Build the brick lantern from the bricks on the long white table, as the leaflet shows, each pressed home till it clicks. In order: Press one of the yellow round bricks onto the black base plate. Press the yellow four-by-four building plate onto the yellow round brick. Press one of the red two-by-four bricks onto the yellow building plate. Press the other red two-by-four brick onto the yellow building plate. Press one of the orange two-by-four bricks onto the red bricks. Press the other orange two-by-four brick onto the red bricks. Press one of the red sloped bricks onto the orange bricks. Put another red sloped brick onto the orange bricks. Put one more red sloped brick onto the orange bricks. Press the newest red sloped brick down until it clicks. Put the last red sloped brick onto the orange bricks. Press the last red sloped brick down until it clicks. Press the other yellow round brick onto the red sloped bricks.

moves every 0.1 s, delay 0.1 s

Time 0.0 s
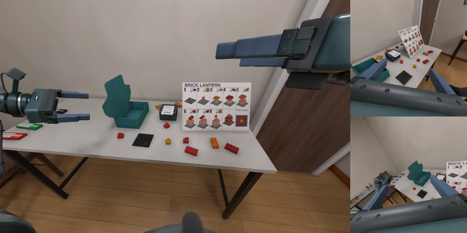C535 R526514310427514567569522569110e613564276 L425555339581531551546521414110e388597264

hold
Re508494493
Re519483482
Re525476474
Re523473472
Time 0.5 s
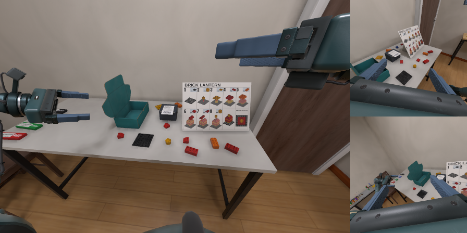C535 R526514310428514568569522569110e617561273 L425555339581530551546521414110e388596264

Re519473473
Re517475474
Re513477476 Le500501501
Re509478479
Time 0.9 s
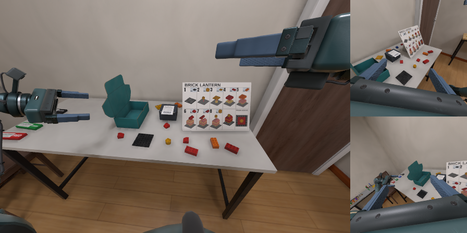C535 R526514310428514567569523569110e626549262 L425555339581530551546521414110e388596264

Re509479479
Re507480480
Re505483483
Re503482484
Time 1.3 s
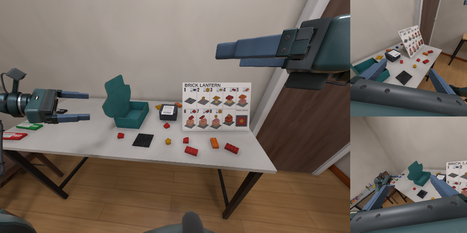C535 R526514310428514567569523569110e629540253 L425555339581530551546521414110e388596264

R500499500e503483485
Re502485486
Re501486487
Re501486487
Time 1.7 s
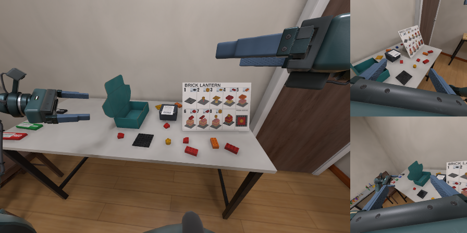C535 R526514310427514567569523569110e631533246 L425555339581530551546521414110e388597264

Re500486488
Re500487488
Re499487488
Re500490490
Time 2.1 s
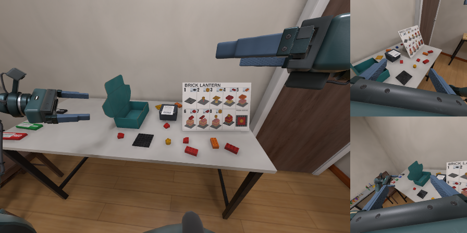C535 R526514310428514567569523569110e630528241 L425555339581530551546521414110e388597264

hold
R500500500
hold
hold
R506505501499501498460 L501499500498497501500
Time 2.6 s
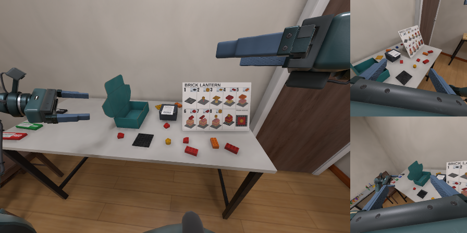C535 R526514310428514567569523569110e630525239 L425555339581530551546521414110e388597264

R514512503497503496460 L502497500496493502500
R525521505495507494460 L503495500493488504500
R533529508492510491460 L503494499491485505500
R539535509491511489465 L503493499491484505500
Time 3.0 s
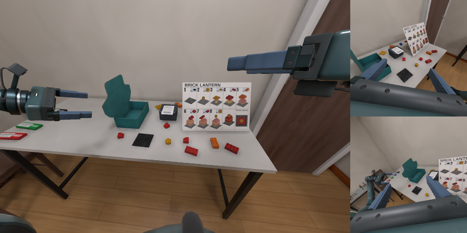C535 R533520311434523571575521563086e631528236 L426554339572538558556516419110e386594263

R541536509490511489500 L503493499491484504500
R541537508490511489500 L503493499490484504500
R542536508489511489500 L503493498490485503500
R542536508488512490500 L503493498490485503500
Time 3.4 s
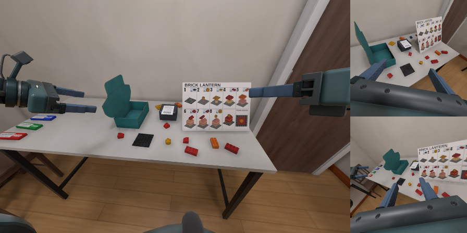C535 R551536315451543576587516547055e634536230 L427551338555551566573510432110e379585262

R542536508488512490500 L504494498490484503500
R543537507488511490500 L504493498490484502500
R542535506488511492500 L504493497490485502500e487452500
R537531505489511493500 L503494497490486501500e491455501
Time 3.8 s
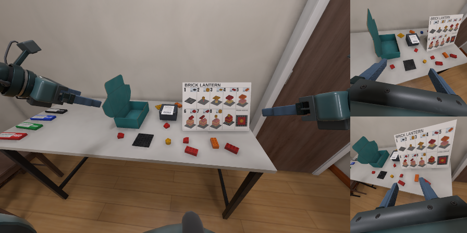C535 R569551318471562573595510530055e634540227 L429549338537563568586504450110e372570262

R532527505489509494500 L502495498492487500500e499473510
R531527505490509494500 L501496498493489500500e506490520
R534529505489509494500 L502496498493491501500e509497525
R534528504489509494500 L503497498494493501500e508497521
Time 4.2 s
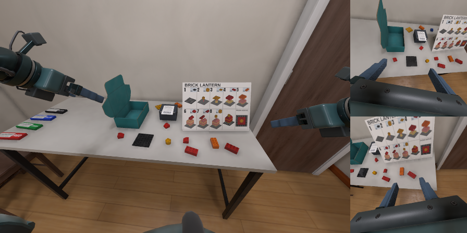C535 R583563320487575565599505515055e635542226 L430547336523572566594501466110e371557266

R526521503492507495500 L502498499497496500500
R515514502495505497500
R507505501
R502501500
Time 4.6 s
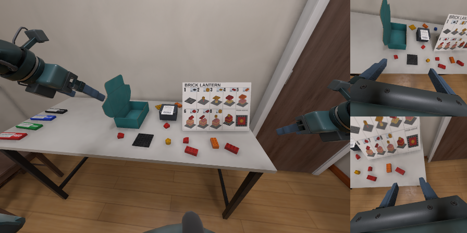C535 R593571321497582557600500506055e635542228 L430546336519574564596500471110e373556271

hold
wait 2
B500499501
B499497503
B499494505
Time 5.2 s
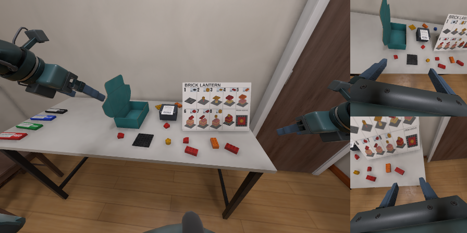C535 R593571321497582558600500506055e635542227 L430546336520574564596500471110e373556271

B498492507
B498491509
B497489511
B497486513
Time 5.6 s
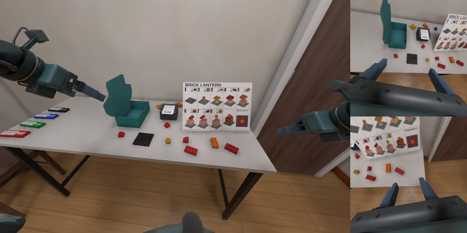C535 R593571321497582558600500506055e634542227 L430546336520574564596500471110e373556271

B497484515
B497483516
B496481518
B495479520
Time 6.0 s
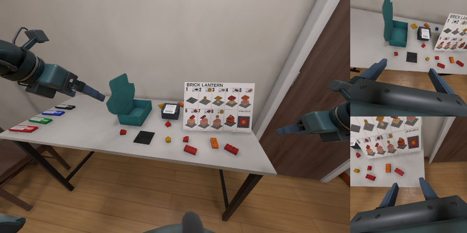C535 R593571321497582558600500506055e634542228 L430546336520574564596500471110e373556271

B495477522
B495476523
B495474525
B494472526
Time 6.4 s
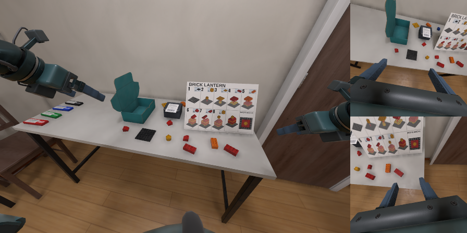C535 R593571321497582558600500506055e634542228 L430546336520574564596500471110e373556271

B494471528
B494469529
B494468530
B493467531
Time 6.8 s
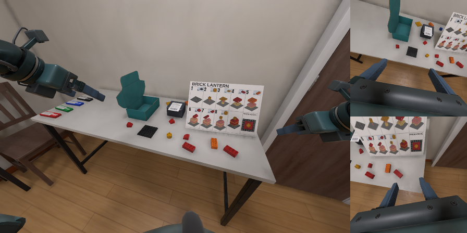C535 R593571321497582558600500506055e635542228 L430546336520574564596500471110e373556271

B493466533
B493464534
B493463535
B493462536
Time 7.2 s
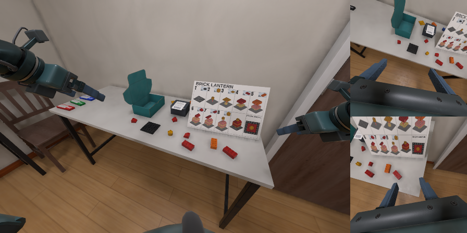C535 R593571321497582558600500506055e635542228 L430546336520574564596500471110e373556271

B492461537
B492461537
B492460537
B493460538
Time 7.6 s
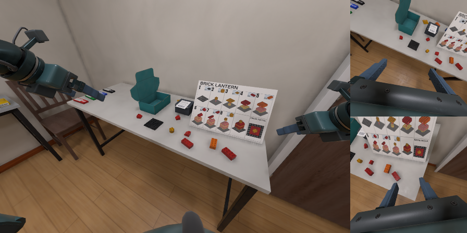C535 R593571321497582558600500506055e634542228 L430546336520574564596500471110e373556271

B492459539
B492459539
B492458539
B492458540
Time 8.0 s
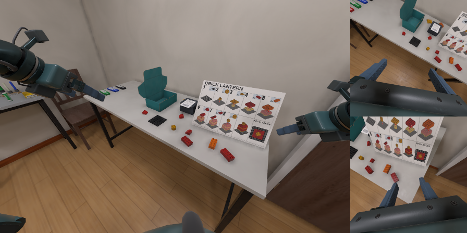C535 R593571321497582558600500506055e635542228 L430546336520574564596500471110e373556271

B492458540
B492459539
B492459539
B492459539
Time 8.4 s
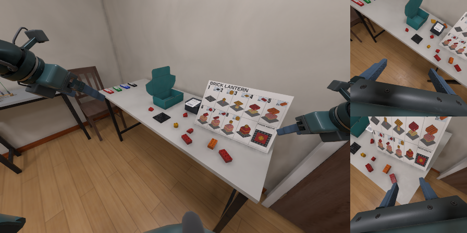C535 R593571321497582558600500506055e635542228 L430546336520574564596500471110e373556271

B492459539
B492459538
B492460538
B493461537
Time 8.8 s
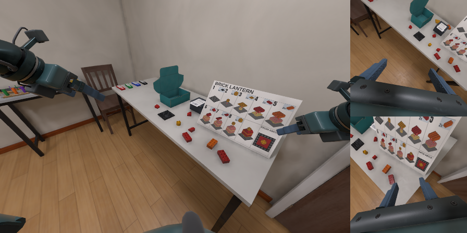C535 R593571321497582558600500506055e634542228 L430546336520574564596500471110e373556271

B493462536
B493463535
B493464535
B493464534
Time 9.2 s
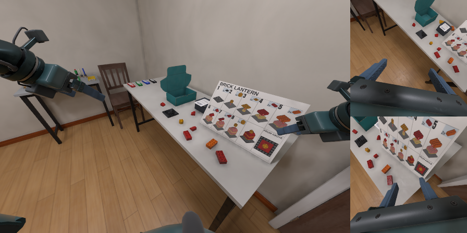C535 R593571321497582557600500506055e634542228 L430546336520574564596500471110e373556271

B493465532
B493467531
B494469530
B494470529
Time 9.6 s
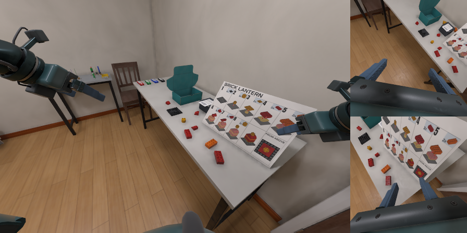C535 R593571321497582558600500506055e634542228 L430546336520574564596500471110e373556271

B494471527
B494472526
B495474524
B495476523
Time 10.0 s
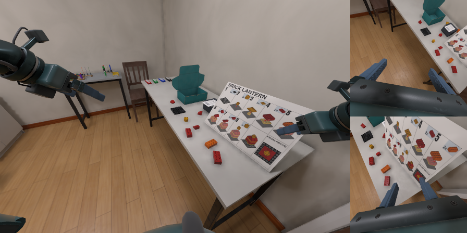C535 R593571321497582558600500506055e634542228 L430546336520574564596500471110e373556271

B495478521
B495480520
B496482518
B497483516
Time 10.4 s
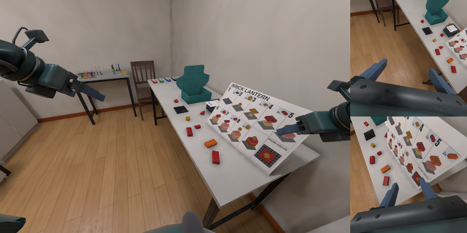C535 R593571321497582558600500506055e634542228 L430546336520574564596500471110e373556271

B497485514
B497487512
B498489510
B498491508
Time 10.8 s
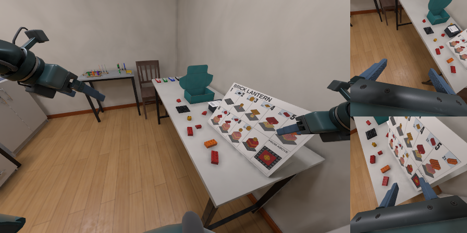C535 R593571321497582558600500506055e634542228 L430546336520574564596500471110e373556271

B498493507
B499495505
hold
hold
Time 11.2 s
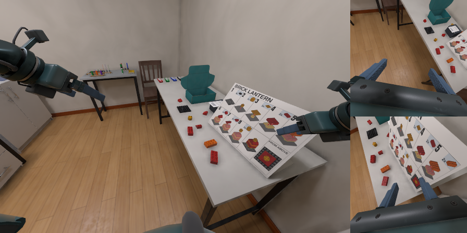C535 R593571321497582558600500506055e634542228 L430546336520574564596500471110e373556271

hold
hold
hold
R500492501
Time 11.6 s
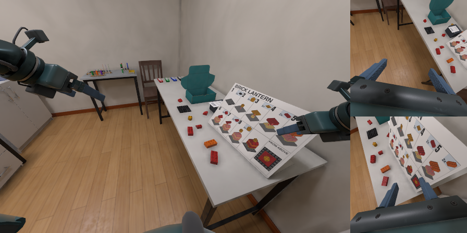C535 R593571321497582558600500506055e635542228 L430546336520574564596500471110e373556271

R501482502501501500500
R507469505501502500500
R516462510502503500500
R530467517502503500500
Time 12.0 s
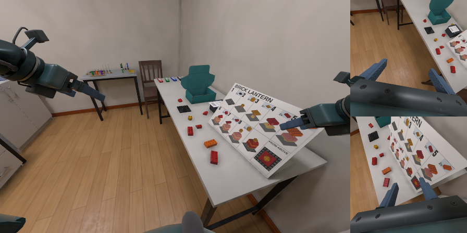C535 R594564322497581558600500504055e634540229 L430546336520574564596500471110e373556271

R543478522502504500500
R550489525502504500500
R552496526502503499500
R552500526502503499500
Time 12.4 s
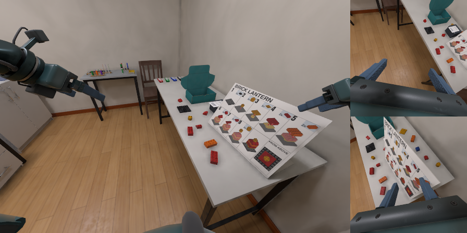C535 R610554331500580561600500499055e634538232 L430546336520574564596500471110e373556271

R552501526503503499500e498494510
R552501526503503500500
R553500526502503499500
R552502527502503499500
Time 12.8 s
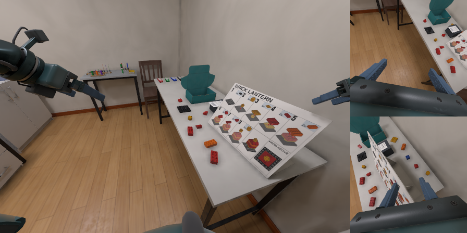C535 R632553342502578563600501495055e633536237 L430546336520574564596500471110e373556271

R551506526502504499500
R546518523503504499500
R538532520503504499500
R525545514503504499500
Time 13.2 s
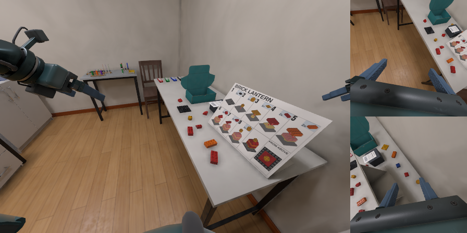C535 R653557353506576565600500491055e630534247 L430546336520574564596500471110e373556271

R513553508502504499500
R505557504502503499500e503515496
R501558502502503499500e503515497
R499558501502503500500e502516499
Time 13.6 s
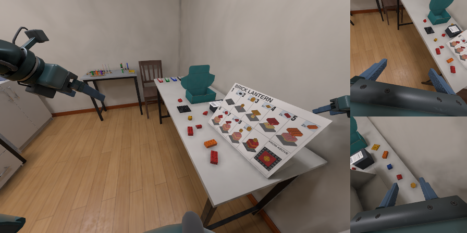C535 R660578357510574567599500486055e631540249 L430546336520574564596500471110e373556271

R500557502502502500500e499514502
R500554502502502499500e499514506
R500549502502502499500
R499537501501502500500
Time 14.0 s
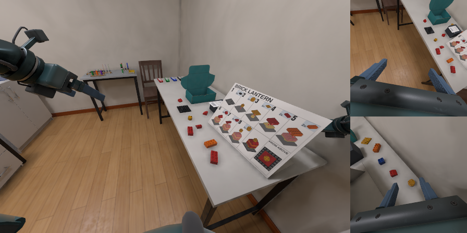C535 R660602358513572569598500482055e631546250 L430546336520574564596500471110e373556271

R500524501501502500500
R500511501
hold
hold
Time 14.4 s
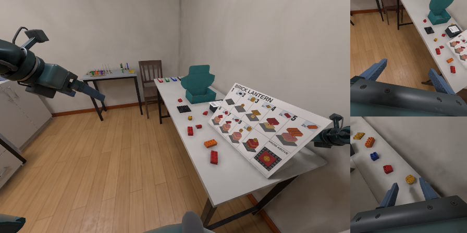C535 R660614358515571569598500479055e630551253 L430546336520574564596500471110e373556271

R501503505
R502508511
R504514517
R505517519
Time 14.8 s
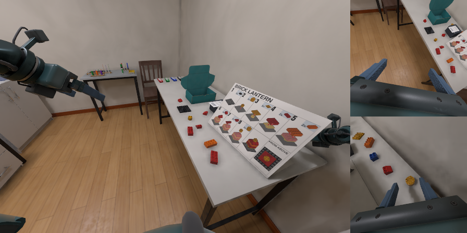C535 R661615361515571569598500479055e628552256 L430546336520574564596500471110e373556271

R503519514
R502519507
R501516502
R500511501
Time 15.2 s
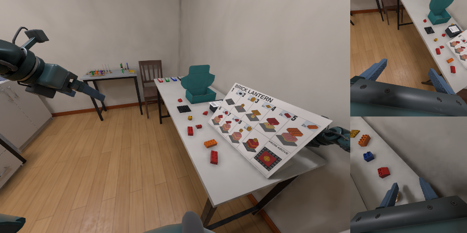C535 R662623367514571569598500480055e623559265 L430546336520574564596500471110e373556271

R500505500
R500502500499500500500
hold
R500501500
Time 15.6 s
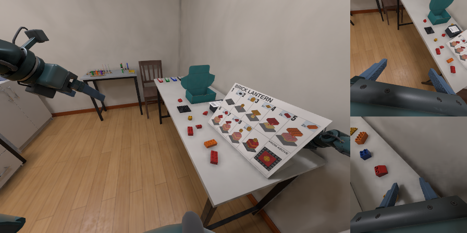C535 R662626367514571569598500479055e622561266 L430546336520574564596500471110e373556271

R500499500
R500493500
R500484500
R500470500
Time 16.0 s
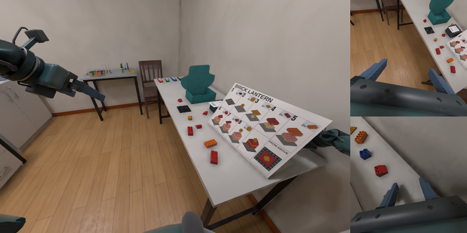C535 R662625367514571569598500480055e622561266 L430546336520574564596500471110e373556271

R500457500
R500448500
R500446500
R500446500
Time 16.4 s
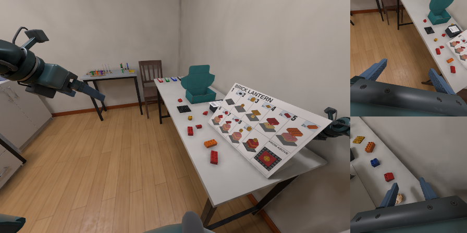C535 R662608367514571569598500480055e626551262 L430546336520574564596500471110e373556271

R499446500
R500445500e500477497
R497446500500499500500e499478498
R485452498500496500500e501481493
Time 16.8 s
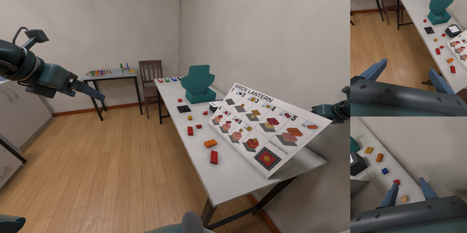C535 R662585367515571569598500480055e627542259 L430546336520574564596500471110e373556271

R471460495500493500500
R458472493499490500500
R450483492498488500500
R445488491498487500500
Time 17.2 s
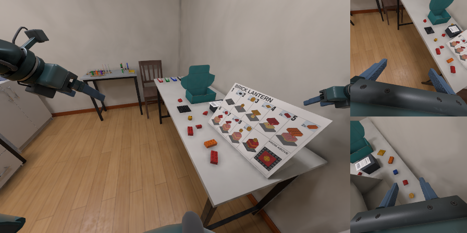C535 R651567365508572569599499489055e628535254 L430546336520574564596500471110e373556271

R445488490498486500500
R444488490498486500500
R445488491498486500500e500493496
R445488490498487500500
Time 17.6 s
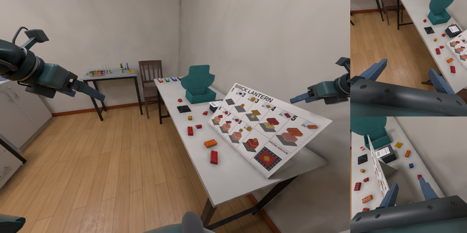C535 R628562360495573568600498509055e630534249 L430546336520574564596500471110e373556271

R444487490498487501500
R444488490498486501500
R445488490498486500500
R445489488499486500500
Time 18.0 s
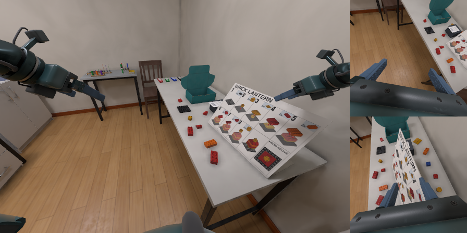C535 R604557356482575563596499528055e629531249 L430546336520574564596500471110e373556271

R445491486499486500500e495490506
R446494483498486500500
R447497479498486499500
R449502476499486499500
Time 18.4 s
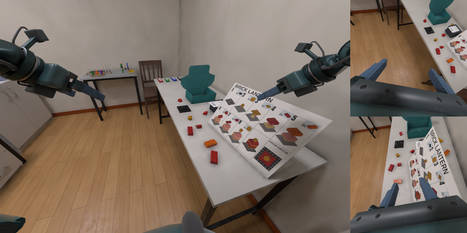C535 R581553350471577557588499547055e627528252 L430546336520574564596500471110e373556271

R450506473499486499500
R451509472498487499500
R452510471498487499500e496494506
R452510470499486499500e495493507
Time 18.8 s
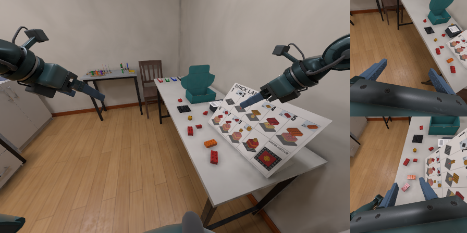C535 R559555338462579549577498563055e626526254 L430546336520574564596500471110e373556271

R453509470499486499500e494494510
R452509470499486499500e492493513
R453510470499487499500e489492516
R453510469499487499500e486491518
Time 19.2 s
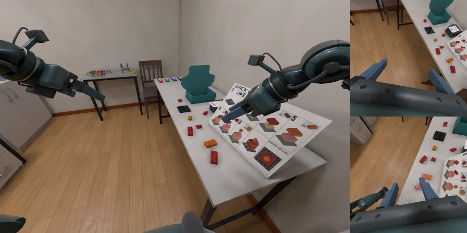C535 R539559325454580539563498578055e623523258 L430546336520574564596500471110e373556271

R453510469498487499500e483490521
R453509470498486499500e479489524
R452509470499486499500e476487525
R453509470499487499500
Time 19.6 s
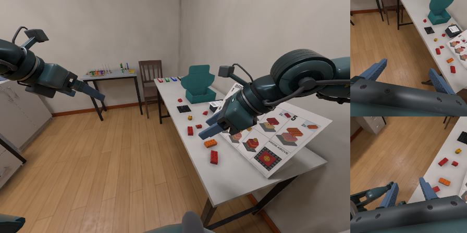C535 R519563312450582528547499588055e616519267 L430546336520574564596500471110e373556271

R454510469499487499500
R456510471499487499500
R459508473499488500500
R469506480499491500500
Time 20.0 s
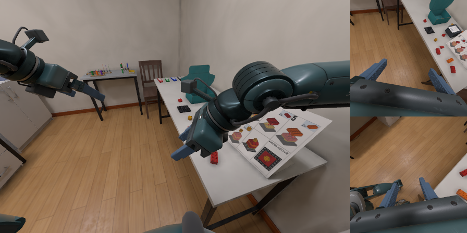C535 R499568299447583517529499596055e603514278 L430546336519574564596500471110e373556271

R481504488499494500500
R492501494
R498500498
hold
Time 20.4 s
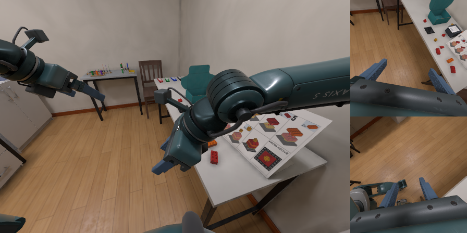C535 R490569293446583511519500598055e594513284 L430546336520574564596500471110e373556271

hold
hold
B502502497
B504505494
B505508491
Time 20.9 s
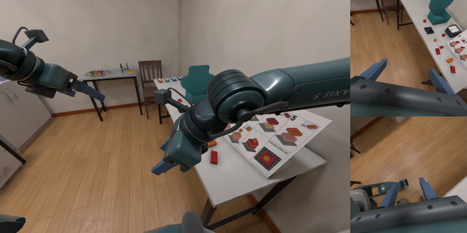C535 R490569293446583511519500598055e594513284 L430546336520574564596500471110e373556271

B507510489
B509511486
B511514483
B512516480
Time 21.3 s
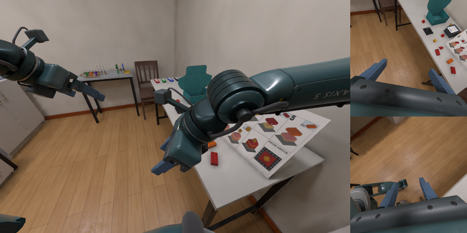C535 R490569293446583511519500598055e595513284 L430546336520574564596500471110e374556270

R499500500 B514518477
B516520475
B518523473
B519525470
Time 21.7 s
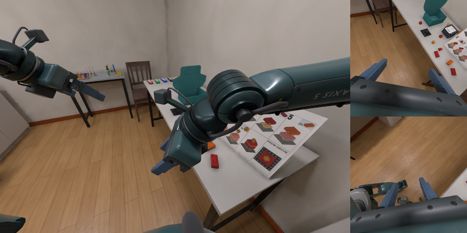C535 R490569293446583511519500598055e595513284 L430546336519574564596500471110e374556269

B521526467
B522527465
B524529464
B525531462
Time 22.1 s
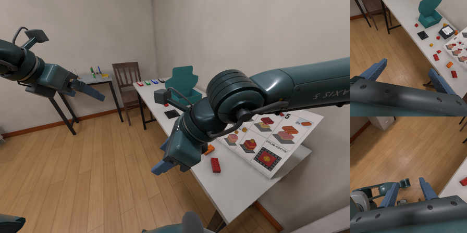C535 R490569293446583511519500598055e595513284 L430546336520574564596500471110e374556268

B526533459
B527534458
B528535457
B529535455
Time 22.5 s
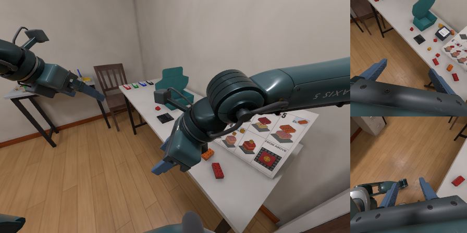C535 R490569293446583511519500598055e595513284 L430546336520574564596500471110e374556268

B530536453
B531537453
B531539452
B532539451
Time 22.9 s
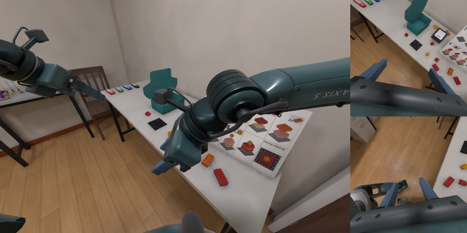C535 R490569293446583511519500598055e595513284 L430546336520574564596500471110e374556267

B532539451
B532539451
B532540450
B533540450
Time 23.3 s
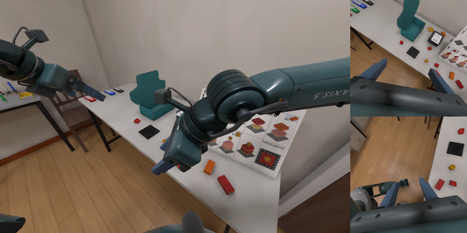C535 R490569293446583511519500598055e595513284 L430546336520574564596500471110e374556267

B533539450
B532539451
B531539452
B531538452
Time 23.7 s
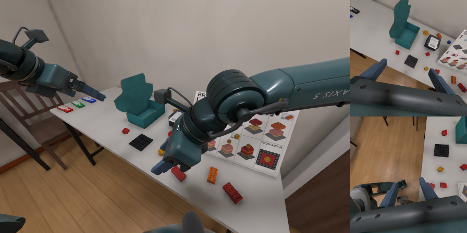C535 R490569293446583511519500598055e595513284 L430546336520574564596500471110e374556267

B531537453
B530537454
B529536455
B528535456
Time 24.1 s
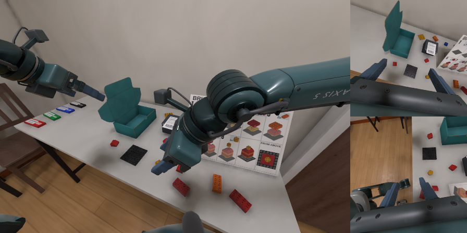C535 R490569293446583511519500598055e595513284 L430546336520574564596500471110e374556267

B527533458
B526532460
B525531462
B524530463
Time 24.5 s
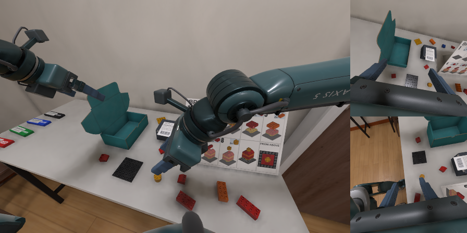C535 R490569293446583511519500598055e595513284 L430546336520574564596500471110e374556268

B522528465
B520526468
B519524471
B518522473
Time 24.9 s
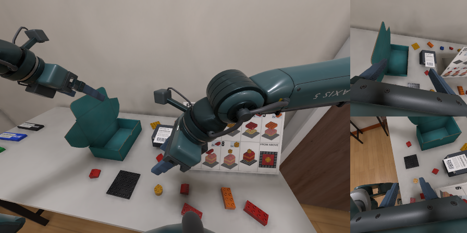C535 R490569293446583511519500598055e595513284 L430546336520574564596500471110e374556269

B516520475
B514518477
B512516480
B510513483
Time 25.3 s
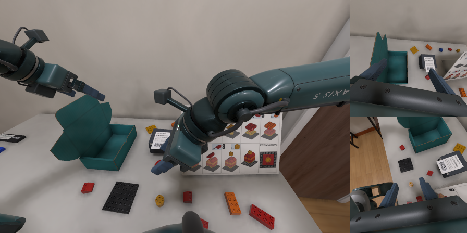C535 R490569293446583511519500598055e595513284 L430546336520574564596500471110e374556270

B509511486
B507509489
B505507492
B503505495
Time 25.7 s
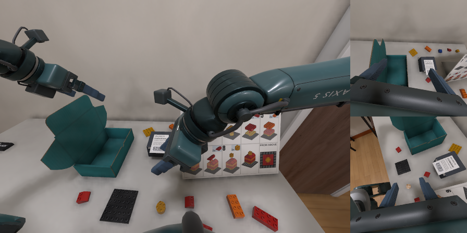C535 R490569293446583511519500598055e595513284 L430546336520574564596500471110e374556271

B502502497
hold
hold
hold
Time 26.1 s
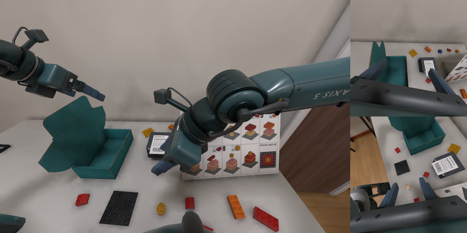C535 R490569293446583511519500598055e594513284 L430546336520574564596500471110e373556271

hold
hold
R500505498500499500500
R499513495
R499525494500498500500
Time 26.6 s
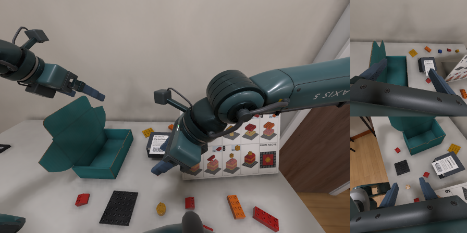C535 R490570293446583510519500598055e594513284 L430546336520574564596500471110e373556271

R499536494
R499544494500498500500
R499548494500498500500e490517514
R499549494500498500500e489522515
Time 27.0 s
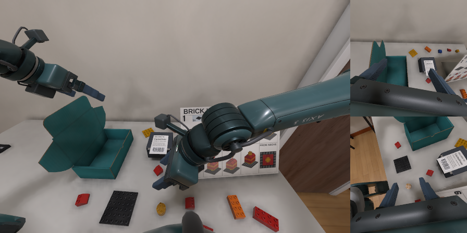C535 R489584290445583509517500599055e592518288 L430546336520574564596500471110e373556271

R499548494e490528515
R500545494500499500500e491532513
R500540494500498500500e494532511
R499529494500498500500e496525508
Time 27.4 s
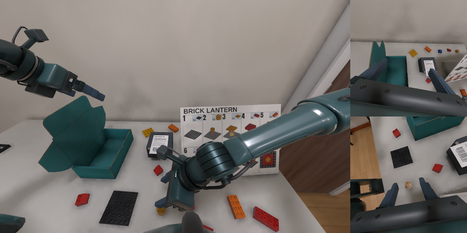C535 R489604288445583508514500599055e588529294 L430546336520574564596500471110e373556271

R499517495
R500508497501499500500
hold
R500500500500500500500
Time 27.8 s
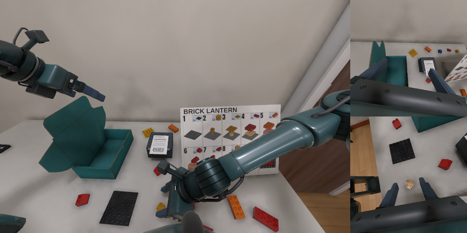C535 R489613286445583507512500599055e587538297 L430546336520574564596500471110e373556271

hold
R499500500
R499504500
R498510499
R496517499
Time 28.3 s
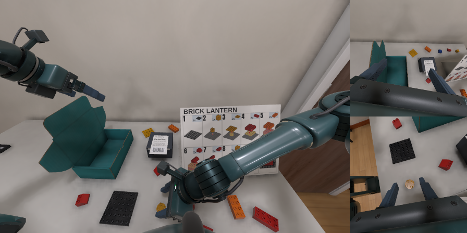C535 R488614286445583507512500599055e586538297 L430546336520574564596500471110e373556271

R495522499
R497522500500500499500e493516504
R499518500 Le500500500
R500513500
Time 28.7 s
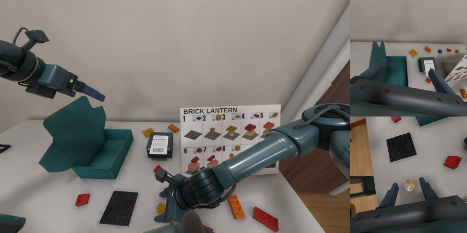C535 R487623285445583507512500599055e584546298 L430546336520574564596500471110e373556271

R501510499
hold
hold
hold
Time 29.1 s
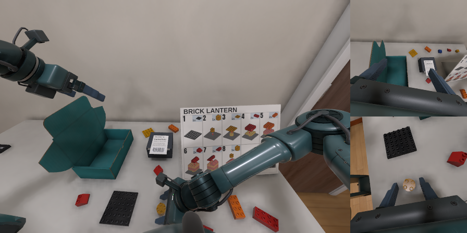C535 R487626285445583507512500599055e584550298 L430546336520574564596500471110e373556271

R500500500500500500460
R500500500500500500460
R500500500500500500460
R500500500499500500460
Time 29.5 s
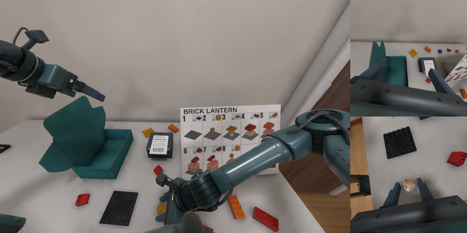C535 R487626285445583507512500599039e584550298 L430546336520574564596500471110e373556271

R500500500499500500465
R500500500500500500500
hold
hold
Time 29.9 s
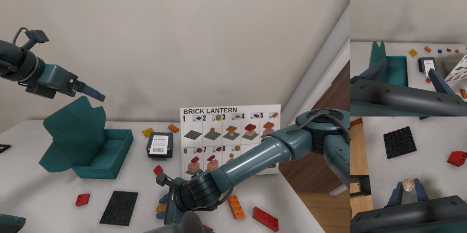C535 R487626285445583506512500599030e584549298 L430546336520574564596500471110e373556271

R500493500
R498484501
R492473503500497500500
R483468505500493500500e481461502
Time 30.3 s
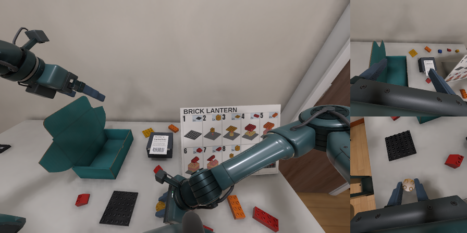C535 R486622286445583506512501599030e584547298 L430546336520574564596500471110e373556271

R470477510500488500500e468461505
R460490514500484500500e456475506
R456498516501482500500e458496507
R459500514501483500500
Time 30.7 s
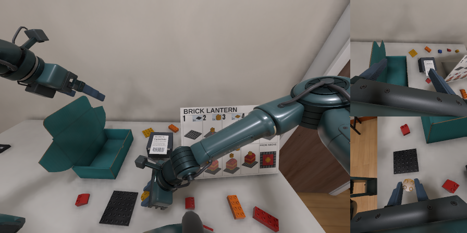C535 R473614290445584495492500600030e571532300 L430546336520574564596500471110e373556271

R469499510500487501500
R480499506500491501500
R491500503
R497500501500499500500
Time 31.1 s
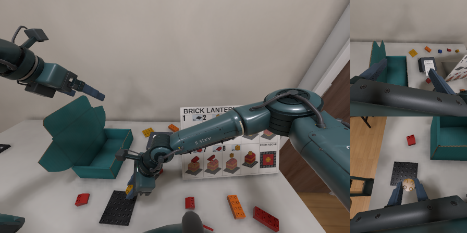C535 R461613294446583486475500597030e561539303 L430545336520574564596500471110e373556272

R500500500
hold
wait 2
B499501505
B496504517
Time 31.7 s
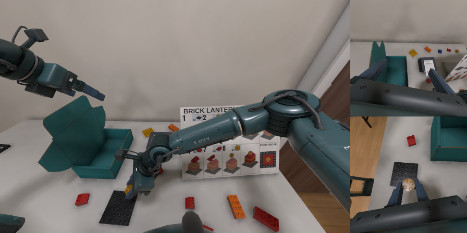C535 R461613294446583486475500597030e560540303 L430545336520574564596500471110e373556272

B493507529
B493508532
B496506520
hold
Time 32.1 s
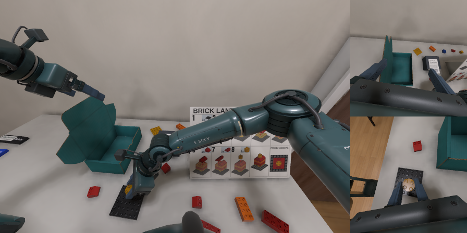C535 R461613294447583486475500597030e560540303 L430545336520574564596500471110e374556272

hold
hold
hold
R500507500
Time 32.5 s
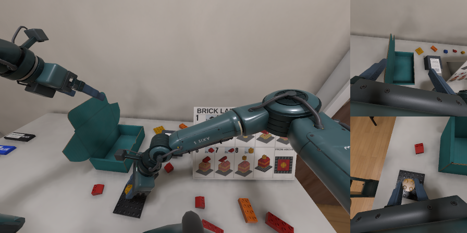C535 R461613294446583486475500597030e560540303 L430545336520574564596500471110e373556272

R500515500
R500519500
R500517499
R500510499
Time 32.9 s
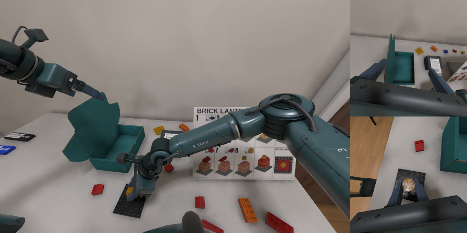C535 R461618294446583486475500597030e559543303 L430545336520574564596500471110e373556272

hold
hold
hold
R498501498500499499500
R497502496500498499500
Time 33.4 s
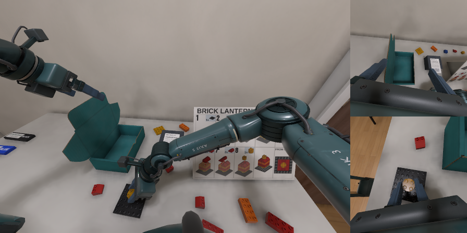C535 R461621294446583486475500597030e559544303 L430545336520574564596500471110e373556272

R497503497
R499504499
R500504500
R500504500
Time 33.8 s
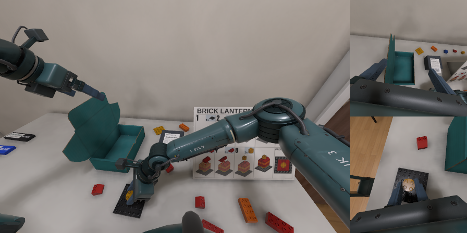C535 R460622293447584485473501596030e557545303 L430545336520574564596500471110e373556272

hold
hold
hold
R500501500
R500502500
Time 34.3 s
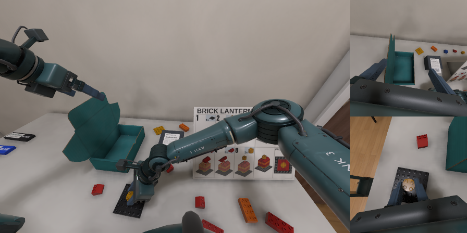C535 R460623293447584485473501596030e557546303 L430545336520574564596500471110e373556272

R500502500
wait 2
R500504500
R500507500500500499500
R500508500
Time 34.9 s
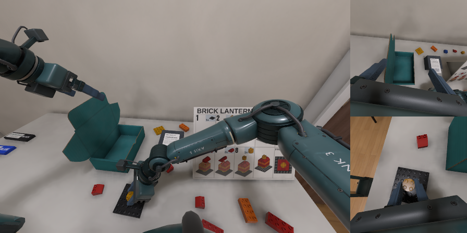C535 R460624293447583485473500596030e557546303 L430545336520574564596500471110e373556272

R500509500
hold
hold
R500505500
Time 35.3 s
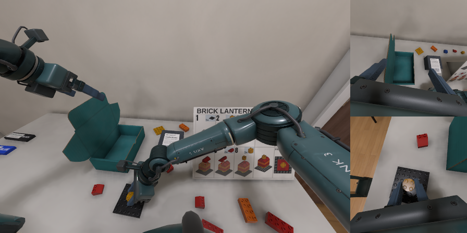C535 R459624293447583485473500596030e557547303 L430545336520574564596500471110e373556272

R501502500500500499500
R501501500
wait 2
R500501500500500500512
hold
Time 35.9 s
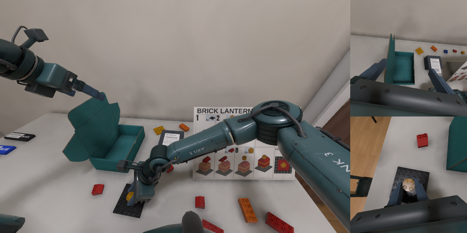C535 R460624293447583485473501596030e557547303 L430545336520574564596500471110e373556272

hold
hold
R500500500
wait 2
R500493500 L503498506499499500478
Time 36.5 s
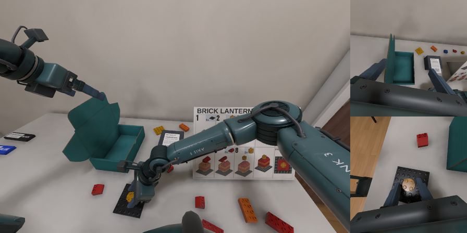C535 R460625293447583485473501596042e557547303 L430545336520574564596500471110e373556272

R501483500 L507496514498498500500
R505469502500502500500 L514491527497496500500e521493537
R512460503500506500514 L520488536495493501500e526480542
R525458506500511500500 L524484542495492501500e530470542
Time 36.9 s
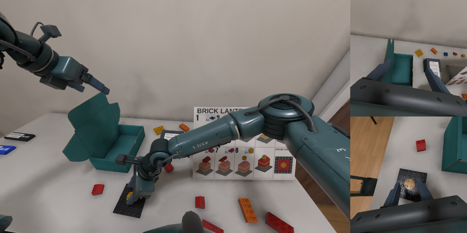C535 R461615293447584486475500597042e559542303 L434543344517577562597499475088e379556281

R536462509499516500500 L525483545495492501500
R542465510500518501500 L525483546495492501500e534461531
R543468510500519501500e542463478 L526485546494492501500e533456524
R543468510500519500500e542467474 L526486544495491501500e540464525
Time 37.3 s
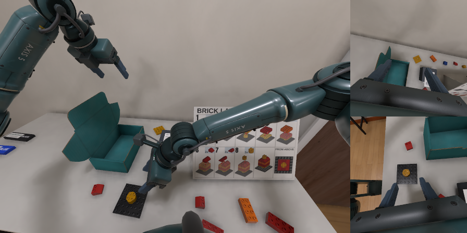C535 R477599297445583499499500600056e574526298 L445536363508582556599499487088e393542297

R544468511499519500500e542472471 L530492543495491500500
R545468511499519500500 L535504539494490500500
R544467511500519500500 L539515532494490500500
R544468510500519500500 L540527523494491500500
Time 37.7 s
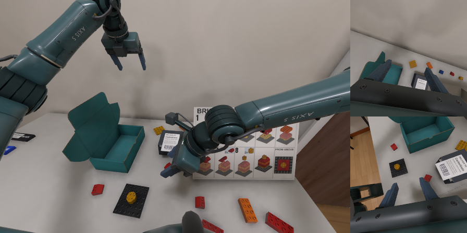C535 R496585302446583515527501596056e592513285 L459534380500587549600500501088e413530308

R544468510500519500500 L538536516494491500500
R545470510500518500500 L533545511494491499500
R546473511500518500500e531498460 L526550507495491498500
R548478511500519500500e528501460 L516554504495492498500
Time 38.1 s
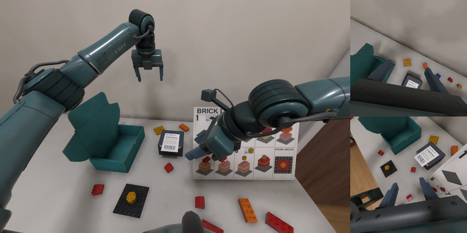C535 R515572306452583529553501585056e609510269 L474550387494591540599500515088e430532314

R549484511500519500500 L509555501494492498500
R552491511500519500500 L504557500494492498500
R554497512500519499500 L501557499494492499500
R555502512500520499500 L499557498495492498500
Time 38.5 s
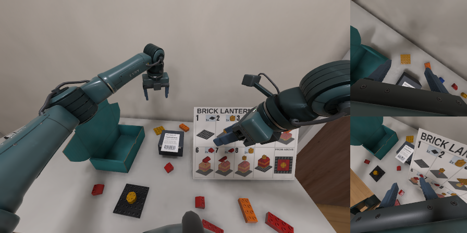C535 R536566310462582542574501567056e621514252 L477574387492595531596499527088e434543316

R556505512500520499500e518523471 L500556498495492498500
R557506512500519500500e516525471 L500556498495492498500
R557506512501519500500e513527474 L500556498494492498500
R557507511501519499500e511530478 L499554498495492499500
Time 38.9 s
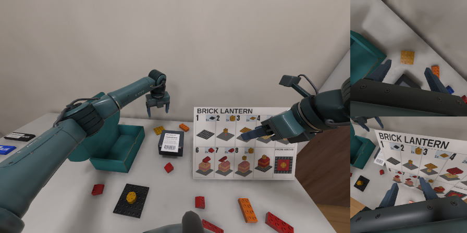C535 R560568315475582551590501543056e630524239 L477598386492597523592499538088e434554316

R557507511500519499500 L500550498495493499500
R556507511500519499500 L500537499496495499500
R551506509500518499500 L500523499498497499500
R538504506500513499500 L500511500
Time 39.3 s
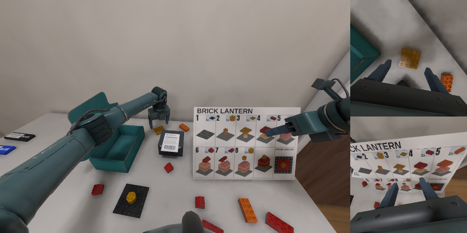C535 R584571320490582556599500517056e634536230 L477617386492598515588500547088e439563315

R524502504500508500500 L500503500
R512501503500504500500 L500499500500500500500
hold
hold
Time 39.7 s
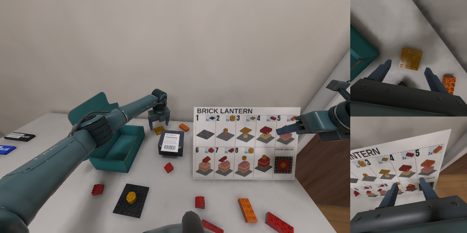C535 R593571322496582557600500506056e634540227 L477619386492598515588500547088e440564315

hold
hold
L500505504
L499511507
L498517508500499500500
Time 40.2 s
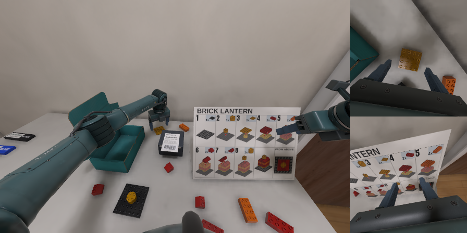C535 R593571322497582557600500506056e634540228 L477620387492598515588500547088e441564315

L498519508
L499517505
L500512502
L500506501
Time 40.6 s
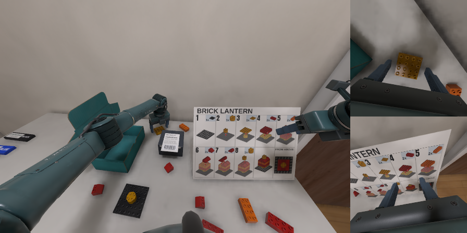C535 R593571322497582557600500506056e634539228 L476627389492598515588500548088e447565314

L500502500
hold
hold
L500500500500500500460
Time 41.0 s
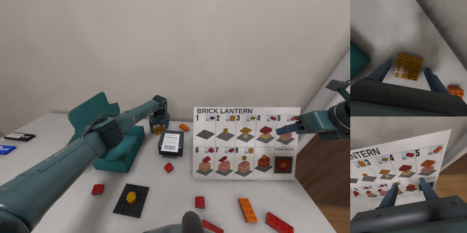C535 R593571322496582557600500506056e634540228 L476628390492598515588500548088e447566314

L500500500500500500460
L500500500500500500460
L500500500500500500460
L500500500500500500460
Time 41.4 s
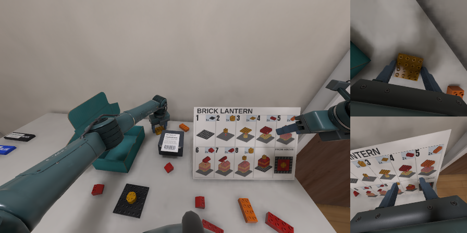C535 R593571322496582557600500506056e634540228 L476628389492598515588500548063e447566314

L500499500500500500490
L500499500500500500490
L500500500500500500490
hold
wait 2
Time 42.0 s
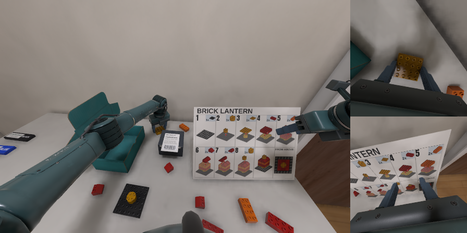C535 R593571322496582557600500506056e634540228 L476628389492598515588500548062e447566314

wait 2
L500492500
L500483500
L500468501
L500457501
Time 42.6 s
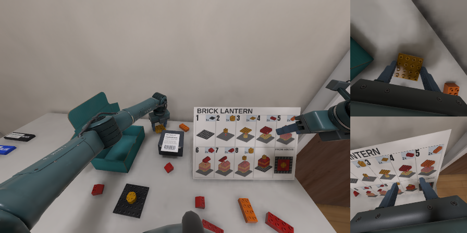C535 R593571322496582557600500506056e634540228 L477623389492598515588500548062e446565315

L500448500
L500446499
L500445500
L500445500
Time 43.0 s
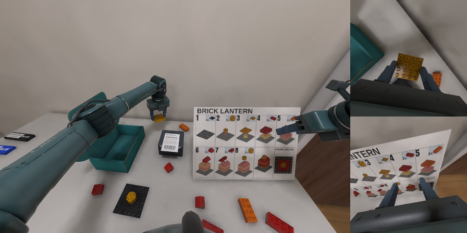C535 R593571322496582557600500506056e634540228 L476601389491598515588500548062e443555316

L500445500
L500445499500500499500
L499446495500502499500
L496451490500504500500
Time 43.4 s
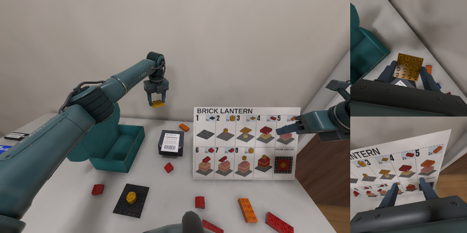C535 R593571322496582557600500506056e634540228 L476577389492598516588499548062e446543316

L491469482500508500500
L487486475500510500500
L485496470500512500500
L483498462500515500500e446503490
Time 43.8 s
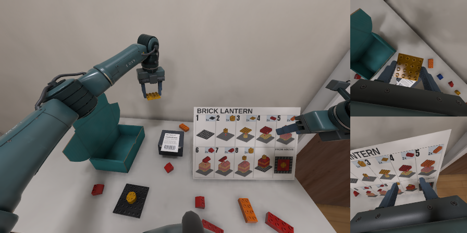C535 R593571322496582557600500506056e634540228 L472565381494598517593500537062e436538315

L480500455499517500500e441493483
L478501451499519500500e443489478
L479503451499519499500e449495476
L482509457499519499500
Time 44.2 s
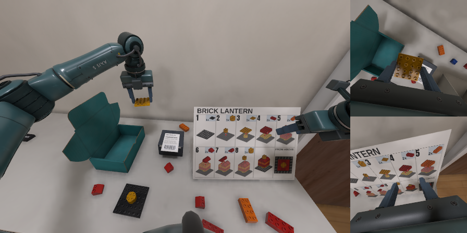C535 R593571322496582557600500506056e634539228 L464565362498598519599500512062e412537309

L485515464499518500500
L491518478499515500500
L496517491499510500500
L499512498
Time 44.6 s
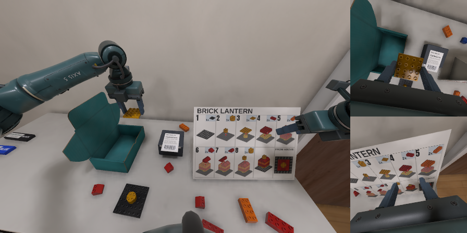C535 R593571322496582557600500506056e634540228 L458571349502598518599500488062e397540301

hold
hold
hold
B497500500
B489498500
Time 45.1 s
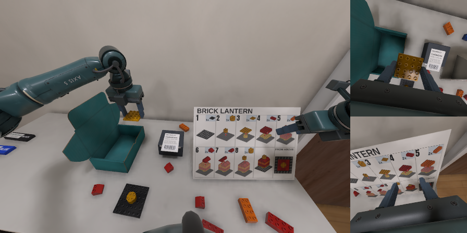C535 R593571322496582557600500506056e634540228 L458573349503598517599500486062e396542300

B476496500
B462494499
B451492499
B443491499
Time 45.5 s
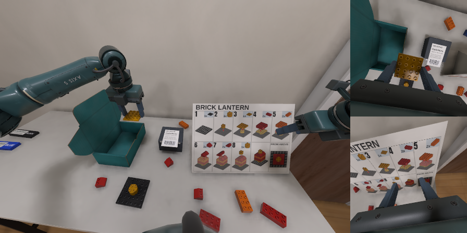C535 R593572321496582557600500506056e634539227 L458573349503599517599500486062e396541300

B439491499
B438491499
B440491499
B446491499
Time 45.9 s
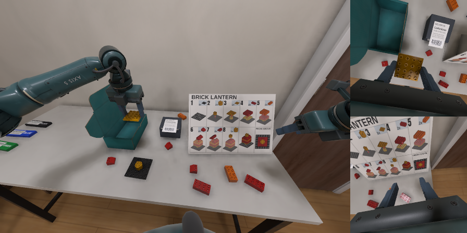C535 R593571322496582557600500506056e634540228 L458573349503598517599500486062e396542300

B455493499
B466495499
B479497499
hold
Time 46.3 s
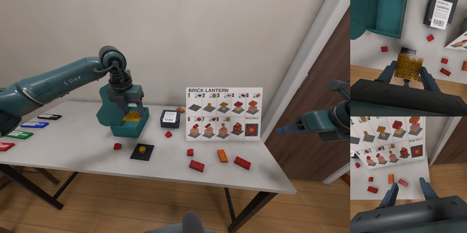C535 R593571322496582557600500506056e634540228 L458573349503598518599500486062e396542301

hold
hold
hold
hold
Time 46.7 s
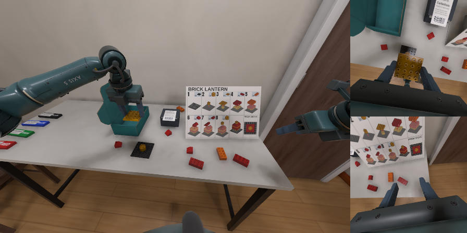C535 R593571321496582557600500506056e634539227 L458573349503598517599500486062e396541300

hold
hold
L500506500
L499513499
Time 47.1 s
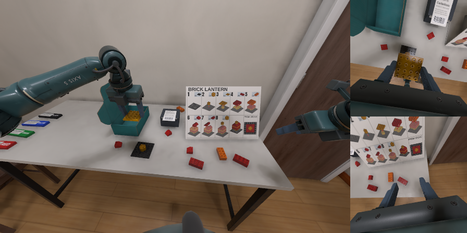C535 R593571322496582557600500506056e634540228 L458573349503598517599500486062e396542300

L499526500
L499537500
L500545500
L499548500
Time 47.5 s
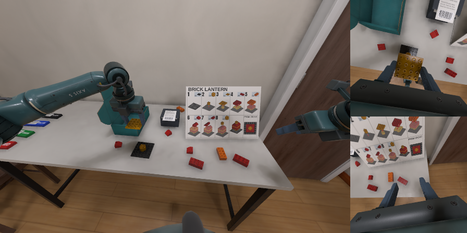C535 R593571322496582557600500506056e634539228 L458586349503598517599500486062e394546299

L499549500
L499549500
L499546499
L499541499500500501500
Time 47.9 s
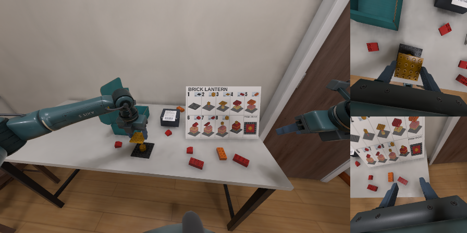C535 R593571322496582557600500506056e634539228 L457607348503599517599499486062e393555298

L499529500
L500518500
L500508500
L500502500
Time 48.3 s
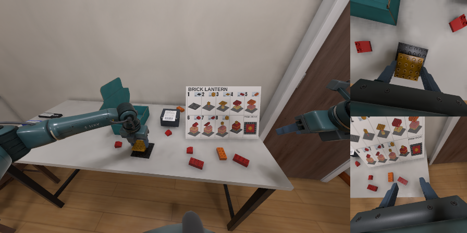C535 R593571322496582557600500506056e634539228 L457618348502599517599500486062e393560297

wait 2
L502502503
L503503506
L504504506
L503503505501500500500
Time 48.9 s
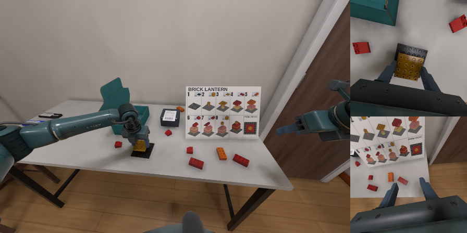C535 R593571322496582557600500506056e634539228 L458619349502599517599500486062e394560298

L502504502
L500504501e501499501
L499504500e499497500
L500503500
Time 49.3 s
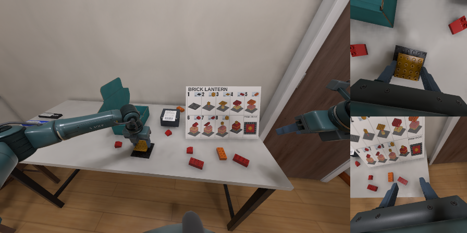C535 R593571322496582557600500506056e634539228 L459621351502598518599500486062e395561299

L500502500
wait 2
L500504500
L500507500
L500509500499500500500
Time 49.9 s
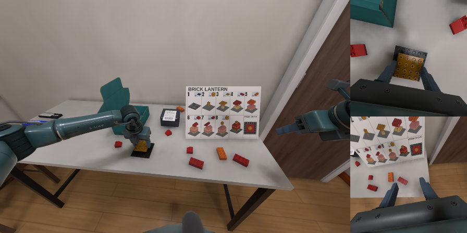C535 R593571322496582557600500506056e634539228 L459621351502598518599500486062e395560299

L500510500
L500508500
hold
L500504500
L500501500
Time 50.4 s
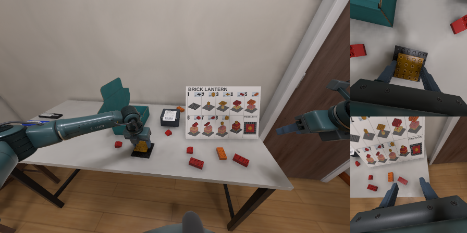C535 R593571322496582557600500506056e634539228 L459622351502598517599500486063e396561299

hold
L500500500
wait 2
L500500500500500500512
hold
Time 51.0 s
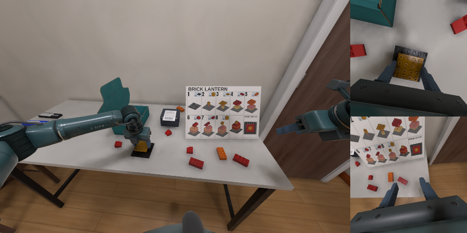C535 R593571322496582557600500506056e634539228 L459622351502598517599500486062e396561299

hold
hold
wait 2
R498507502500496500500 L500494500
R495515504500492500500 L499485500
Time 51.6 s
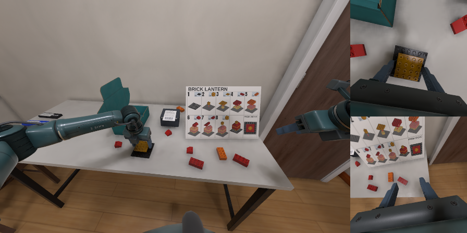C535 R593571322496582557600500506056e634539228 L459622351502598517599500486074e396561299

R491524506500487500500 L498471499501500499500
R489531508501483500500 L496460498503501499500
R488534509501481500500 L490454495506502499500
R488534509501481500500 L484452492509502499500
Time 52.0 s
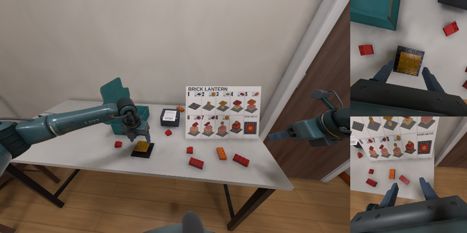C535 R589581324486582556597500524056e634541228 L458611350503598519599500485074e393557298

R488534508500481500500 L480452490511503498500
R488534508500481500500e499502516 L479453489511503498500
R488534508501481500500e498505519 L479453489511503498500
R488534508501481500500e497503521 L479453489511503498500
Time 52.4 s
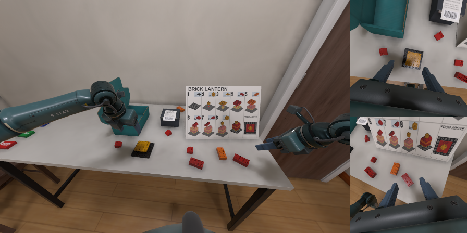C535 R584595328471582550586500550056e634541234 L450590346507594534598500481074e383550288

R489534507501481500500e496502523 L478453489511504498500
R490532507501482500500e495503524 L478454489511503497500
R493527504500485500500 L479453489512503497500
R496520502500489500500 L480453489512503497500
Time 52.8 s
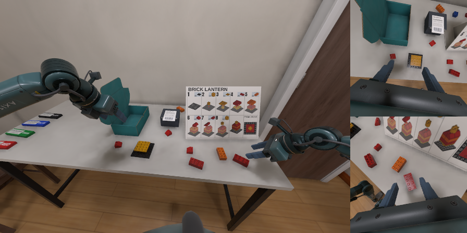C535 R579610331458581541569500572056e632543244 L441570342512587548597500477074e374545275

R498510500501494500500 L480455489511503497500
L482460490509503498500
L486470493507502498500
L491481496505501499500
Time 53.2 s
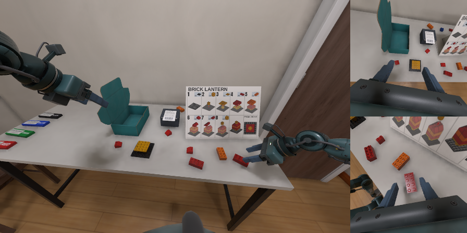C535 R578615331453581536562500579056e632544247 L432551337518577561596500472074e370544263

L496491499
hold
hold
hold
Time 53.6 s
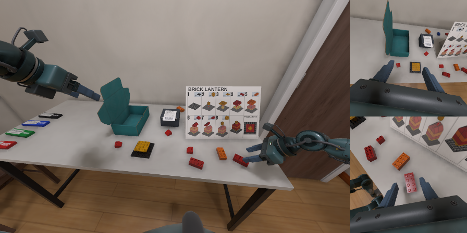C535 R578615331454581536562500579056e632544247 L430546336519574564596500471074e369544260

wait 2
R497506504
R494513506499500499500
R494519506
R497521504
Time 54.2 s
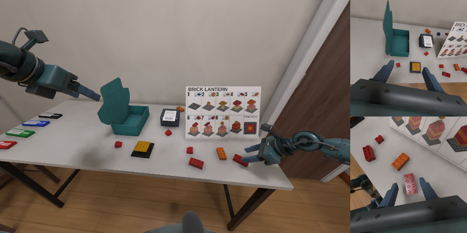C535 R577618333454581536562500579056e631544250 L430546336519574564596500471074e369544260

R499519502
R499514500
R500507500
hold
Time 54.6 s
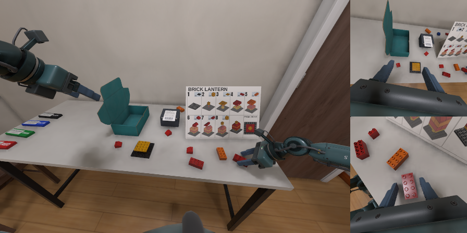C535 R576625334454581536562500579056e630547253 L430546336519574564596500471074e369544260

hold
hold
R500500500500499500460
R500500500500499500460
R500500500500500500460
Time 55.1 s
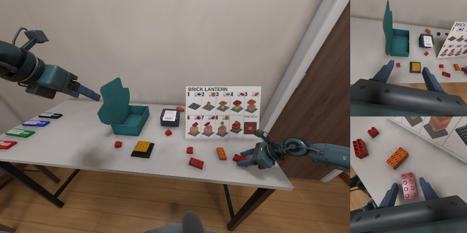C535 R576626334454581535561500579052e630547254 L430546336519574564596500471074e369544260

R500500500500500500460
R500500500500500500461
hold
hold
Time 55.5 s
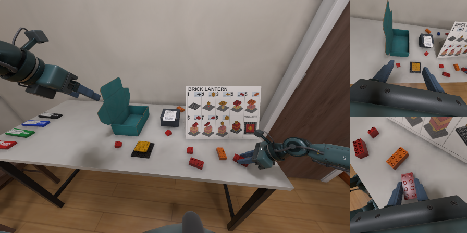C535 R576626334454581536561500579030e629547254 L430546336519574564596500471074e369544260

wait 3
R500493500
R499485500
R493474501
R484467502500498500500e499486501
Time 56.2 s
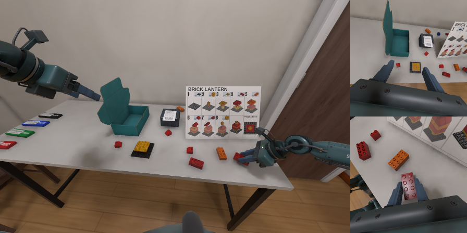C535 R575622334454581536561500579030e630546253 L430546336519574564596500471074e369544260

R468475504500496500500e493485515
R453489505500494500500e487488528
R447497506500493500500e482492535
R446498506500493501500e480493535
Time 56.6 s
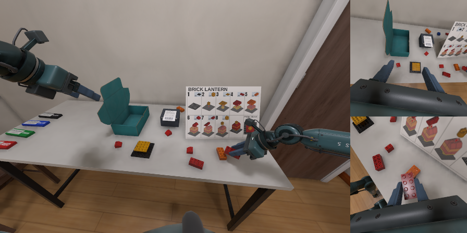C535 R560613335452582532556500583030e627541258 L430546336519574564596500471074e369544260

R446498506500494501500
R446499506500494500500
R447499506500494500500
R447499506501493500500
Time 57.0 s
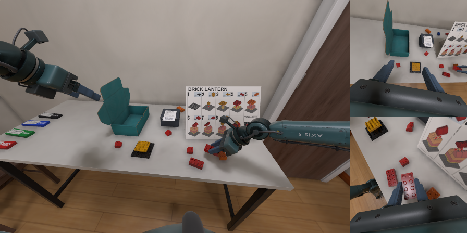C535 R537613338449582527548500588030e617538274 L430546336519574564596500471074e369544260

R447498506501493501500e466496531
R447498506500494501500
R448498506500494500500
R447499505500494500500
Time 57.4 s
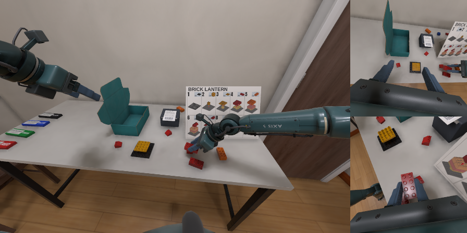C535 R515612341446581522539501592030e603536287 L430546336519574564596500471074e369544260

R447499505500494500500
R447498506501493500500
R448498506501493500500
R448499506500494500500
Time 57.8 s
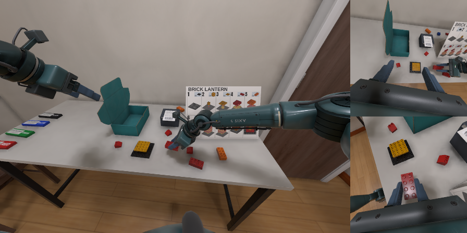C535 R492612343445582517530500596030e585539297 L430546336519574564596500471074e369544260

R447499506500494500500
R448499506500494501500
R450501505501494501500
R456503505501494500500
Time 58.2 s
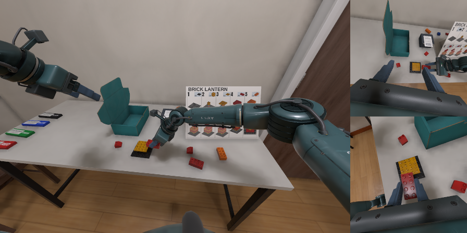C535 R470611345443581511521501598030e566545303 L430546336519574564596500471074e369544260

R469506503500496500500
R483507502500497500500
R494505501
hold
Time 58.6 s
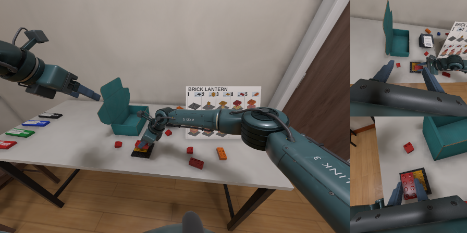C535 R458614346442581508514500599030e552551303 L430546336519574564596500471074e369544260

hold
hold
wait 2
R495503500
R491505500
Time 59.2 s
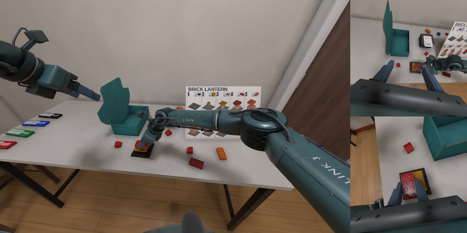C535 R458614346442581508515500599030e551551303 L430546336519574564596500471074e369544260

R493506499
R498505500
R500504501
R500503500
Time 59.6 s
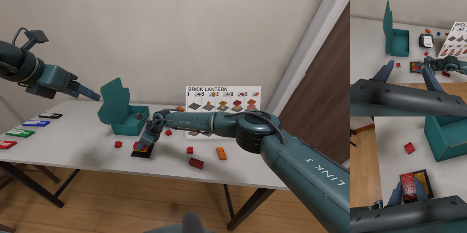C535 R455616346442581508514500599030e549553303 L430546336519574564596500471074e369544260

R499502500
R500501500
hold
hold
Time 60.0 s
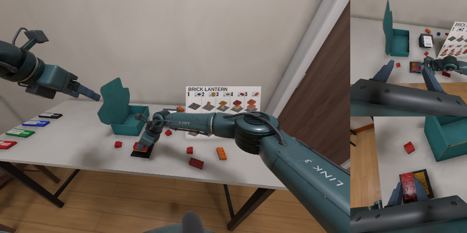C535 R455617346442581508514500599030e548554302 L430546336519574564596500471074e369544260

R500502500
hold
R500502500
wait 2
R500506500500499499500
R499510501
R499512501500500498500
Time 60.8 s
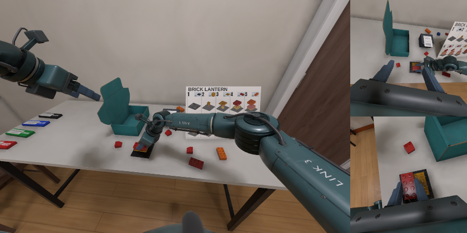C535 R455617347442581508514500599030e548554303 L430546336519574564596500471074e369544260

R499514501
R500513501
R500511501
R501507500500500499500
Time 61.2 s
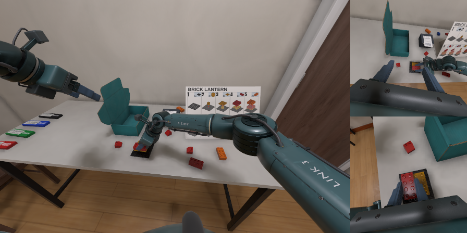C535 R455618347443582508514500599030e547555303 L430546336519574564596500471074e369544261

R501502499500500500500
R501501499
hold
hold
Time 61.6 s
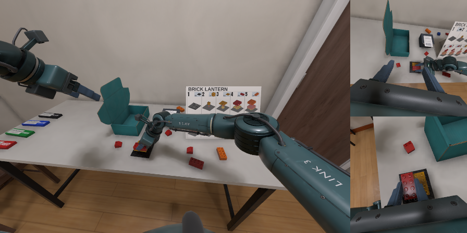C535 R455618346442581509514500599030e548554302 L430546336519574564596500471074e369544260

hold
R500501499500500500512
hold
hold
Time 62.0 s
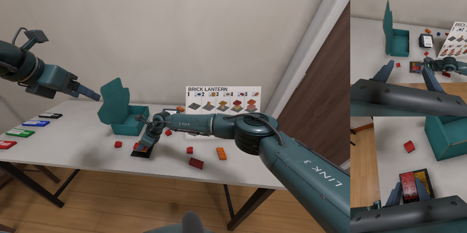C535 R455618346442581509514500599041e548554302 L430546336519574564596500471074e369544260

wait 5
R500500501
hold
R500500501
hold
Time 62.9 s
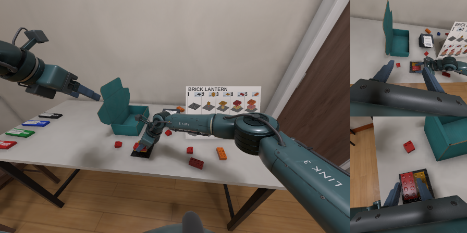C535 R455618346442581509514500599042e548554302 L430546336519574564596500471074e369544260

hold
R500492500e500493501 L507498499500500500513
R501483500e503486501 L515495498
R509471499500502500500 L528489498499501500500
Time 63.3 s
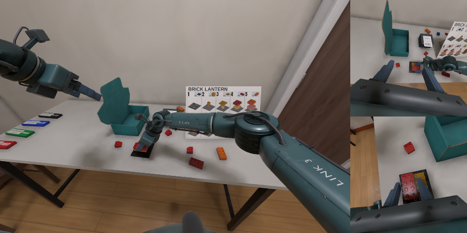C535 R455616347442581509514500599042e548553302 L432546336519574564596500471079e369543261

R519463497500505500514 L539485497499502500500
R534468495500510500500 L547483497498502500500e522482543
R547479492499514500500 L550482496e529476544
R554485490499515501500 L551481496499501500500
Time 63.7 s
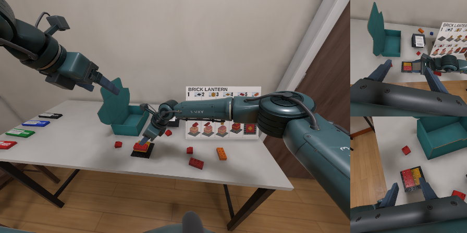C535 R466603345444581515525499597056e558541303 L449539334520575562595500469087e376539276

R555486490500515501500e544460484 L552484495499502500500
R555486490499516500500 L552491495498502500500
R554486490499516499500 L551502496498502501500
R555487490499516499500 L547517497498502501500
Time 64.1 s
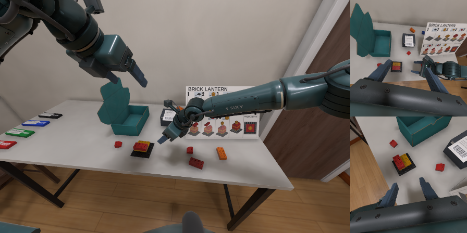C535 R490597341449581527547500588056e578523296 L471534332521577560595500467087e391528293

R555487490499515500500 L542530497
R555487490499515500500e538483471 L535540497499502500500
R555487490500516500500e545498470 L529545497499502500500
R555487491500516499500e547507468 L526547498498502500500
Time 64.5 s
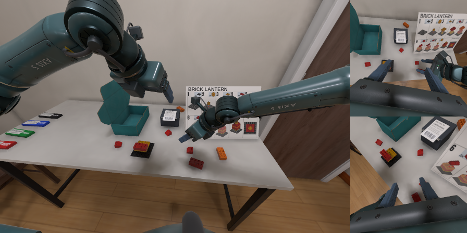C535 R513591336456581538566500575056e593512284 L487548331522578558594500465087e404528303

R556487491499516499500e546513466 L527547498
R557487491499516499500e543514463 L527547498499501501500
R557487490500516500500e538513459 L526547497499502501500
R557487490500516500500e534518458 L526547497
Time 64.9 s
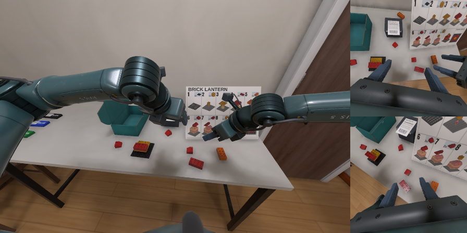C535 R537585332466582547582501558056e613517269 L499568330522580556593500463087e412536309

R557487491499516499500e531521458 L526547498499501500500
R558487491499517499500e526519457 L527547498498501501500
R557487490499516499500 L526547498498502501500
R558487490499516499500e519526459 L526546497e525522506
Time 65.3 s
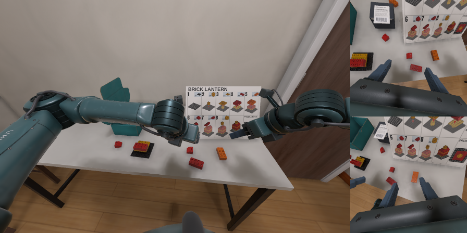C535 R560579328478582554593501537056e627524250 L510588329522581554592500461087e422545314

R558487490499516499500 L525546497499501500500
R557488490499516499500 L524545498499502500500
R551488490500514499500 L521542498499502500500
R539491493500511499500 L514531499499501500500
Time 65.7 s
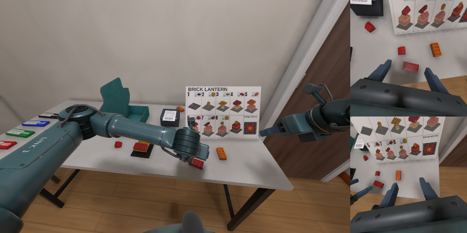C535 R584574323491582557599501515056e633535234 L521608328523582552591500459087e433556316

R526494496499508499500 L507520499
R513497498 L502509500
hold
R501500500500500500500
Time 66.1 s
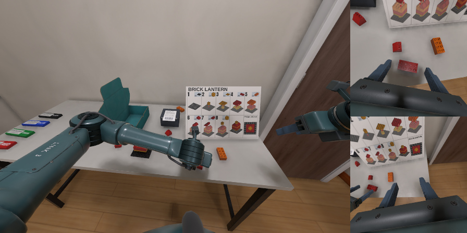C535 R593572321497582557600500506056e634540228 L524615327524583551591499459087e437562315

hold
hold
hold
L502506503500501501500
L503513506
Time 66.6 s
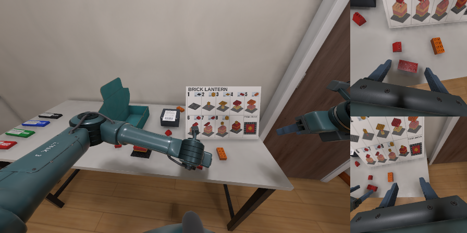C535 R593572321497582557600500506056e634540228 L524615327524583551591500459087e437562315

L504519505
L503520503
L501517502e502506499
L500513501
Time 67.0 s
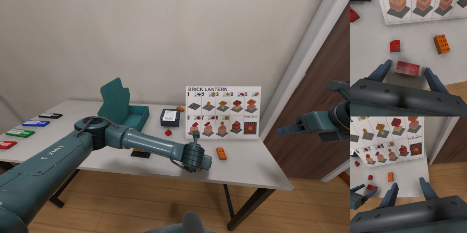C535 R593572321497582557600500506056e634540228 L525623329523583551591500458087e439565315

L500507501
hold
hold
hold
L500500500500500500460
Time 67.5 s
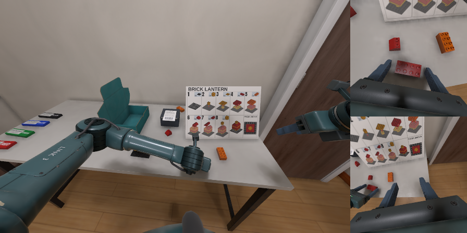C535 R593571321497582557600500506056e634540228 L525625330523583551591500458087e439566314

L500500500500500500460
L500500500500500500460
L500500500500500500460
L500500500500500500460
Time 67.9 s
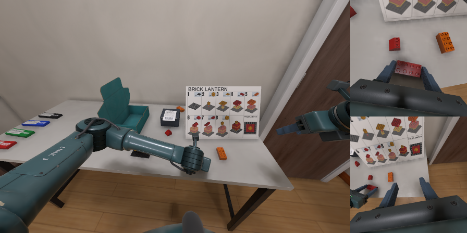C535 R593571321497582557600500506056e634540228 L525625330523583551591500458063e439566314

L500500500500500500490
L500500500500500500490
L500500500500500500490
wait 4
L500493500
L499485500
L494473502
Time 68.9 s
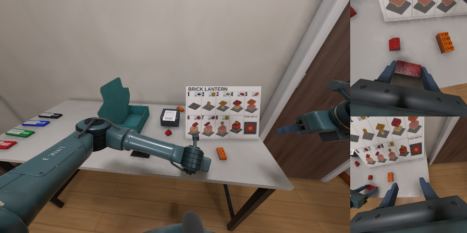C535 R593571321497582557600500506056e634540228 L525624330523583551591500458062e439566314

L486467505500498500500
L471473510500496500500
L458485515500495500500e461485496
L452492518500495500500
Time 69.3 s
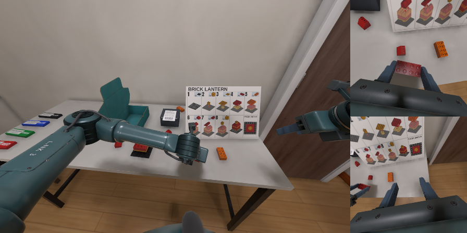C535 R593572321497582557600500506056e634540228 L518613332522583552592500460062e432560315

L450494518500494501500
L450495518500494501500
L450495519500494500500
L450495519500494500500e460492480
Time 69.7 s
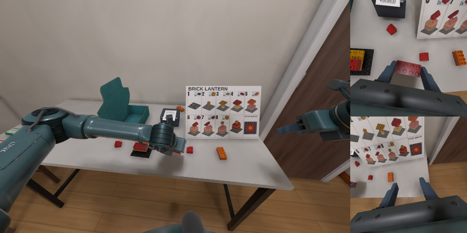C535 R593571321497582557600500506056e634540228 L498609339518583553595501468062e413555310

L450494518500494500500e463492478
L450495518500494500500e464492476
L450496517500494500500
L452497517500494501500
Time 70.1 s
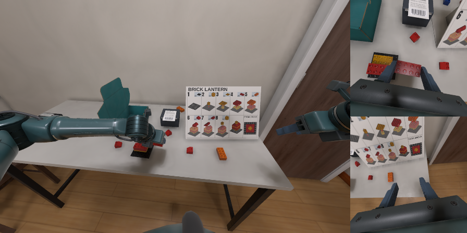C535 R593572321497582557600500506056e634540228 L477608347513583555597500476062e396553301

L458499515500495501500
L471503510500496500500
L483506506500497500500
L493505503
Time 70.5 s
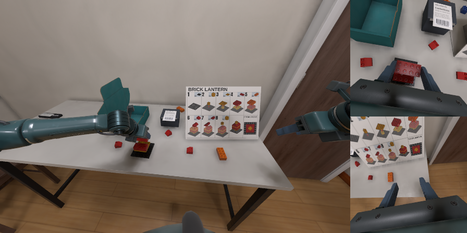C535 R593572321497582557600500506056e634540228 L460608353509583555599500484062e387552292

hold
hold
hold
L503502502
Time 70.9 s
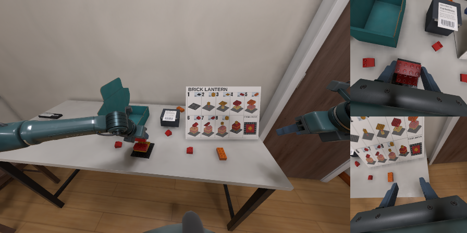C535 R593572321497582557600500506056e634540227 L458609354508583555599500485062e386553291

L505505504
L505509504500501500500
L503512503
L502512501
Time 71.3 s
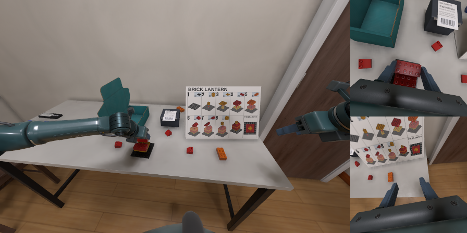C535 R593572321497582557600500506056e634540227 L459612356508583555599500484062e388554293

L501510500
L500505500
hold
hold
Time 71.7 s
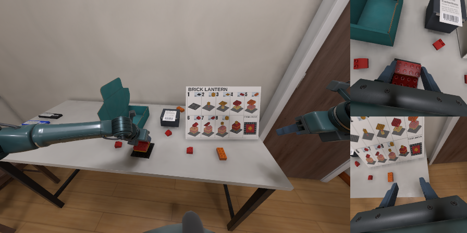C535 R593572321497582557600500506056e634540228 L460615356509583555599500484062e388556293

L499501499
L499503498
L499504498
L500504499
L500504500e499498500
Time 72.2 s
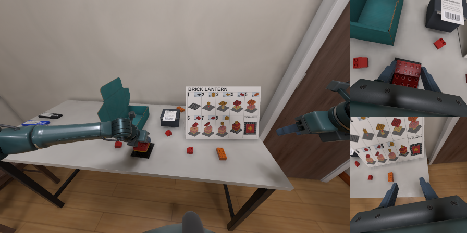C535 R593572321497582557600500506056e634540228 L459616355509583555599500484062e388556293

L500504500
hold
hold
L500506500
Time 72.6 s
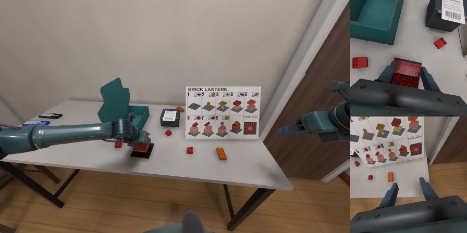C535 R593572321497582557600500506056e634540228 L459617355509583556599500484062e388556293

L500510500499500500500
L500512500498500500500
L500514500
L500515500
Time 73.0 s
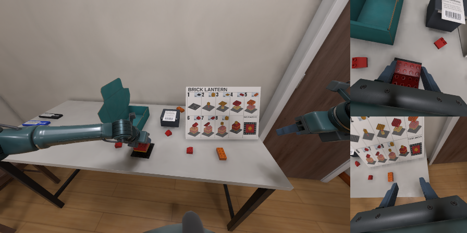C535 R593572322497582557600500506056e634541228 L459618356509583556599500484062e388556294

L500511499
L500507499
L500502499499500500500
L500501499500500500500
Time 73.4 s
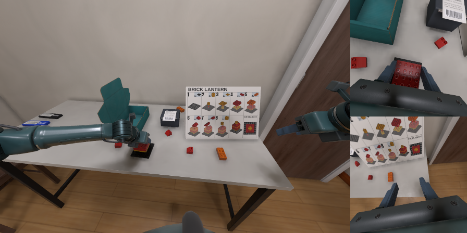C535 R593572321497582557600500506056e634540228 L459618355509583556599500484062e388556293

hold
hold
hold
L500501500500500499512
hold
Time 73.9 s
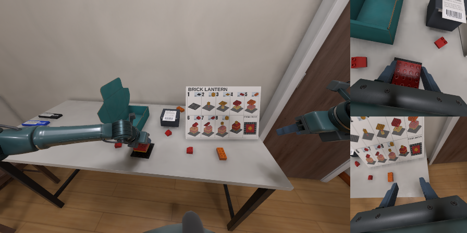C535 R593572321497582557600500506056e634540228 L459618355509583556599500484062e388556293

L500500500500500500500
hold
hold
hold
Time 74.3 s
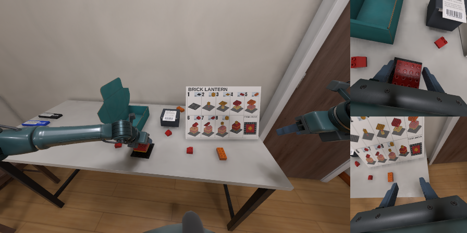C535 R593572321497582557600500506056e634540228 L459618355509583556599500484074e388556293

hold
hold
L500500501
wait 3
L500493500
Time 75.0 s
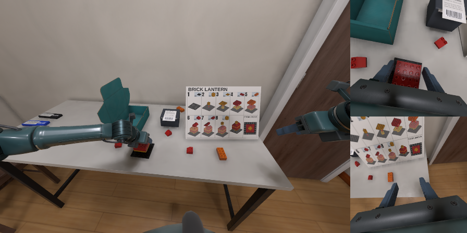C535 R593572321497582557600500506056e634540228 L459618355509583556599500484074e388556293

L502484500
L510473499500504500500
L520469498500508500513e504485506
L533479497500513500500
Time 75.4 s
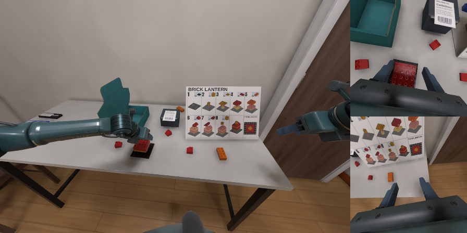C535 R593572321497582557600500506056e634540228 L462610355511582555598500480074e388554293

L543494496500517500500
L548502496500519499500
L548504495500519499500
L548504495500519500500e524499518
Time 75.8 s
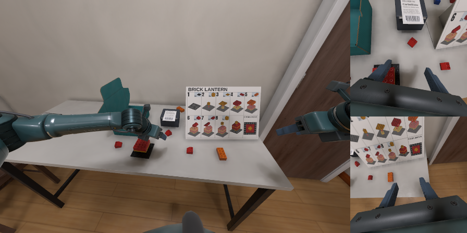C535 R593572321497582557600500506056e634540227 L480607353525582551590500457087e395552299

L548503495501520500500
L547503495501520500500
L547503494500519499500
L547503494500519499500
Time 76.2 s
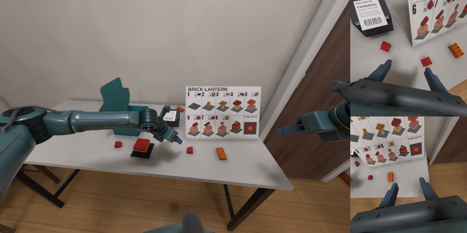C535 R593572321497582557600500506056e634540228 L500608351538582542574500433087e406553307

L547503493500519499500
L546503493500519500500e532501512
L546503493500519500500e534499511
L546503494500519499500
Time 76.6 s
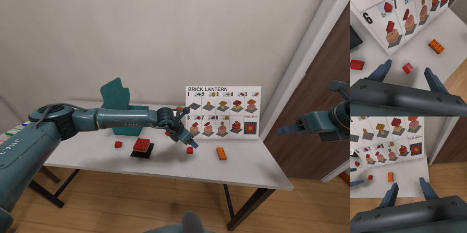C535 R593572321497582557600500506056e634540228 L520609348549582530552500415087e419554313

L546503494500519499500
L545504493501519499500
L545504493501519499500
L543505493500519500500
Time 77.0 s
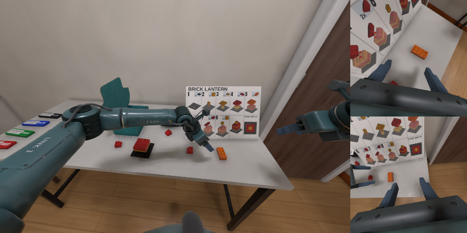C535 R593571321497582557600500506056e634540228 L540611345556581515526500403087e435556316

L539507493500519500500
L528509495501515499500
L517509497501511499500
L507506499
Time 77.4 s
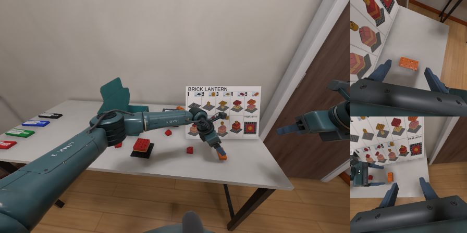C535 R593571321497582557600500506056e634540228 L554614343559581501502500400087e451561315

L502502499500502500500
hold
hold
L503503500
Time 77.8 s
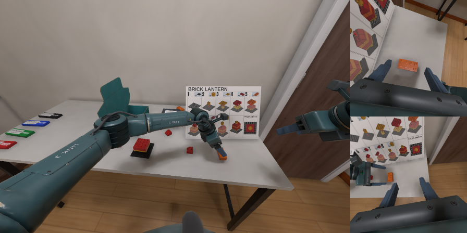C535 R593571321497582557600500506056e634540228 L556615342559581499499500400087e454563314

L506508500
L508513498
L509516499
L506517499
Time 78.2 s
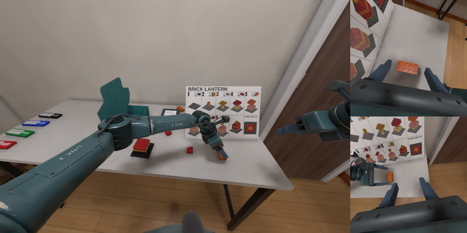C535 R593571321497582557600500506056e634540228 L558619342559581499499500400087e457564314

L502516499
L500512500
L500509500
hold
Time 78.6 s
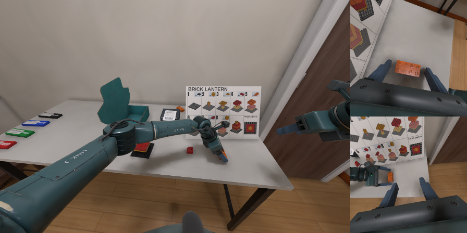C535 R593571321497582557600500506056e634540228 L560625342559581499499500400087e459568312

hold
L500500500
hold
L500500500500501500460
L500500500500501500460
L500500500500500500460
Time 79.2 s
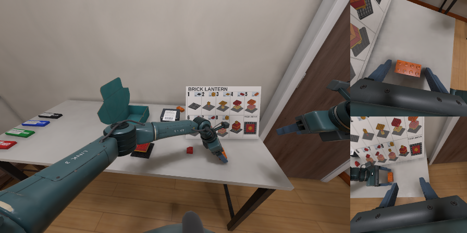C535 R593571321497582557600500506056e634540228 L559625342559581499498500400086e459569312

L500500500500500500460
L500500500500500500460
L500500500500500500490
L500500500500500500490
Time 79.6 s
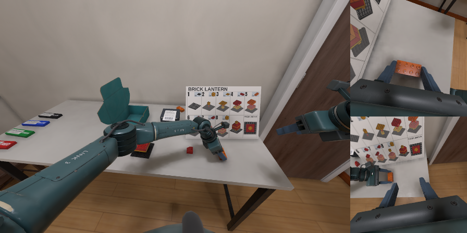C535 R593571321497582557600500506056e634540228 L560625342559581499498500400062e459569312

L500500500500500500490
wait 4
L500493500
L499484500
L493472501
L484466501
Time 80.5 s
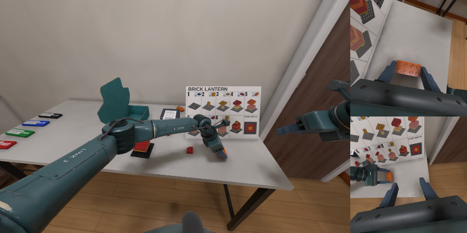C535 R593571321497582557600500506056e634540228 L559621342559581499498500400062e459567313

L467474503500501500500
L454487503500502500500
L447495504500503500500
L446496504
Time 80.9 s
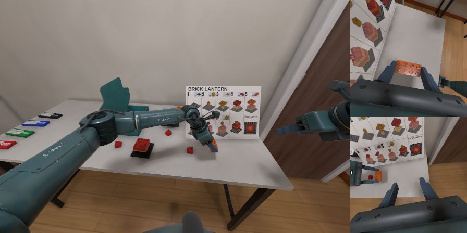C535 R593571321497582557600500506056e634540227 L544612343559581498496501400062e445562315

L446497504499502500500
L446497503499503501500
L446497503
L447496504500502500500e458496486
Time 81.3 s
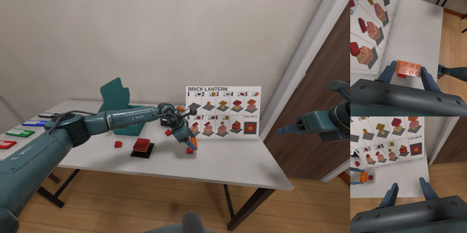C535 R593571321496582557600500506056e634540227 L521610345558581496493500400062e424561313

L447497504500503500500e460496484
L446497504e462497482
L446497504499502500500e465498481
L446496504499502500500
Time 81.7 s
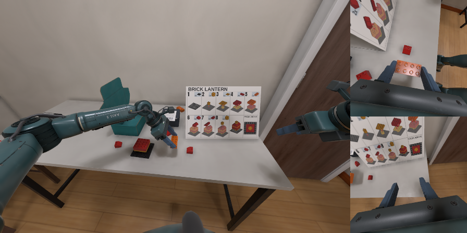C535 R593572321496582557600500506056e634540227 L498609346558581495490500400062e407560306

L446497503500503500500
L447497503
L449499504500502501500
L454500503500502501500
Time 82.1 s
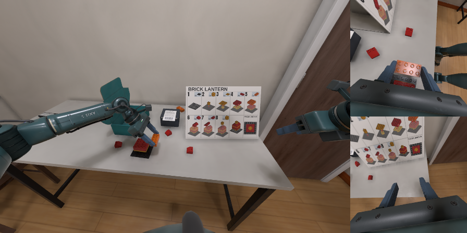C535 R593571321497582557600500506056e634540228 L475607348558581493487500401062e393559297

L468504502
L482507501500501500500
L493506501
hold
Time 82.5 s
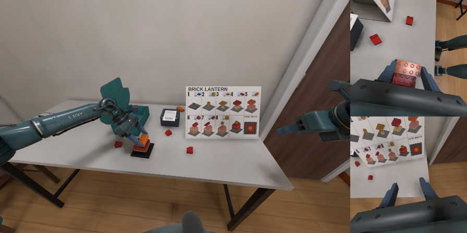C535 R593571321497582557600500506056e634540228 L463609349558581491485500401062e388559292

hold
hold
L503502501
L504504501499501500500
L503505501
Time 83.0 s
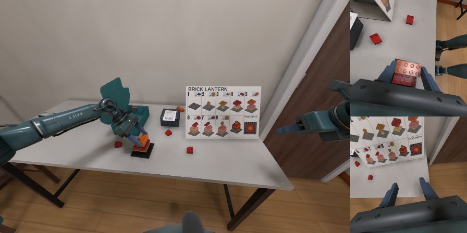C535 R593571321497582557600500506056e634540228 L463609349558581491485500401062e388560292

L501505500
L500505500
L500504500
hold
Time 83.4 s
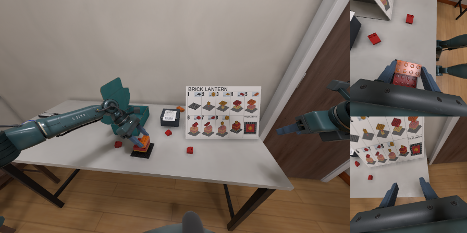C535 R593571321497582557600500506056e634540228 L464612349558581490484499401062e389561293

L500501500
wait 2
L500505500500500501500
L500509500
L500512500500500502500
L500514500
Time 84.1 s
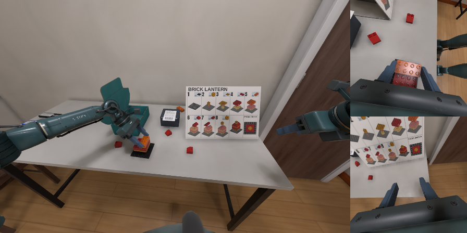C535 R593571322497582557600500506056e634540228 L464612350558581490484500401062e389561294

hold
hold
L499506500500499501500
L500501500500499500500
L500500500
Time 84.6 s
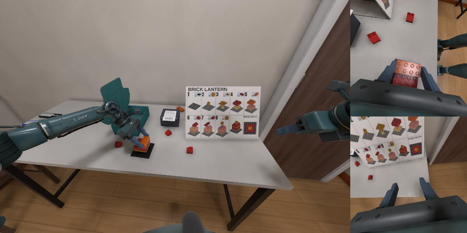C535 R593572322497582557600500506056e634540228 L464613350557581491484500401062e389561294

hold
hold
hold
L500500500500500499512
hold
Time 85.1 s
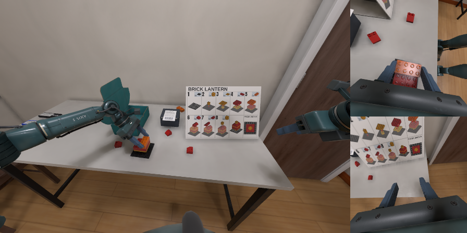C535 R593571321497582557600500506056e634540228 L464613349558581491485500401062e389561293

hold
hold
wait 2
L500493500
L500484500
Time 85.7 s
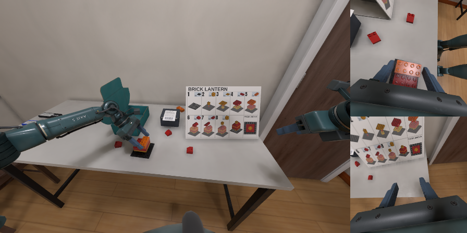C535 R593571321497582557600500506056e634540228 L464613349558581491485500401074e389561293

L498470499500498500500e495485498
L496459497500495499513
L493456494501490497500
L490459492501485496500
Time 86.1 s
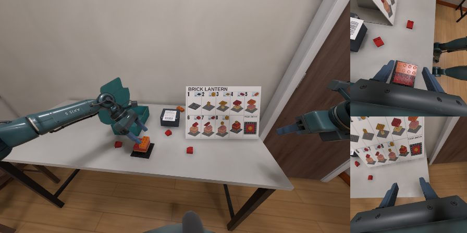C535 R593572321497582557600500506056e634540228 L463601349559581493488500401077e387556291

L487462491501483495500
L487463491501482495500
L487464491501482495500
L487464491501482495500
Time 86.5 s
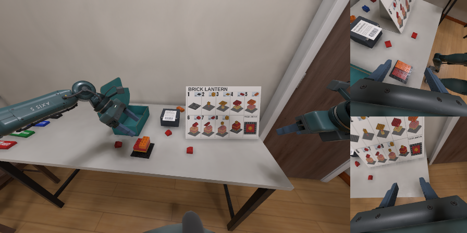C535 R593572321497582557600500506056e634540228 L458585345564577509512502401087e378551281

L486465491501483495500
L486465491501483495500
L486465491501482495500
L486464491502482495500
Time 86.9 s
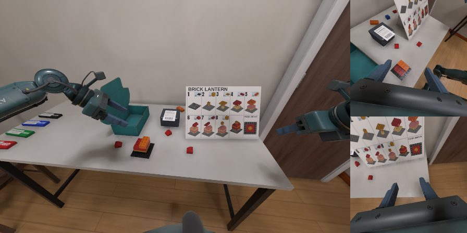C535 R593572321497582557600500506056e634540228 L452569341564572527538502407087e372548269

L485465491503482496500
L485465491503483496500
L485465491503483496500
L485464490503482497500
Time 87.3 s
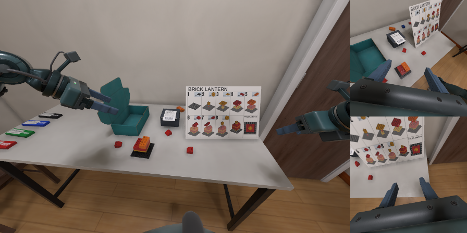C535 R593572321497582557600500506056e634540228 L446554338558566547561502421087e368546259

L484464490503482497500
L484465490503482497500
L484465491504482497500
L484465490504483497500
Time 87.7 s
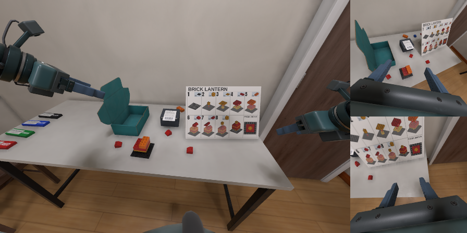C535 R593572321497582557600500506056e634540228 L439539333546561564580502440087e367545254

L484465490504483496500
L485466490503483497500
L488473492503487498500
L492482495502491498500
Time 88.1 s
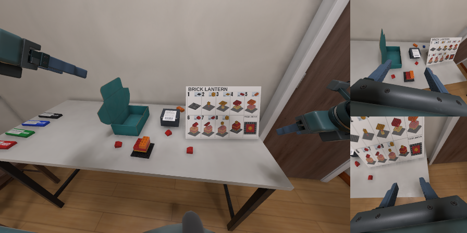C535 R593571321497582557600500506056e634540228 L432524329531555577593501463087e368543255

L495491498501495499500
hold
hold
hold
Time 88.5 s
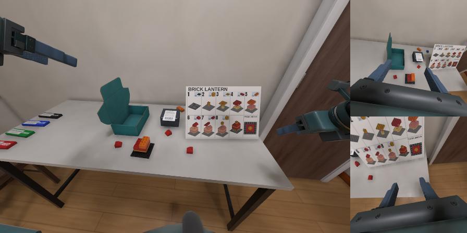C535 R593572321497582557600500506056e634540228 L430519328524553581596500471087e368542257

hold
B501500499
B504503493
B510507480
B518512466
B525517452
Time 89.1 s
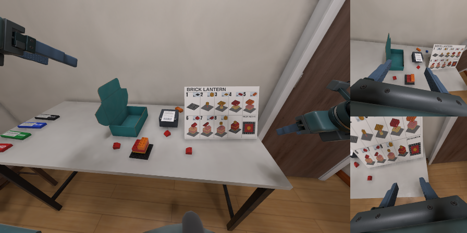C535 R593571322497582557600500506056e634540228 L430519328525553581596500471087e368542258

B530520442
B534522433
B537524428
B539525426
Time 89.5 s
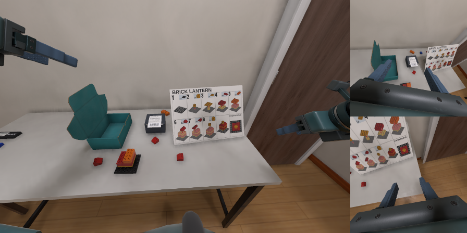C535 R593571321497582557600500506056e634540228 L430519328525553581596500471087e368542258

B539524427
B537523430
B533521436
B528518445
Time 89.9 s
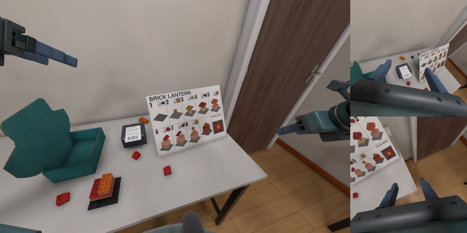C535 R593571321497582557600500506056e634540227 L430519328525553581596500471087e368542257

B521514457
B514510471
B507506485
hold
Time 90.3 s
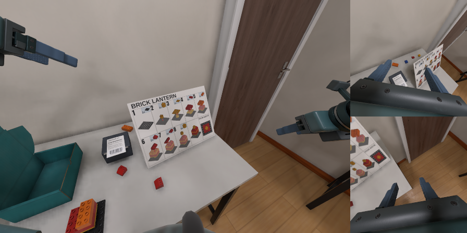C535 R593572321497582557600500506056e634540227 L430519328525554581596500471087e368542257

hold
hold
hold
hold
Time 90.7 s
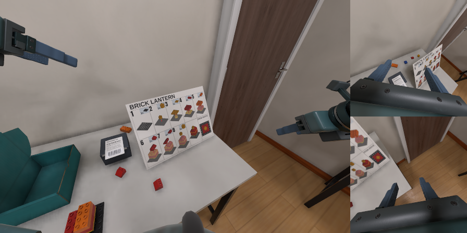C535 R593572321497582557600500506056e634540228 L430519328525553581596500471087e368542258

L500493502499500500500
L500484504
L499471509498500501500
L498459513496500501500
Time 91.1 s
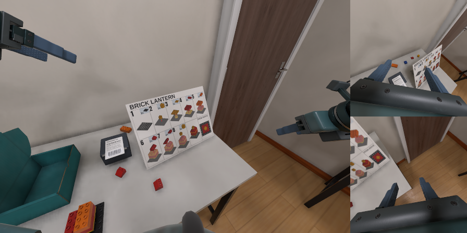C535 R593572321497582557600500506056e634540228 L430516329525554580596500471087e369540261

L498453518495500501500
L498454524495500501500
L497463534495500502500
L495474543495500502500
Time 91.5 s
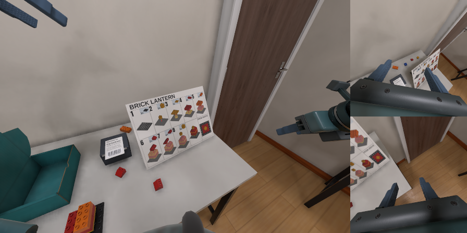C535 R593572321497582557600500506056e634540228 L429497336524560577596500471087e379529279

L494488550496499502500
L493498554497499501500
L493502556497500501500
L493503557496500502500
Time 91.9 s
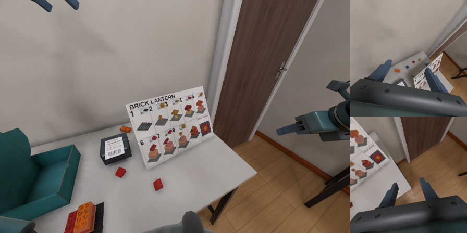C535 R593572321497582557600500506056e634540228 L427490356522566572596500471087e391520289

L494507556496499502500
L494513552496499502500
L494527543496499502500
L495541532496499502500
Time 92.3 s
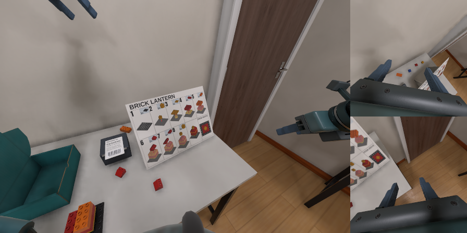C535 R593572321497582557600500506056e634540228 L425492379521571567596500470087e405513297

L495552519496500502500
L497556507496500501500
L498557500496500501500
L499556499496500501500
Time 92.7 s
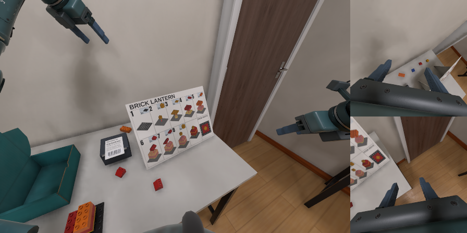C535 R593572321497582557600500506056e634540227 L423513388519576562596500471087e403523300

L499557499496500501500
L499557499495500501500
L499556498495500501500
L500556498496500502500e486521491
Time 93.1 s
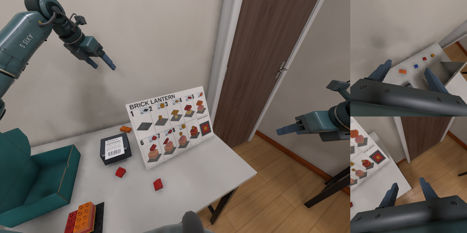C535 R593571321497582557600500506056e634540228 L423537388518580557596500471087e394537298

L500557499496500502500
L499557499495500501500
L499557499495500501500
L499556498496500501500
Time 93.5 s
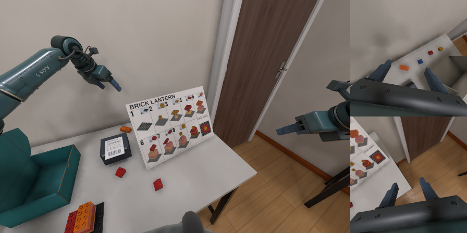C535 R593572321497582557600500506056e634540228 L423562387516584552596500471087e389546294

L499556498496500501500
L499557498495500501500
L500557499495500502500
L500556499496500502500
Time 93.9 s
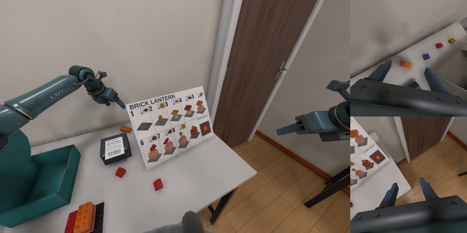C535 R593572321497582557600500506056e634540228 L423586386514588546596500471087e388554293

L500554498496500501500
L499550498496500501500
L499538499497500501500
L500523499
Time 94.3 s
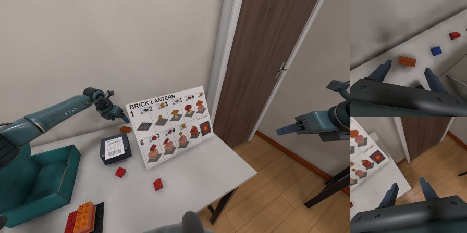C535 R593572321497582557600500506056e634540228 L423609386513591540596500471087e389562293

L500510499
hold
hold
hold
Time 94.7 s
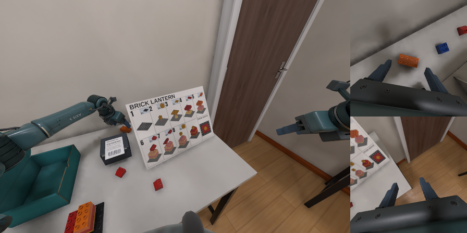C535 R593572321497582557600500506056e634540228 L422616385512591539596500471087e390564293

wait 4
L501503503
L502507506499501501500
L504512509499502501500
L504515511500502500500
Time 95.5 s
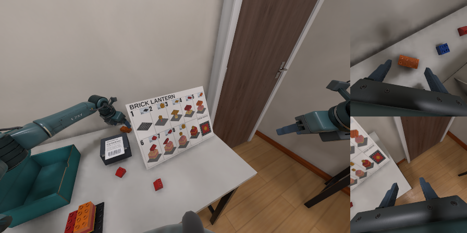C535 R593572321497582557600500506056e634540228 L423617387512591539596500470087e391564294

L502517508500501500500
L501517503
L501513500
L500509500
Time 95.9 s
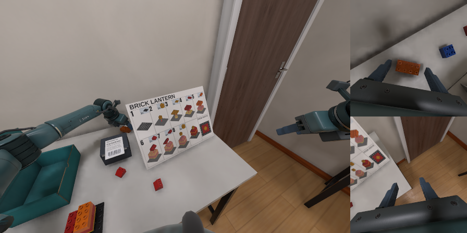C535 R593572321497582557600500506056e634540228 L424623390513592538595500469087e395567297

hold
hold
hold
L500500499500500500460
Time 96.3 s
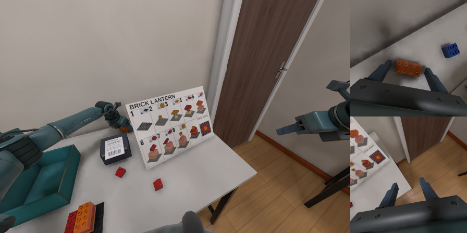C535 R593572321497582557600500506056e634540228 L424626390513592538595500469087e396568297

L500500499500500500460
L499500500500500500460
L499500500500500500460
L500500500500500500460
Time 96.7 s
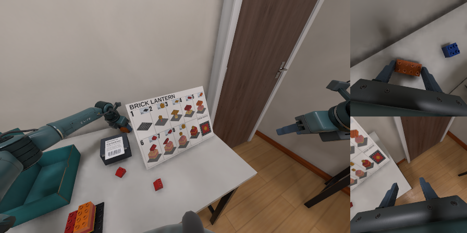C535 R593572321497582557600500506056e634540228 L424626390512592538595500469064e396568297

L500500500500500500490
L500500500500500500490
L500500500500500500490
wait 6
L500493500
L501483500
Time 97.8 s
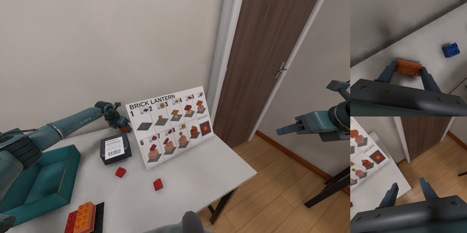C535 R593572321497582557600500506056e634540228 L424626390512592538595500468062e396568297

L501468500
L501455500
L500447500
L500445500
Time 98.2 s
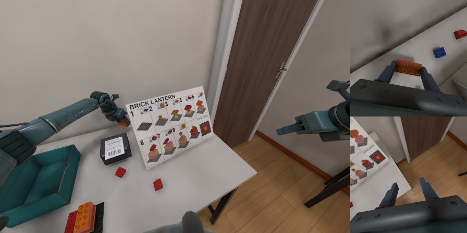C535 R593572321497582557600500506056e634540228 L424611390512591538595500468062e394563297

L500444500
L501444500
L501444501
L501445501
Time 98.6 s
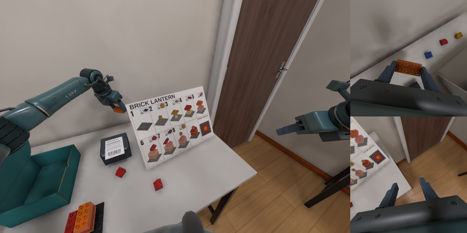C535 R593572321497582557600500506056e634540228 L424586390512591538595501468062e394554298

L500445500
L500445500500500499500
L500445500
L501445500
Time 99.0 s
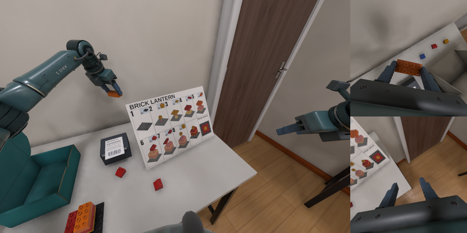C535 R593572321497582557600500506056e634540228 L424563390513591538595500469062e398544302

L501445500
L501445499
L501445498
L501447495501500500500
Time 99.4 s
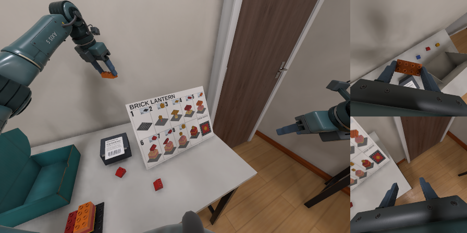C535 R593572321497582557600500506056e634540228 L424539389513591538595500469062e406530305

L502456484504500499500
L503466472507500498500
L503473461510499497500
L506476454511499496500
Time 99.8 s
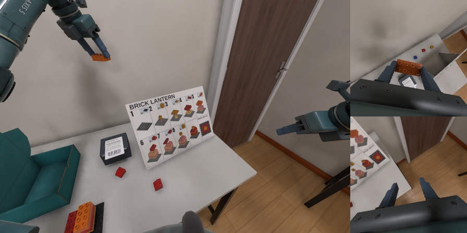C535 R593572321497582557600500506056e634540228 L425521381514588545595501469062e407522302

L507479450511500496500e460512472
L507479450511500496500
L506480449511500495500
L506482449512500495500
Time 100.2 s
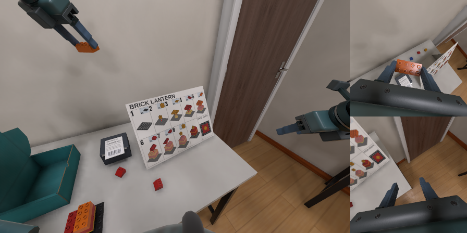C535 R593571321497582557600500506056e634540228 L428511360518578560595501470062e390526291

L505491449513500496500
L505502449513499496500
L503515454513499495500
L501526460512500495500
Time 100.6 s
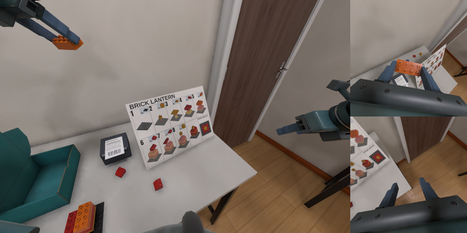C535 R593571321497582557600500506056e634540228 L430509339522564574596501471062e378532278

L500527471509500497500
L501520482505500498500
L502511492502501499500
L501505497
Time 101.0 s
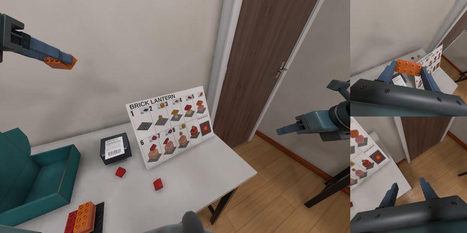C535 R593571321497582557600500506056e634540228 L430518328524553581596500472062e369541260

hold
hold
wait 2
B499500502
B496503509
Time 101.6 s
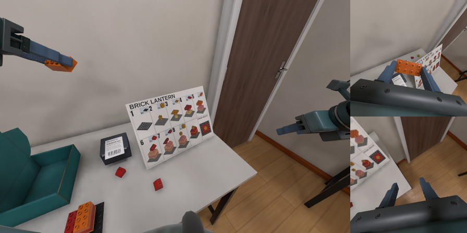C535 R593571321497582557600500506056e634540228 L430519327525553581596500471062e368542258

B491507522
B485512536
B480515549
B476518560
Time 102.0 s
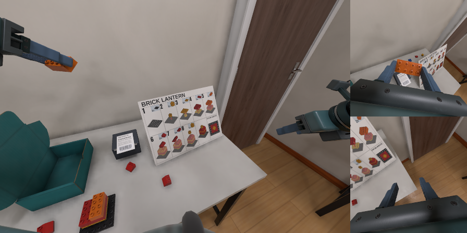C535 R593571321496582557600500506056e635540226 L430519327524554581596500471062e370542261

B472521568
B470522572
B469523575
B469522574
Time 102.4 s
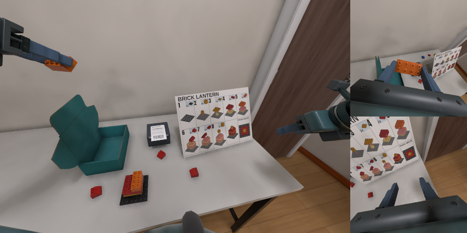C535 R593571321497582557600500506056e636540225 L430519327525553581596500471062e371542263

B470522571
L500500500 B473520565
B477517557
B482514546
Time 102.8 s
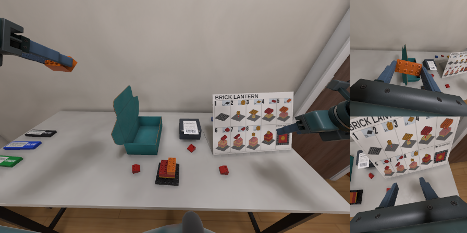C535 R593571322497582557600500506056e636540226 L430519327525553581596500471062e370542262

B487510533
B492506519
hold
hold
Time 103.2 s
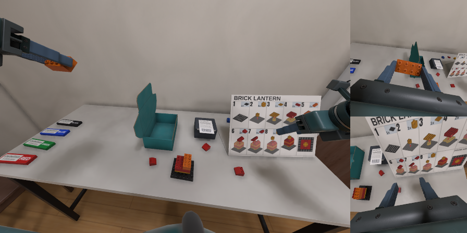C535 R593571321497582557600500506056e635540228 L430519327525553581596500471062e369542258

hold
hold
hold
hold
hold
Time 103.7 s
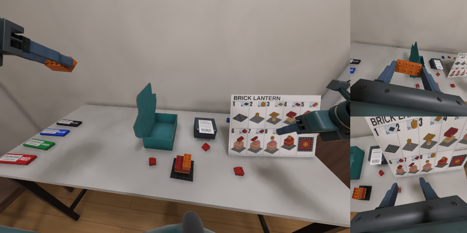C535 R593571321497582557600500506056e634540228 L430519327525553581596500471062e368542258

L505506500499503501500
L512513500498506502500
L522523500496511503500
L531531499495516504500
L535536499494518504500
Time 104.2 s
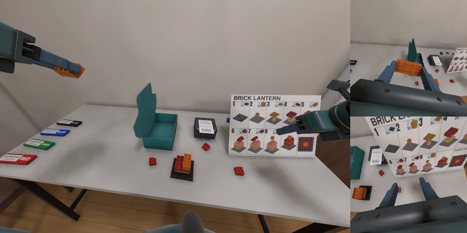C535 R593571321497582557600500506056e634540228 L435524327530557577593502463062e368542258

L535537498494518504500
L535537498494518504500
L535537498494518504500
L535537498494518505500
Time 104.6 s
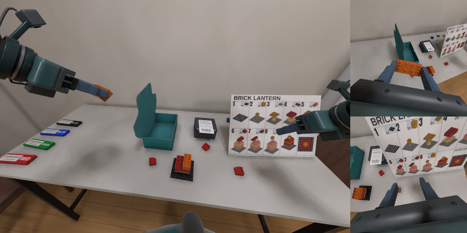C535 R593571321497582557600500506056e634540228 L450540327545565561579503439062e369544261

L534537498495518505500
L534537498495518505500
L533537498495518506500e513505527
L533537498496518506500
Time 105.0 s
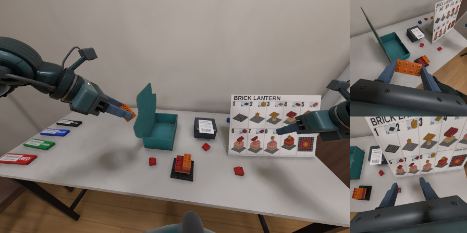C535 R593571321497582557600500506056e634540228 L464556325554573542560502420062e373546272

L533537498497518507500
L533537497498518507500
L532536498498518507500
L532537498498518507500
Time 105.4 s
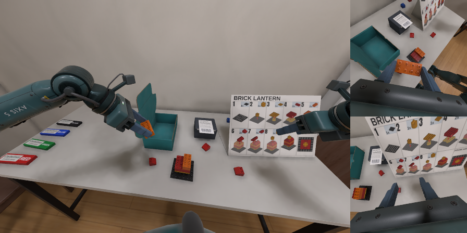C535 R593571321497582557600500506056e634540228 L479572324555580523536502407062e381550285

L532537498498518507500
L531536498499517508500
L530536498499517508500
L529537498499518507500
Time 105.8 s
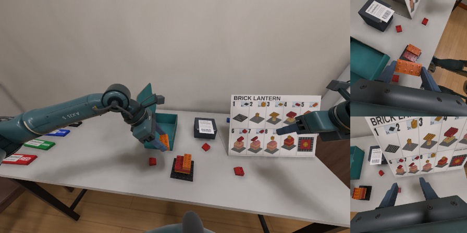C535 R593571321497582557600500506056e634540228 L492588323550586507510502401062e394556298

L527535499499517506500
L518528499499513505500
L509519499500509504500
L503509500
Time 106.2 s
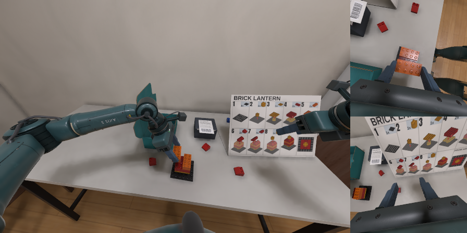C535 R593572321497582557600500506056e634540228 L503602322541591494486500401062e408562306

L500503500
L500500500500500500500
hold
L500501500
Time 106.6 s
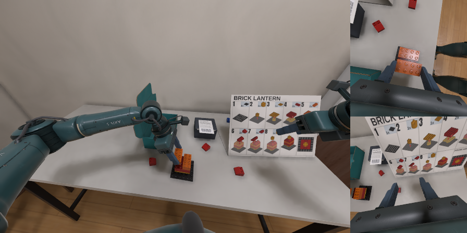C535 R593571321497582557600500506056e634540228 L503605322540592493482500402062e409562307

L502505502e501499501
L504511503499499500500
L503514502
L501514500
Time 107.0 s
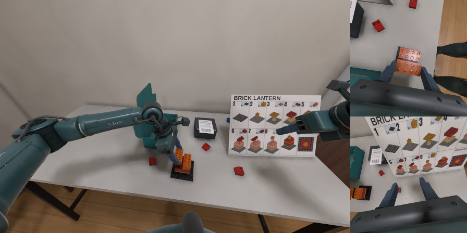C535 R593571321497582557600500506056e634540228 L504607323540592493482500402062e410562308

L500508500
hold
hold
hold
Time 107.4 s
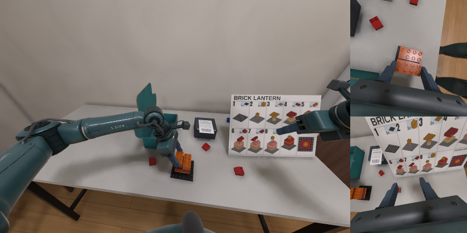C535 R593571321497582557600500506056e634540228 L505610323540591492483499402062e410564307

L501501500501500500500
L503502500
L502503499
L501504500
L500504500
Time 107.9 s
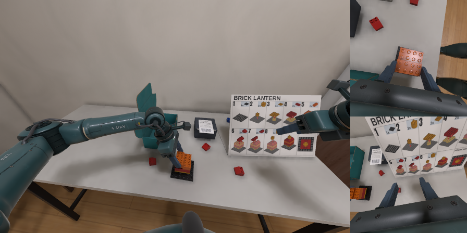C535 R593571321497582557600500506056e634540228 L505611323540592493483500402062e411564307

L500504500
hold
hold
L501507500500500501500
L502511500
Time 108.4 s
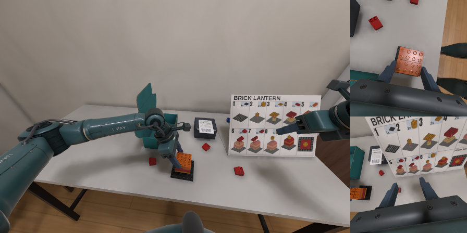C535 R593571321497582557600500506056e634540228 L505612323540591493483500402062e411565307

L502514499500500502500
L502516499
L502514499
L501513499
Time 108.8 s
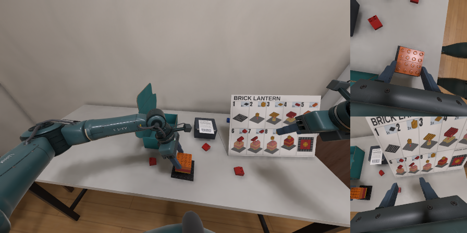C535 R593571322497582557600500506056e635540228 L506613324539592494483501402062e412565308

L500508499
L499502499500500500500
L499501500
hold
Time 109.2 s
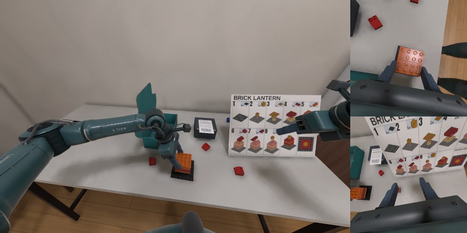C535 R593571321497582557600500506056e634540228 L505613323540592494483501402062e411565307

hold
hold
L500500500499500500512
hold
L500500500
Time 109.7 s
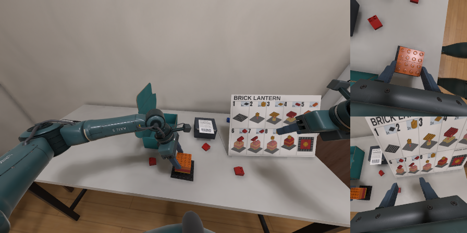C535 R593571321497582557600500506056e634540228 L505613323540592493482500402066e411565307

hold
hold
hold
R500494499501500500500 L500493500
R499486497502500500500 L502485500
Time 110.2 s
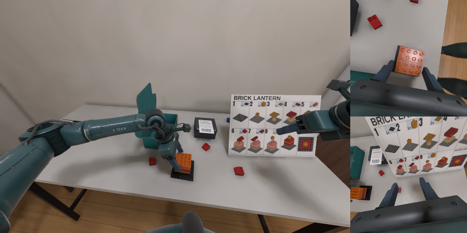C535 R593571321497582557600500506056e634540228 L505613323539592493482500402074e411565307

R499473495504500500500 L509475499500500499500
R499463493505500501500 L519471498500500498481
R499456492506500501500 L534482497500499497500
R499458492506500500500 L547499497499499496500
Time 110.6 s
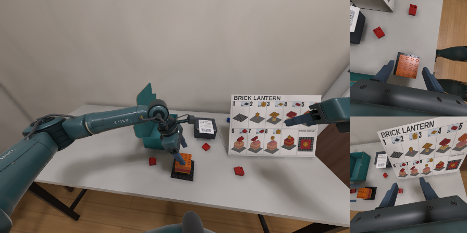C535 R593558319496578562600500506056e634540226 L511603323541591493483501402069e414562309

R499469495505500500500 L553509496499500496500
R499480497503500500500 L553510496499500495500
R500491499 L553510496500500495500
L554510497500499495500
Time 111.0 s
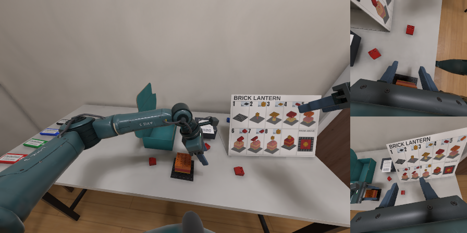C535 R592546317496574567600500506056e634539226 L533606321547588492483500401055e431565314

R500500500 L554510496500499495500
L553511496499499495500
L550512497499500495500
L544513498500500495500
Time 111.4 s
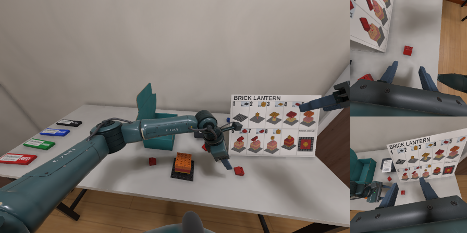C535 R592546317496574567600500506056e634538226 L556610319553585491484500401055e450568314

L530513498500499496500
L516511499500499497500
L506507501
hold
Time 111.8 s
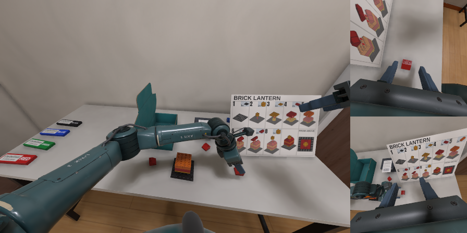C535 R592546317496574567600500506056e634538226 L567615318557582491484500401055e462572311

hold
L500500500
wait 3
R501501499 L500501500
hold
R500500500
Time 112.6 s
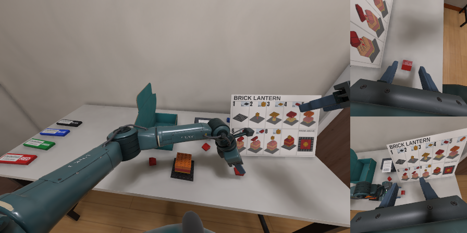C535 R593546317496574567600500506056e634539226 L567615319557582491484500401055e462572310

hold
hold
L505505500
L508511500
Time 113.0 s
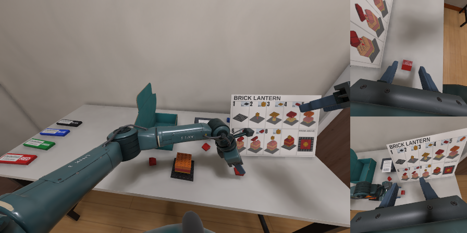C535 R592546317496574567600500506056e634539226 L567615319557582491484500401055e462572310

L507516500
L505519500
L502517500
L501512500
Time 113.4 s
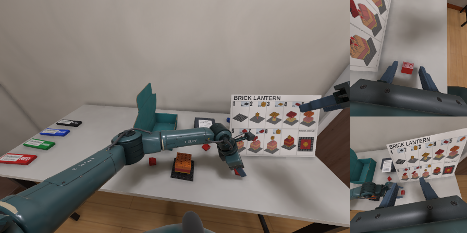C535 R592546317496574567600500506056e634539226 L570621318557582491484500401055e465575308

L500506500
hold
hold
hold
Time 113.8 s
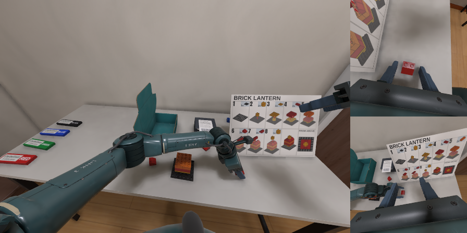C535 R592546317496574567600500506056e634539226 L571624318557582491484500401055e466576308

L500500500500501500460
L500500500500501500460
L500500500500500500460
L500500500500500500460
L500500500500500500462
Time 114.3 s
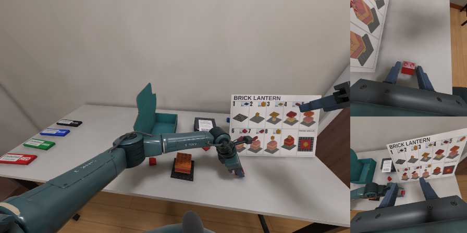C535 R592546317496574567600500506056e634539226 L571624319557582491484500401037e466576308

hold
hold
hold
L500493500
L499484500
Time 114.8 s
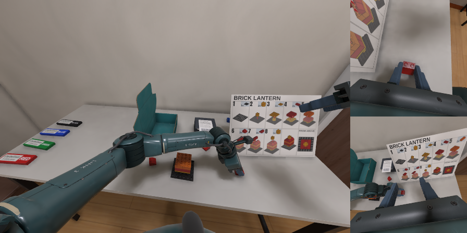C535 R592546317496574567600500506056e634539226 L571624319557582491484500401030e466576308

L495472500
L489463500
L476462500
L464468500
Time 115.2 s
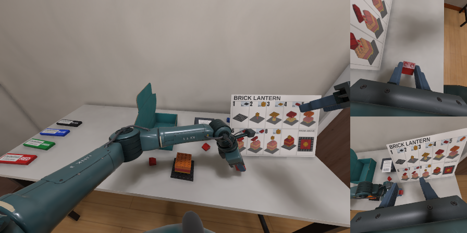C535 R592546317496574567600500506056e634539226 L568614319557582491484500401030e463571310

L456472501
L454475500
L452479500
L450484500
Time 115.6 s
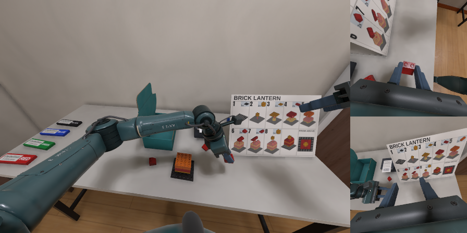C535 R592546317496574567600500506056e634539226 L551601319557582491484501401030e445566314

L448491500
L447497500
L447504500
L448509500500501500500
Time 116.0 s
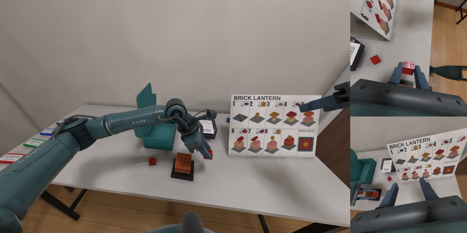C535 R592546317496574567600500506056e634539226 L529596319557582491484501401030e425565312

L451513500
L457514501
L470514500
L484512500
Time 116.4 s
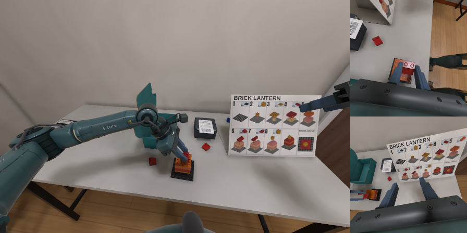C535 R593546317496574567600500506056e634539226 L509601319557581491483501401030e405567304

L494507500e495498497
hold
hold
hold
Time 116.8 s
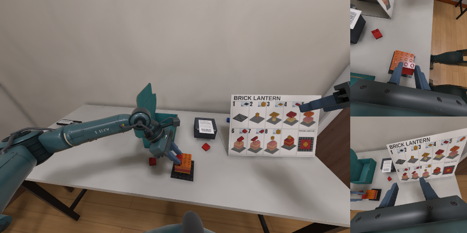C535 R592546317496574567600500506056e634539226 L504604319557582491483500401030e401568301

L502503501
L504505501500501500500
L503506500
L501505500
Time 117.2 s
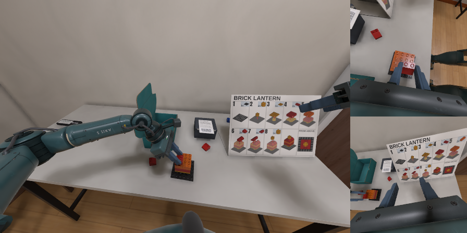C535 R592546317496574567600500506056e634539226 L505605319557582490482500402030e402568302

L500504500
L500504500
hold
hold
L501505500
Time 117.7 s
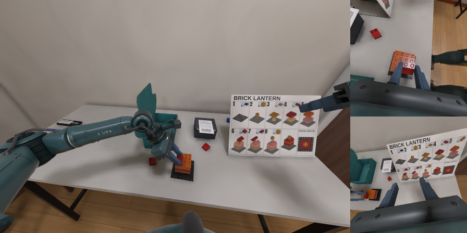C535 R592546317496574567600500506056e634539226 L505606319557581490482501402030e402569302

L501507500499500502500
L501509501
L501510501
hold
hold
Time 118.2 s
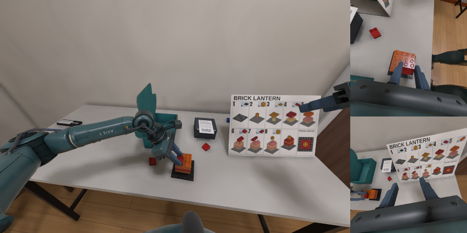C535 R592546317496574567600500506056e634539226 L506607320557582490482500402030e403569302

L500505500
L499502499500499500500
L499501499
hold
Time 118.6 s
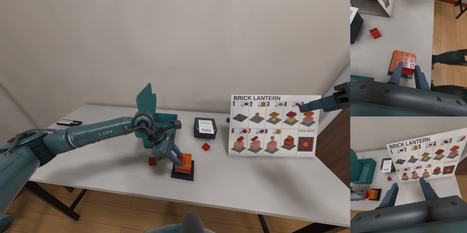C535 R593546317496574567600500506056e634539225 L505607319557581490483500402030e403569302

L500501500
hold
L500501500500500500512
hold
hold
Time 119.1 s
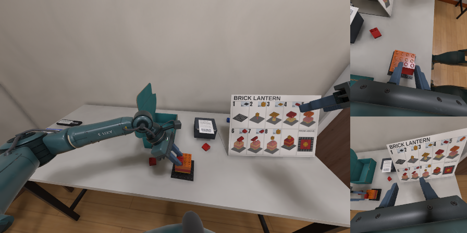C535 R592546317496574567600500506056e634539226 L505607319557582490483500401034e402569301

hold
hold
hold
R496506503499499500460 L500493500
R490513506496497499460 L500484500
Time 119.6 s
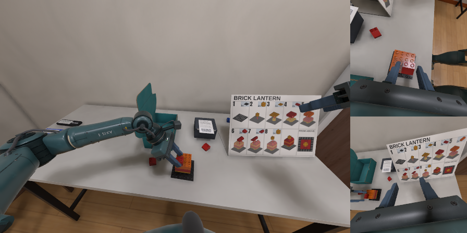C535 R592546317496574567600500506056e634539226 L505607319557582490483500401042e403569301

R480525512493495499461 L496472501500498500500
R473534517490492498500e494477525 L491463503500495500513
R468540519488491498500 L484462506500489500500
R467540520488491497500 L477467508500484500500
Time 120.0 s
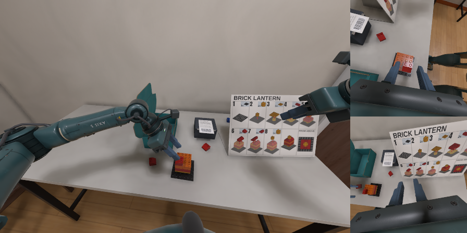C535 R583558323492582557599499515021e633533232 L503594320557582494488501401049e401564302

R466543520487490497500 L473472509499482500500
R467542521487490497500 L471475509499482500500
R467542521488490497500 L472476509500482500500
R467541520488490496500 L472476509500482500500
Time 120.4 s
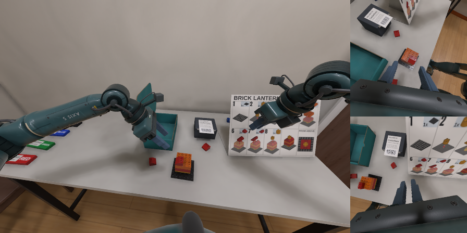C535 R569576331490592538596499529014e626524251 L491583324557582508515500401055e392558296

R468541520488491495500e468496551 L471476509500482500500
R468541520489491495500e464501550 L471477509500482500500
R468541520489490495500e461508548 L470480509500482500500
R469541520489490495500 L470482509500483500500
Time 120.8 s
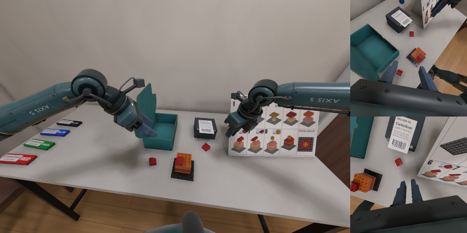C535 R555594340492598520590499543014e613523274 L479573328553582524541500409055e384552289

R471540519489491494500 L469486509500482501500
R474537517490492495500 L467489509500482501500
R483529512492493496500 L466493509500482500500
R491519506495496497500 L465496510500482500500
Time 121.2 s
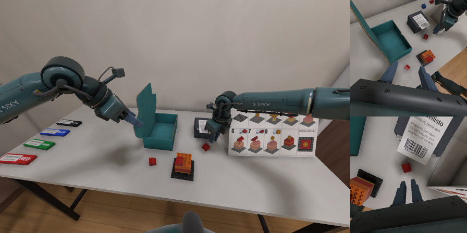C535 R543610347498600503584500554014e595531291 L465567332544582537563500423055e379549282

R497509502 L465500509500482500500
R500503500500499500500 L464503509500482500500
L463506509500482500500
L462507510500482501500
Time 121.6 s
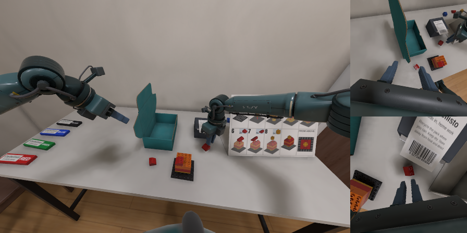C535 R542614348499600500582500557014e590535295 L448568336532582548584500445055e372548270

L461508509500482501500
L463507508500483500500
R500500500 L471506506500486500500
L481504505500490500500
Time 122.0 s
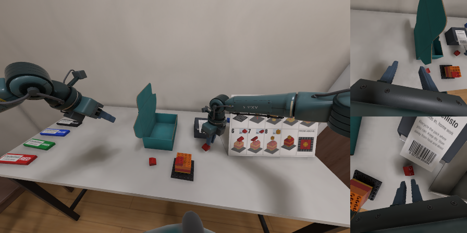C535 R542614348499600500582500557014e590535295 L434571340520582554594500465055e370548263

L490502503
hold
hold
hold
R500504503
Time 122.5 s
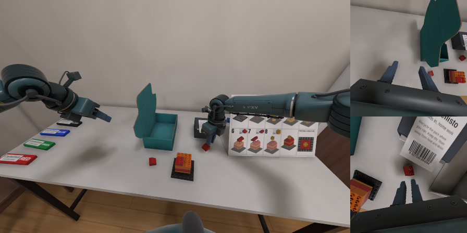C535 R542614348499600500582500557014e590535295 L431571341517582555596500471055e369548261

R499508507
R499514511500499499500
R499517513500498499500
R500517511
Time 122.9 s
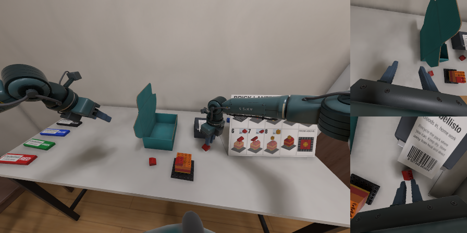C535 R542618352500600500582500558014e587537296 L431571341517582555596500471055e369548261

R500515506
R500512502
R500508500
hold
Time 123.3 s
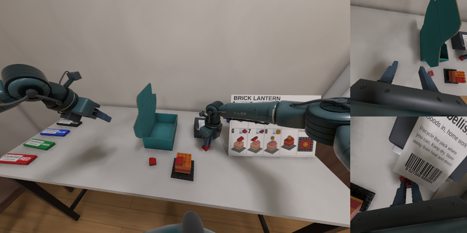C535 R542624354500600500581500558014e584542298 L431571341517582555596500471055e369548261

R500501500
hold
hold
R500500500
R500500500500500500486
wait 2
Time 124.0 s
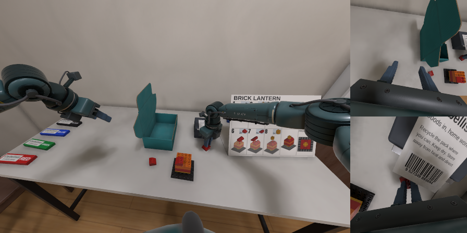C535 R542624354500600500581500558009e584542298 L431571341517582555596500471055e369548261

R500500500
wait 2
R500493500
R499484500
R496472497500503500500
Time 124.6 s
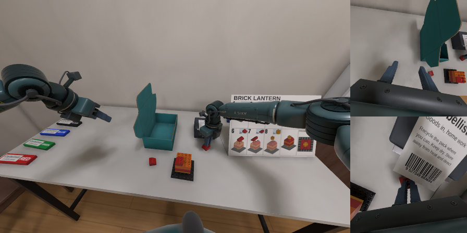C535 R541622354500600500581500558009e584542298 L431571341517582555596500471055e369548261

R491464492500506500500
R482467485500511500500e498474496
R474476479500516500500
R471483476499518500500
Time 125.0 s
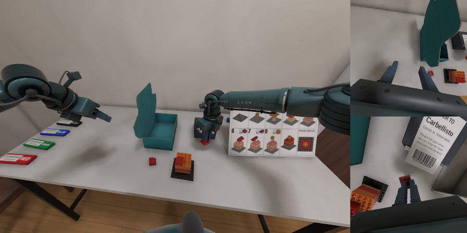C535 R536609349500600501588499548009e585533296 L431571341517582555596500471055e369548261

R471485476499518501500
R471486477500518501500
R471486477500519501500
R471486476500519500500
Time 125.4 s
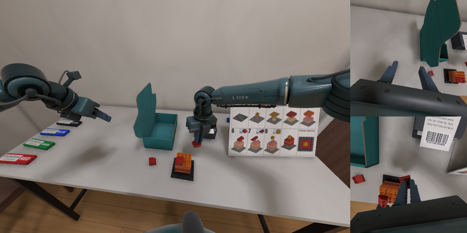C535 R524602339500600500597500523009e581526296 L431571341517582555596500471055e369548261

R471486476500518500500
R472488477500518501500
R474491480499518501500
R482497485499515500500
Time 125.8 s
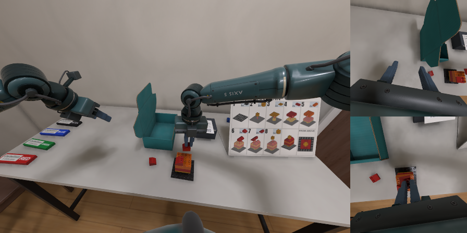C535 R512597329500600500600500496009e576519295 L431571341517582555596500471055e369548261

R490503491500510500500
R496504497500505500500
hold
hold
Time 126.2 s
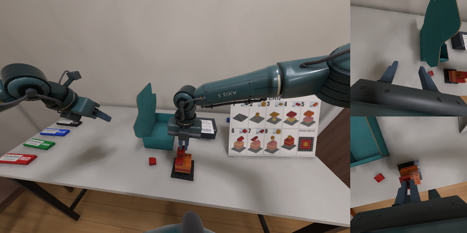C535 R508597326501600500599499483009e572517295 L431571341517582555596500471055e369548261

hold
R500502503
R499505506500499501500
R499509506
R499512504
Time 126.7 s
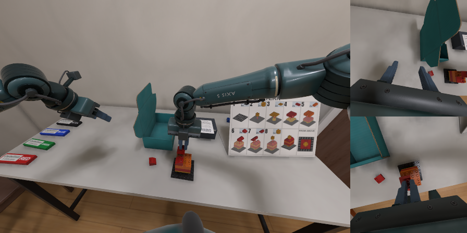C535 R508598327500600500599500483009e571518296 L431571341517582555596500471055e369548261

R499512502
R500509501
R500505500
hold
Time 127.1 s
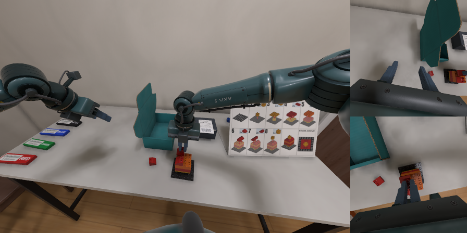C535 R507603328500600500599500484009e571521297 L431571341517582555596500471055e369548261

hold
hold
R499501498500499500500
R499503496
R499504497
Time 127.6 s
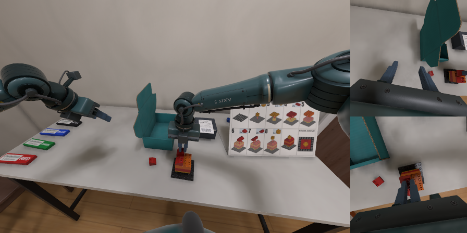C535 R507604328500600500599500484009e571521297 L431571341517582555596500471055e369548261

R500504499
R500504500500500499500
R500504500
hold
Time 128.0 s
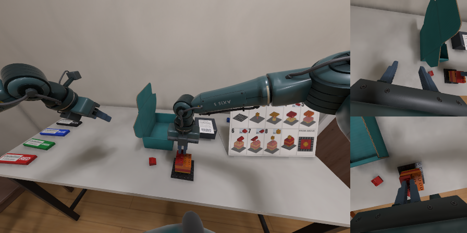C535 R507605327500600500599500485009e570522298 L431571341517582555596500471055e369548261

hold
R501504500
R501507499
R501509499
R501510499
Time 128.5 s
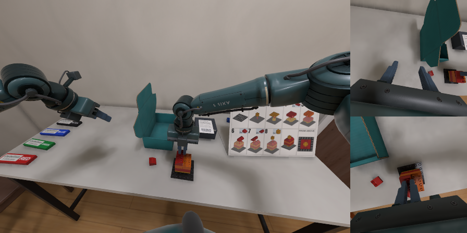C535 R507606327500600500599500485009e570522298 L431571341517582555596500471055e369548261

R501509499499500499500
R501508499
R501505499e498498500
R501502499500500500500
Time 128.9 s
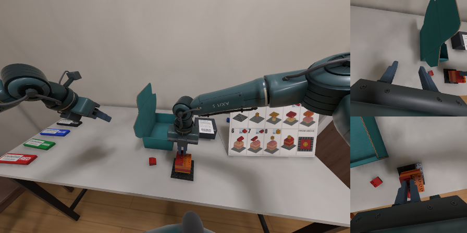C535 R507607328501600500599499485009e570523298 L431571341517582555596500471055e369548262

R500501499
hold
R500501500
hold
R500501500500500500510
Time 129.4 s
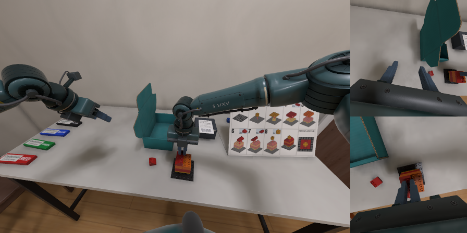C535 R507607327501600500599500484009e569522298 L431571341517582555596500471055e369548261

R500501500500500500507
hold
R500501500
hold
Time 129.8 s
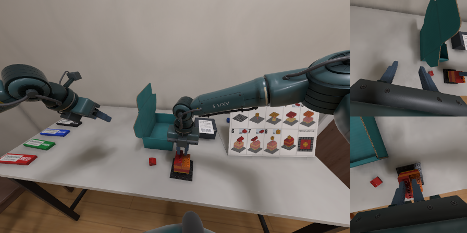C535 R507607327501600500599500484018e569522298 L431571341517582555596500471055e369548261

hold
hold
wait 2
Re504508502
Re511520504
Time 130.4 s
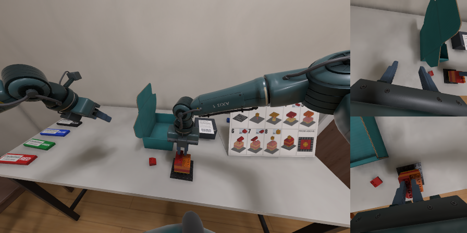C535 R507607327500600500599500484016e569522298 L431571341517582555596500471055e369548261

Re513530506
R500501500499500500500e514533505
Re510535505
R500502500e510537503
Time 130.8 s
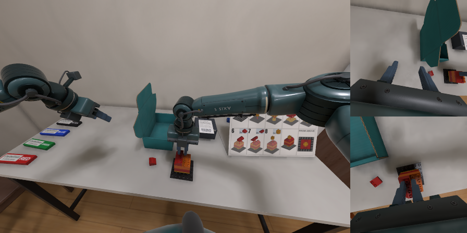C535 R507606327500600500599500485015e574532300 L431571341517582555596500471055e369548261

Re506535502
Re504531501
hold
hold
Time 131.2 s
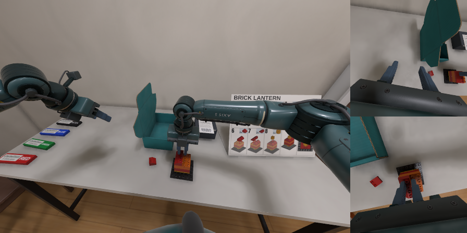C535 R507606327500600500599500485016e577546301 L431571341517582555596500471055e369548261

hold
hold
R500495500
R499487500
R491477500500498500500
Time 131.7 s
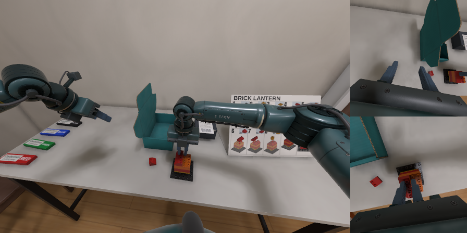C535 R507606327500600500599500485016e577547300 L431571341517582555596500471055e369548261

R482474500500496500497
R468490500500492500500
R457510501500489500500
R452521500500488500500
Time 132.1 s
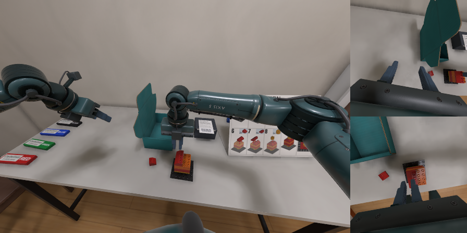C535 R500598327500600500600500491013e570543302 L431571341517582555596500471055e369548261

R452522500501489500500
R455522500501489501500
R461522500500490501500
R474519501500492500500
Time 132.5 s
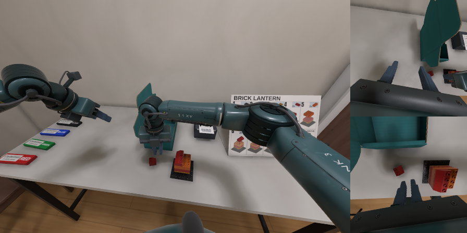C535 R480607327500600500600500508013e551548303 L431571341517582555596500471055e369548261

R487514500500495500500
R496508500
R499503501501499501500
hold
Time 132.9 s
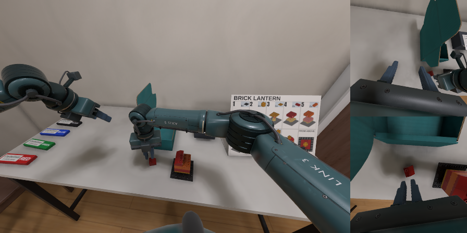C535 R472613327500600499599500516013e542552302 L431571341517582555596500471055e369548261

R500500500500500500500
hold
hold
R500503502
R499508505
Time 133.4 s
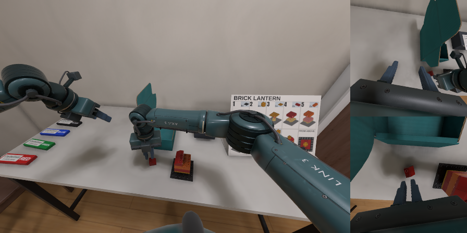C535 R472614327500600499599500517013e543552302 L431571341517582555596500471055e369548261

R498515508501499500500
R498519509501498500500
R498518506
R499514503
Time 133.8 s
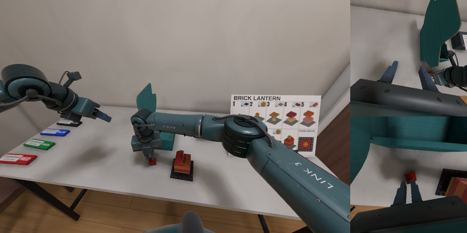C535 R471620331500600500598500518013e540555301 L431571341517582555596500471055e369548261

R500510501
R500507501
R500504500
hold
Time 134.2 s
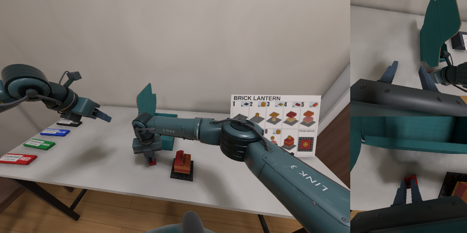C535 R471624331500600500598500518013e539557300 L431571341517582555596500471055e369548261

hold
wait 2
R500499500500500499487
hold
hold
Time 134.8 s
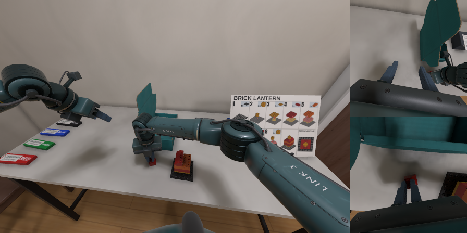C535 R471624331500600500598500518009e539557300 L431571341517582555596500471055e369548261

hold
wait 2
R500493500
R501484500
R504470499500501501500
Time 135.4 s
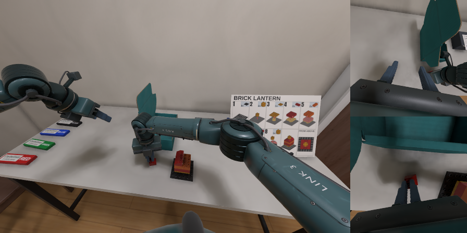C535 R471623331500600500598499518009e539557300 L431571341517582555596500471055e369548261

R508459497500502500500
R518454494499505500500
R527456490499507500500
R535460488499509500500
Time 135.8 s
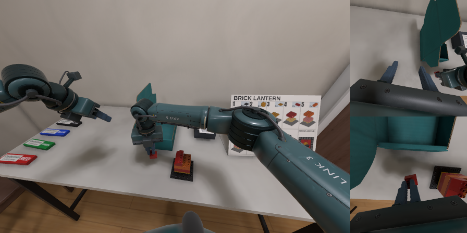C535 R475607330500600500599500515009e545548302 L431571341517582555596500471055e369548261

R539465486499510500500
R544476485499510500500
R548489483499511500500
R547504484499510499500
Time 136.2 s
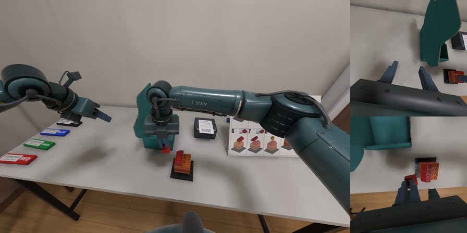C535 R491593324499600500600501501009e564540303 L431571341517582555596500471055e369548261

R542515485499509499500
R529518489499507499500
R515515494500504500500
R505509498500502500500
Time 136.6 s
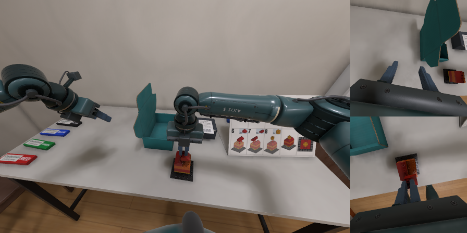C535 R508596318500600500599500488009e581542299 L431571341517582555596500471055e369548261

hold
hold
hold
R501505502
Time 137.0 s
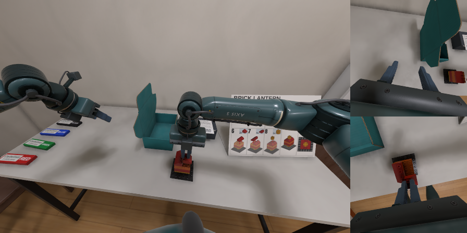C535 R510599318500600500599500486009e582543299 L431571341517582555596500471055e369548261

R501511503
R501514502
R500512501
R500507500
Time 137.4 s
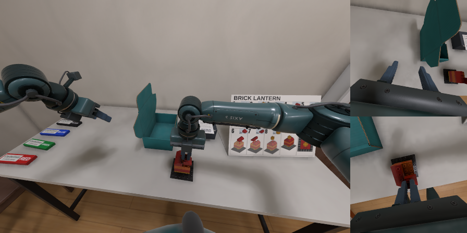C535 R510603318500600500599500486009e583545299 L431571341517582555596500471055e369548261

R500503500
hold
hold
R498501500501501499500
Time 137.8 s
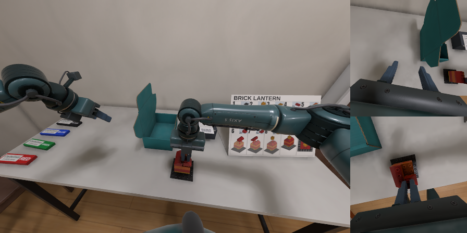C535 R510604318500600500599500486009e583546299 L431571341517582555596500471055e369548261

R496502500
R497503500
R499503500
R500504500
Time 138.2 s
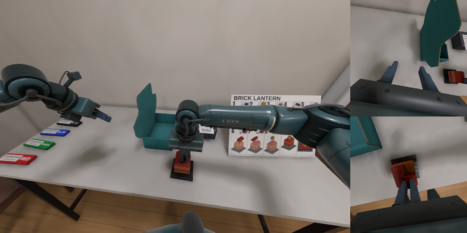C535 R509605318501600501599499485009e581547299 L431571341517582555596500471055e369548261

R500504500
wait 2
R500502500
R500500500500500500510
R500500500500500500505
hold
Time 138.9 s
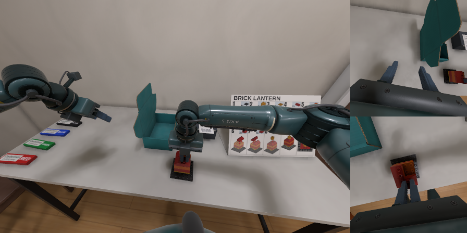C535 R509605318501600501599499485009e581547299 L431571341517582555596500471055e369548261

hold
R500499500
R500497500
R500494500
R501494500
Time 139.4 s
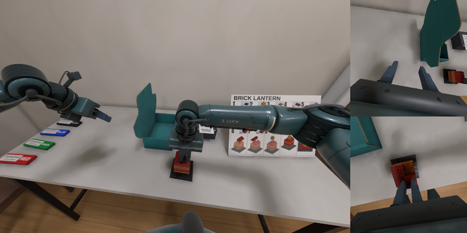C535 R509605318501600501599499485014e581546299 L431571341517582555596500471055e369548261

R503495500
R506497499
R509499498
R507501499
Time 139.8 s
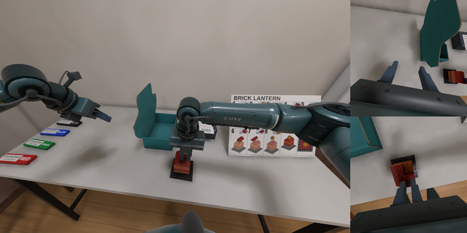C535 R510603318501600501599499485014e582545299 L431571341517582555596500471055e369548261

R504503500
R502506500
R501507500
R500508500
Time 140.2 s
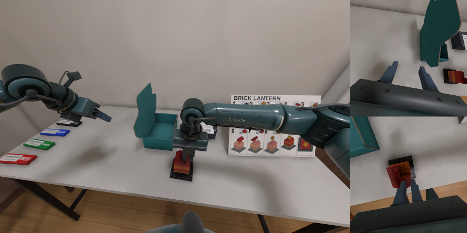C535 R512604318501600501599499485014e584546298 L431571341517582555596500471055e369548261

R500510500
hold
R500510500
R500507500
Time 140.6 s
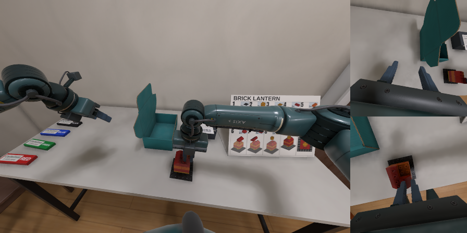C535 R512605318500600501599500485013e585547298 L431571341517582555596500471055e369548262

R500505500
R500504500
hold
hold
R499502500
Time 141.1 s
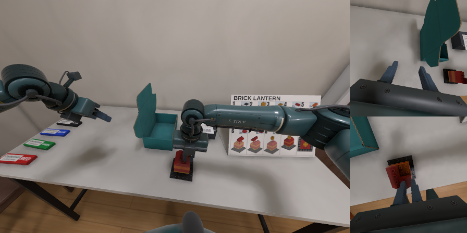C535 R512605318501600501599500485013e585546298 L431571341517582555596500471055e369548261

R499501500
R498500501
R496499501
R493499501
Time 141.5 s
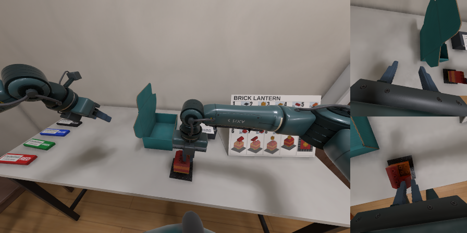C535 R512604318501600501599499485013e584546298 L431571341517582555596500471055e369548261

R492500501
R493501501
R496502501
R498504501
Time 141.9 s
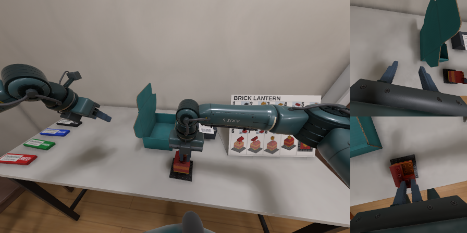C535 R509605318501600501599499485014e581546299 L431571341517582555596500471055e369548261

R500505500
R500505500
R500503500
R500503500500500500487
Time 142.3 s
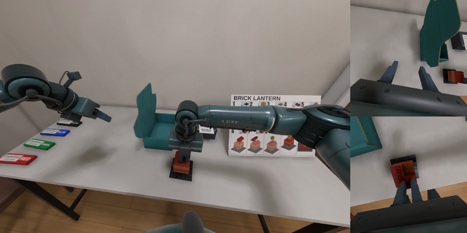C535 R509606319501600501599499485013e581547300 L431571341517582555596500471055e369548261

hold
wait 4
R501503501
R501502501
R501502502
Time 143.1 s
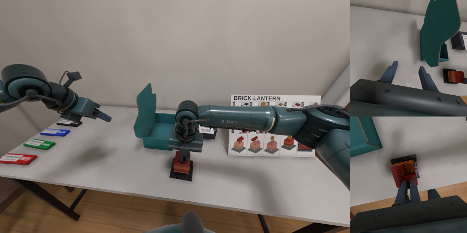C535 R509606319501600501599499485009e581547300 L431571341517582555596500471055e369548261

hold
R501503502
R501504502
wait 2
R501501501
R501498501
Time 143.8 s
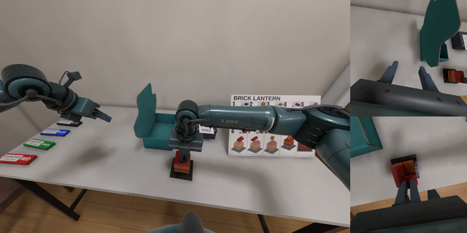C535 R509606319501600501599499485009e581547300 L431571341517582555596500471055e369548261

R502495501
R502494502
R502496501
hold
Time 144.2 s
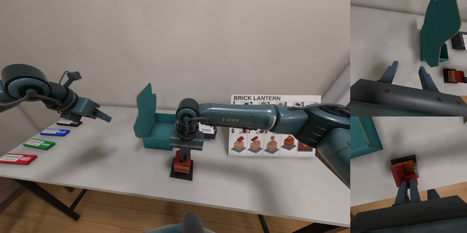C535 R509604319501600501599499485009e581546299 L431571341517582555596500471055e369548261

hold
hold
R498502500
R497504500
R497505500
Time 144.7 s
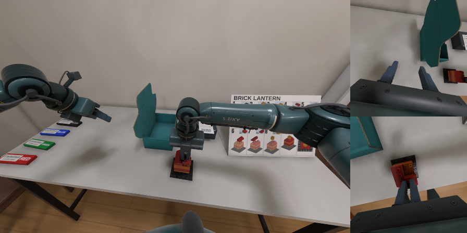C535 R509604319501600501599499485009e581546299 L431571341517582555596500471055e369548261

R499504500
R500504500
R500504500
hold
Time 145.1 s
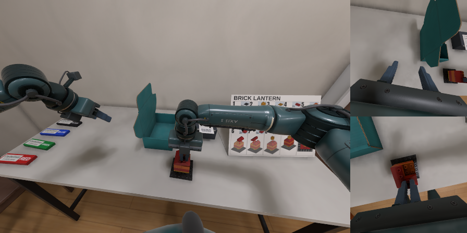C535 R509606319501600501599499485009e581547300 L431571341517582555596500471055e369548261

hold
R500502500
R500500500500500500510
R500500500500500500505
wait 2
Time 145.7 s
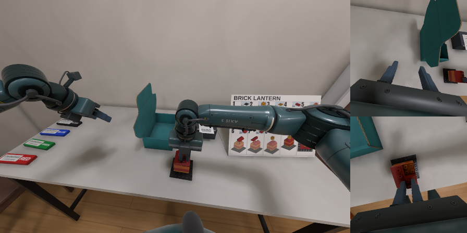C535 R509606319501600501599499485014e581547299 L431571341517582555596500471055e369548261

hold
R500497500
R500495500
R501494500
R502495500
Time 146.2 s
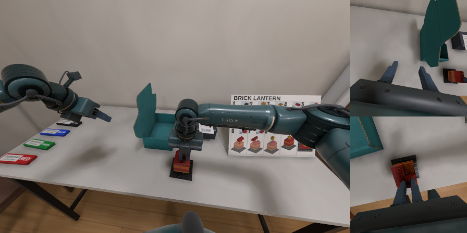C535 R509604319501600501599499485014e581547299 L431571341517582555596500471055e369548261

R506497499
R509499498
R508501499
R504503500
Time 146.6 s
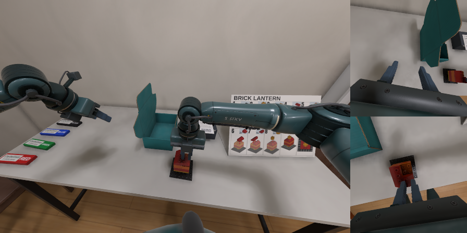C535 R511603319501600501599499485014e583546299 L431571341517582555596500471055e369548261

R501506500
R500507500
R500508500
R501510500
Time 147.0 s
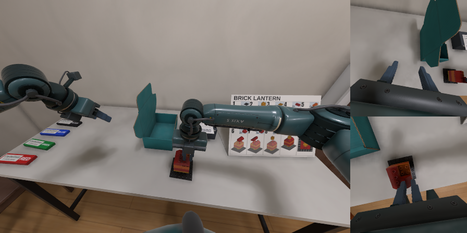C535 R512605319501600501599499485014e584547298 L431571341517582555596500471055e369548261

R501510500
hold
R500504500
R500502500
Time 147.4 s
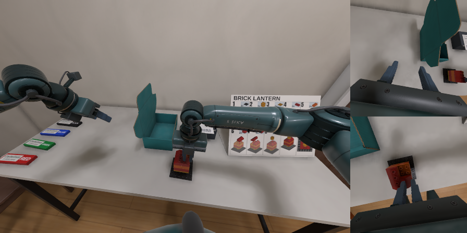C535 R512606319500600501599500485013e584547299 L431571341517582555596500471055e369548261

R500501500
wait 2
R500493500
R500484500
R500470500
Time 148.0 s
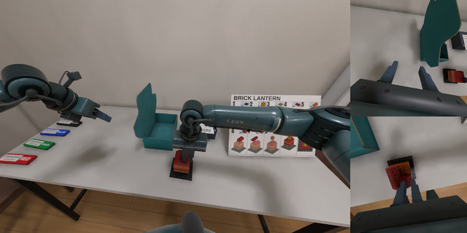C535 R512605319501600501599499485014e584547298 L431571341517582555596500471055e369548261

R500462500
R500466500
R499477500
R499489500
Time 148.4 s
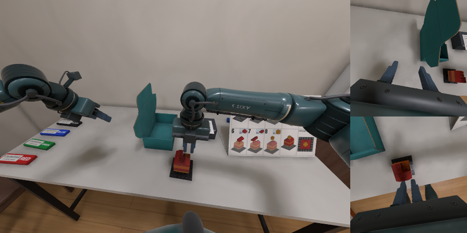C535 R512590319501600501599499485014e584539298 L431571341517582555596500471055e369548261

hold
hold
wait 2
B499498501
B499497502
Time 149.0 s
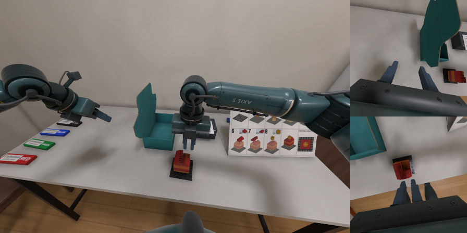C535 R512588319501600501599499485014e583539298 L431571341517582555596500471055e369548261

B498495504
B497494505
B496492506
B495490507
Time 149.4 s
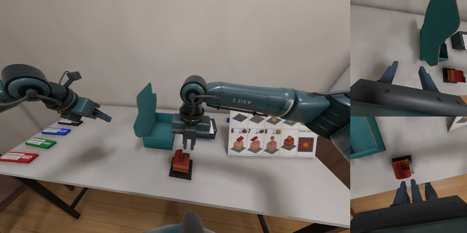C535 R512588319501600501599499485014e584539298 L431571341517582555596500471055e369548261

B494488508
B493487509
B493486510
B492484512
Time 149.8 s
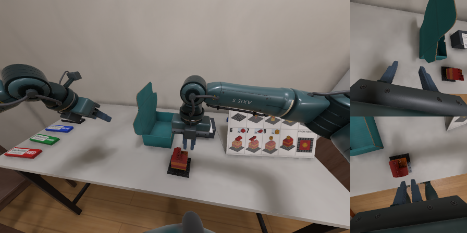C535 R512588319501600501599499485014e583539298 L431571341517582555596500471055e369548261

B492482513
B491481514
B490480515
B489478516
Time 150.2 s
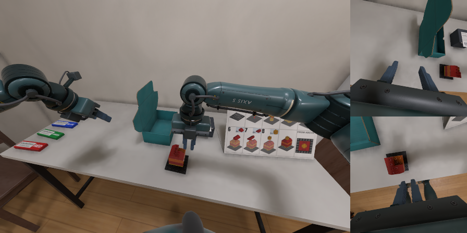C535 R512588319501600501599499485014e583539298 L431571341517582555596500471055e369548261

B489476517
B488475518
B487474519
B487473520
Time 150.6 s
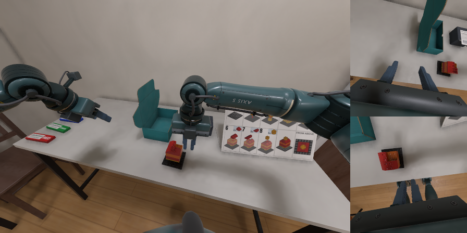C535 R512588319501600501599499485014e583539298 L431571341517582555596500471055e369548261

B486471521
B486470522
B485469522
B485468523
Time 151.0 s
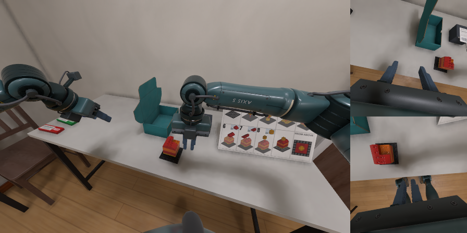C535 R512588319501600501599499485014e583539298 L431571341517582555596500471055e369548261

B484467524
B484466525
B483465526
B483464526
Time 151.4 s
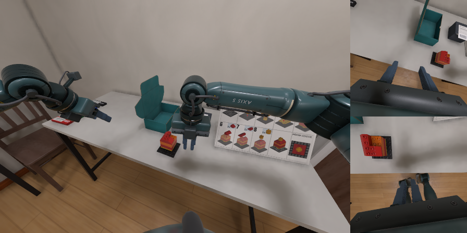C535 R512588319501600501599499485014e583539298 L431571341517582555596500471055e369548261

B482463527
B482462527
B482461528
B482460528
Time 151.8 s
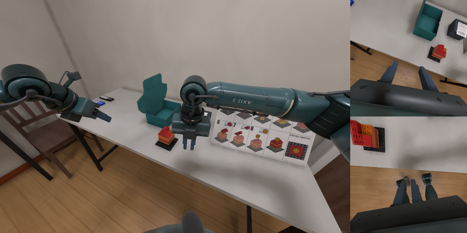C535 R512588319501600501599499485014e583539298 L431571341517582555596500471055e369548261

B481460529
B481460530
B481460530
B481459530
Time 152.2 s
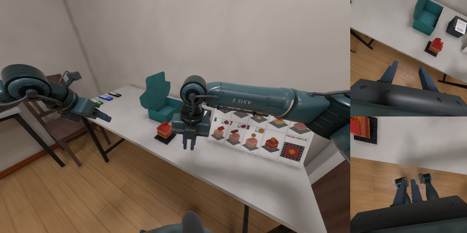C535 R512588319501600501599499485014e583539298 L431571341517582555596500471055e369548261

B480458530
B480458530
B480458530
B480457531
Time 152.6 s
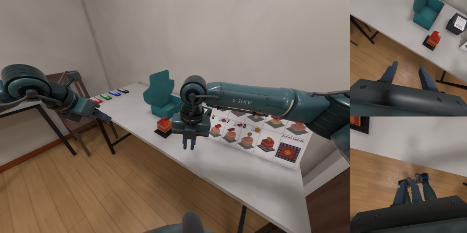C535 R512588319501600501599499485014e583539298 L431571341517582555596500471055e369548261

B480457531
B480457531
B480458530
B480458531
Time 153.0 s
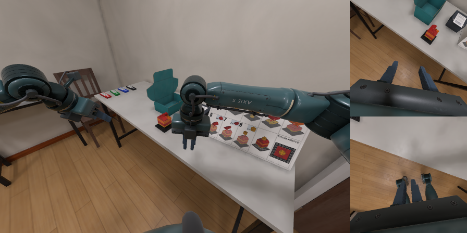C535 R512588319501600501599499485014e583539298 L431571341517582555596500471055e369548261

B481458531
B481458530
B480458530
B480459530
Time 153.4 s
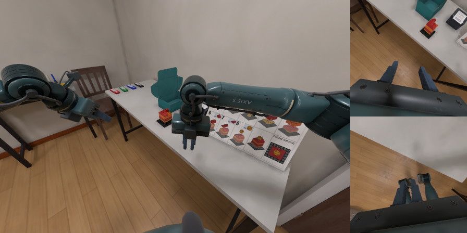C535 R512588319501600501599499485014e583539298 L431571341517582555596500471055e369548261

B481459530
B481460529
B481460528
B482461528
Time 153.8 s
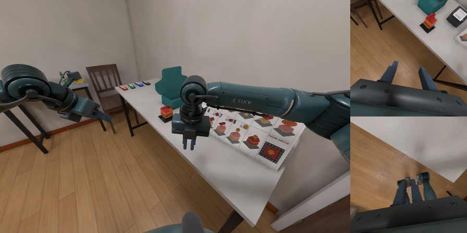C535 R512588319501600501599499485014e583539298 L431571341517582555596500471055e369548261

B482462528
B482463527
B483463526
B483464526
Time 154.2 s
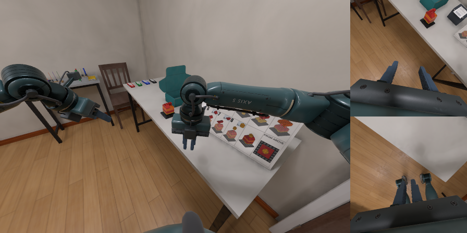C535 R512588319501600501599499485014e583539298 L431571341517582555596500471055e369548261

B484465526
R500500500 B484466525
B484467524
B484468523
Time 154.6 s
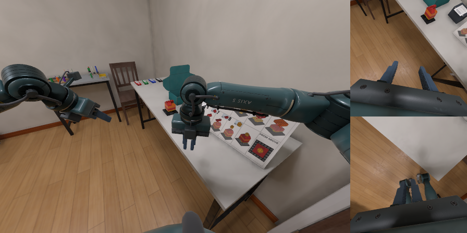C535 R512588319501600501599499485014e584539298 L431571341517582555596500471055e369548261

B485469522
B486471521
B487472521
B487473520
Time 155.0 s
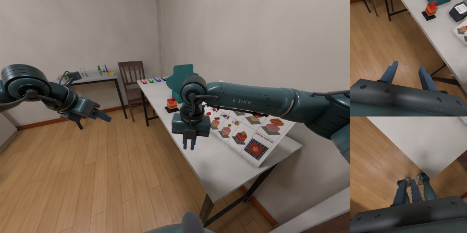C535 R512588319501600501599499485014e583539298 L431571341517582555596500471055e369548261

B488474519
B488476518
B489477517
B489478515
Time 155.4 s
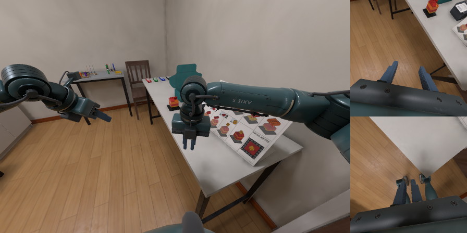C535 R512588319501600501599499485014e583539298 L431571341517582555596500471055e369548261

B490480514
B491481514
B492483513
B492484511
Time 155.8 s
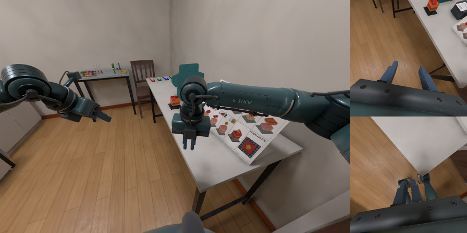C535 R512588319501600501599499485014e584539298 L431571341517582555596500471055e369548261

B493486510
B494488509
B495489508
B495491507
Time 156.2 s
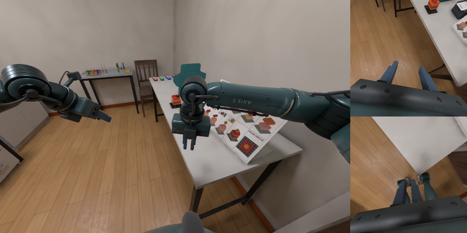C535 R512588319501600501599499485014e583539298 L431571341517582555596500471055e369548261

B496492506
B497494504
B498496503
B499498502
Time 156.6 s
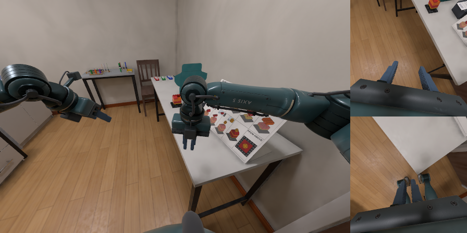C535 R512588319501600501599499485014e584539298 L431571341517582555596500471055e369548261

hold
B500497503
B501492508
B503486515
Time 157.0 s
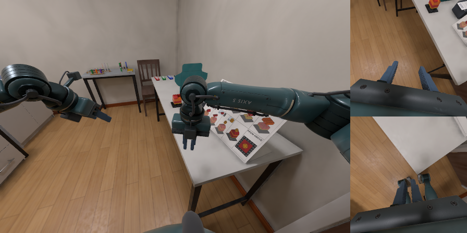C535 R512588319501600501599499485014e584539298 L431571341517582555596500471055e369548261

B504481521
B505477526
B506473530
B507469534
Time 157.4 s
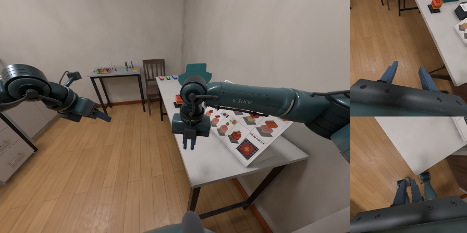C535 R512588319501600501599499485014e584539299 L431571341517582555596500471055e370548260

B508466537
B509465539
B509464540
B509463541
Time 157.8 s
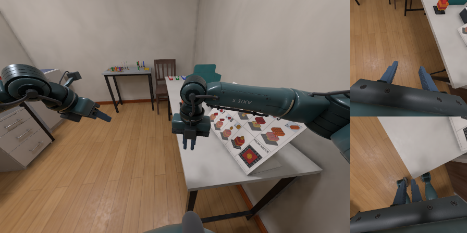C535 R512588319501600501599499485014e583539298 L431571341517582555596500471055e369548261

B508464540
B508465538
B507468536
B507471533
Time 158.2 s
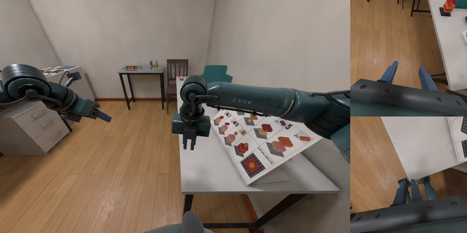C535 R512588319501600501599499485014e583539298 L431571341517582555596500471055e369548261

B506475528
B505479523
B503484518
B502489513
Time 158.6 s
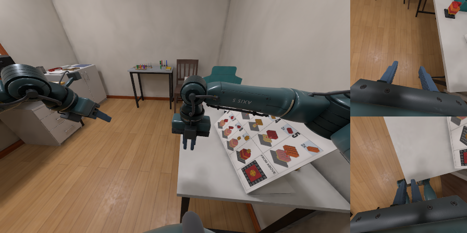C535 R512588319501600501599499485014e583539298 L431571341517582555596500471055e369548261

B501494506
hold
hold
hold
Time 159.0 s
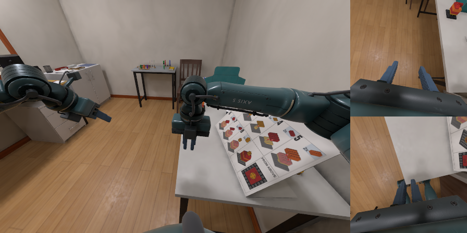C535 R512588319501600501599499485014e583539298 L431571341517582555596500471055e369548261

hold
hold
R500493500
R500484501500501500500
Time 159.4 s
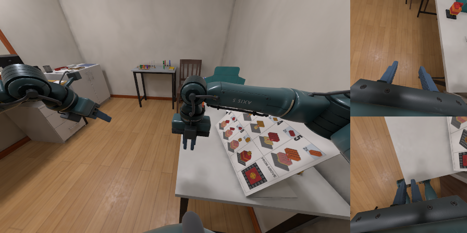C535 R512588319501600501599499485014e583539298 L431571341517582555596500471055e369548261

R501470501
R504458502500502500500
R512452506500502500500
R521454510500502500500e510469488
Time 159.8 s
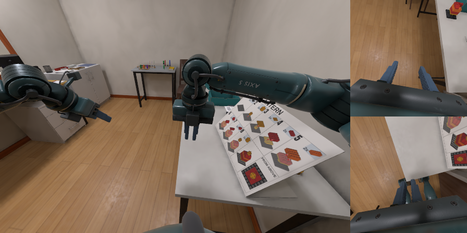C535 R513574320501600501599499483014e583533297 L431571341517582555596500471055e369548261

R532462515500502500500e517471484
R540470518500502500500e522476481
R546479521499502500500e523485482
R548483522500502500500e521492485
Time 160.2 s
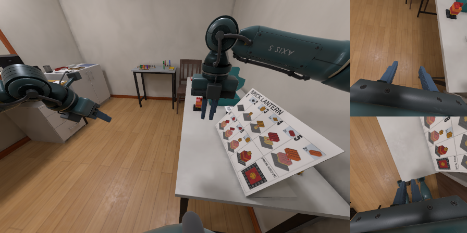C535 R528559326501600501598500480014e590522291 L431571341517582555596500471055e369548261

R549486522500502500500e519492485
R549486522500502500500e515491486
R548486522500502499500e512494488
R548486522500502499500e508492490
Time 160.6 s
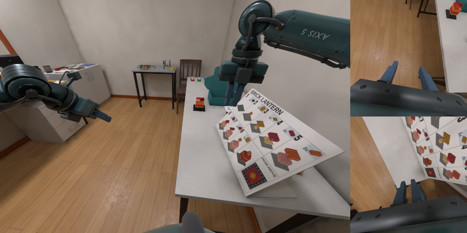C535 R548552336500600500597500477014e598518284 L431571341517582555596500471055e369548261

R549486522e505492492
R550487521501502500500
R551491518
R553495513500502499500
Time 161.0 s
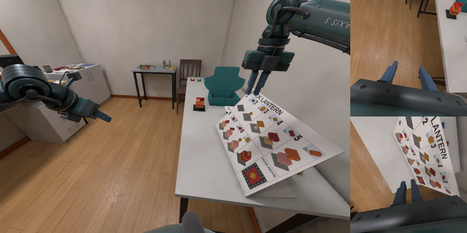C535 R569547345500600500597500475014e601515281 L431572341517582555596500471055e369548261

R553502508500502499500
R553507503500502499500
R553512498500502500500
R553515495500502500500
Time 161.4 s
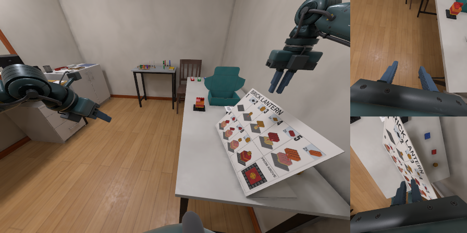C535 R592548348500600500596500472014e605518279 L431571341517582555596500471055e369548261

R552517493500502499500
R551518492500502499500
R551518492500502500500
R551519493500502500500
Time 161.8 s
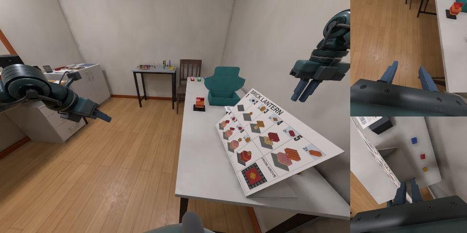C535 R614555345500600500595500469014e612523274 L431571341517582555596500471055e369548261

R547525493500502500500
R542531494500502499500
R532540496500502499500
R522547497500502500500
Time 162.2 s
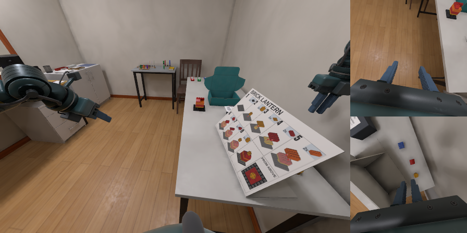C535 R633567342500600500594500466014e617528271 L431571341517582555596500471055e369548261

R512552499500502500500
R505554500500502500500
R501554501500502500500
R500553501500502500500
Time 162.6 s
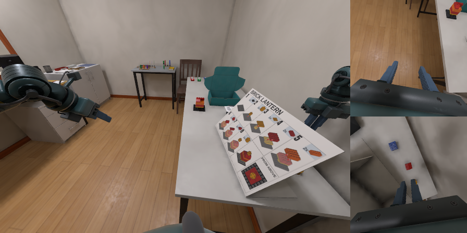C535 R638589342500600500593500464014e620538269 L431571341517582555596500471055e369548261

R500551501500502500500
R500547501501502500500
R500535501
R500521500500501500500
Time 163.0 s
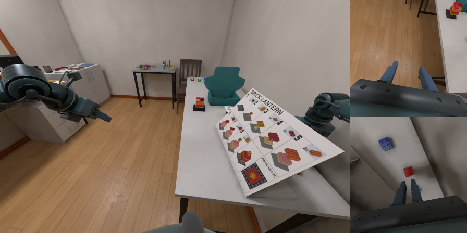C535 R638611342500600500592500461014e621546269 L431571341517582555596500471055e369548261

R500509501
hold
R500500500
hold
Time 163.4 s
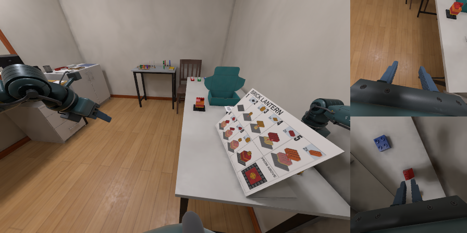C535 R638614342500600500592500460014e621549270 L431571341517582555596500471055e369548261

R500501500
R499507502500498499500
R499514504500496499500
R499519505500495500500
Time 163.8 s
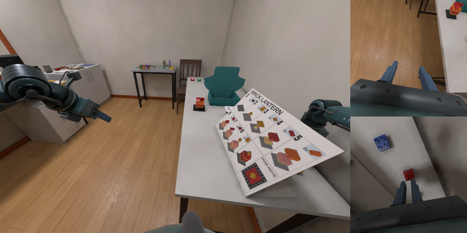C535 R638616343500600500593500462014e620549270 L431571341517582555596500471055e369548261

R500521505500496500500
R499517503
R500511501
R500505500501500500500
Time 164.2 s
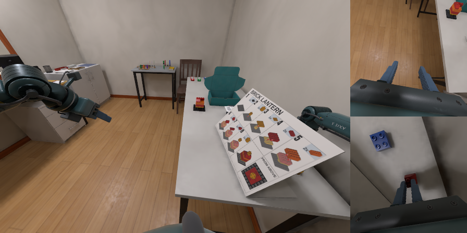C535 R637624344500600500594499466014e618553273 L431571341517582555596500471055e369548261

hold
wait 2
R500500500
R500499500500500500486
hold
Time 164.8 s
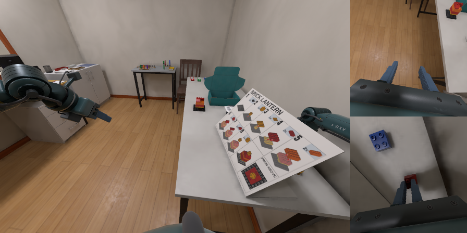C535 R637624344500600500594500466014e618554273 L431571341517582555596500471055e369548261

hold
hold
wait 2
Re499494503
hold
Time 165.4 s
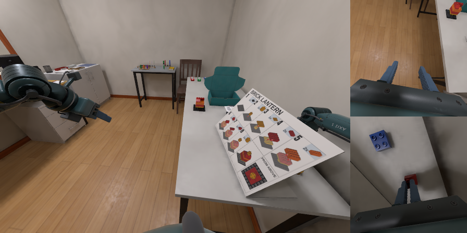C535 R637624344500600501594500466009e618554273 L431571341517582555596500471055e369548261

R500499501e498489504
Re498489504
Re496489505
Re496490505 Le500501500
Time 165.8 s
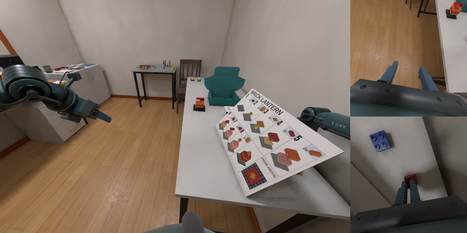C535 R637624345500600500594500466009e617549274 L431572341517582555596500471055e369548261

Re495487505
hold
R500500500
hold
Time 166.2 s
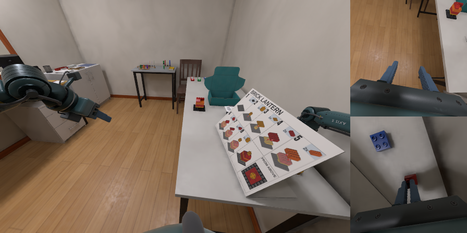C535 R637624345500600500594500466009e616546276 L431571341517582555596500471055e369548261

hold
R500493500
R500483500
R500468500e506490492
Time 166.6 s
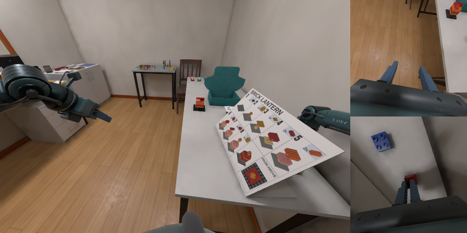C535 R637622345500600501594500466009e616545276 L431572341517582555596500471055e369548261

R500456500
R500448500
R499445500
R500445500
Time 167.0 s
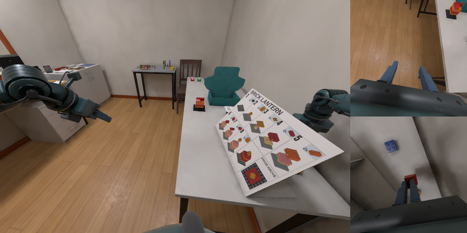C535 R637603345500600501594500467009e618539273 L431572341517582555596500471055e369548261

R500444500
R499444500
R499444500
R500445500
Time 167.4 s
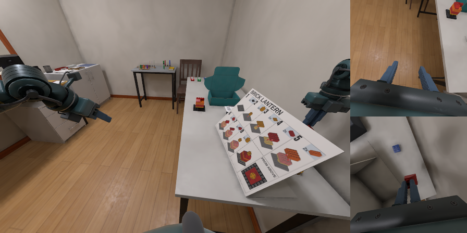C535 R637579345500600501594500467009e617530272 L431572341517582555596500471055e369548261

R498446500
R488451500500501500500
R476458501500502500500
R462468501499503500500
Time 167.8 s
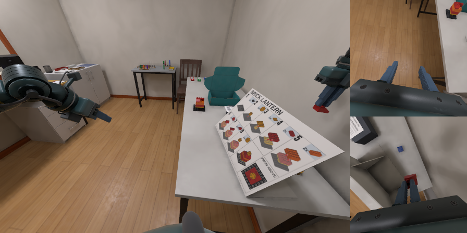C535 R634557345500600501594500466009e610521275 L431572341517582555596500471055e369548261

R452477502499504500500e494482493
R448481502500505500500e493480493
R447481501500505501500e491482496
R447480501500504501500e488484499
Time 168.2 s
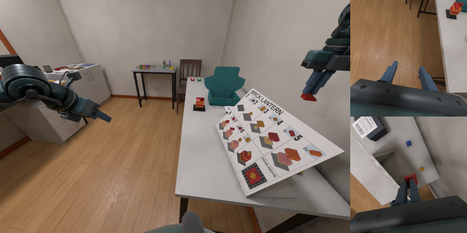C535 R614546345501600500592499460009e607513273 L431571341517582555596500471055e369548261

R447481501500504501500
R447484498500505501500
R446488493500505501500
R447495487500505501500
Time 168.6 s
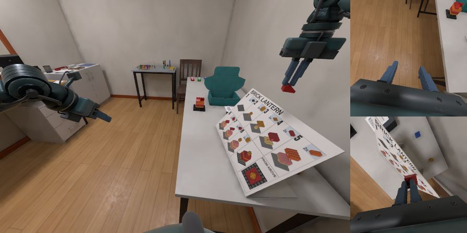C535 R591539345501600500589499454009e602506273 L431571341517582555596500471055e369548261

R448500483500505501500
R450506478500505501500
R452510475500504500500e500490490
R453512472500504500500e498490491
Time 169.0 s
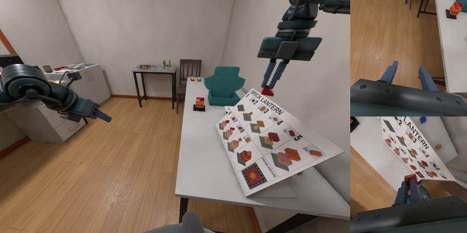C535 R569540336501600500585500448009e601503271 L431571341517582555596500471055e369548261

R453513472500505501500e496491494
R453513472500505501500e495494498
R453513472499504501500e493495502
R453513472499504501500
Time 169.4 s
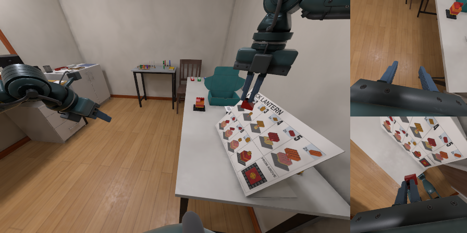C535 R549545324501600501582499442009e599499268 L431571341517582555596500471055e369548261

R454513472500504501500
R455512473500504501500
R459511475500504500500
R470508481499503500500
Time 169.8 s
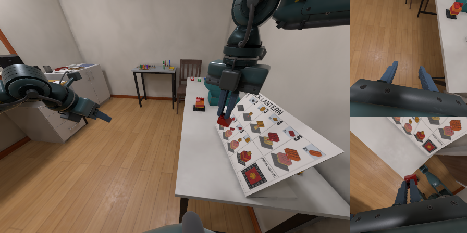C535 R530551312501600500578500437009e593495270 L431572341517582555596500471055e369548261

R481505488500502501500
R491502495500501501500
hold
hold
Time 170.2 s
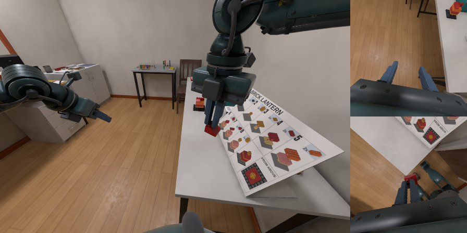C535 R523553308501600500576500435009e588493271 L431572341517582555596500471055e369548261

hold
hold
B500503498
B501507495
B502511491
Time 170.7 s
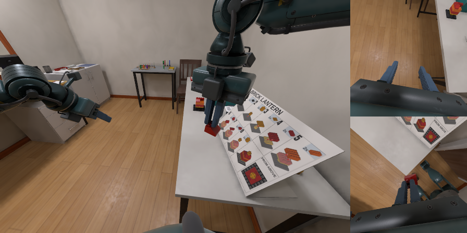C535 R523553308500600500576500435009e588493271 L431571341517582555596500471055e369548261

B503516487
B503520483
B504524480
B504528477
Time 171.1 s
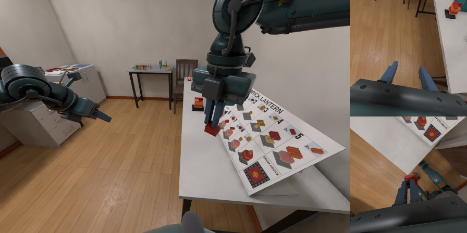C535 R523553308501600500576500435009e589493271 L431572341517582555596500471055e370548260

B505531475
B506534473
B506535471
B506537470
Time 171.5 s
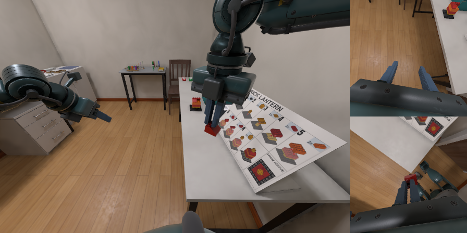C535 R523553308501600500576500435009e589493272 L431571341517582555596500471055e370548259

B506538469
B507538469
B507537469
B507536470
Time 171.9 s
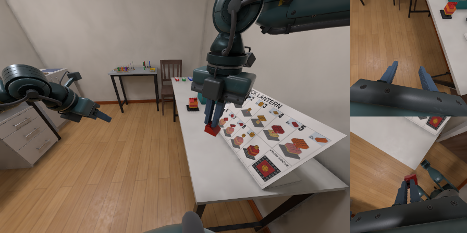C535 R523553308501600500576500435009e590493272 L431572341517582555596500471055e371548259

B506535471
B505533473
B505531475
B505528477
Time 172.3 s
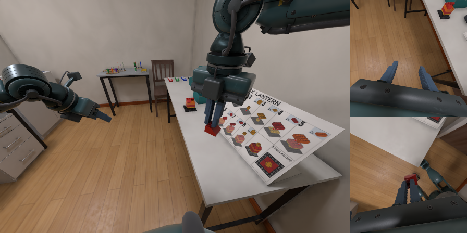C535 R523553308501600500576500435009e589493271 L431572341517582555596500471055e370548260

B504524480
B503519484
B502515488
B502511491
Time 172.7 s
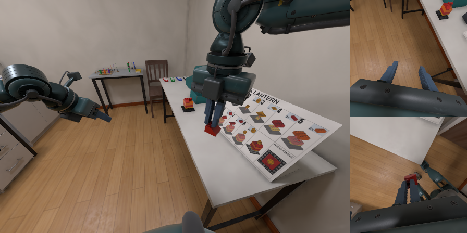C535 R523553308501600500576500435009e589493271 L431572341517582555596500471055e370548260

B501507495
hold
B501502499
B504504497
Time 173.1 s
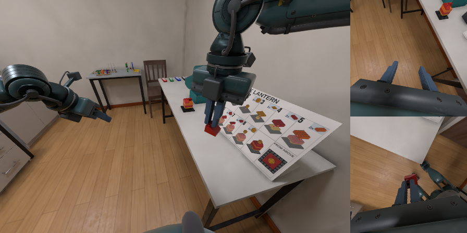C535 R523553308501600500576500435009e588493271 L431572341517582555596500471055e369548261

B506508496
B508511495
B510514493
B512516492
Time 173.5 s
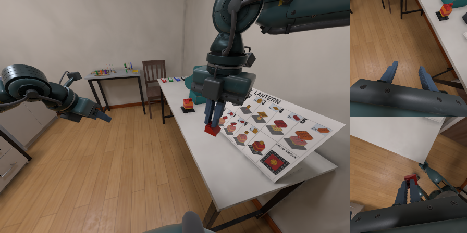C535 R523553308501600500576500435009e589493271 L431571341517582555596500471055e369548260

B514519490
B517521489
B519524488
B520526487
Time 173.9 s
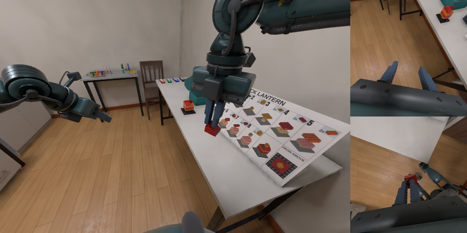C535 R523553308501600500576500435009e589493270 L431571341517582555596500471055e370548260

B521528486
B523530485
B525531484
B526533483
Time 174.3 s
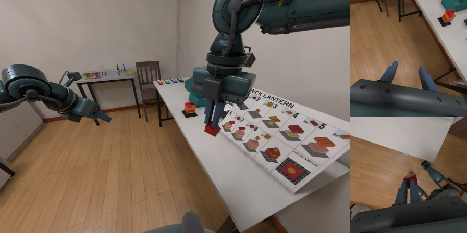C535 R523553308501600500576500435009e589493270 L431571341517582555596500471055e370548259

B527535482
B528537482
B529537481
B529538481
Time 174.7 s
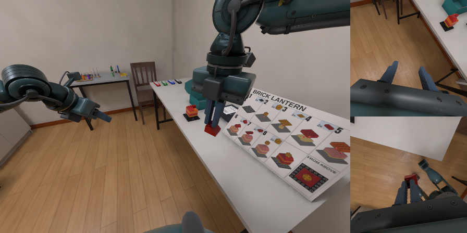C535 R523553308501600500576500435009e590493270 L431572341517582555596500471055e371548259

B530539480
B531540480
B532540480
B531540480
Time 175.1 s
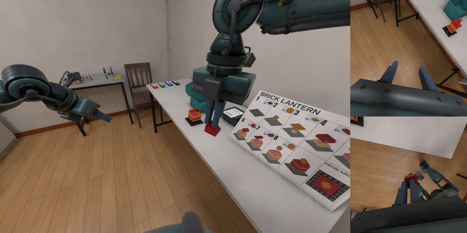C535 R523553308501600500576500435009e590493270 L431572341517582555596500471055e371548258

B531539480
B531539480
B531539480
B530539480
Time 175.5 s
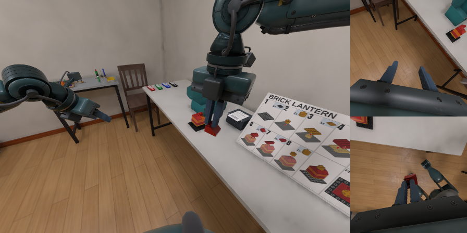C535 R523553308501600500576500435009e590493270 L431571341517582555596500471055e371548258

B529537481
B528536481
B527535482
B526534483
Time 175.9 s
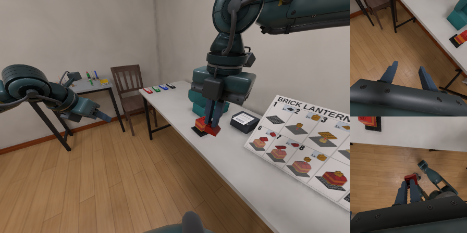C535 R523553308501600500576500435009e590493270 L431571341517582555596500471055e370548259

B525532484
B523530485
B522528486
B520526487
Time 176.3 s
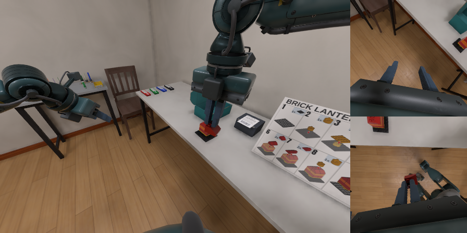C535 R523553308501600500576500435009e589493270 L431572341517582555596500471055e370548259

B519524487
B517522489
B515520490
B512517492
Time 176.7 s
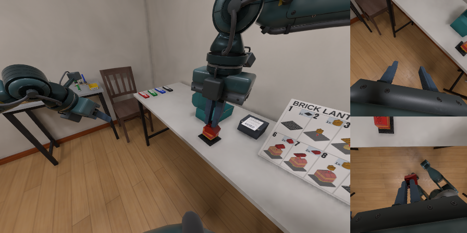C535 R523553308501600500576500435009e589493270 L431572341517582555596500471055e370548260

B510514493
B508511494
B507508496
B505505497
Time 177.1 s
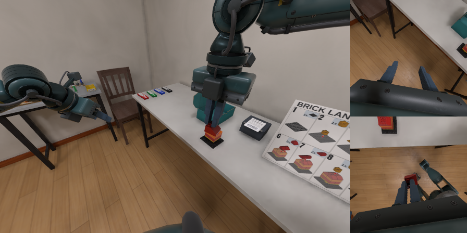C535 R523553308501600500576500435009e589493271 L431572341517582555596500471055e369548260

hold
B504501497
B513502493
R500501501 B525503487
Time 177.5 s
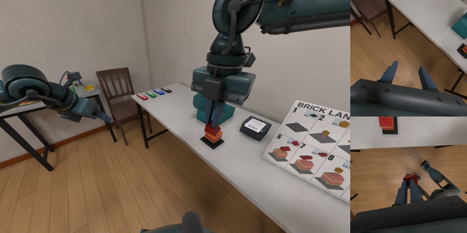C535 R523553308501600500576500435009e588493271 L431571341517582555596500471055e369548261

B537504481
B548504475
B556505471
B562505468
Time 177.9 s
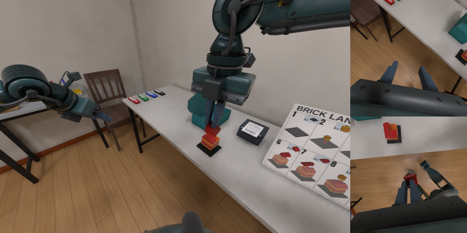C535 R523553308501600500576500435009e588493269 L431571341517582555596500471055e369548257

B565505466
B566505465
B564505466
B560505468
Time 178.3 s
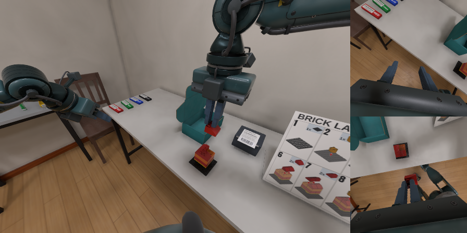C535 R523553308501600500576500435009e588493269 L431572341517582555596500471055e368548256

B554504471
B546504475
B536503481
B525502487
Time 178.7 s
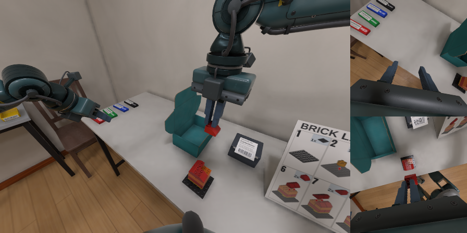C535 R523553308501600500576500435009e588493269 L431572341517582555596500471055e369548258

B512501493
hold
hold
hold
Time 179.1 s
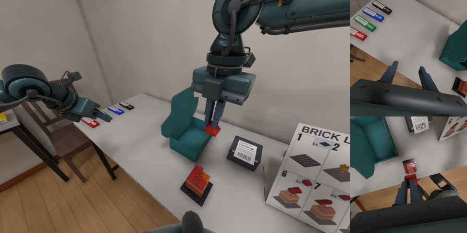C535 R523553308501600500576500435009e588493271 L431572341517582555596500471055e369548261

hold
hold
hold
R501506499
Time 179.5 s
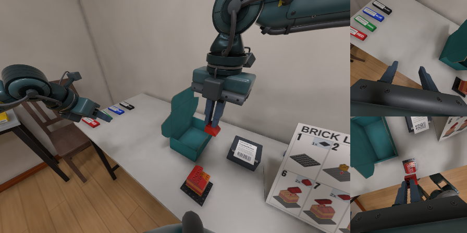C535 R523553308501600500576500435009e588493271 L431571341517582555596500471055e369548261

R502514499
R502526499
R502536498500499500500
R502544499
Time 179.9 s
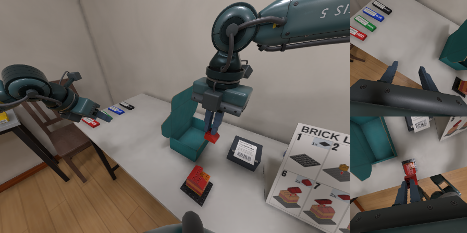C535 R524561308501600500576500435009e589495272 L431572341517582555596500471055e369548261

R502548499
R502550498
R502549498
R502546499e494512513
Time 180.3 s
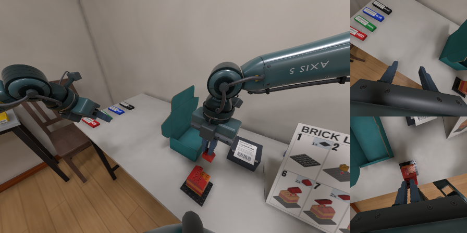C535 R525581307501600500577499436009e590501278 L431572341517582555596500471055e369548261

R502541499500499500500
R502530498
R502518498
R501508499
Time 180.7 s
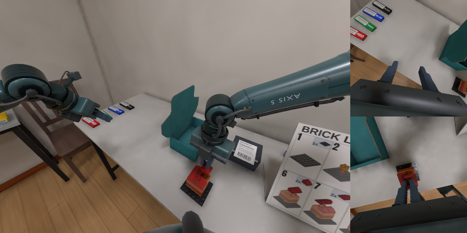C535 R525597306501600500577499437009e588506283 L431571341517582555596500471055e369548261

hold
hold
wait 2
R502505500
R503511500501499500500
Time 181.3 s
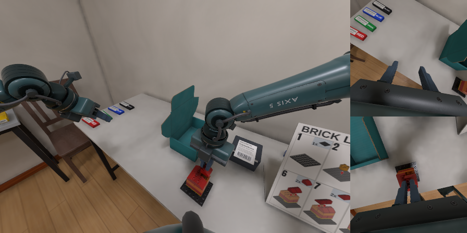C535 R526598306501600500577500437009e587507284 L431571341517582555596500471055e369548261

R502514500
R500513500
R500508500
hold
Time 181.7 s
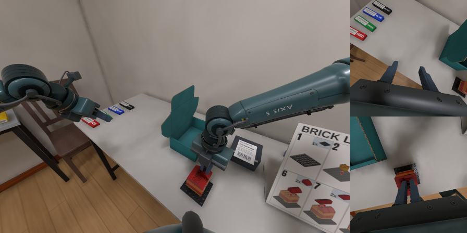C535 R526603306501600501578500437009e587509285 L431571341517582555596500471055e369548261

hold
R497502499
R495503499499500500500
R496504499
R499504500
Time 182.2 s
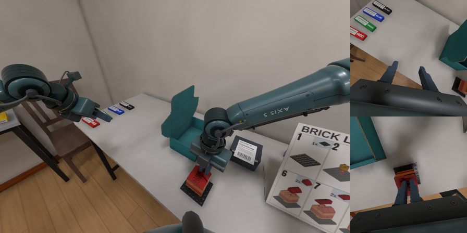C535 R525604306501600501578500437009e586509286 L431571341517582555596500471055e369548261

R500504500
R500504500
hold
hold
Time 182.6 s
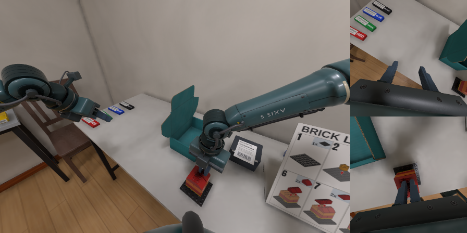C535 R525606306501600500578500437009e585510287 L431571341517582555596500471055e369548261

R500501500
R500500500500500500510
R500500500500500500505
hold
hold
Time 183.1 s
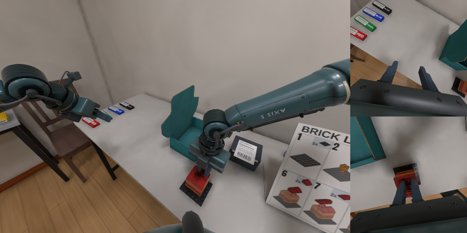C535 R525606306500600500578500437014e585510287 L431571341517582555596500471055e369548261

hold
R500497500
R501495500
R501494499
R502495498
R504497496
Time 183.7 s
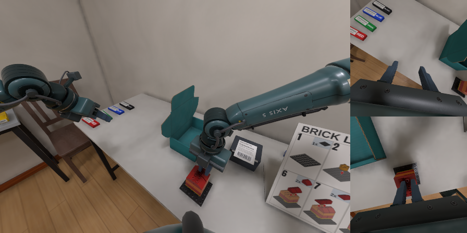C535 R525604306501600500578500437014e586509286 L431571341517582555596500471055e369548261

R506499494
R506501495
R504503498
R501505499
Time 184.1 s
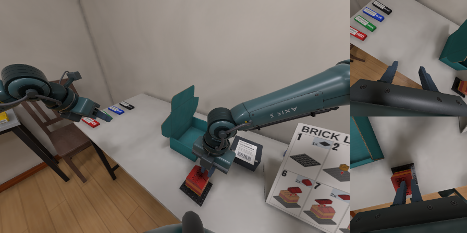C535 R527603304500600500578500437014e588508285 L431571341517582555596500471055e369548261

R500507500
R500508500
R501509500
R501509500
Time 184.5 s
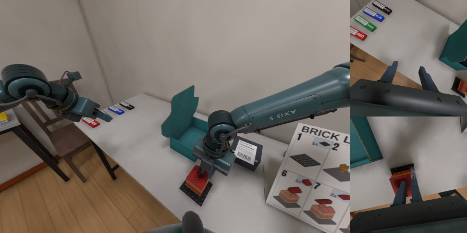C535 R528605304500600501578500437013e588509286 L431571341517582555596500471055e369548261

hold
R500504499
R500501499
hold
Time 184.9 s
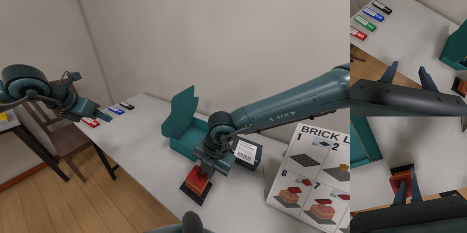C535 R528606304500600501578501437014e588510286 L431571341517582555596500471055e369548261

R500501500
hold
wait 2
Re508512504
Re517526506
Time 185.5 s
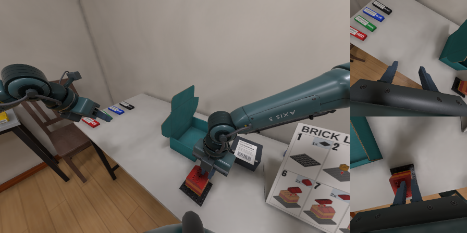C535 R528606304500600500578500437013e588510286 L431571341517582555596500471055e369548261

Re520534507
Re518537506
R500501499e516538505
Re513538504
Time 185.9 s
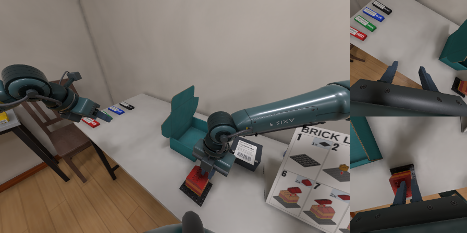C535 R528606304500600501578500437013e595522288 L431571341517582555596500471055e369548261

Re511537503
Re509538502
Re507539501
R500502500e502533501
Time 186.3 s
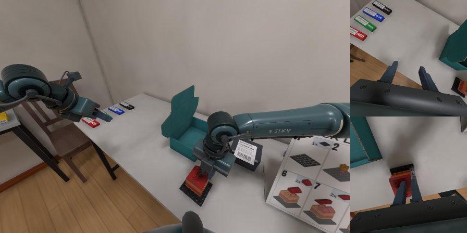C535 R528606303500600501578500437014e600538289 L431571341517582555596500471055e369548261

Re502518500
hold
hold
hold
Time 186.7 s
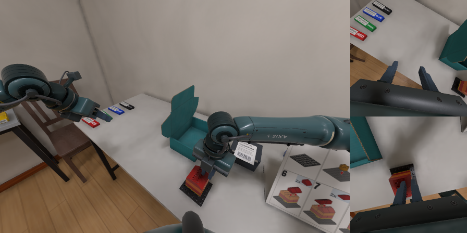C535 R528606304500600501578500437013e601547289 L431571341517582555596500471055e369548261

hold
R500495500
R501486500
R505471502501499499500
R511461502503496498540
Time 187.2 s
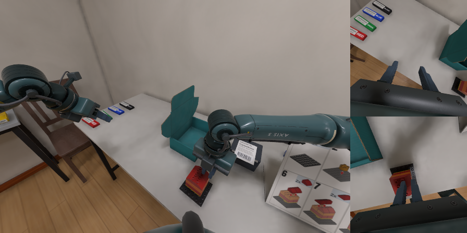C535 R528603303500600501578500437014e601545289 L431572341517582555596500471055e369548261

R523460504506492496540
R534465507509489495537
R540469508511488494500
R542470509511487494500
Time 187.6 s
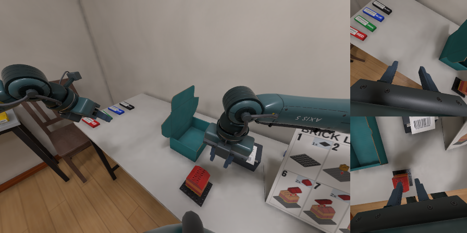C535 R537587305505599510584501446037e608537283 L431571341517582555596500471055e369548261

R542471509511487494500
R541471509512487494500
R541471508513487494500
R541470508512487495500
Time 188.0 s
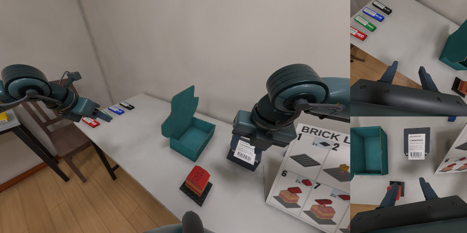C535 R555575309509596528593502463056e620534269 L431571341517582555596500471055e369548261

R541470509512487496500
R540471509513487497500
R539470509513487497500
R539470508513487498500
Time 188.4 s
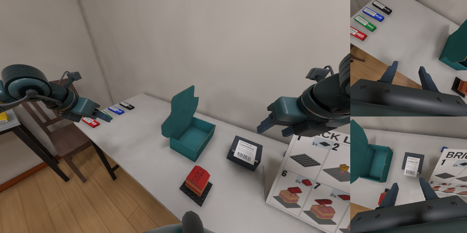C535 R572562313507588547598502482056e630536250 L431571341517582555596500471055e369548261

R538471508513488498500
R535473507512489498500
R526480506509491498500
R517487504506494499500
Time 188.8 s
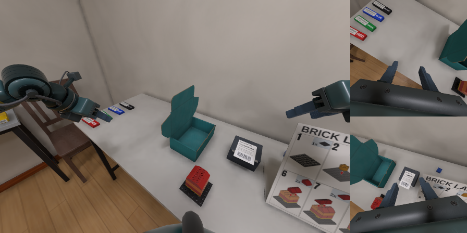C535 R588550316499578563600501500056e634541233 L431571341517582555596500471055e369548261

R508494502
hold
hold
hold
hold
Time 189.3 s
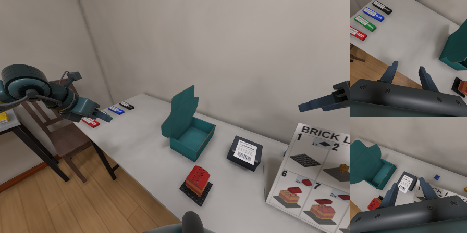C535 R592546317496575567600500506056e634542229 L431571341517582555596500471055e369548261

hold
R499500499
hold
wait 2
B498499501
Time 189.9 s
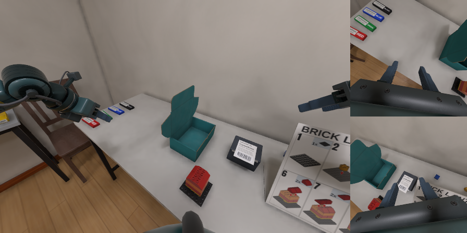C535 R592546317496575567600500506056e634542229 L431571341517582555596500471055e369548261

B495497503
B490493506
B485489509
B479485512
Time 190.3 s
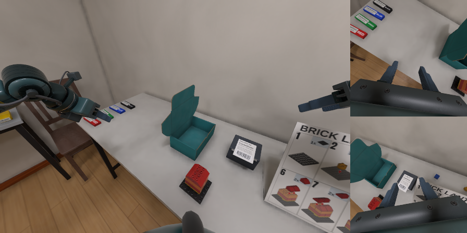C535 R592546317496575566600500506056e634542229 L431572341517582555596500471055e369548262

B474481515
B470477518
B466474521
B462472523
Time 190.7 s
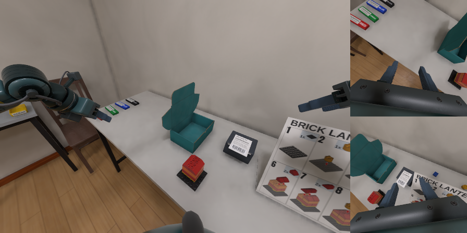C535 R592546317496575567600500506056e633542230 L431572341517582555596500471055e368548264

B459469525
B455466527
B453464529
B450462530
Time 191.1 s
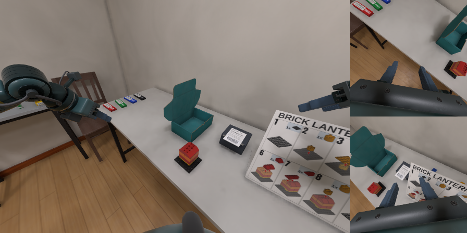C535 R592546317496575566600500506056e633542230 L431572341517582555596500471055e368548265

B449461532
B447460532
B447459533
B446459533
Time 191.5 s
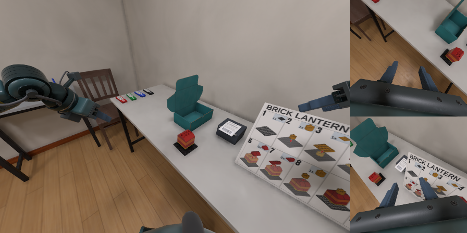C535 R592546317496575567600500506056e633542230 L431572341517582555596500471055e368548266

B447459533
B448460532
B449461531
B450463530
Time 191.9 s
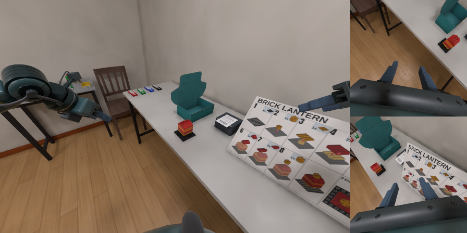C535 R592546317496575567600500506056e633542230 L431571341517582555596500471055e368548266

B452464529
B455466527
B459469525
B462471523
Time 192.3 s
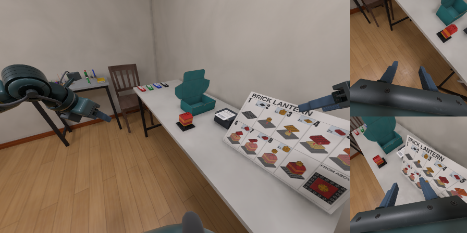C535 R592546317496574567600500506056e633542230 L431571341517582555596500471055e368548265

B466474521
B470478518
B475482516
B480485513
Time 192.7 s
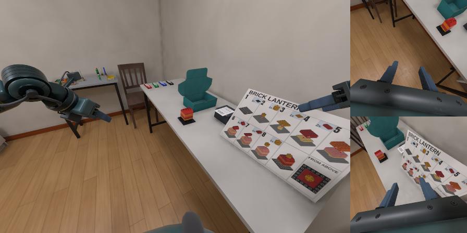C535 R592546317496574567600500506056e634542230 L431571341517582555596500471055e368548264

B485489509
B490492506
B495496503
B497497502
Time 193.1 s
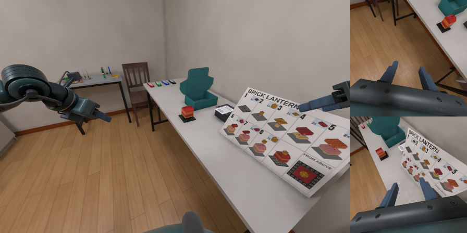C535 R592546317496574567600500506056e634542229 L431571341517582555596500471055e369548262

B495494504
B491487508
R501500499 B487480512
B483474515
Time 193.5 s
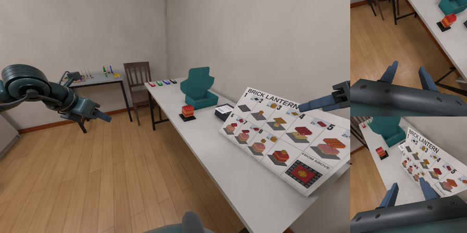C535 R592546317496575567600500506056e634542229 L431572341517582555596500471055e368548262

B480469518
B478466520
B477465521
B477464521
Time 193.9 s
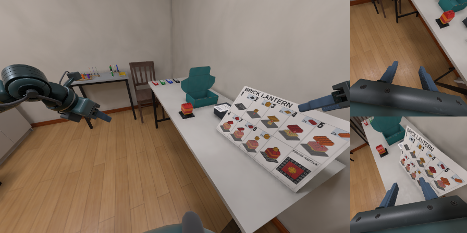C535 R592546317496575567600500506056e633542229 L431571341517582555596500471055e368548264

B478465521
B479467520
B481470518
B483474515
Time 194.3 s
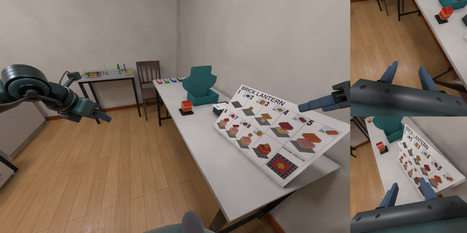C535 R592546317496575567600500506056e633542229 L431571341517582555596500471055e368548263

B487480512
B491486509
B495493505
hold
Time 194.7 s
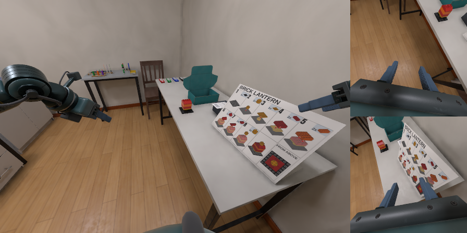C535 R592546317496574567600500506056e634542229 L431571341517582555596500471055e369548262

hold
hold
hold
hold
R506500504
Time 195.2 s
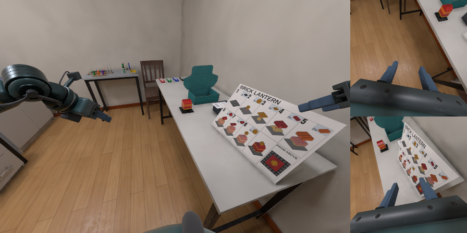C535 R592546317496575567600500506056e634542229 L431571341517582555596500471055e369548261

R514500511
R526501520499499500500
R535501528
R540500534499498500500
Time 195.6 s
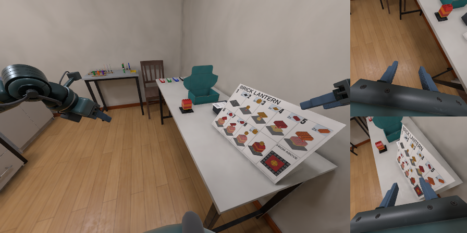C535 R598546322496575566600500506056e634542230 L431571341517582555596500471055e369548261

R542500536
R543501536499498499500
R544501536
R545504534499499499500
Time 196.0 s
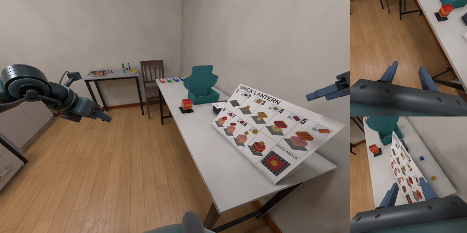C535 R615546337494576565600501509056e634542237 L431571341517582555596500471055e369548261

R546509531499498499500
R546518525
R545527519500499499500
R541536512500498499500e498504509
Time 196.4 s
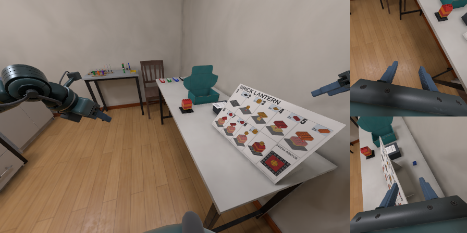C535 R635550350492577563599500512056e631541248 L431571341517582555596500471055e369548261

R536542506499498499500
R527548502
R519553501499498500500
R512555500499498500500
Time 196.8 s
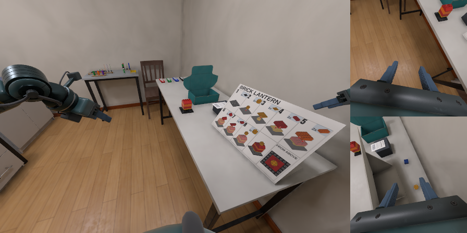C535 R650568353491578562599500515056e631545251 L431572341517582555596500471055e369548261

R507555499499498499500
R504556498
R502556498499499500500
R501554499499498500500
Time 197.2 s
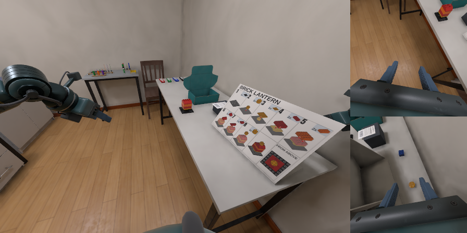C535 R653592353489579561598500518056e631552250 L431572341517582555596500471055e369548261

R500549499
R501536499499499500500
R501523499
R501510499
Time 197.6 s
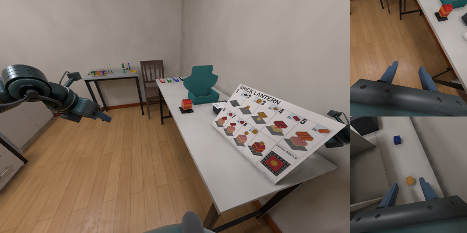C535 R654612352488579560598500520056e629559252 L431572341517582555596500471055e369548261

hold
R500499500
hold
hold
hold
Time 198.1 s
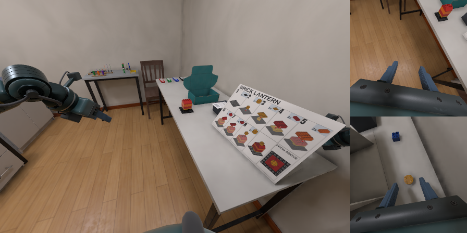C535 R654615352488580559598500520056e629560252 L431572341517582555596500471055e369548261

R500500501
R500499501
hold
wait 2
R499503504
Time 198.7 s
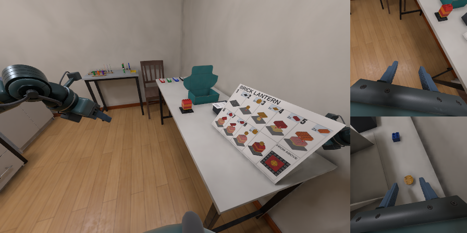C535 R654615352488580559598500520056e629560253 L431572341517582555596500471055e369548261

R497507508
R495513512500499499500
R496516513
R497518510
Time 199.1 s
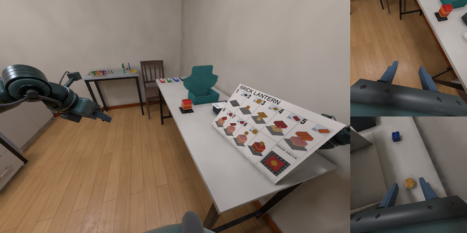C535 R653618356488580559598500521056e627561256 L431572341517582555596500471055e369548261

R499517504
R500514500
R500509500
R500505500
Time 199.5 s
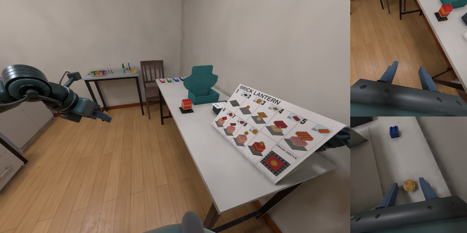C535 R652625358488580559598500521056e624565260 L431572341517582555596500471055e369548261

hold
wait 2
R500500500500500500460
R500500500500500500460
R500500500500500500460
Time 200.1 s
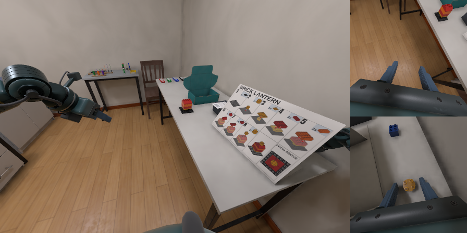C535 R652626358488580559598500520055e624565261 L431572341517582555596500471055e369548261

R500500500500500500460
R500500500500500500463
hold
hold
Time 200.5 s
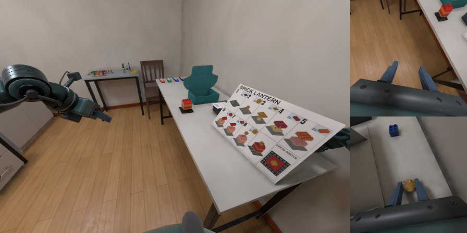C535 R652626358488580559598500520030e624565261 L431572341517582555596500471055e369548261

hold
R500493500
R500483500
R500468500
R499457500
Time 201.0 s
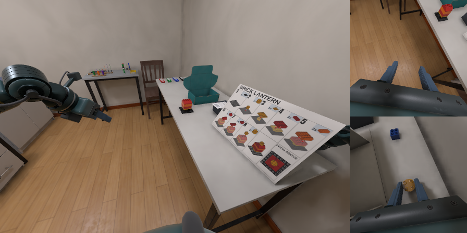C535 R652621358488580559598500520030e625564260 L431572341517582555596500471055e369548261

R500449500
R500446500
R500445500e503477496
R500445500
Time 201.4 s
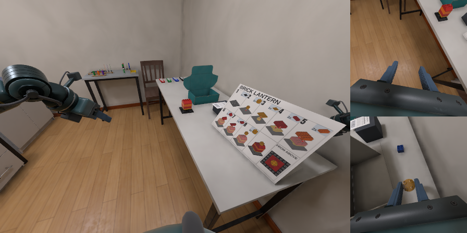C535 R652599358488580559598499520030e628556257 L431572341517582555596500471055e369548261

R500446500
R500446500
R499445500
R498446500
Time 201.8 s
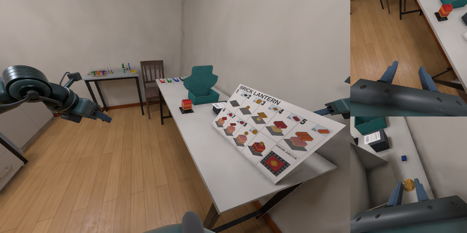C535 R652576358488580559598499521030e628547258 L431572341517582555596500471055e369548261

R490451499
R478458499501498501500
R462474497501496501500
R451491496500495500500
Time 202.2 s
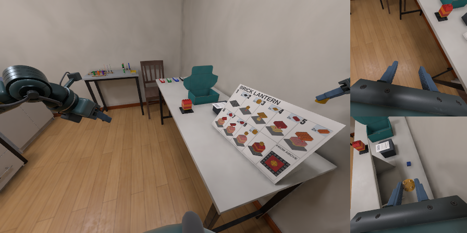C535 R646556357487579560597500522030e626539260 L431572341517582555596500471055e369548261

R445500496500494500500
R444501496500494501500e505500488
R444500495500494501500e503499492
R443500495500494500500
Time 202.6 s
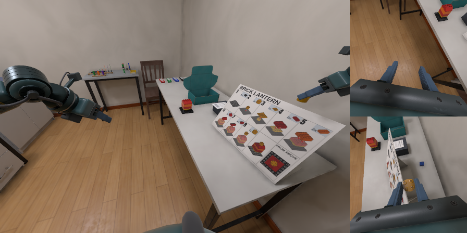C535 R623555355482579558595499530030e629540254 L431572341517582555596500471055e369548261

R444501495500494500500
R444500495500494501500
R444500495500494501500
R444500495500493500500
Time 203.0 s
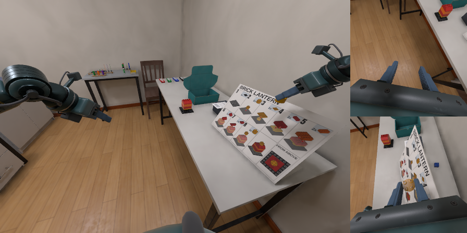C535 R599555353477579557593499538030e629540254 L431572341517582555596500471055e369548261

R444500495500494500500
R444500495500494501500e492493515
R444500495500494501500
R444499495500494500500
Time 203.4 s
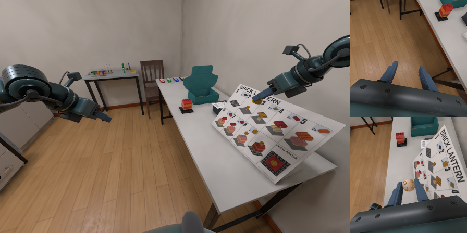C535 R575555350472579554589499546030e626538259 L431572341517582555596500471055e369548261

R444499495500494500500
R445500495500494500500
R445500495500494500500
R444500495500494500500
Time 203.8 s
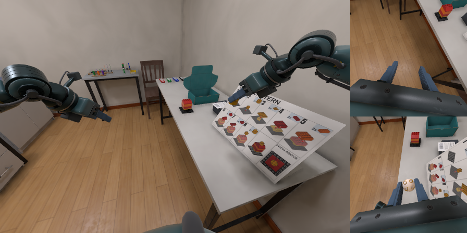C535 R551555348468579552585499553030e620536269 L431571341517582555596500471055e369548261

R444500495500494500500e476489525
R444500494500494501500
R445500494500494501500
R445499494500494500500
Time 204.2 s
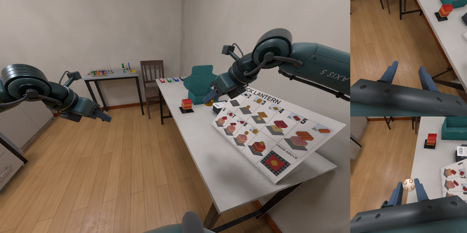C535 R527555346464579549580499560030e610532280 L431571341517582555596500471055e369548261

R445499495500495500500
R444500495500495500500
R444500494500494500500
R445500494500494500500
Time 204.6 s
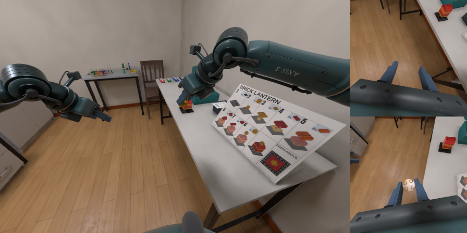C535 R503555343460580545575499567030e595529290 L431571341517582555596500471055e369548261

R448500495501495501500e461492514
R452500496501495501500
R464499497500496500500
R477500497
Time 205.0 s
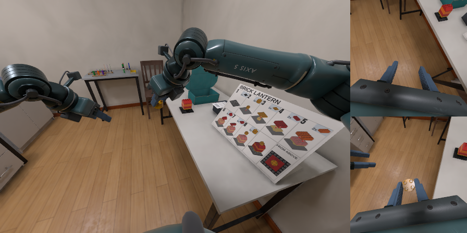C535 R482555341456579542569499572030e578526297 L431571341517582555596500471055e369548261

R490500498500499500500
hold
hold
hold
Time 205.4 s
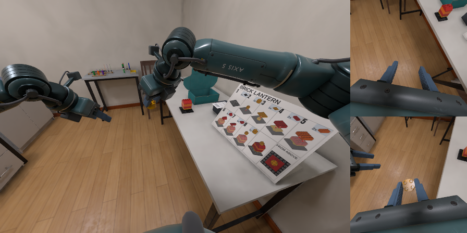C535 R478555341456580542568499573030e573525298 L431571341517582555596500471055e369548261

hold
B501502499
B504505496
B508510491
B513515486
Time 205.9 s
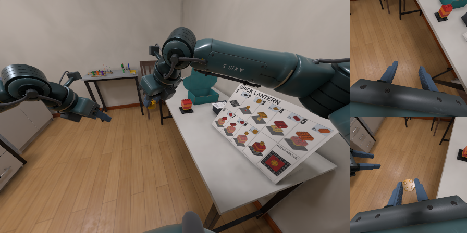C535 R478554341456580542568499573030e573525298 L431571341517582555596500471055e369548261

B517521482
R499500501 B521525478
B524529474
B527531471
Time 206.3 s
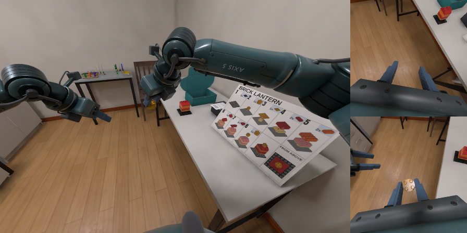C535 R478554341456580542568499573030e574525297 L431571341517582555596500471055e370548259

B529533470
B530535469
B531536467
B531536467
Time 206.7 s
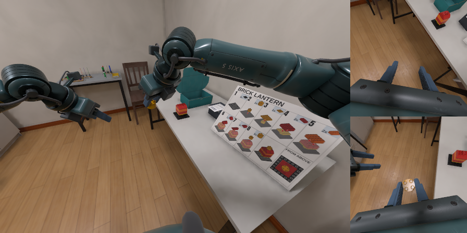C535 R478554341456580542568499573030e574525297 L431571341517582555596500471055e370548258

B530535468
B529534470
B527532472
B524528474
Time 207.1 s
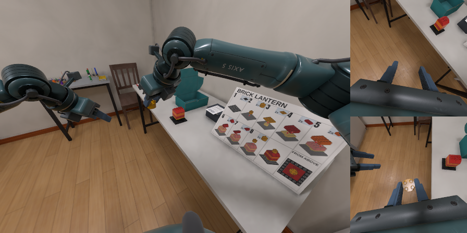C535 R478554341456580542568499573030e574525297 L431571341517582555596500471055e370548258

B520524478
B517520482
B513516486
B509511490
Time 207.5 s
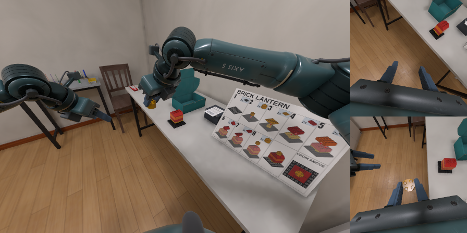C535 R478555341456580542568499573030e573525298 L431571341517582555596500471055e370548260

hold
B504503496
B512506491
B523512483
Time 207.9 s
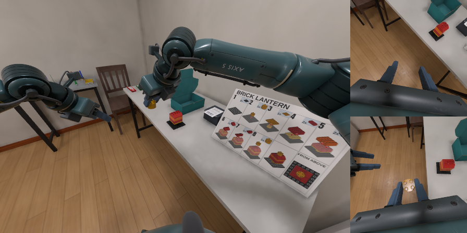C535 R478554341456579542568499573030e573525298 L431571341517582555596500471055e369548261

B535517475
B544521467
B551525462
B556527458
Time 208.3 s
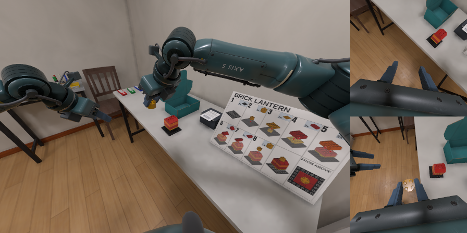C535 R478554341456580542568499573030e573525297 L431571341517582555596500471055e369548257

B559528456
B559528456
B556527458
B551525461
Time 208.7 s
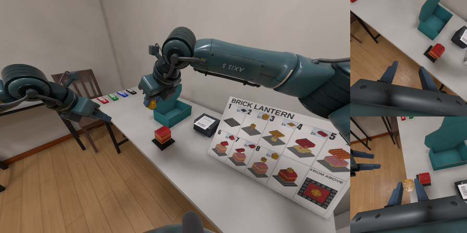C535 R478555341456580542568499573030e573525296 L431571341517582555596500471055e370548256

B545522466
B537518472
B527513480
B516508488
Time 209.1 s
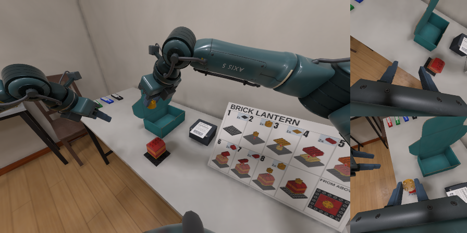C535 R478555341456580541568499573030e573525297 L431572341517582555596500471055e369548258

hold
hold
hold
hold
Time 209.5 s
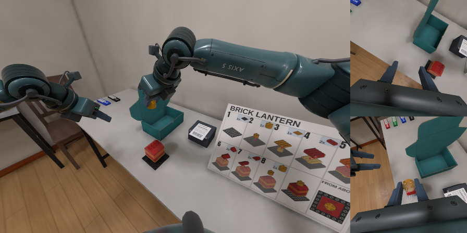C535 R478554341456580542568499573030e573525298 L431571341517582555596500471055e369548262

hold
hold
R500506498
R500514497
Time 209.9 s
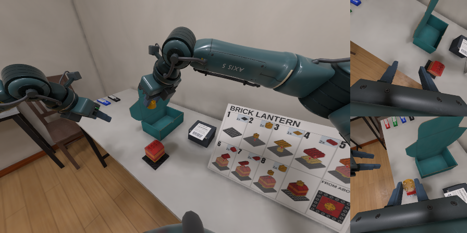C535 R478555341456580542568499573030e573525298 L431571341517582555596500471055e369548261

R501526497
R501536497
R501545497
R500548498
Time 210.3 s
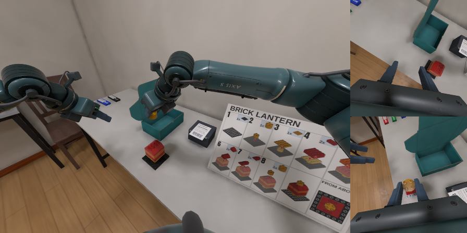C535 R478567339456580542568499573030e575530299 L431571341517582555596500471055e369548261

R500549497500499500500
R501549496
R501547496
R501541497
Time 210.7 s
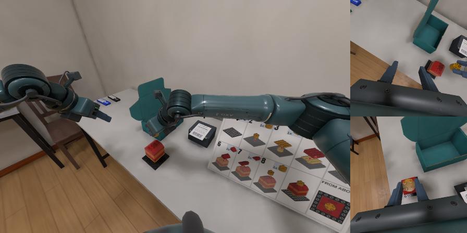C535 R478588338456580541568499574030e576541300 L431571341517582555596500471055e369548261

R500530497e499513501
R500519497
R500508498
hold
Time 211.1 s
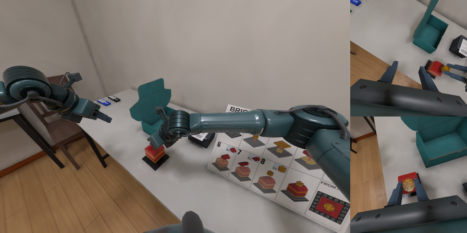C535 R478601337456580541568499574030e576548301 L431572341517582555596500471055e369548261

hold
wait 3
R501500500
hold
hold
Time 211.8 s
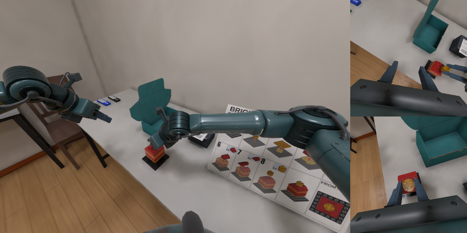C535 R478600337456580541568499574030e576548301 L431572341517582555596500471055e369548261

hold
R497501502
R493501504500499500500
R491501504
R492501504
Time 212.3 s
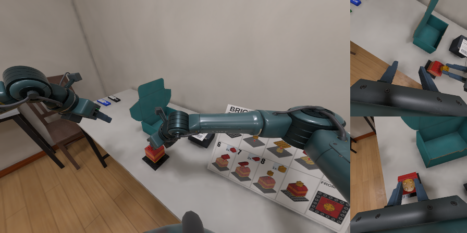C535 R477601338456580541567499574030e575549301 L431572341517582555596500471055e369548261

hold
hold
R500500500
hold
hold
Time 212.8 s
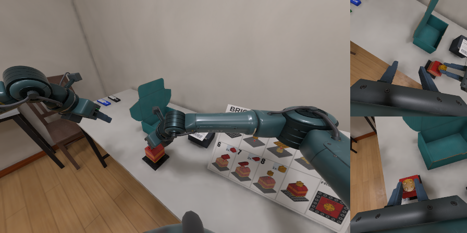C535 R475601339455580541567499574030e573549301 L431572341517582555596500471055e369548261

R499502500
R499503501
R500504501
R500504500
R500504500500500501500
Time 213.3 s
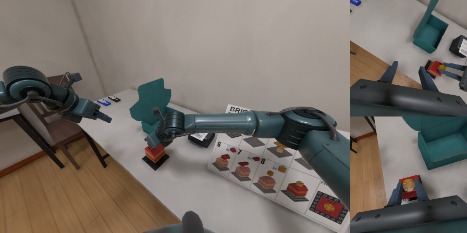C535 R475602339455580541567499574030e573550302 L431572341517582555596500471055e369548261

R500504500
hold
hold
R500506500499500499500
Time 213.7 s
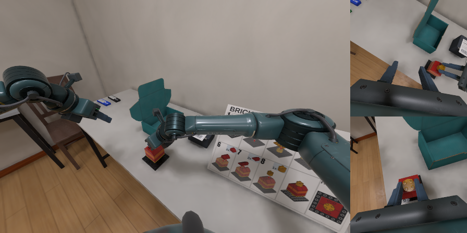C535 R475603339454579541567500574030e573551302 L431572341517582555596500471055e369548261

R500509501498500498500
R500511501
R500511501
hold
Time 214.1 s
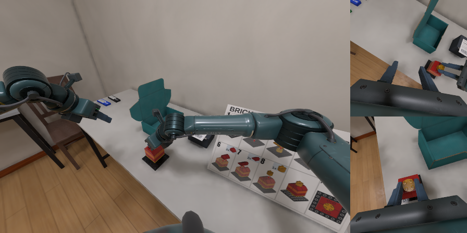C535 R475604339455580541567500574030e572551302 L431572341517582555596500471055e369548261

hold
R500506500
R501502500500500500500
hold
R501501500
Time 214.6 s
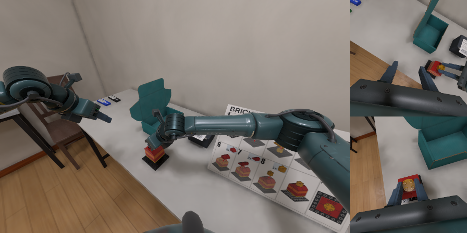C535 R475604339455579541567500574030e573551301 L431572341517582555596500471055e369548261

hold
hold
R500501500499500500512
hold
hold
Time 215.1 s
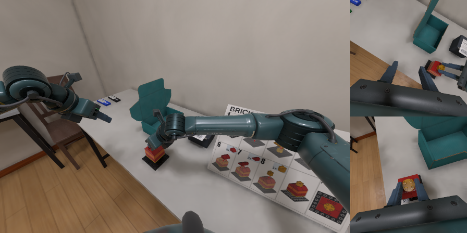C535 R475604339455579540567500574036e573551301 L431572341517582555596500471055e369548261

hold
hold
R500500500
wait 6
R500494499
R500485499
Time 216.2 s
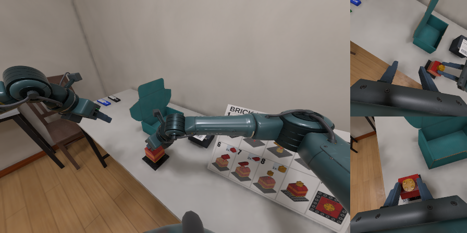C535 R475604339455580540567500574042e573551301 L431572341517582555596500471055e369548261

R503472496
R507464490500500500540e510476497
R515466478500500500540
R523473468500500500540
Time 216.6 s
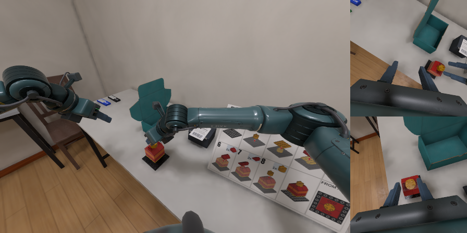C535 R477590336455579541567500574052e577541300 L431571341517582555596500471055e369548261

R526478464500500500540
R524483466500500500540
R518489474499500500535
R512493484
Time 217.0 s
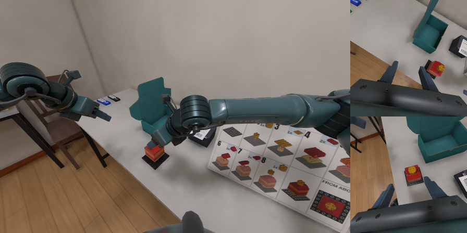C535 R486582323455579541567500574083e586537297 L431570341517582555596500471055e369548261

R505497493
R501500498
hold
hold
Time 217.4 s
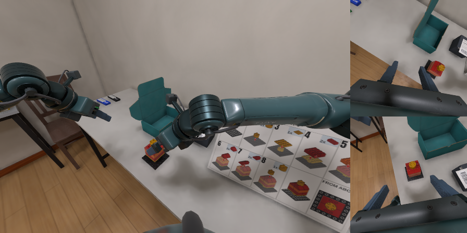C535 R490580318455579540567500574109e590536295 L431571341517582555596500471055e369548261

R500500500
hold
hold
hold
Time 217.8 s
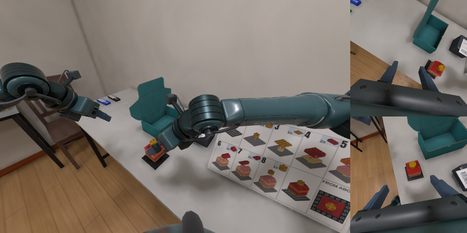C535 R490580318455580540567501574109e590536295 L431571341517582555596500471055e369548261

hold
hold
hold
hold
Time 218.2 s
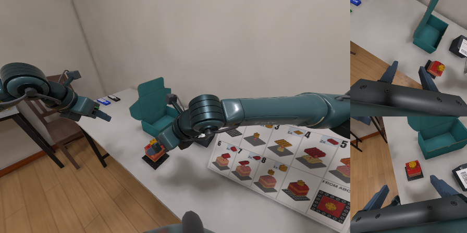C535 R490580318455580540567501574109e590536295 L431571341517582555596500471055e369548261

done
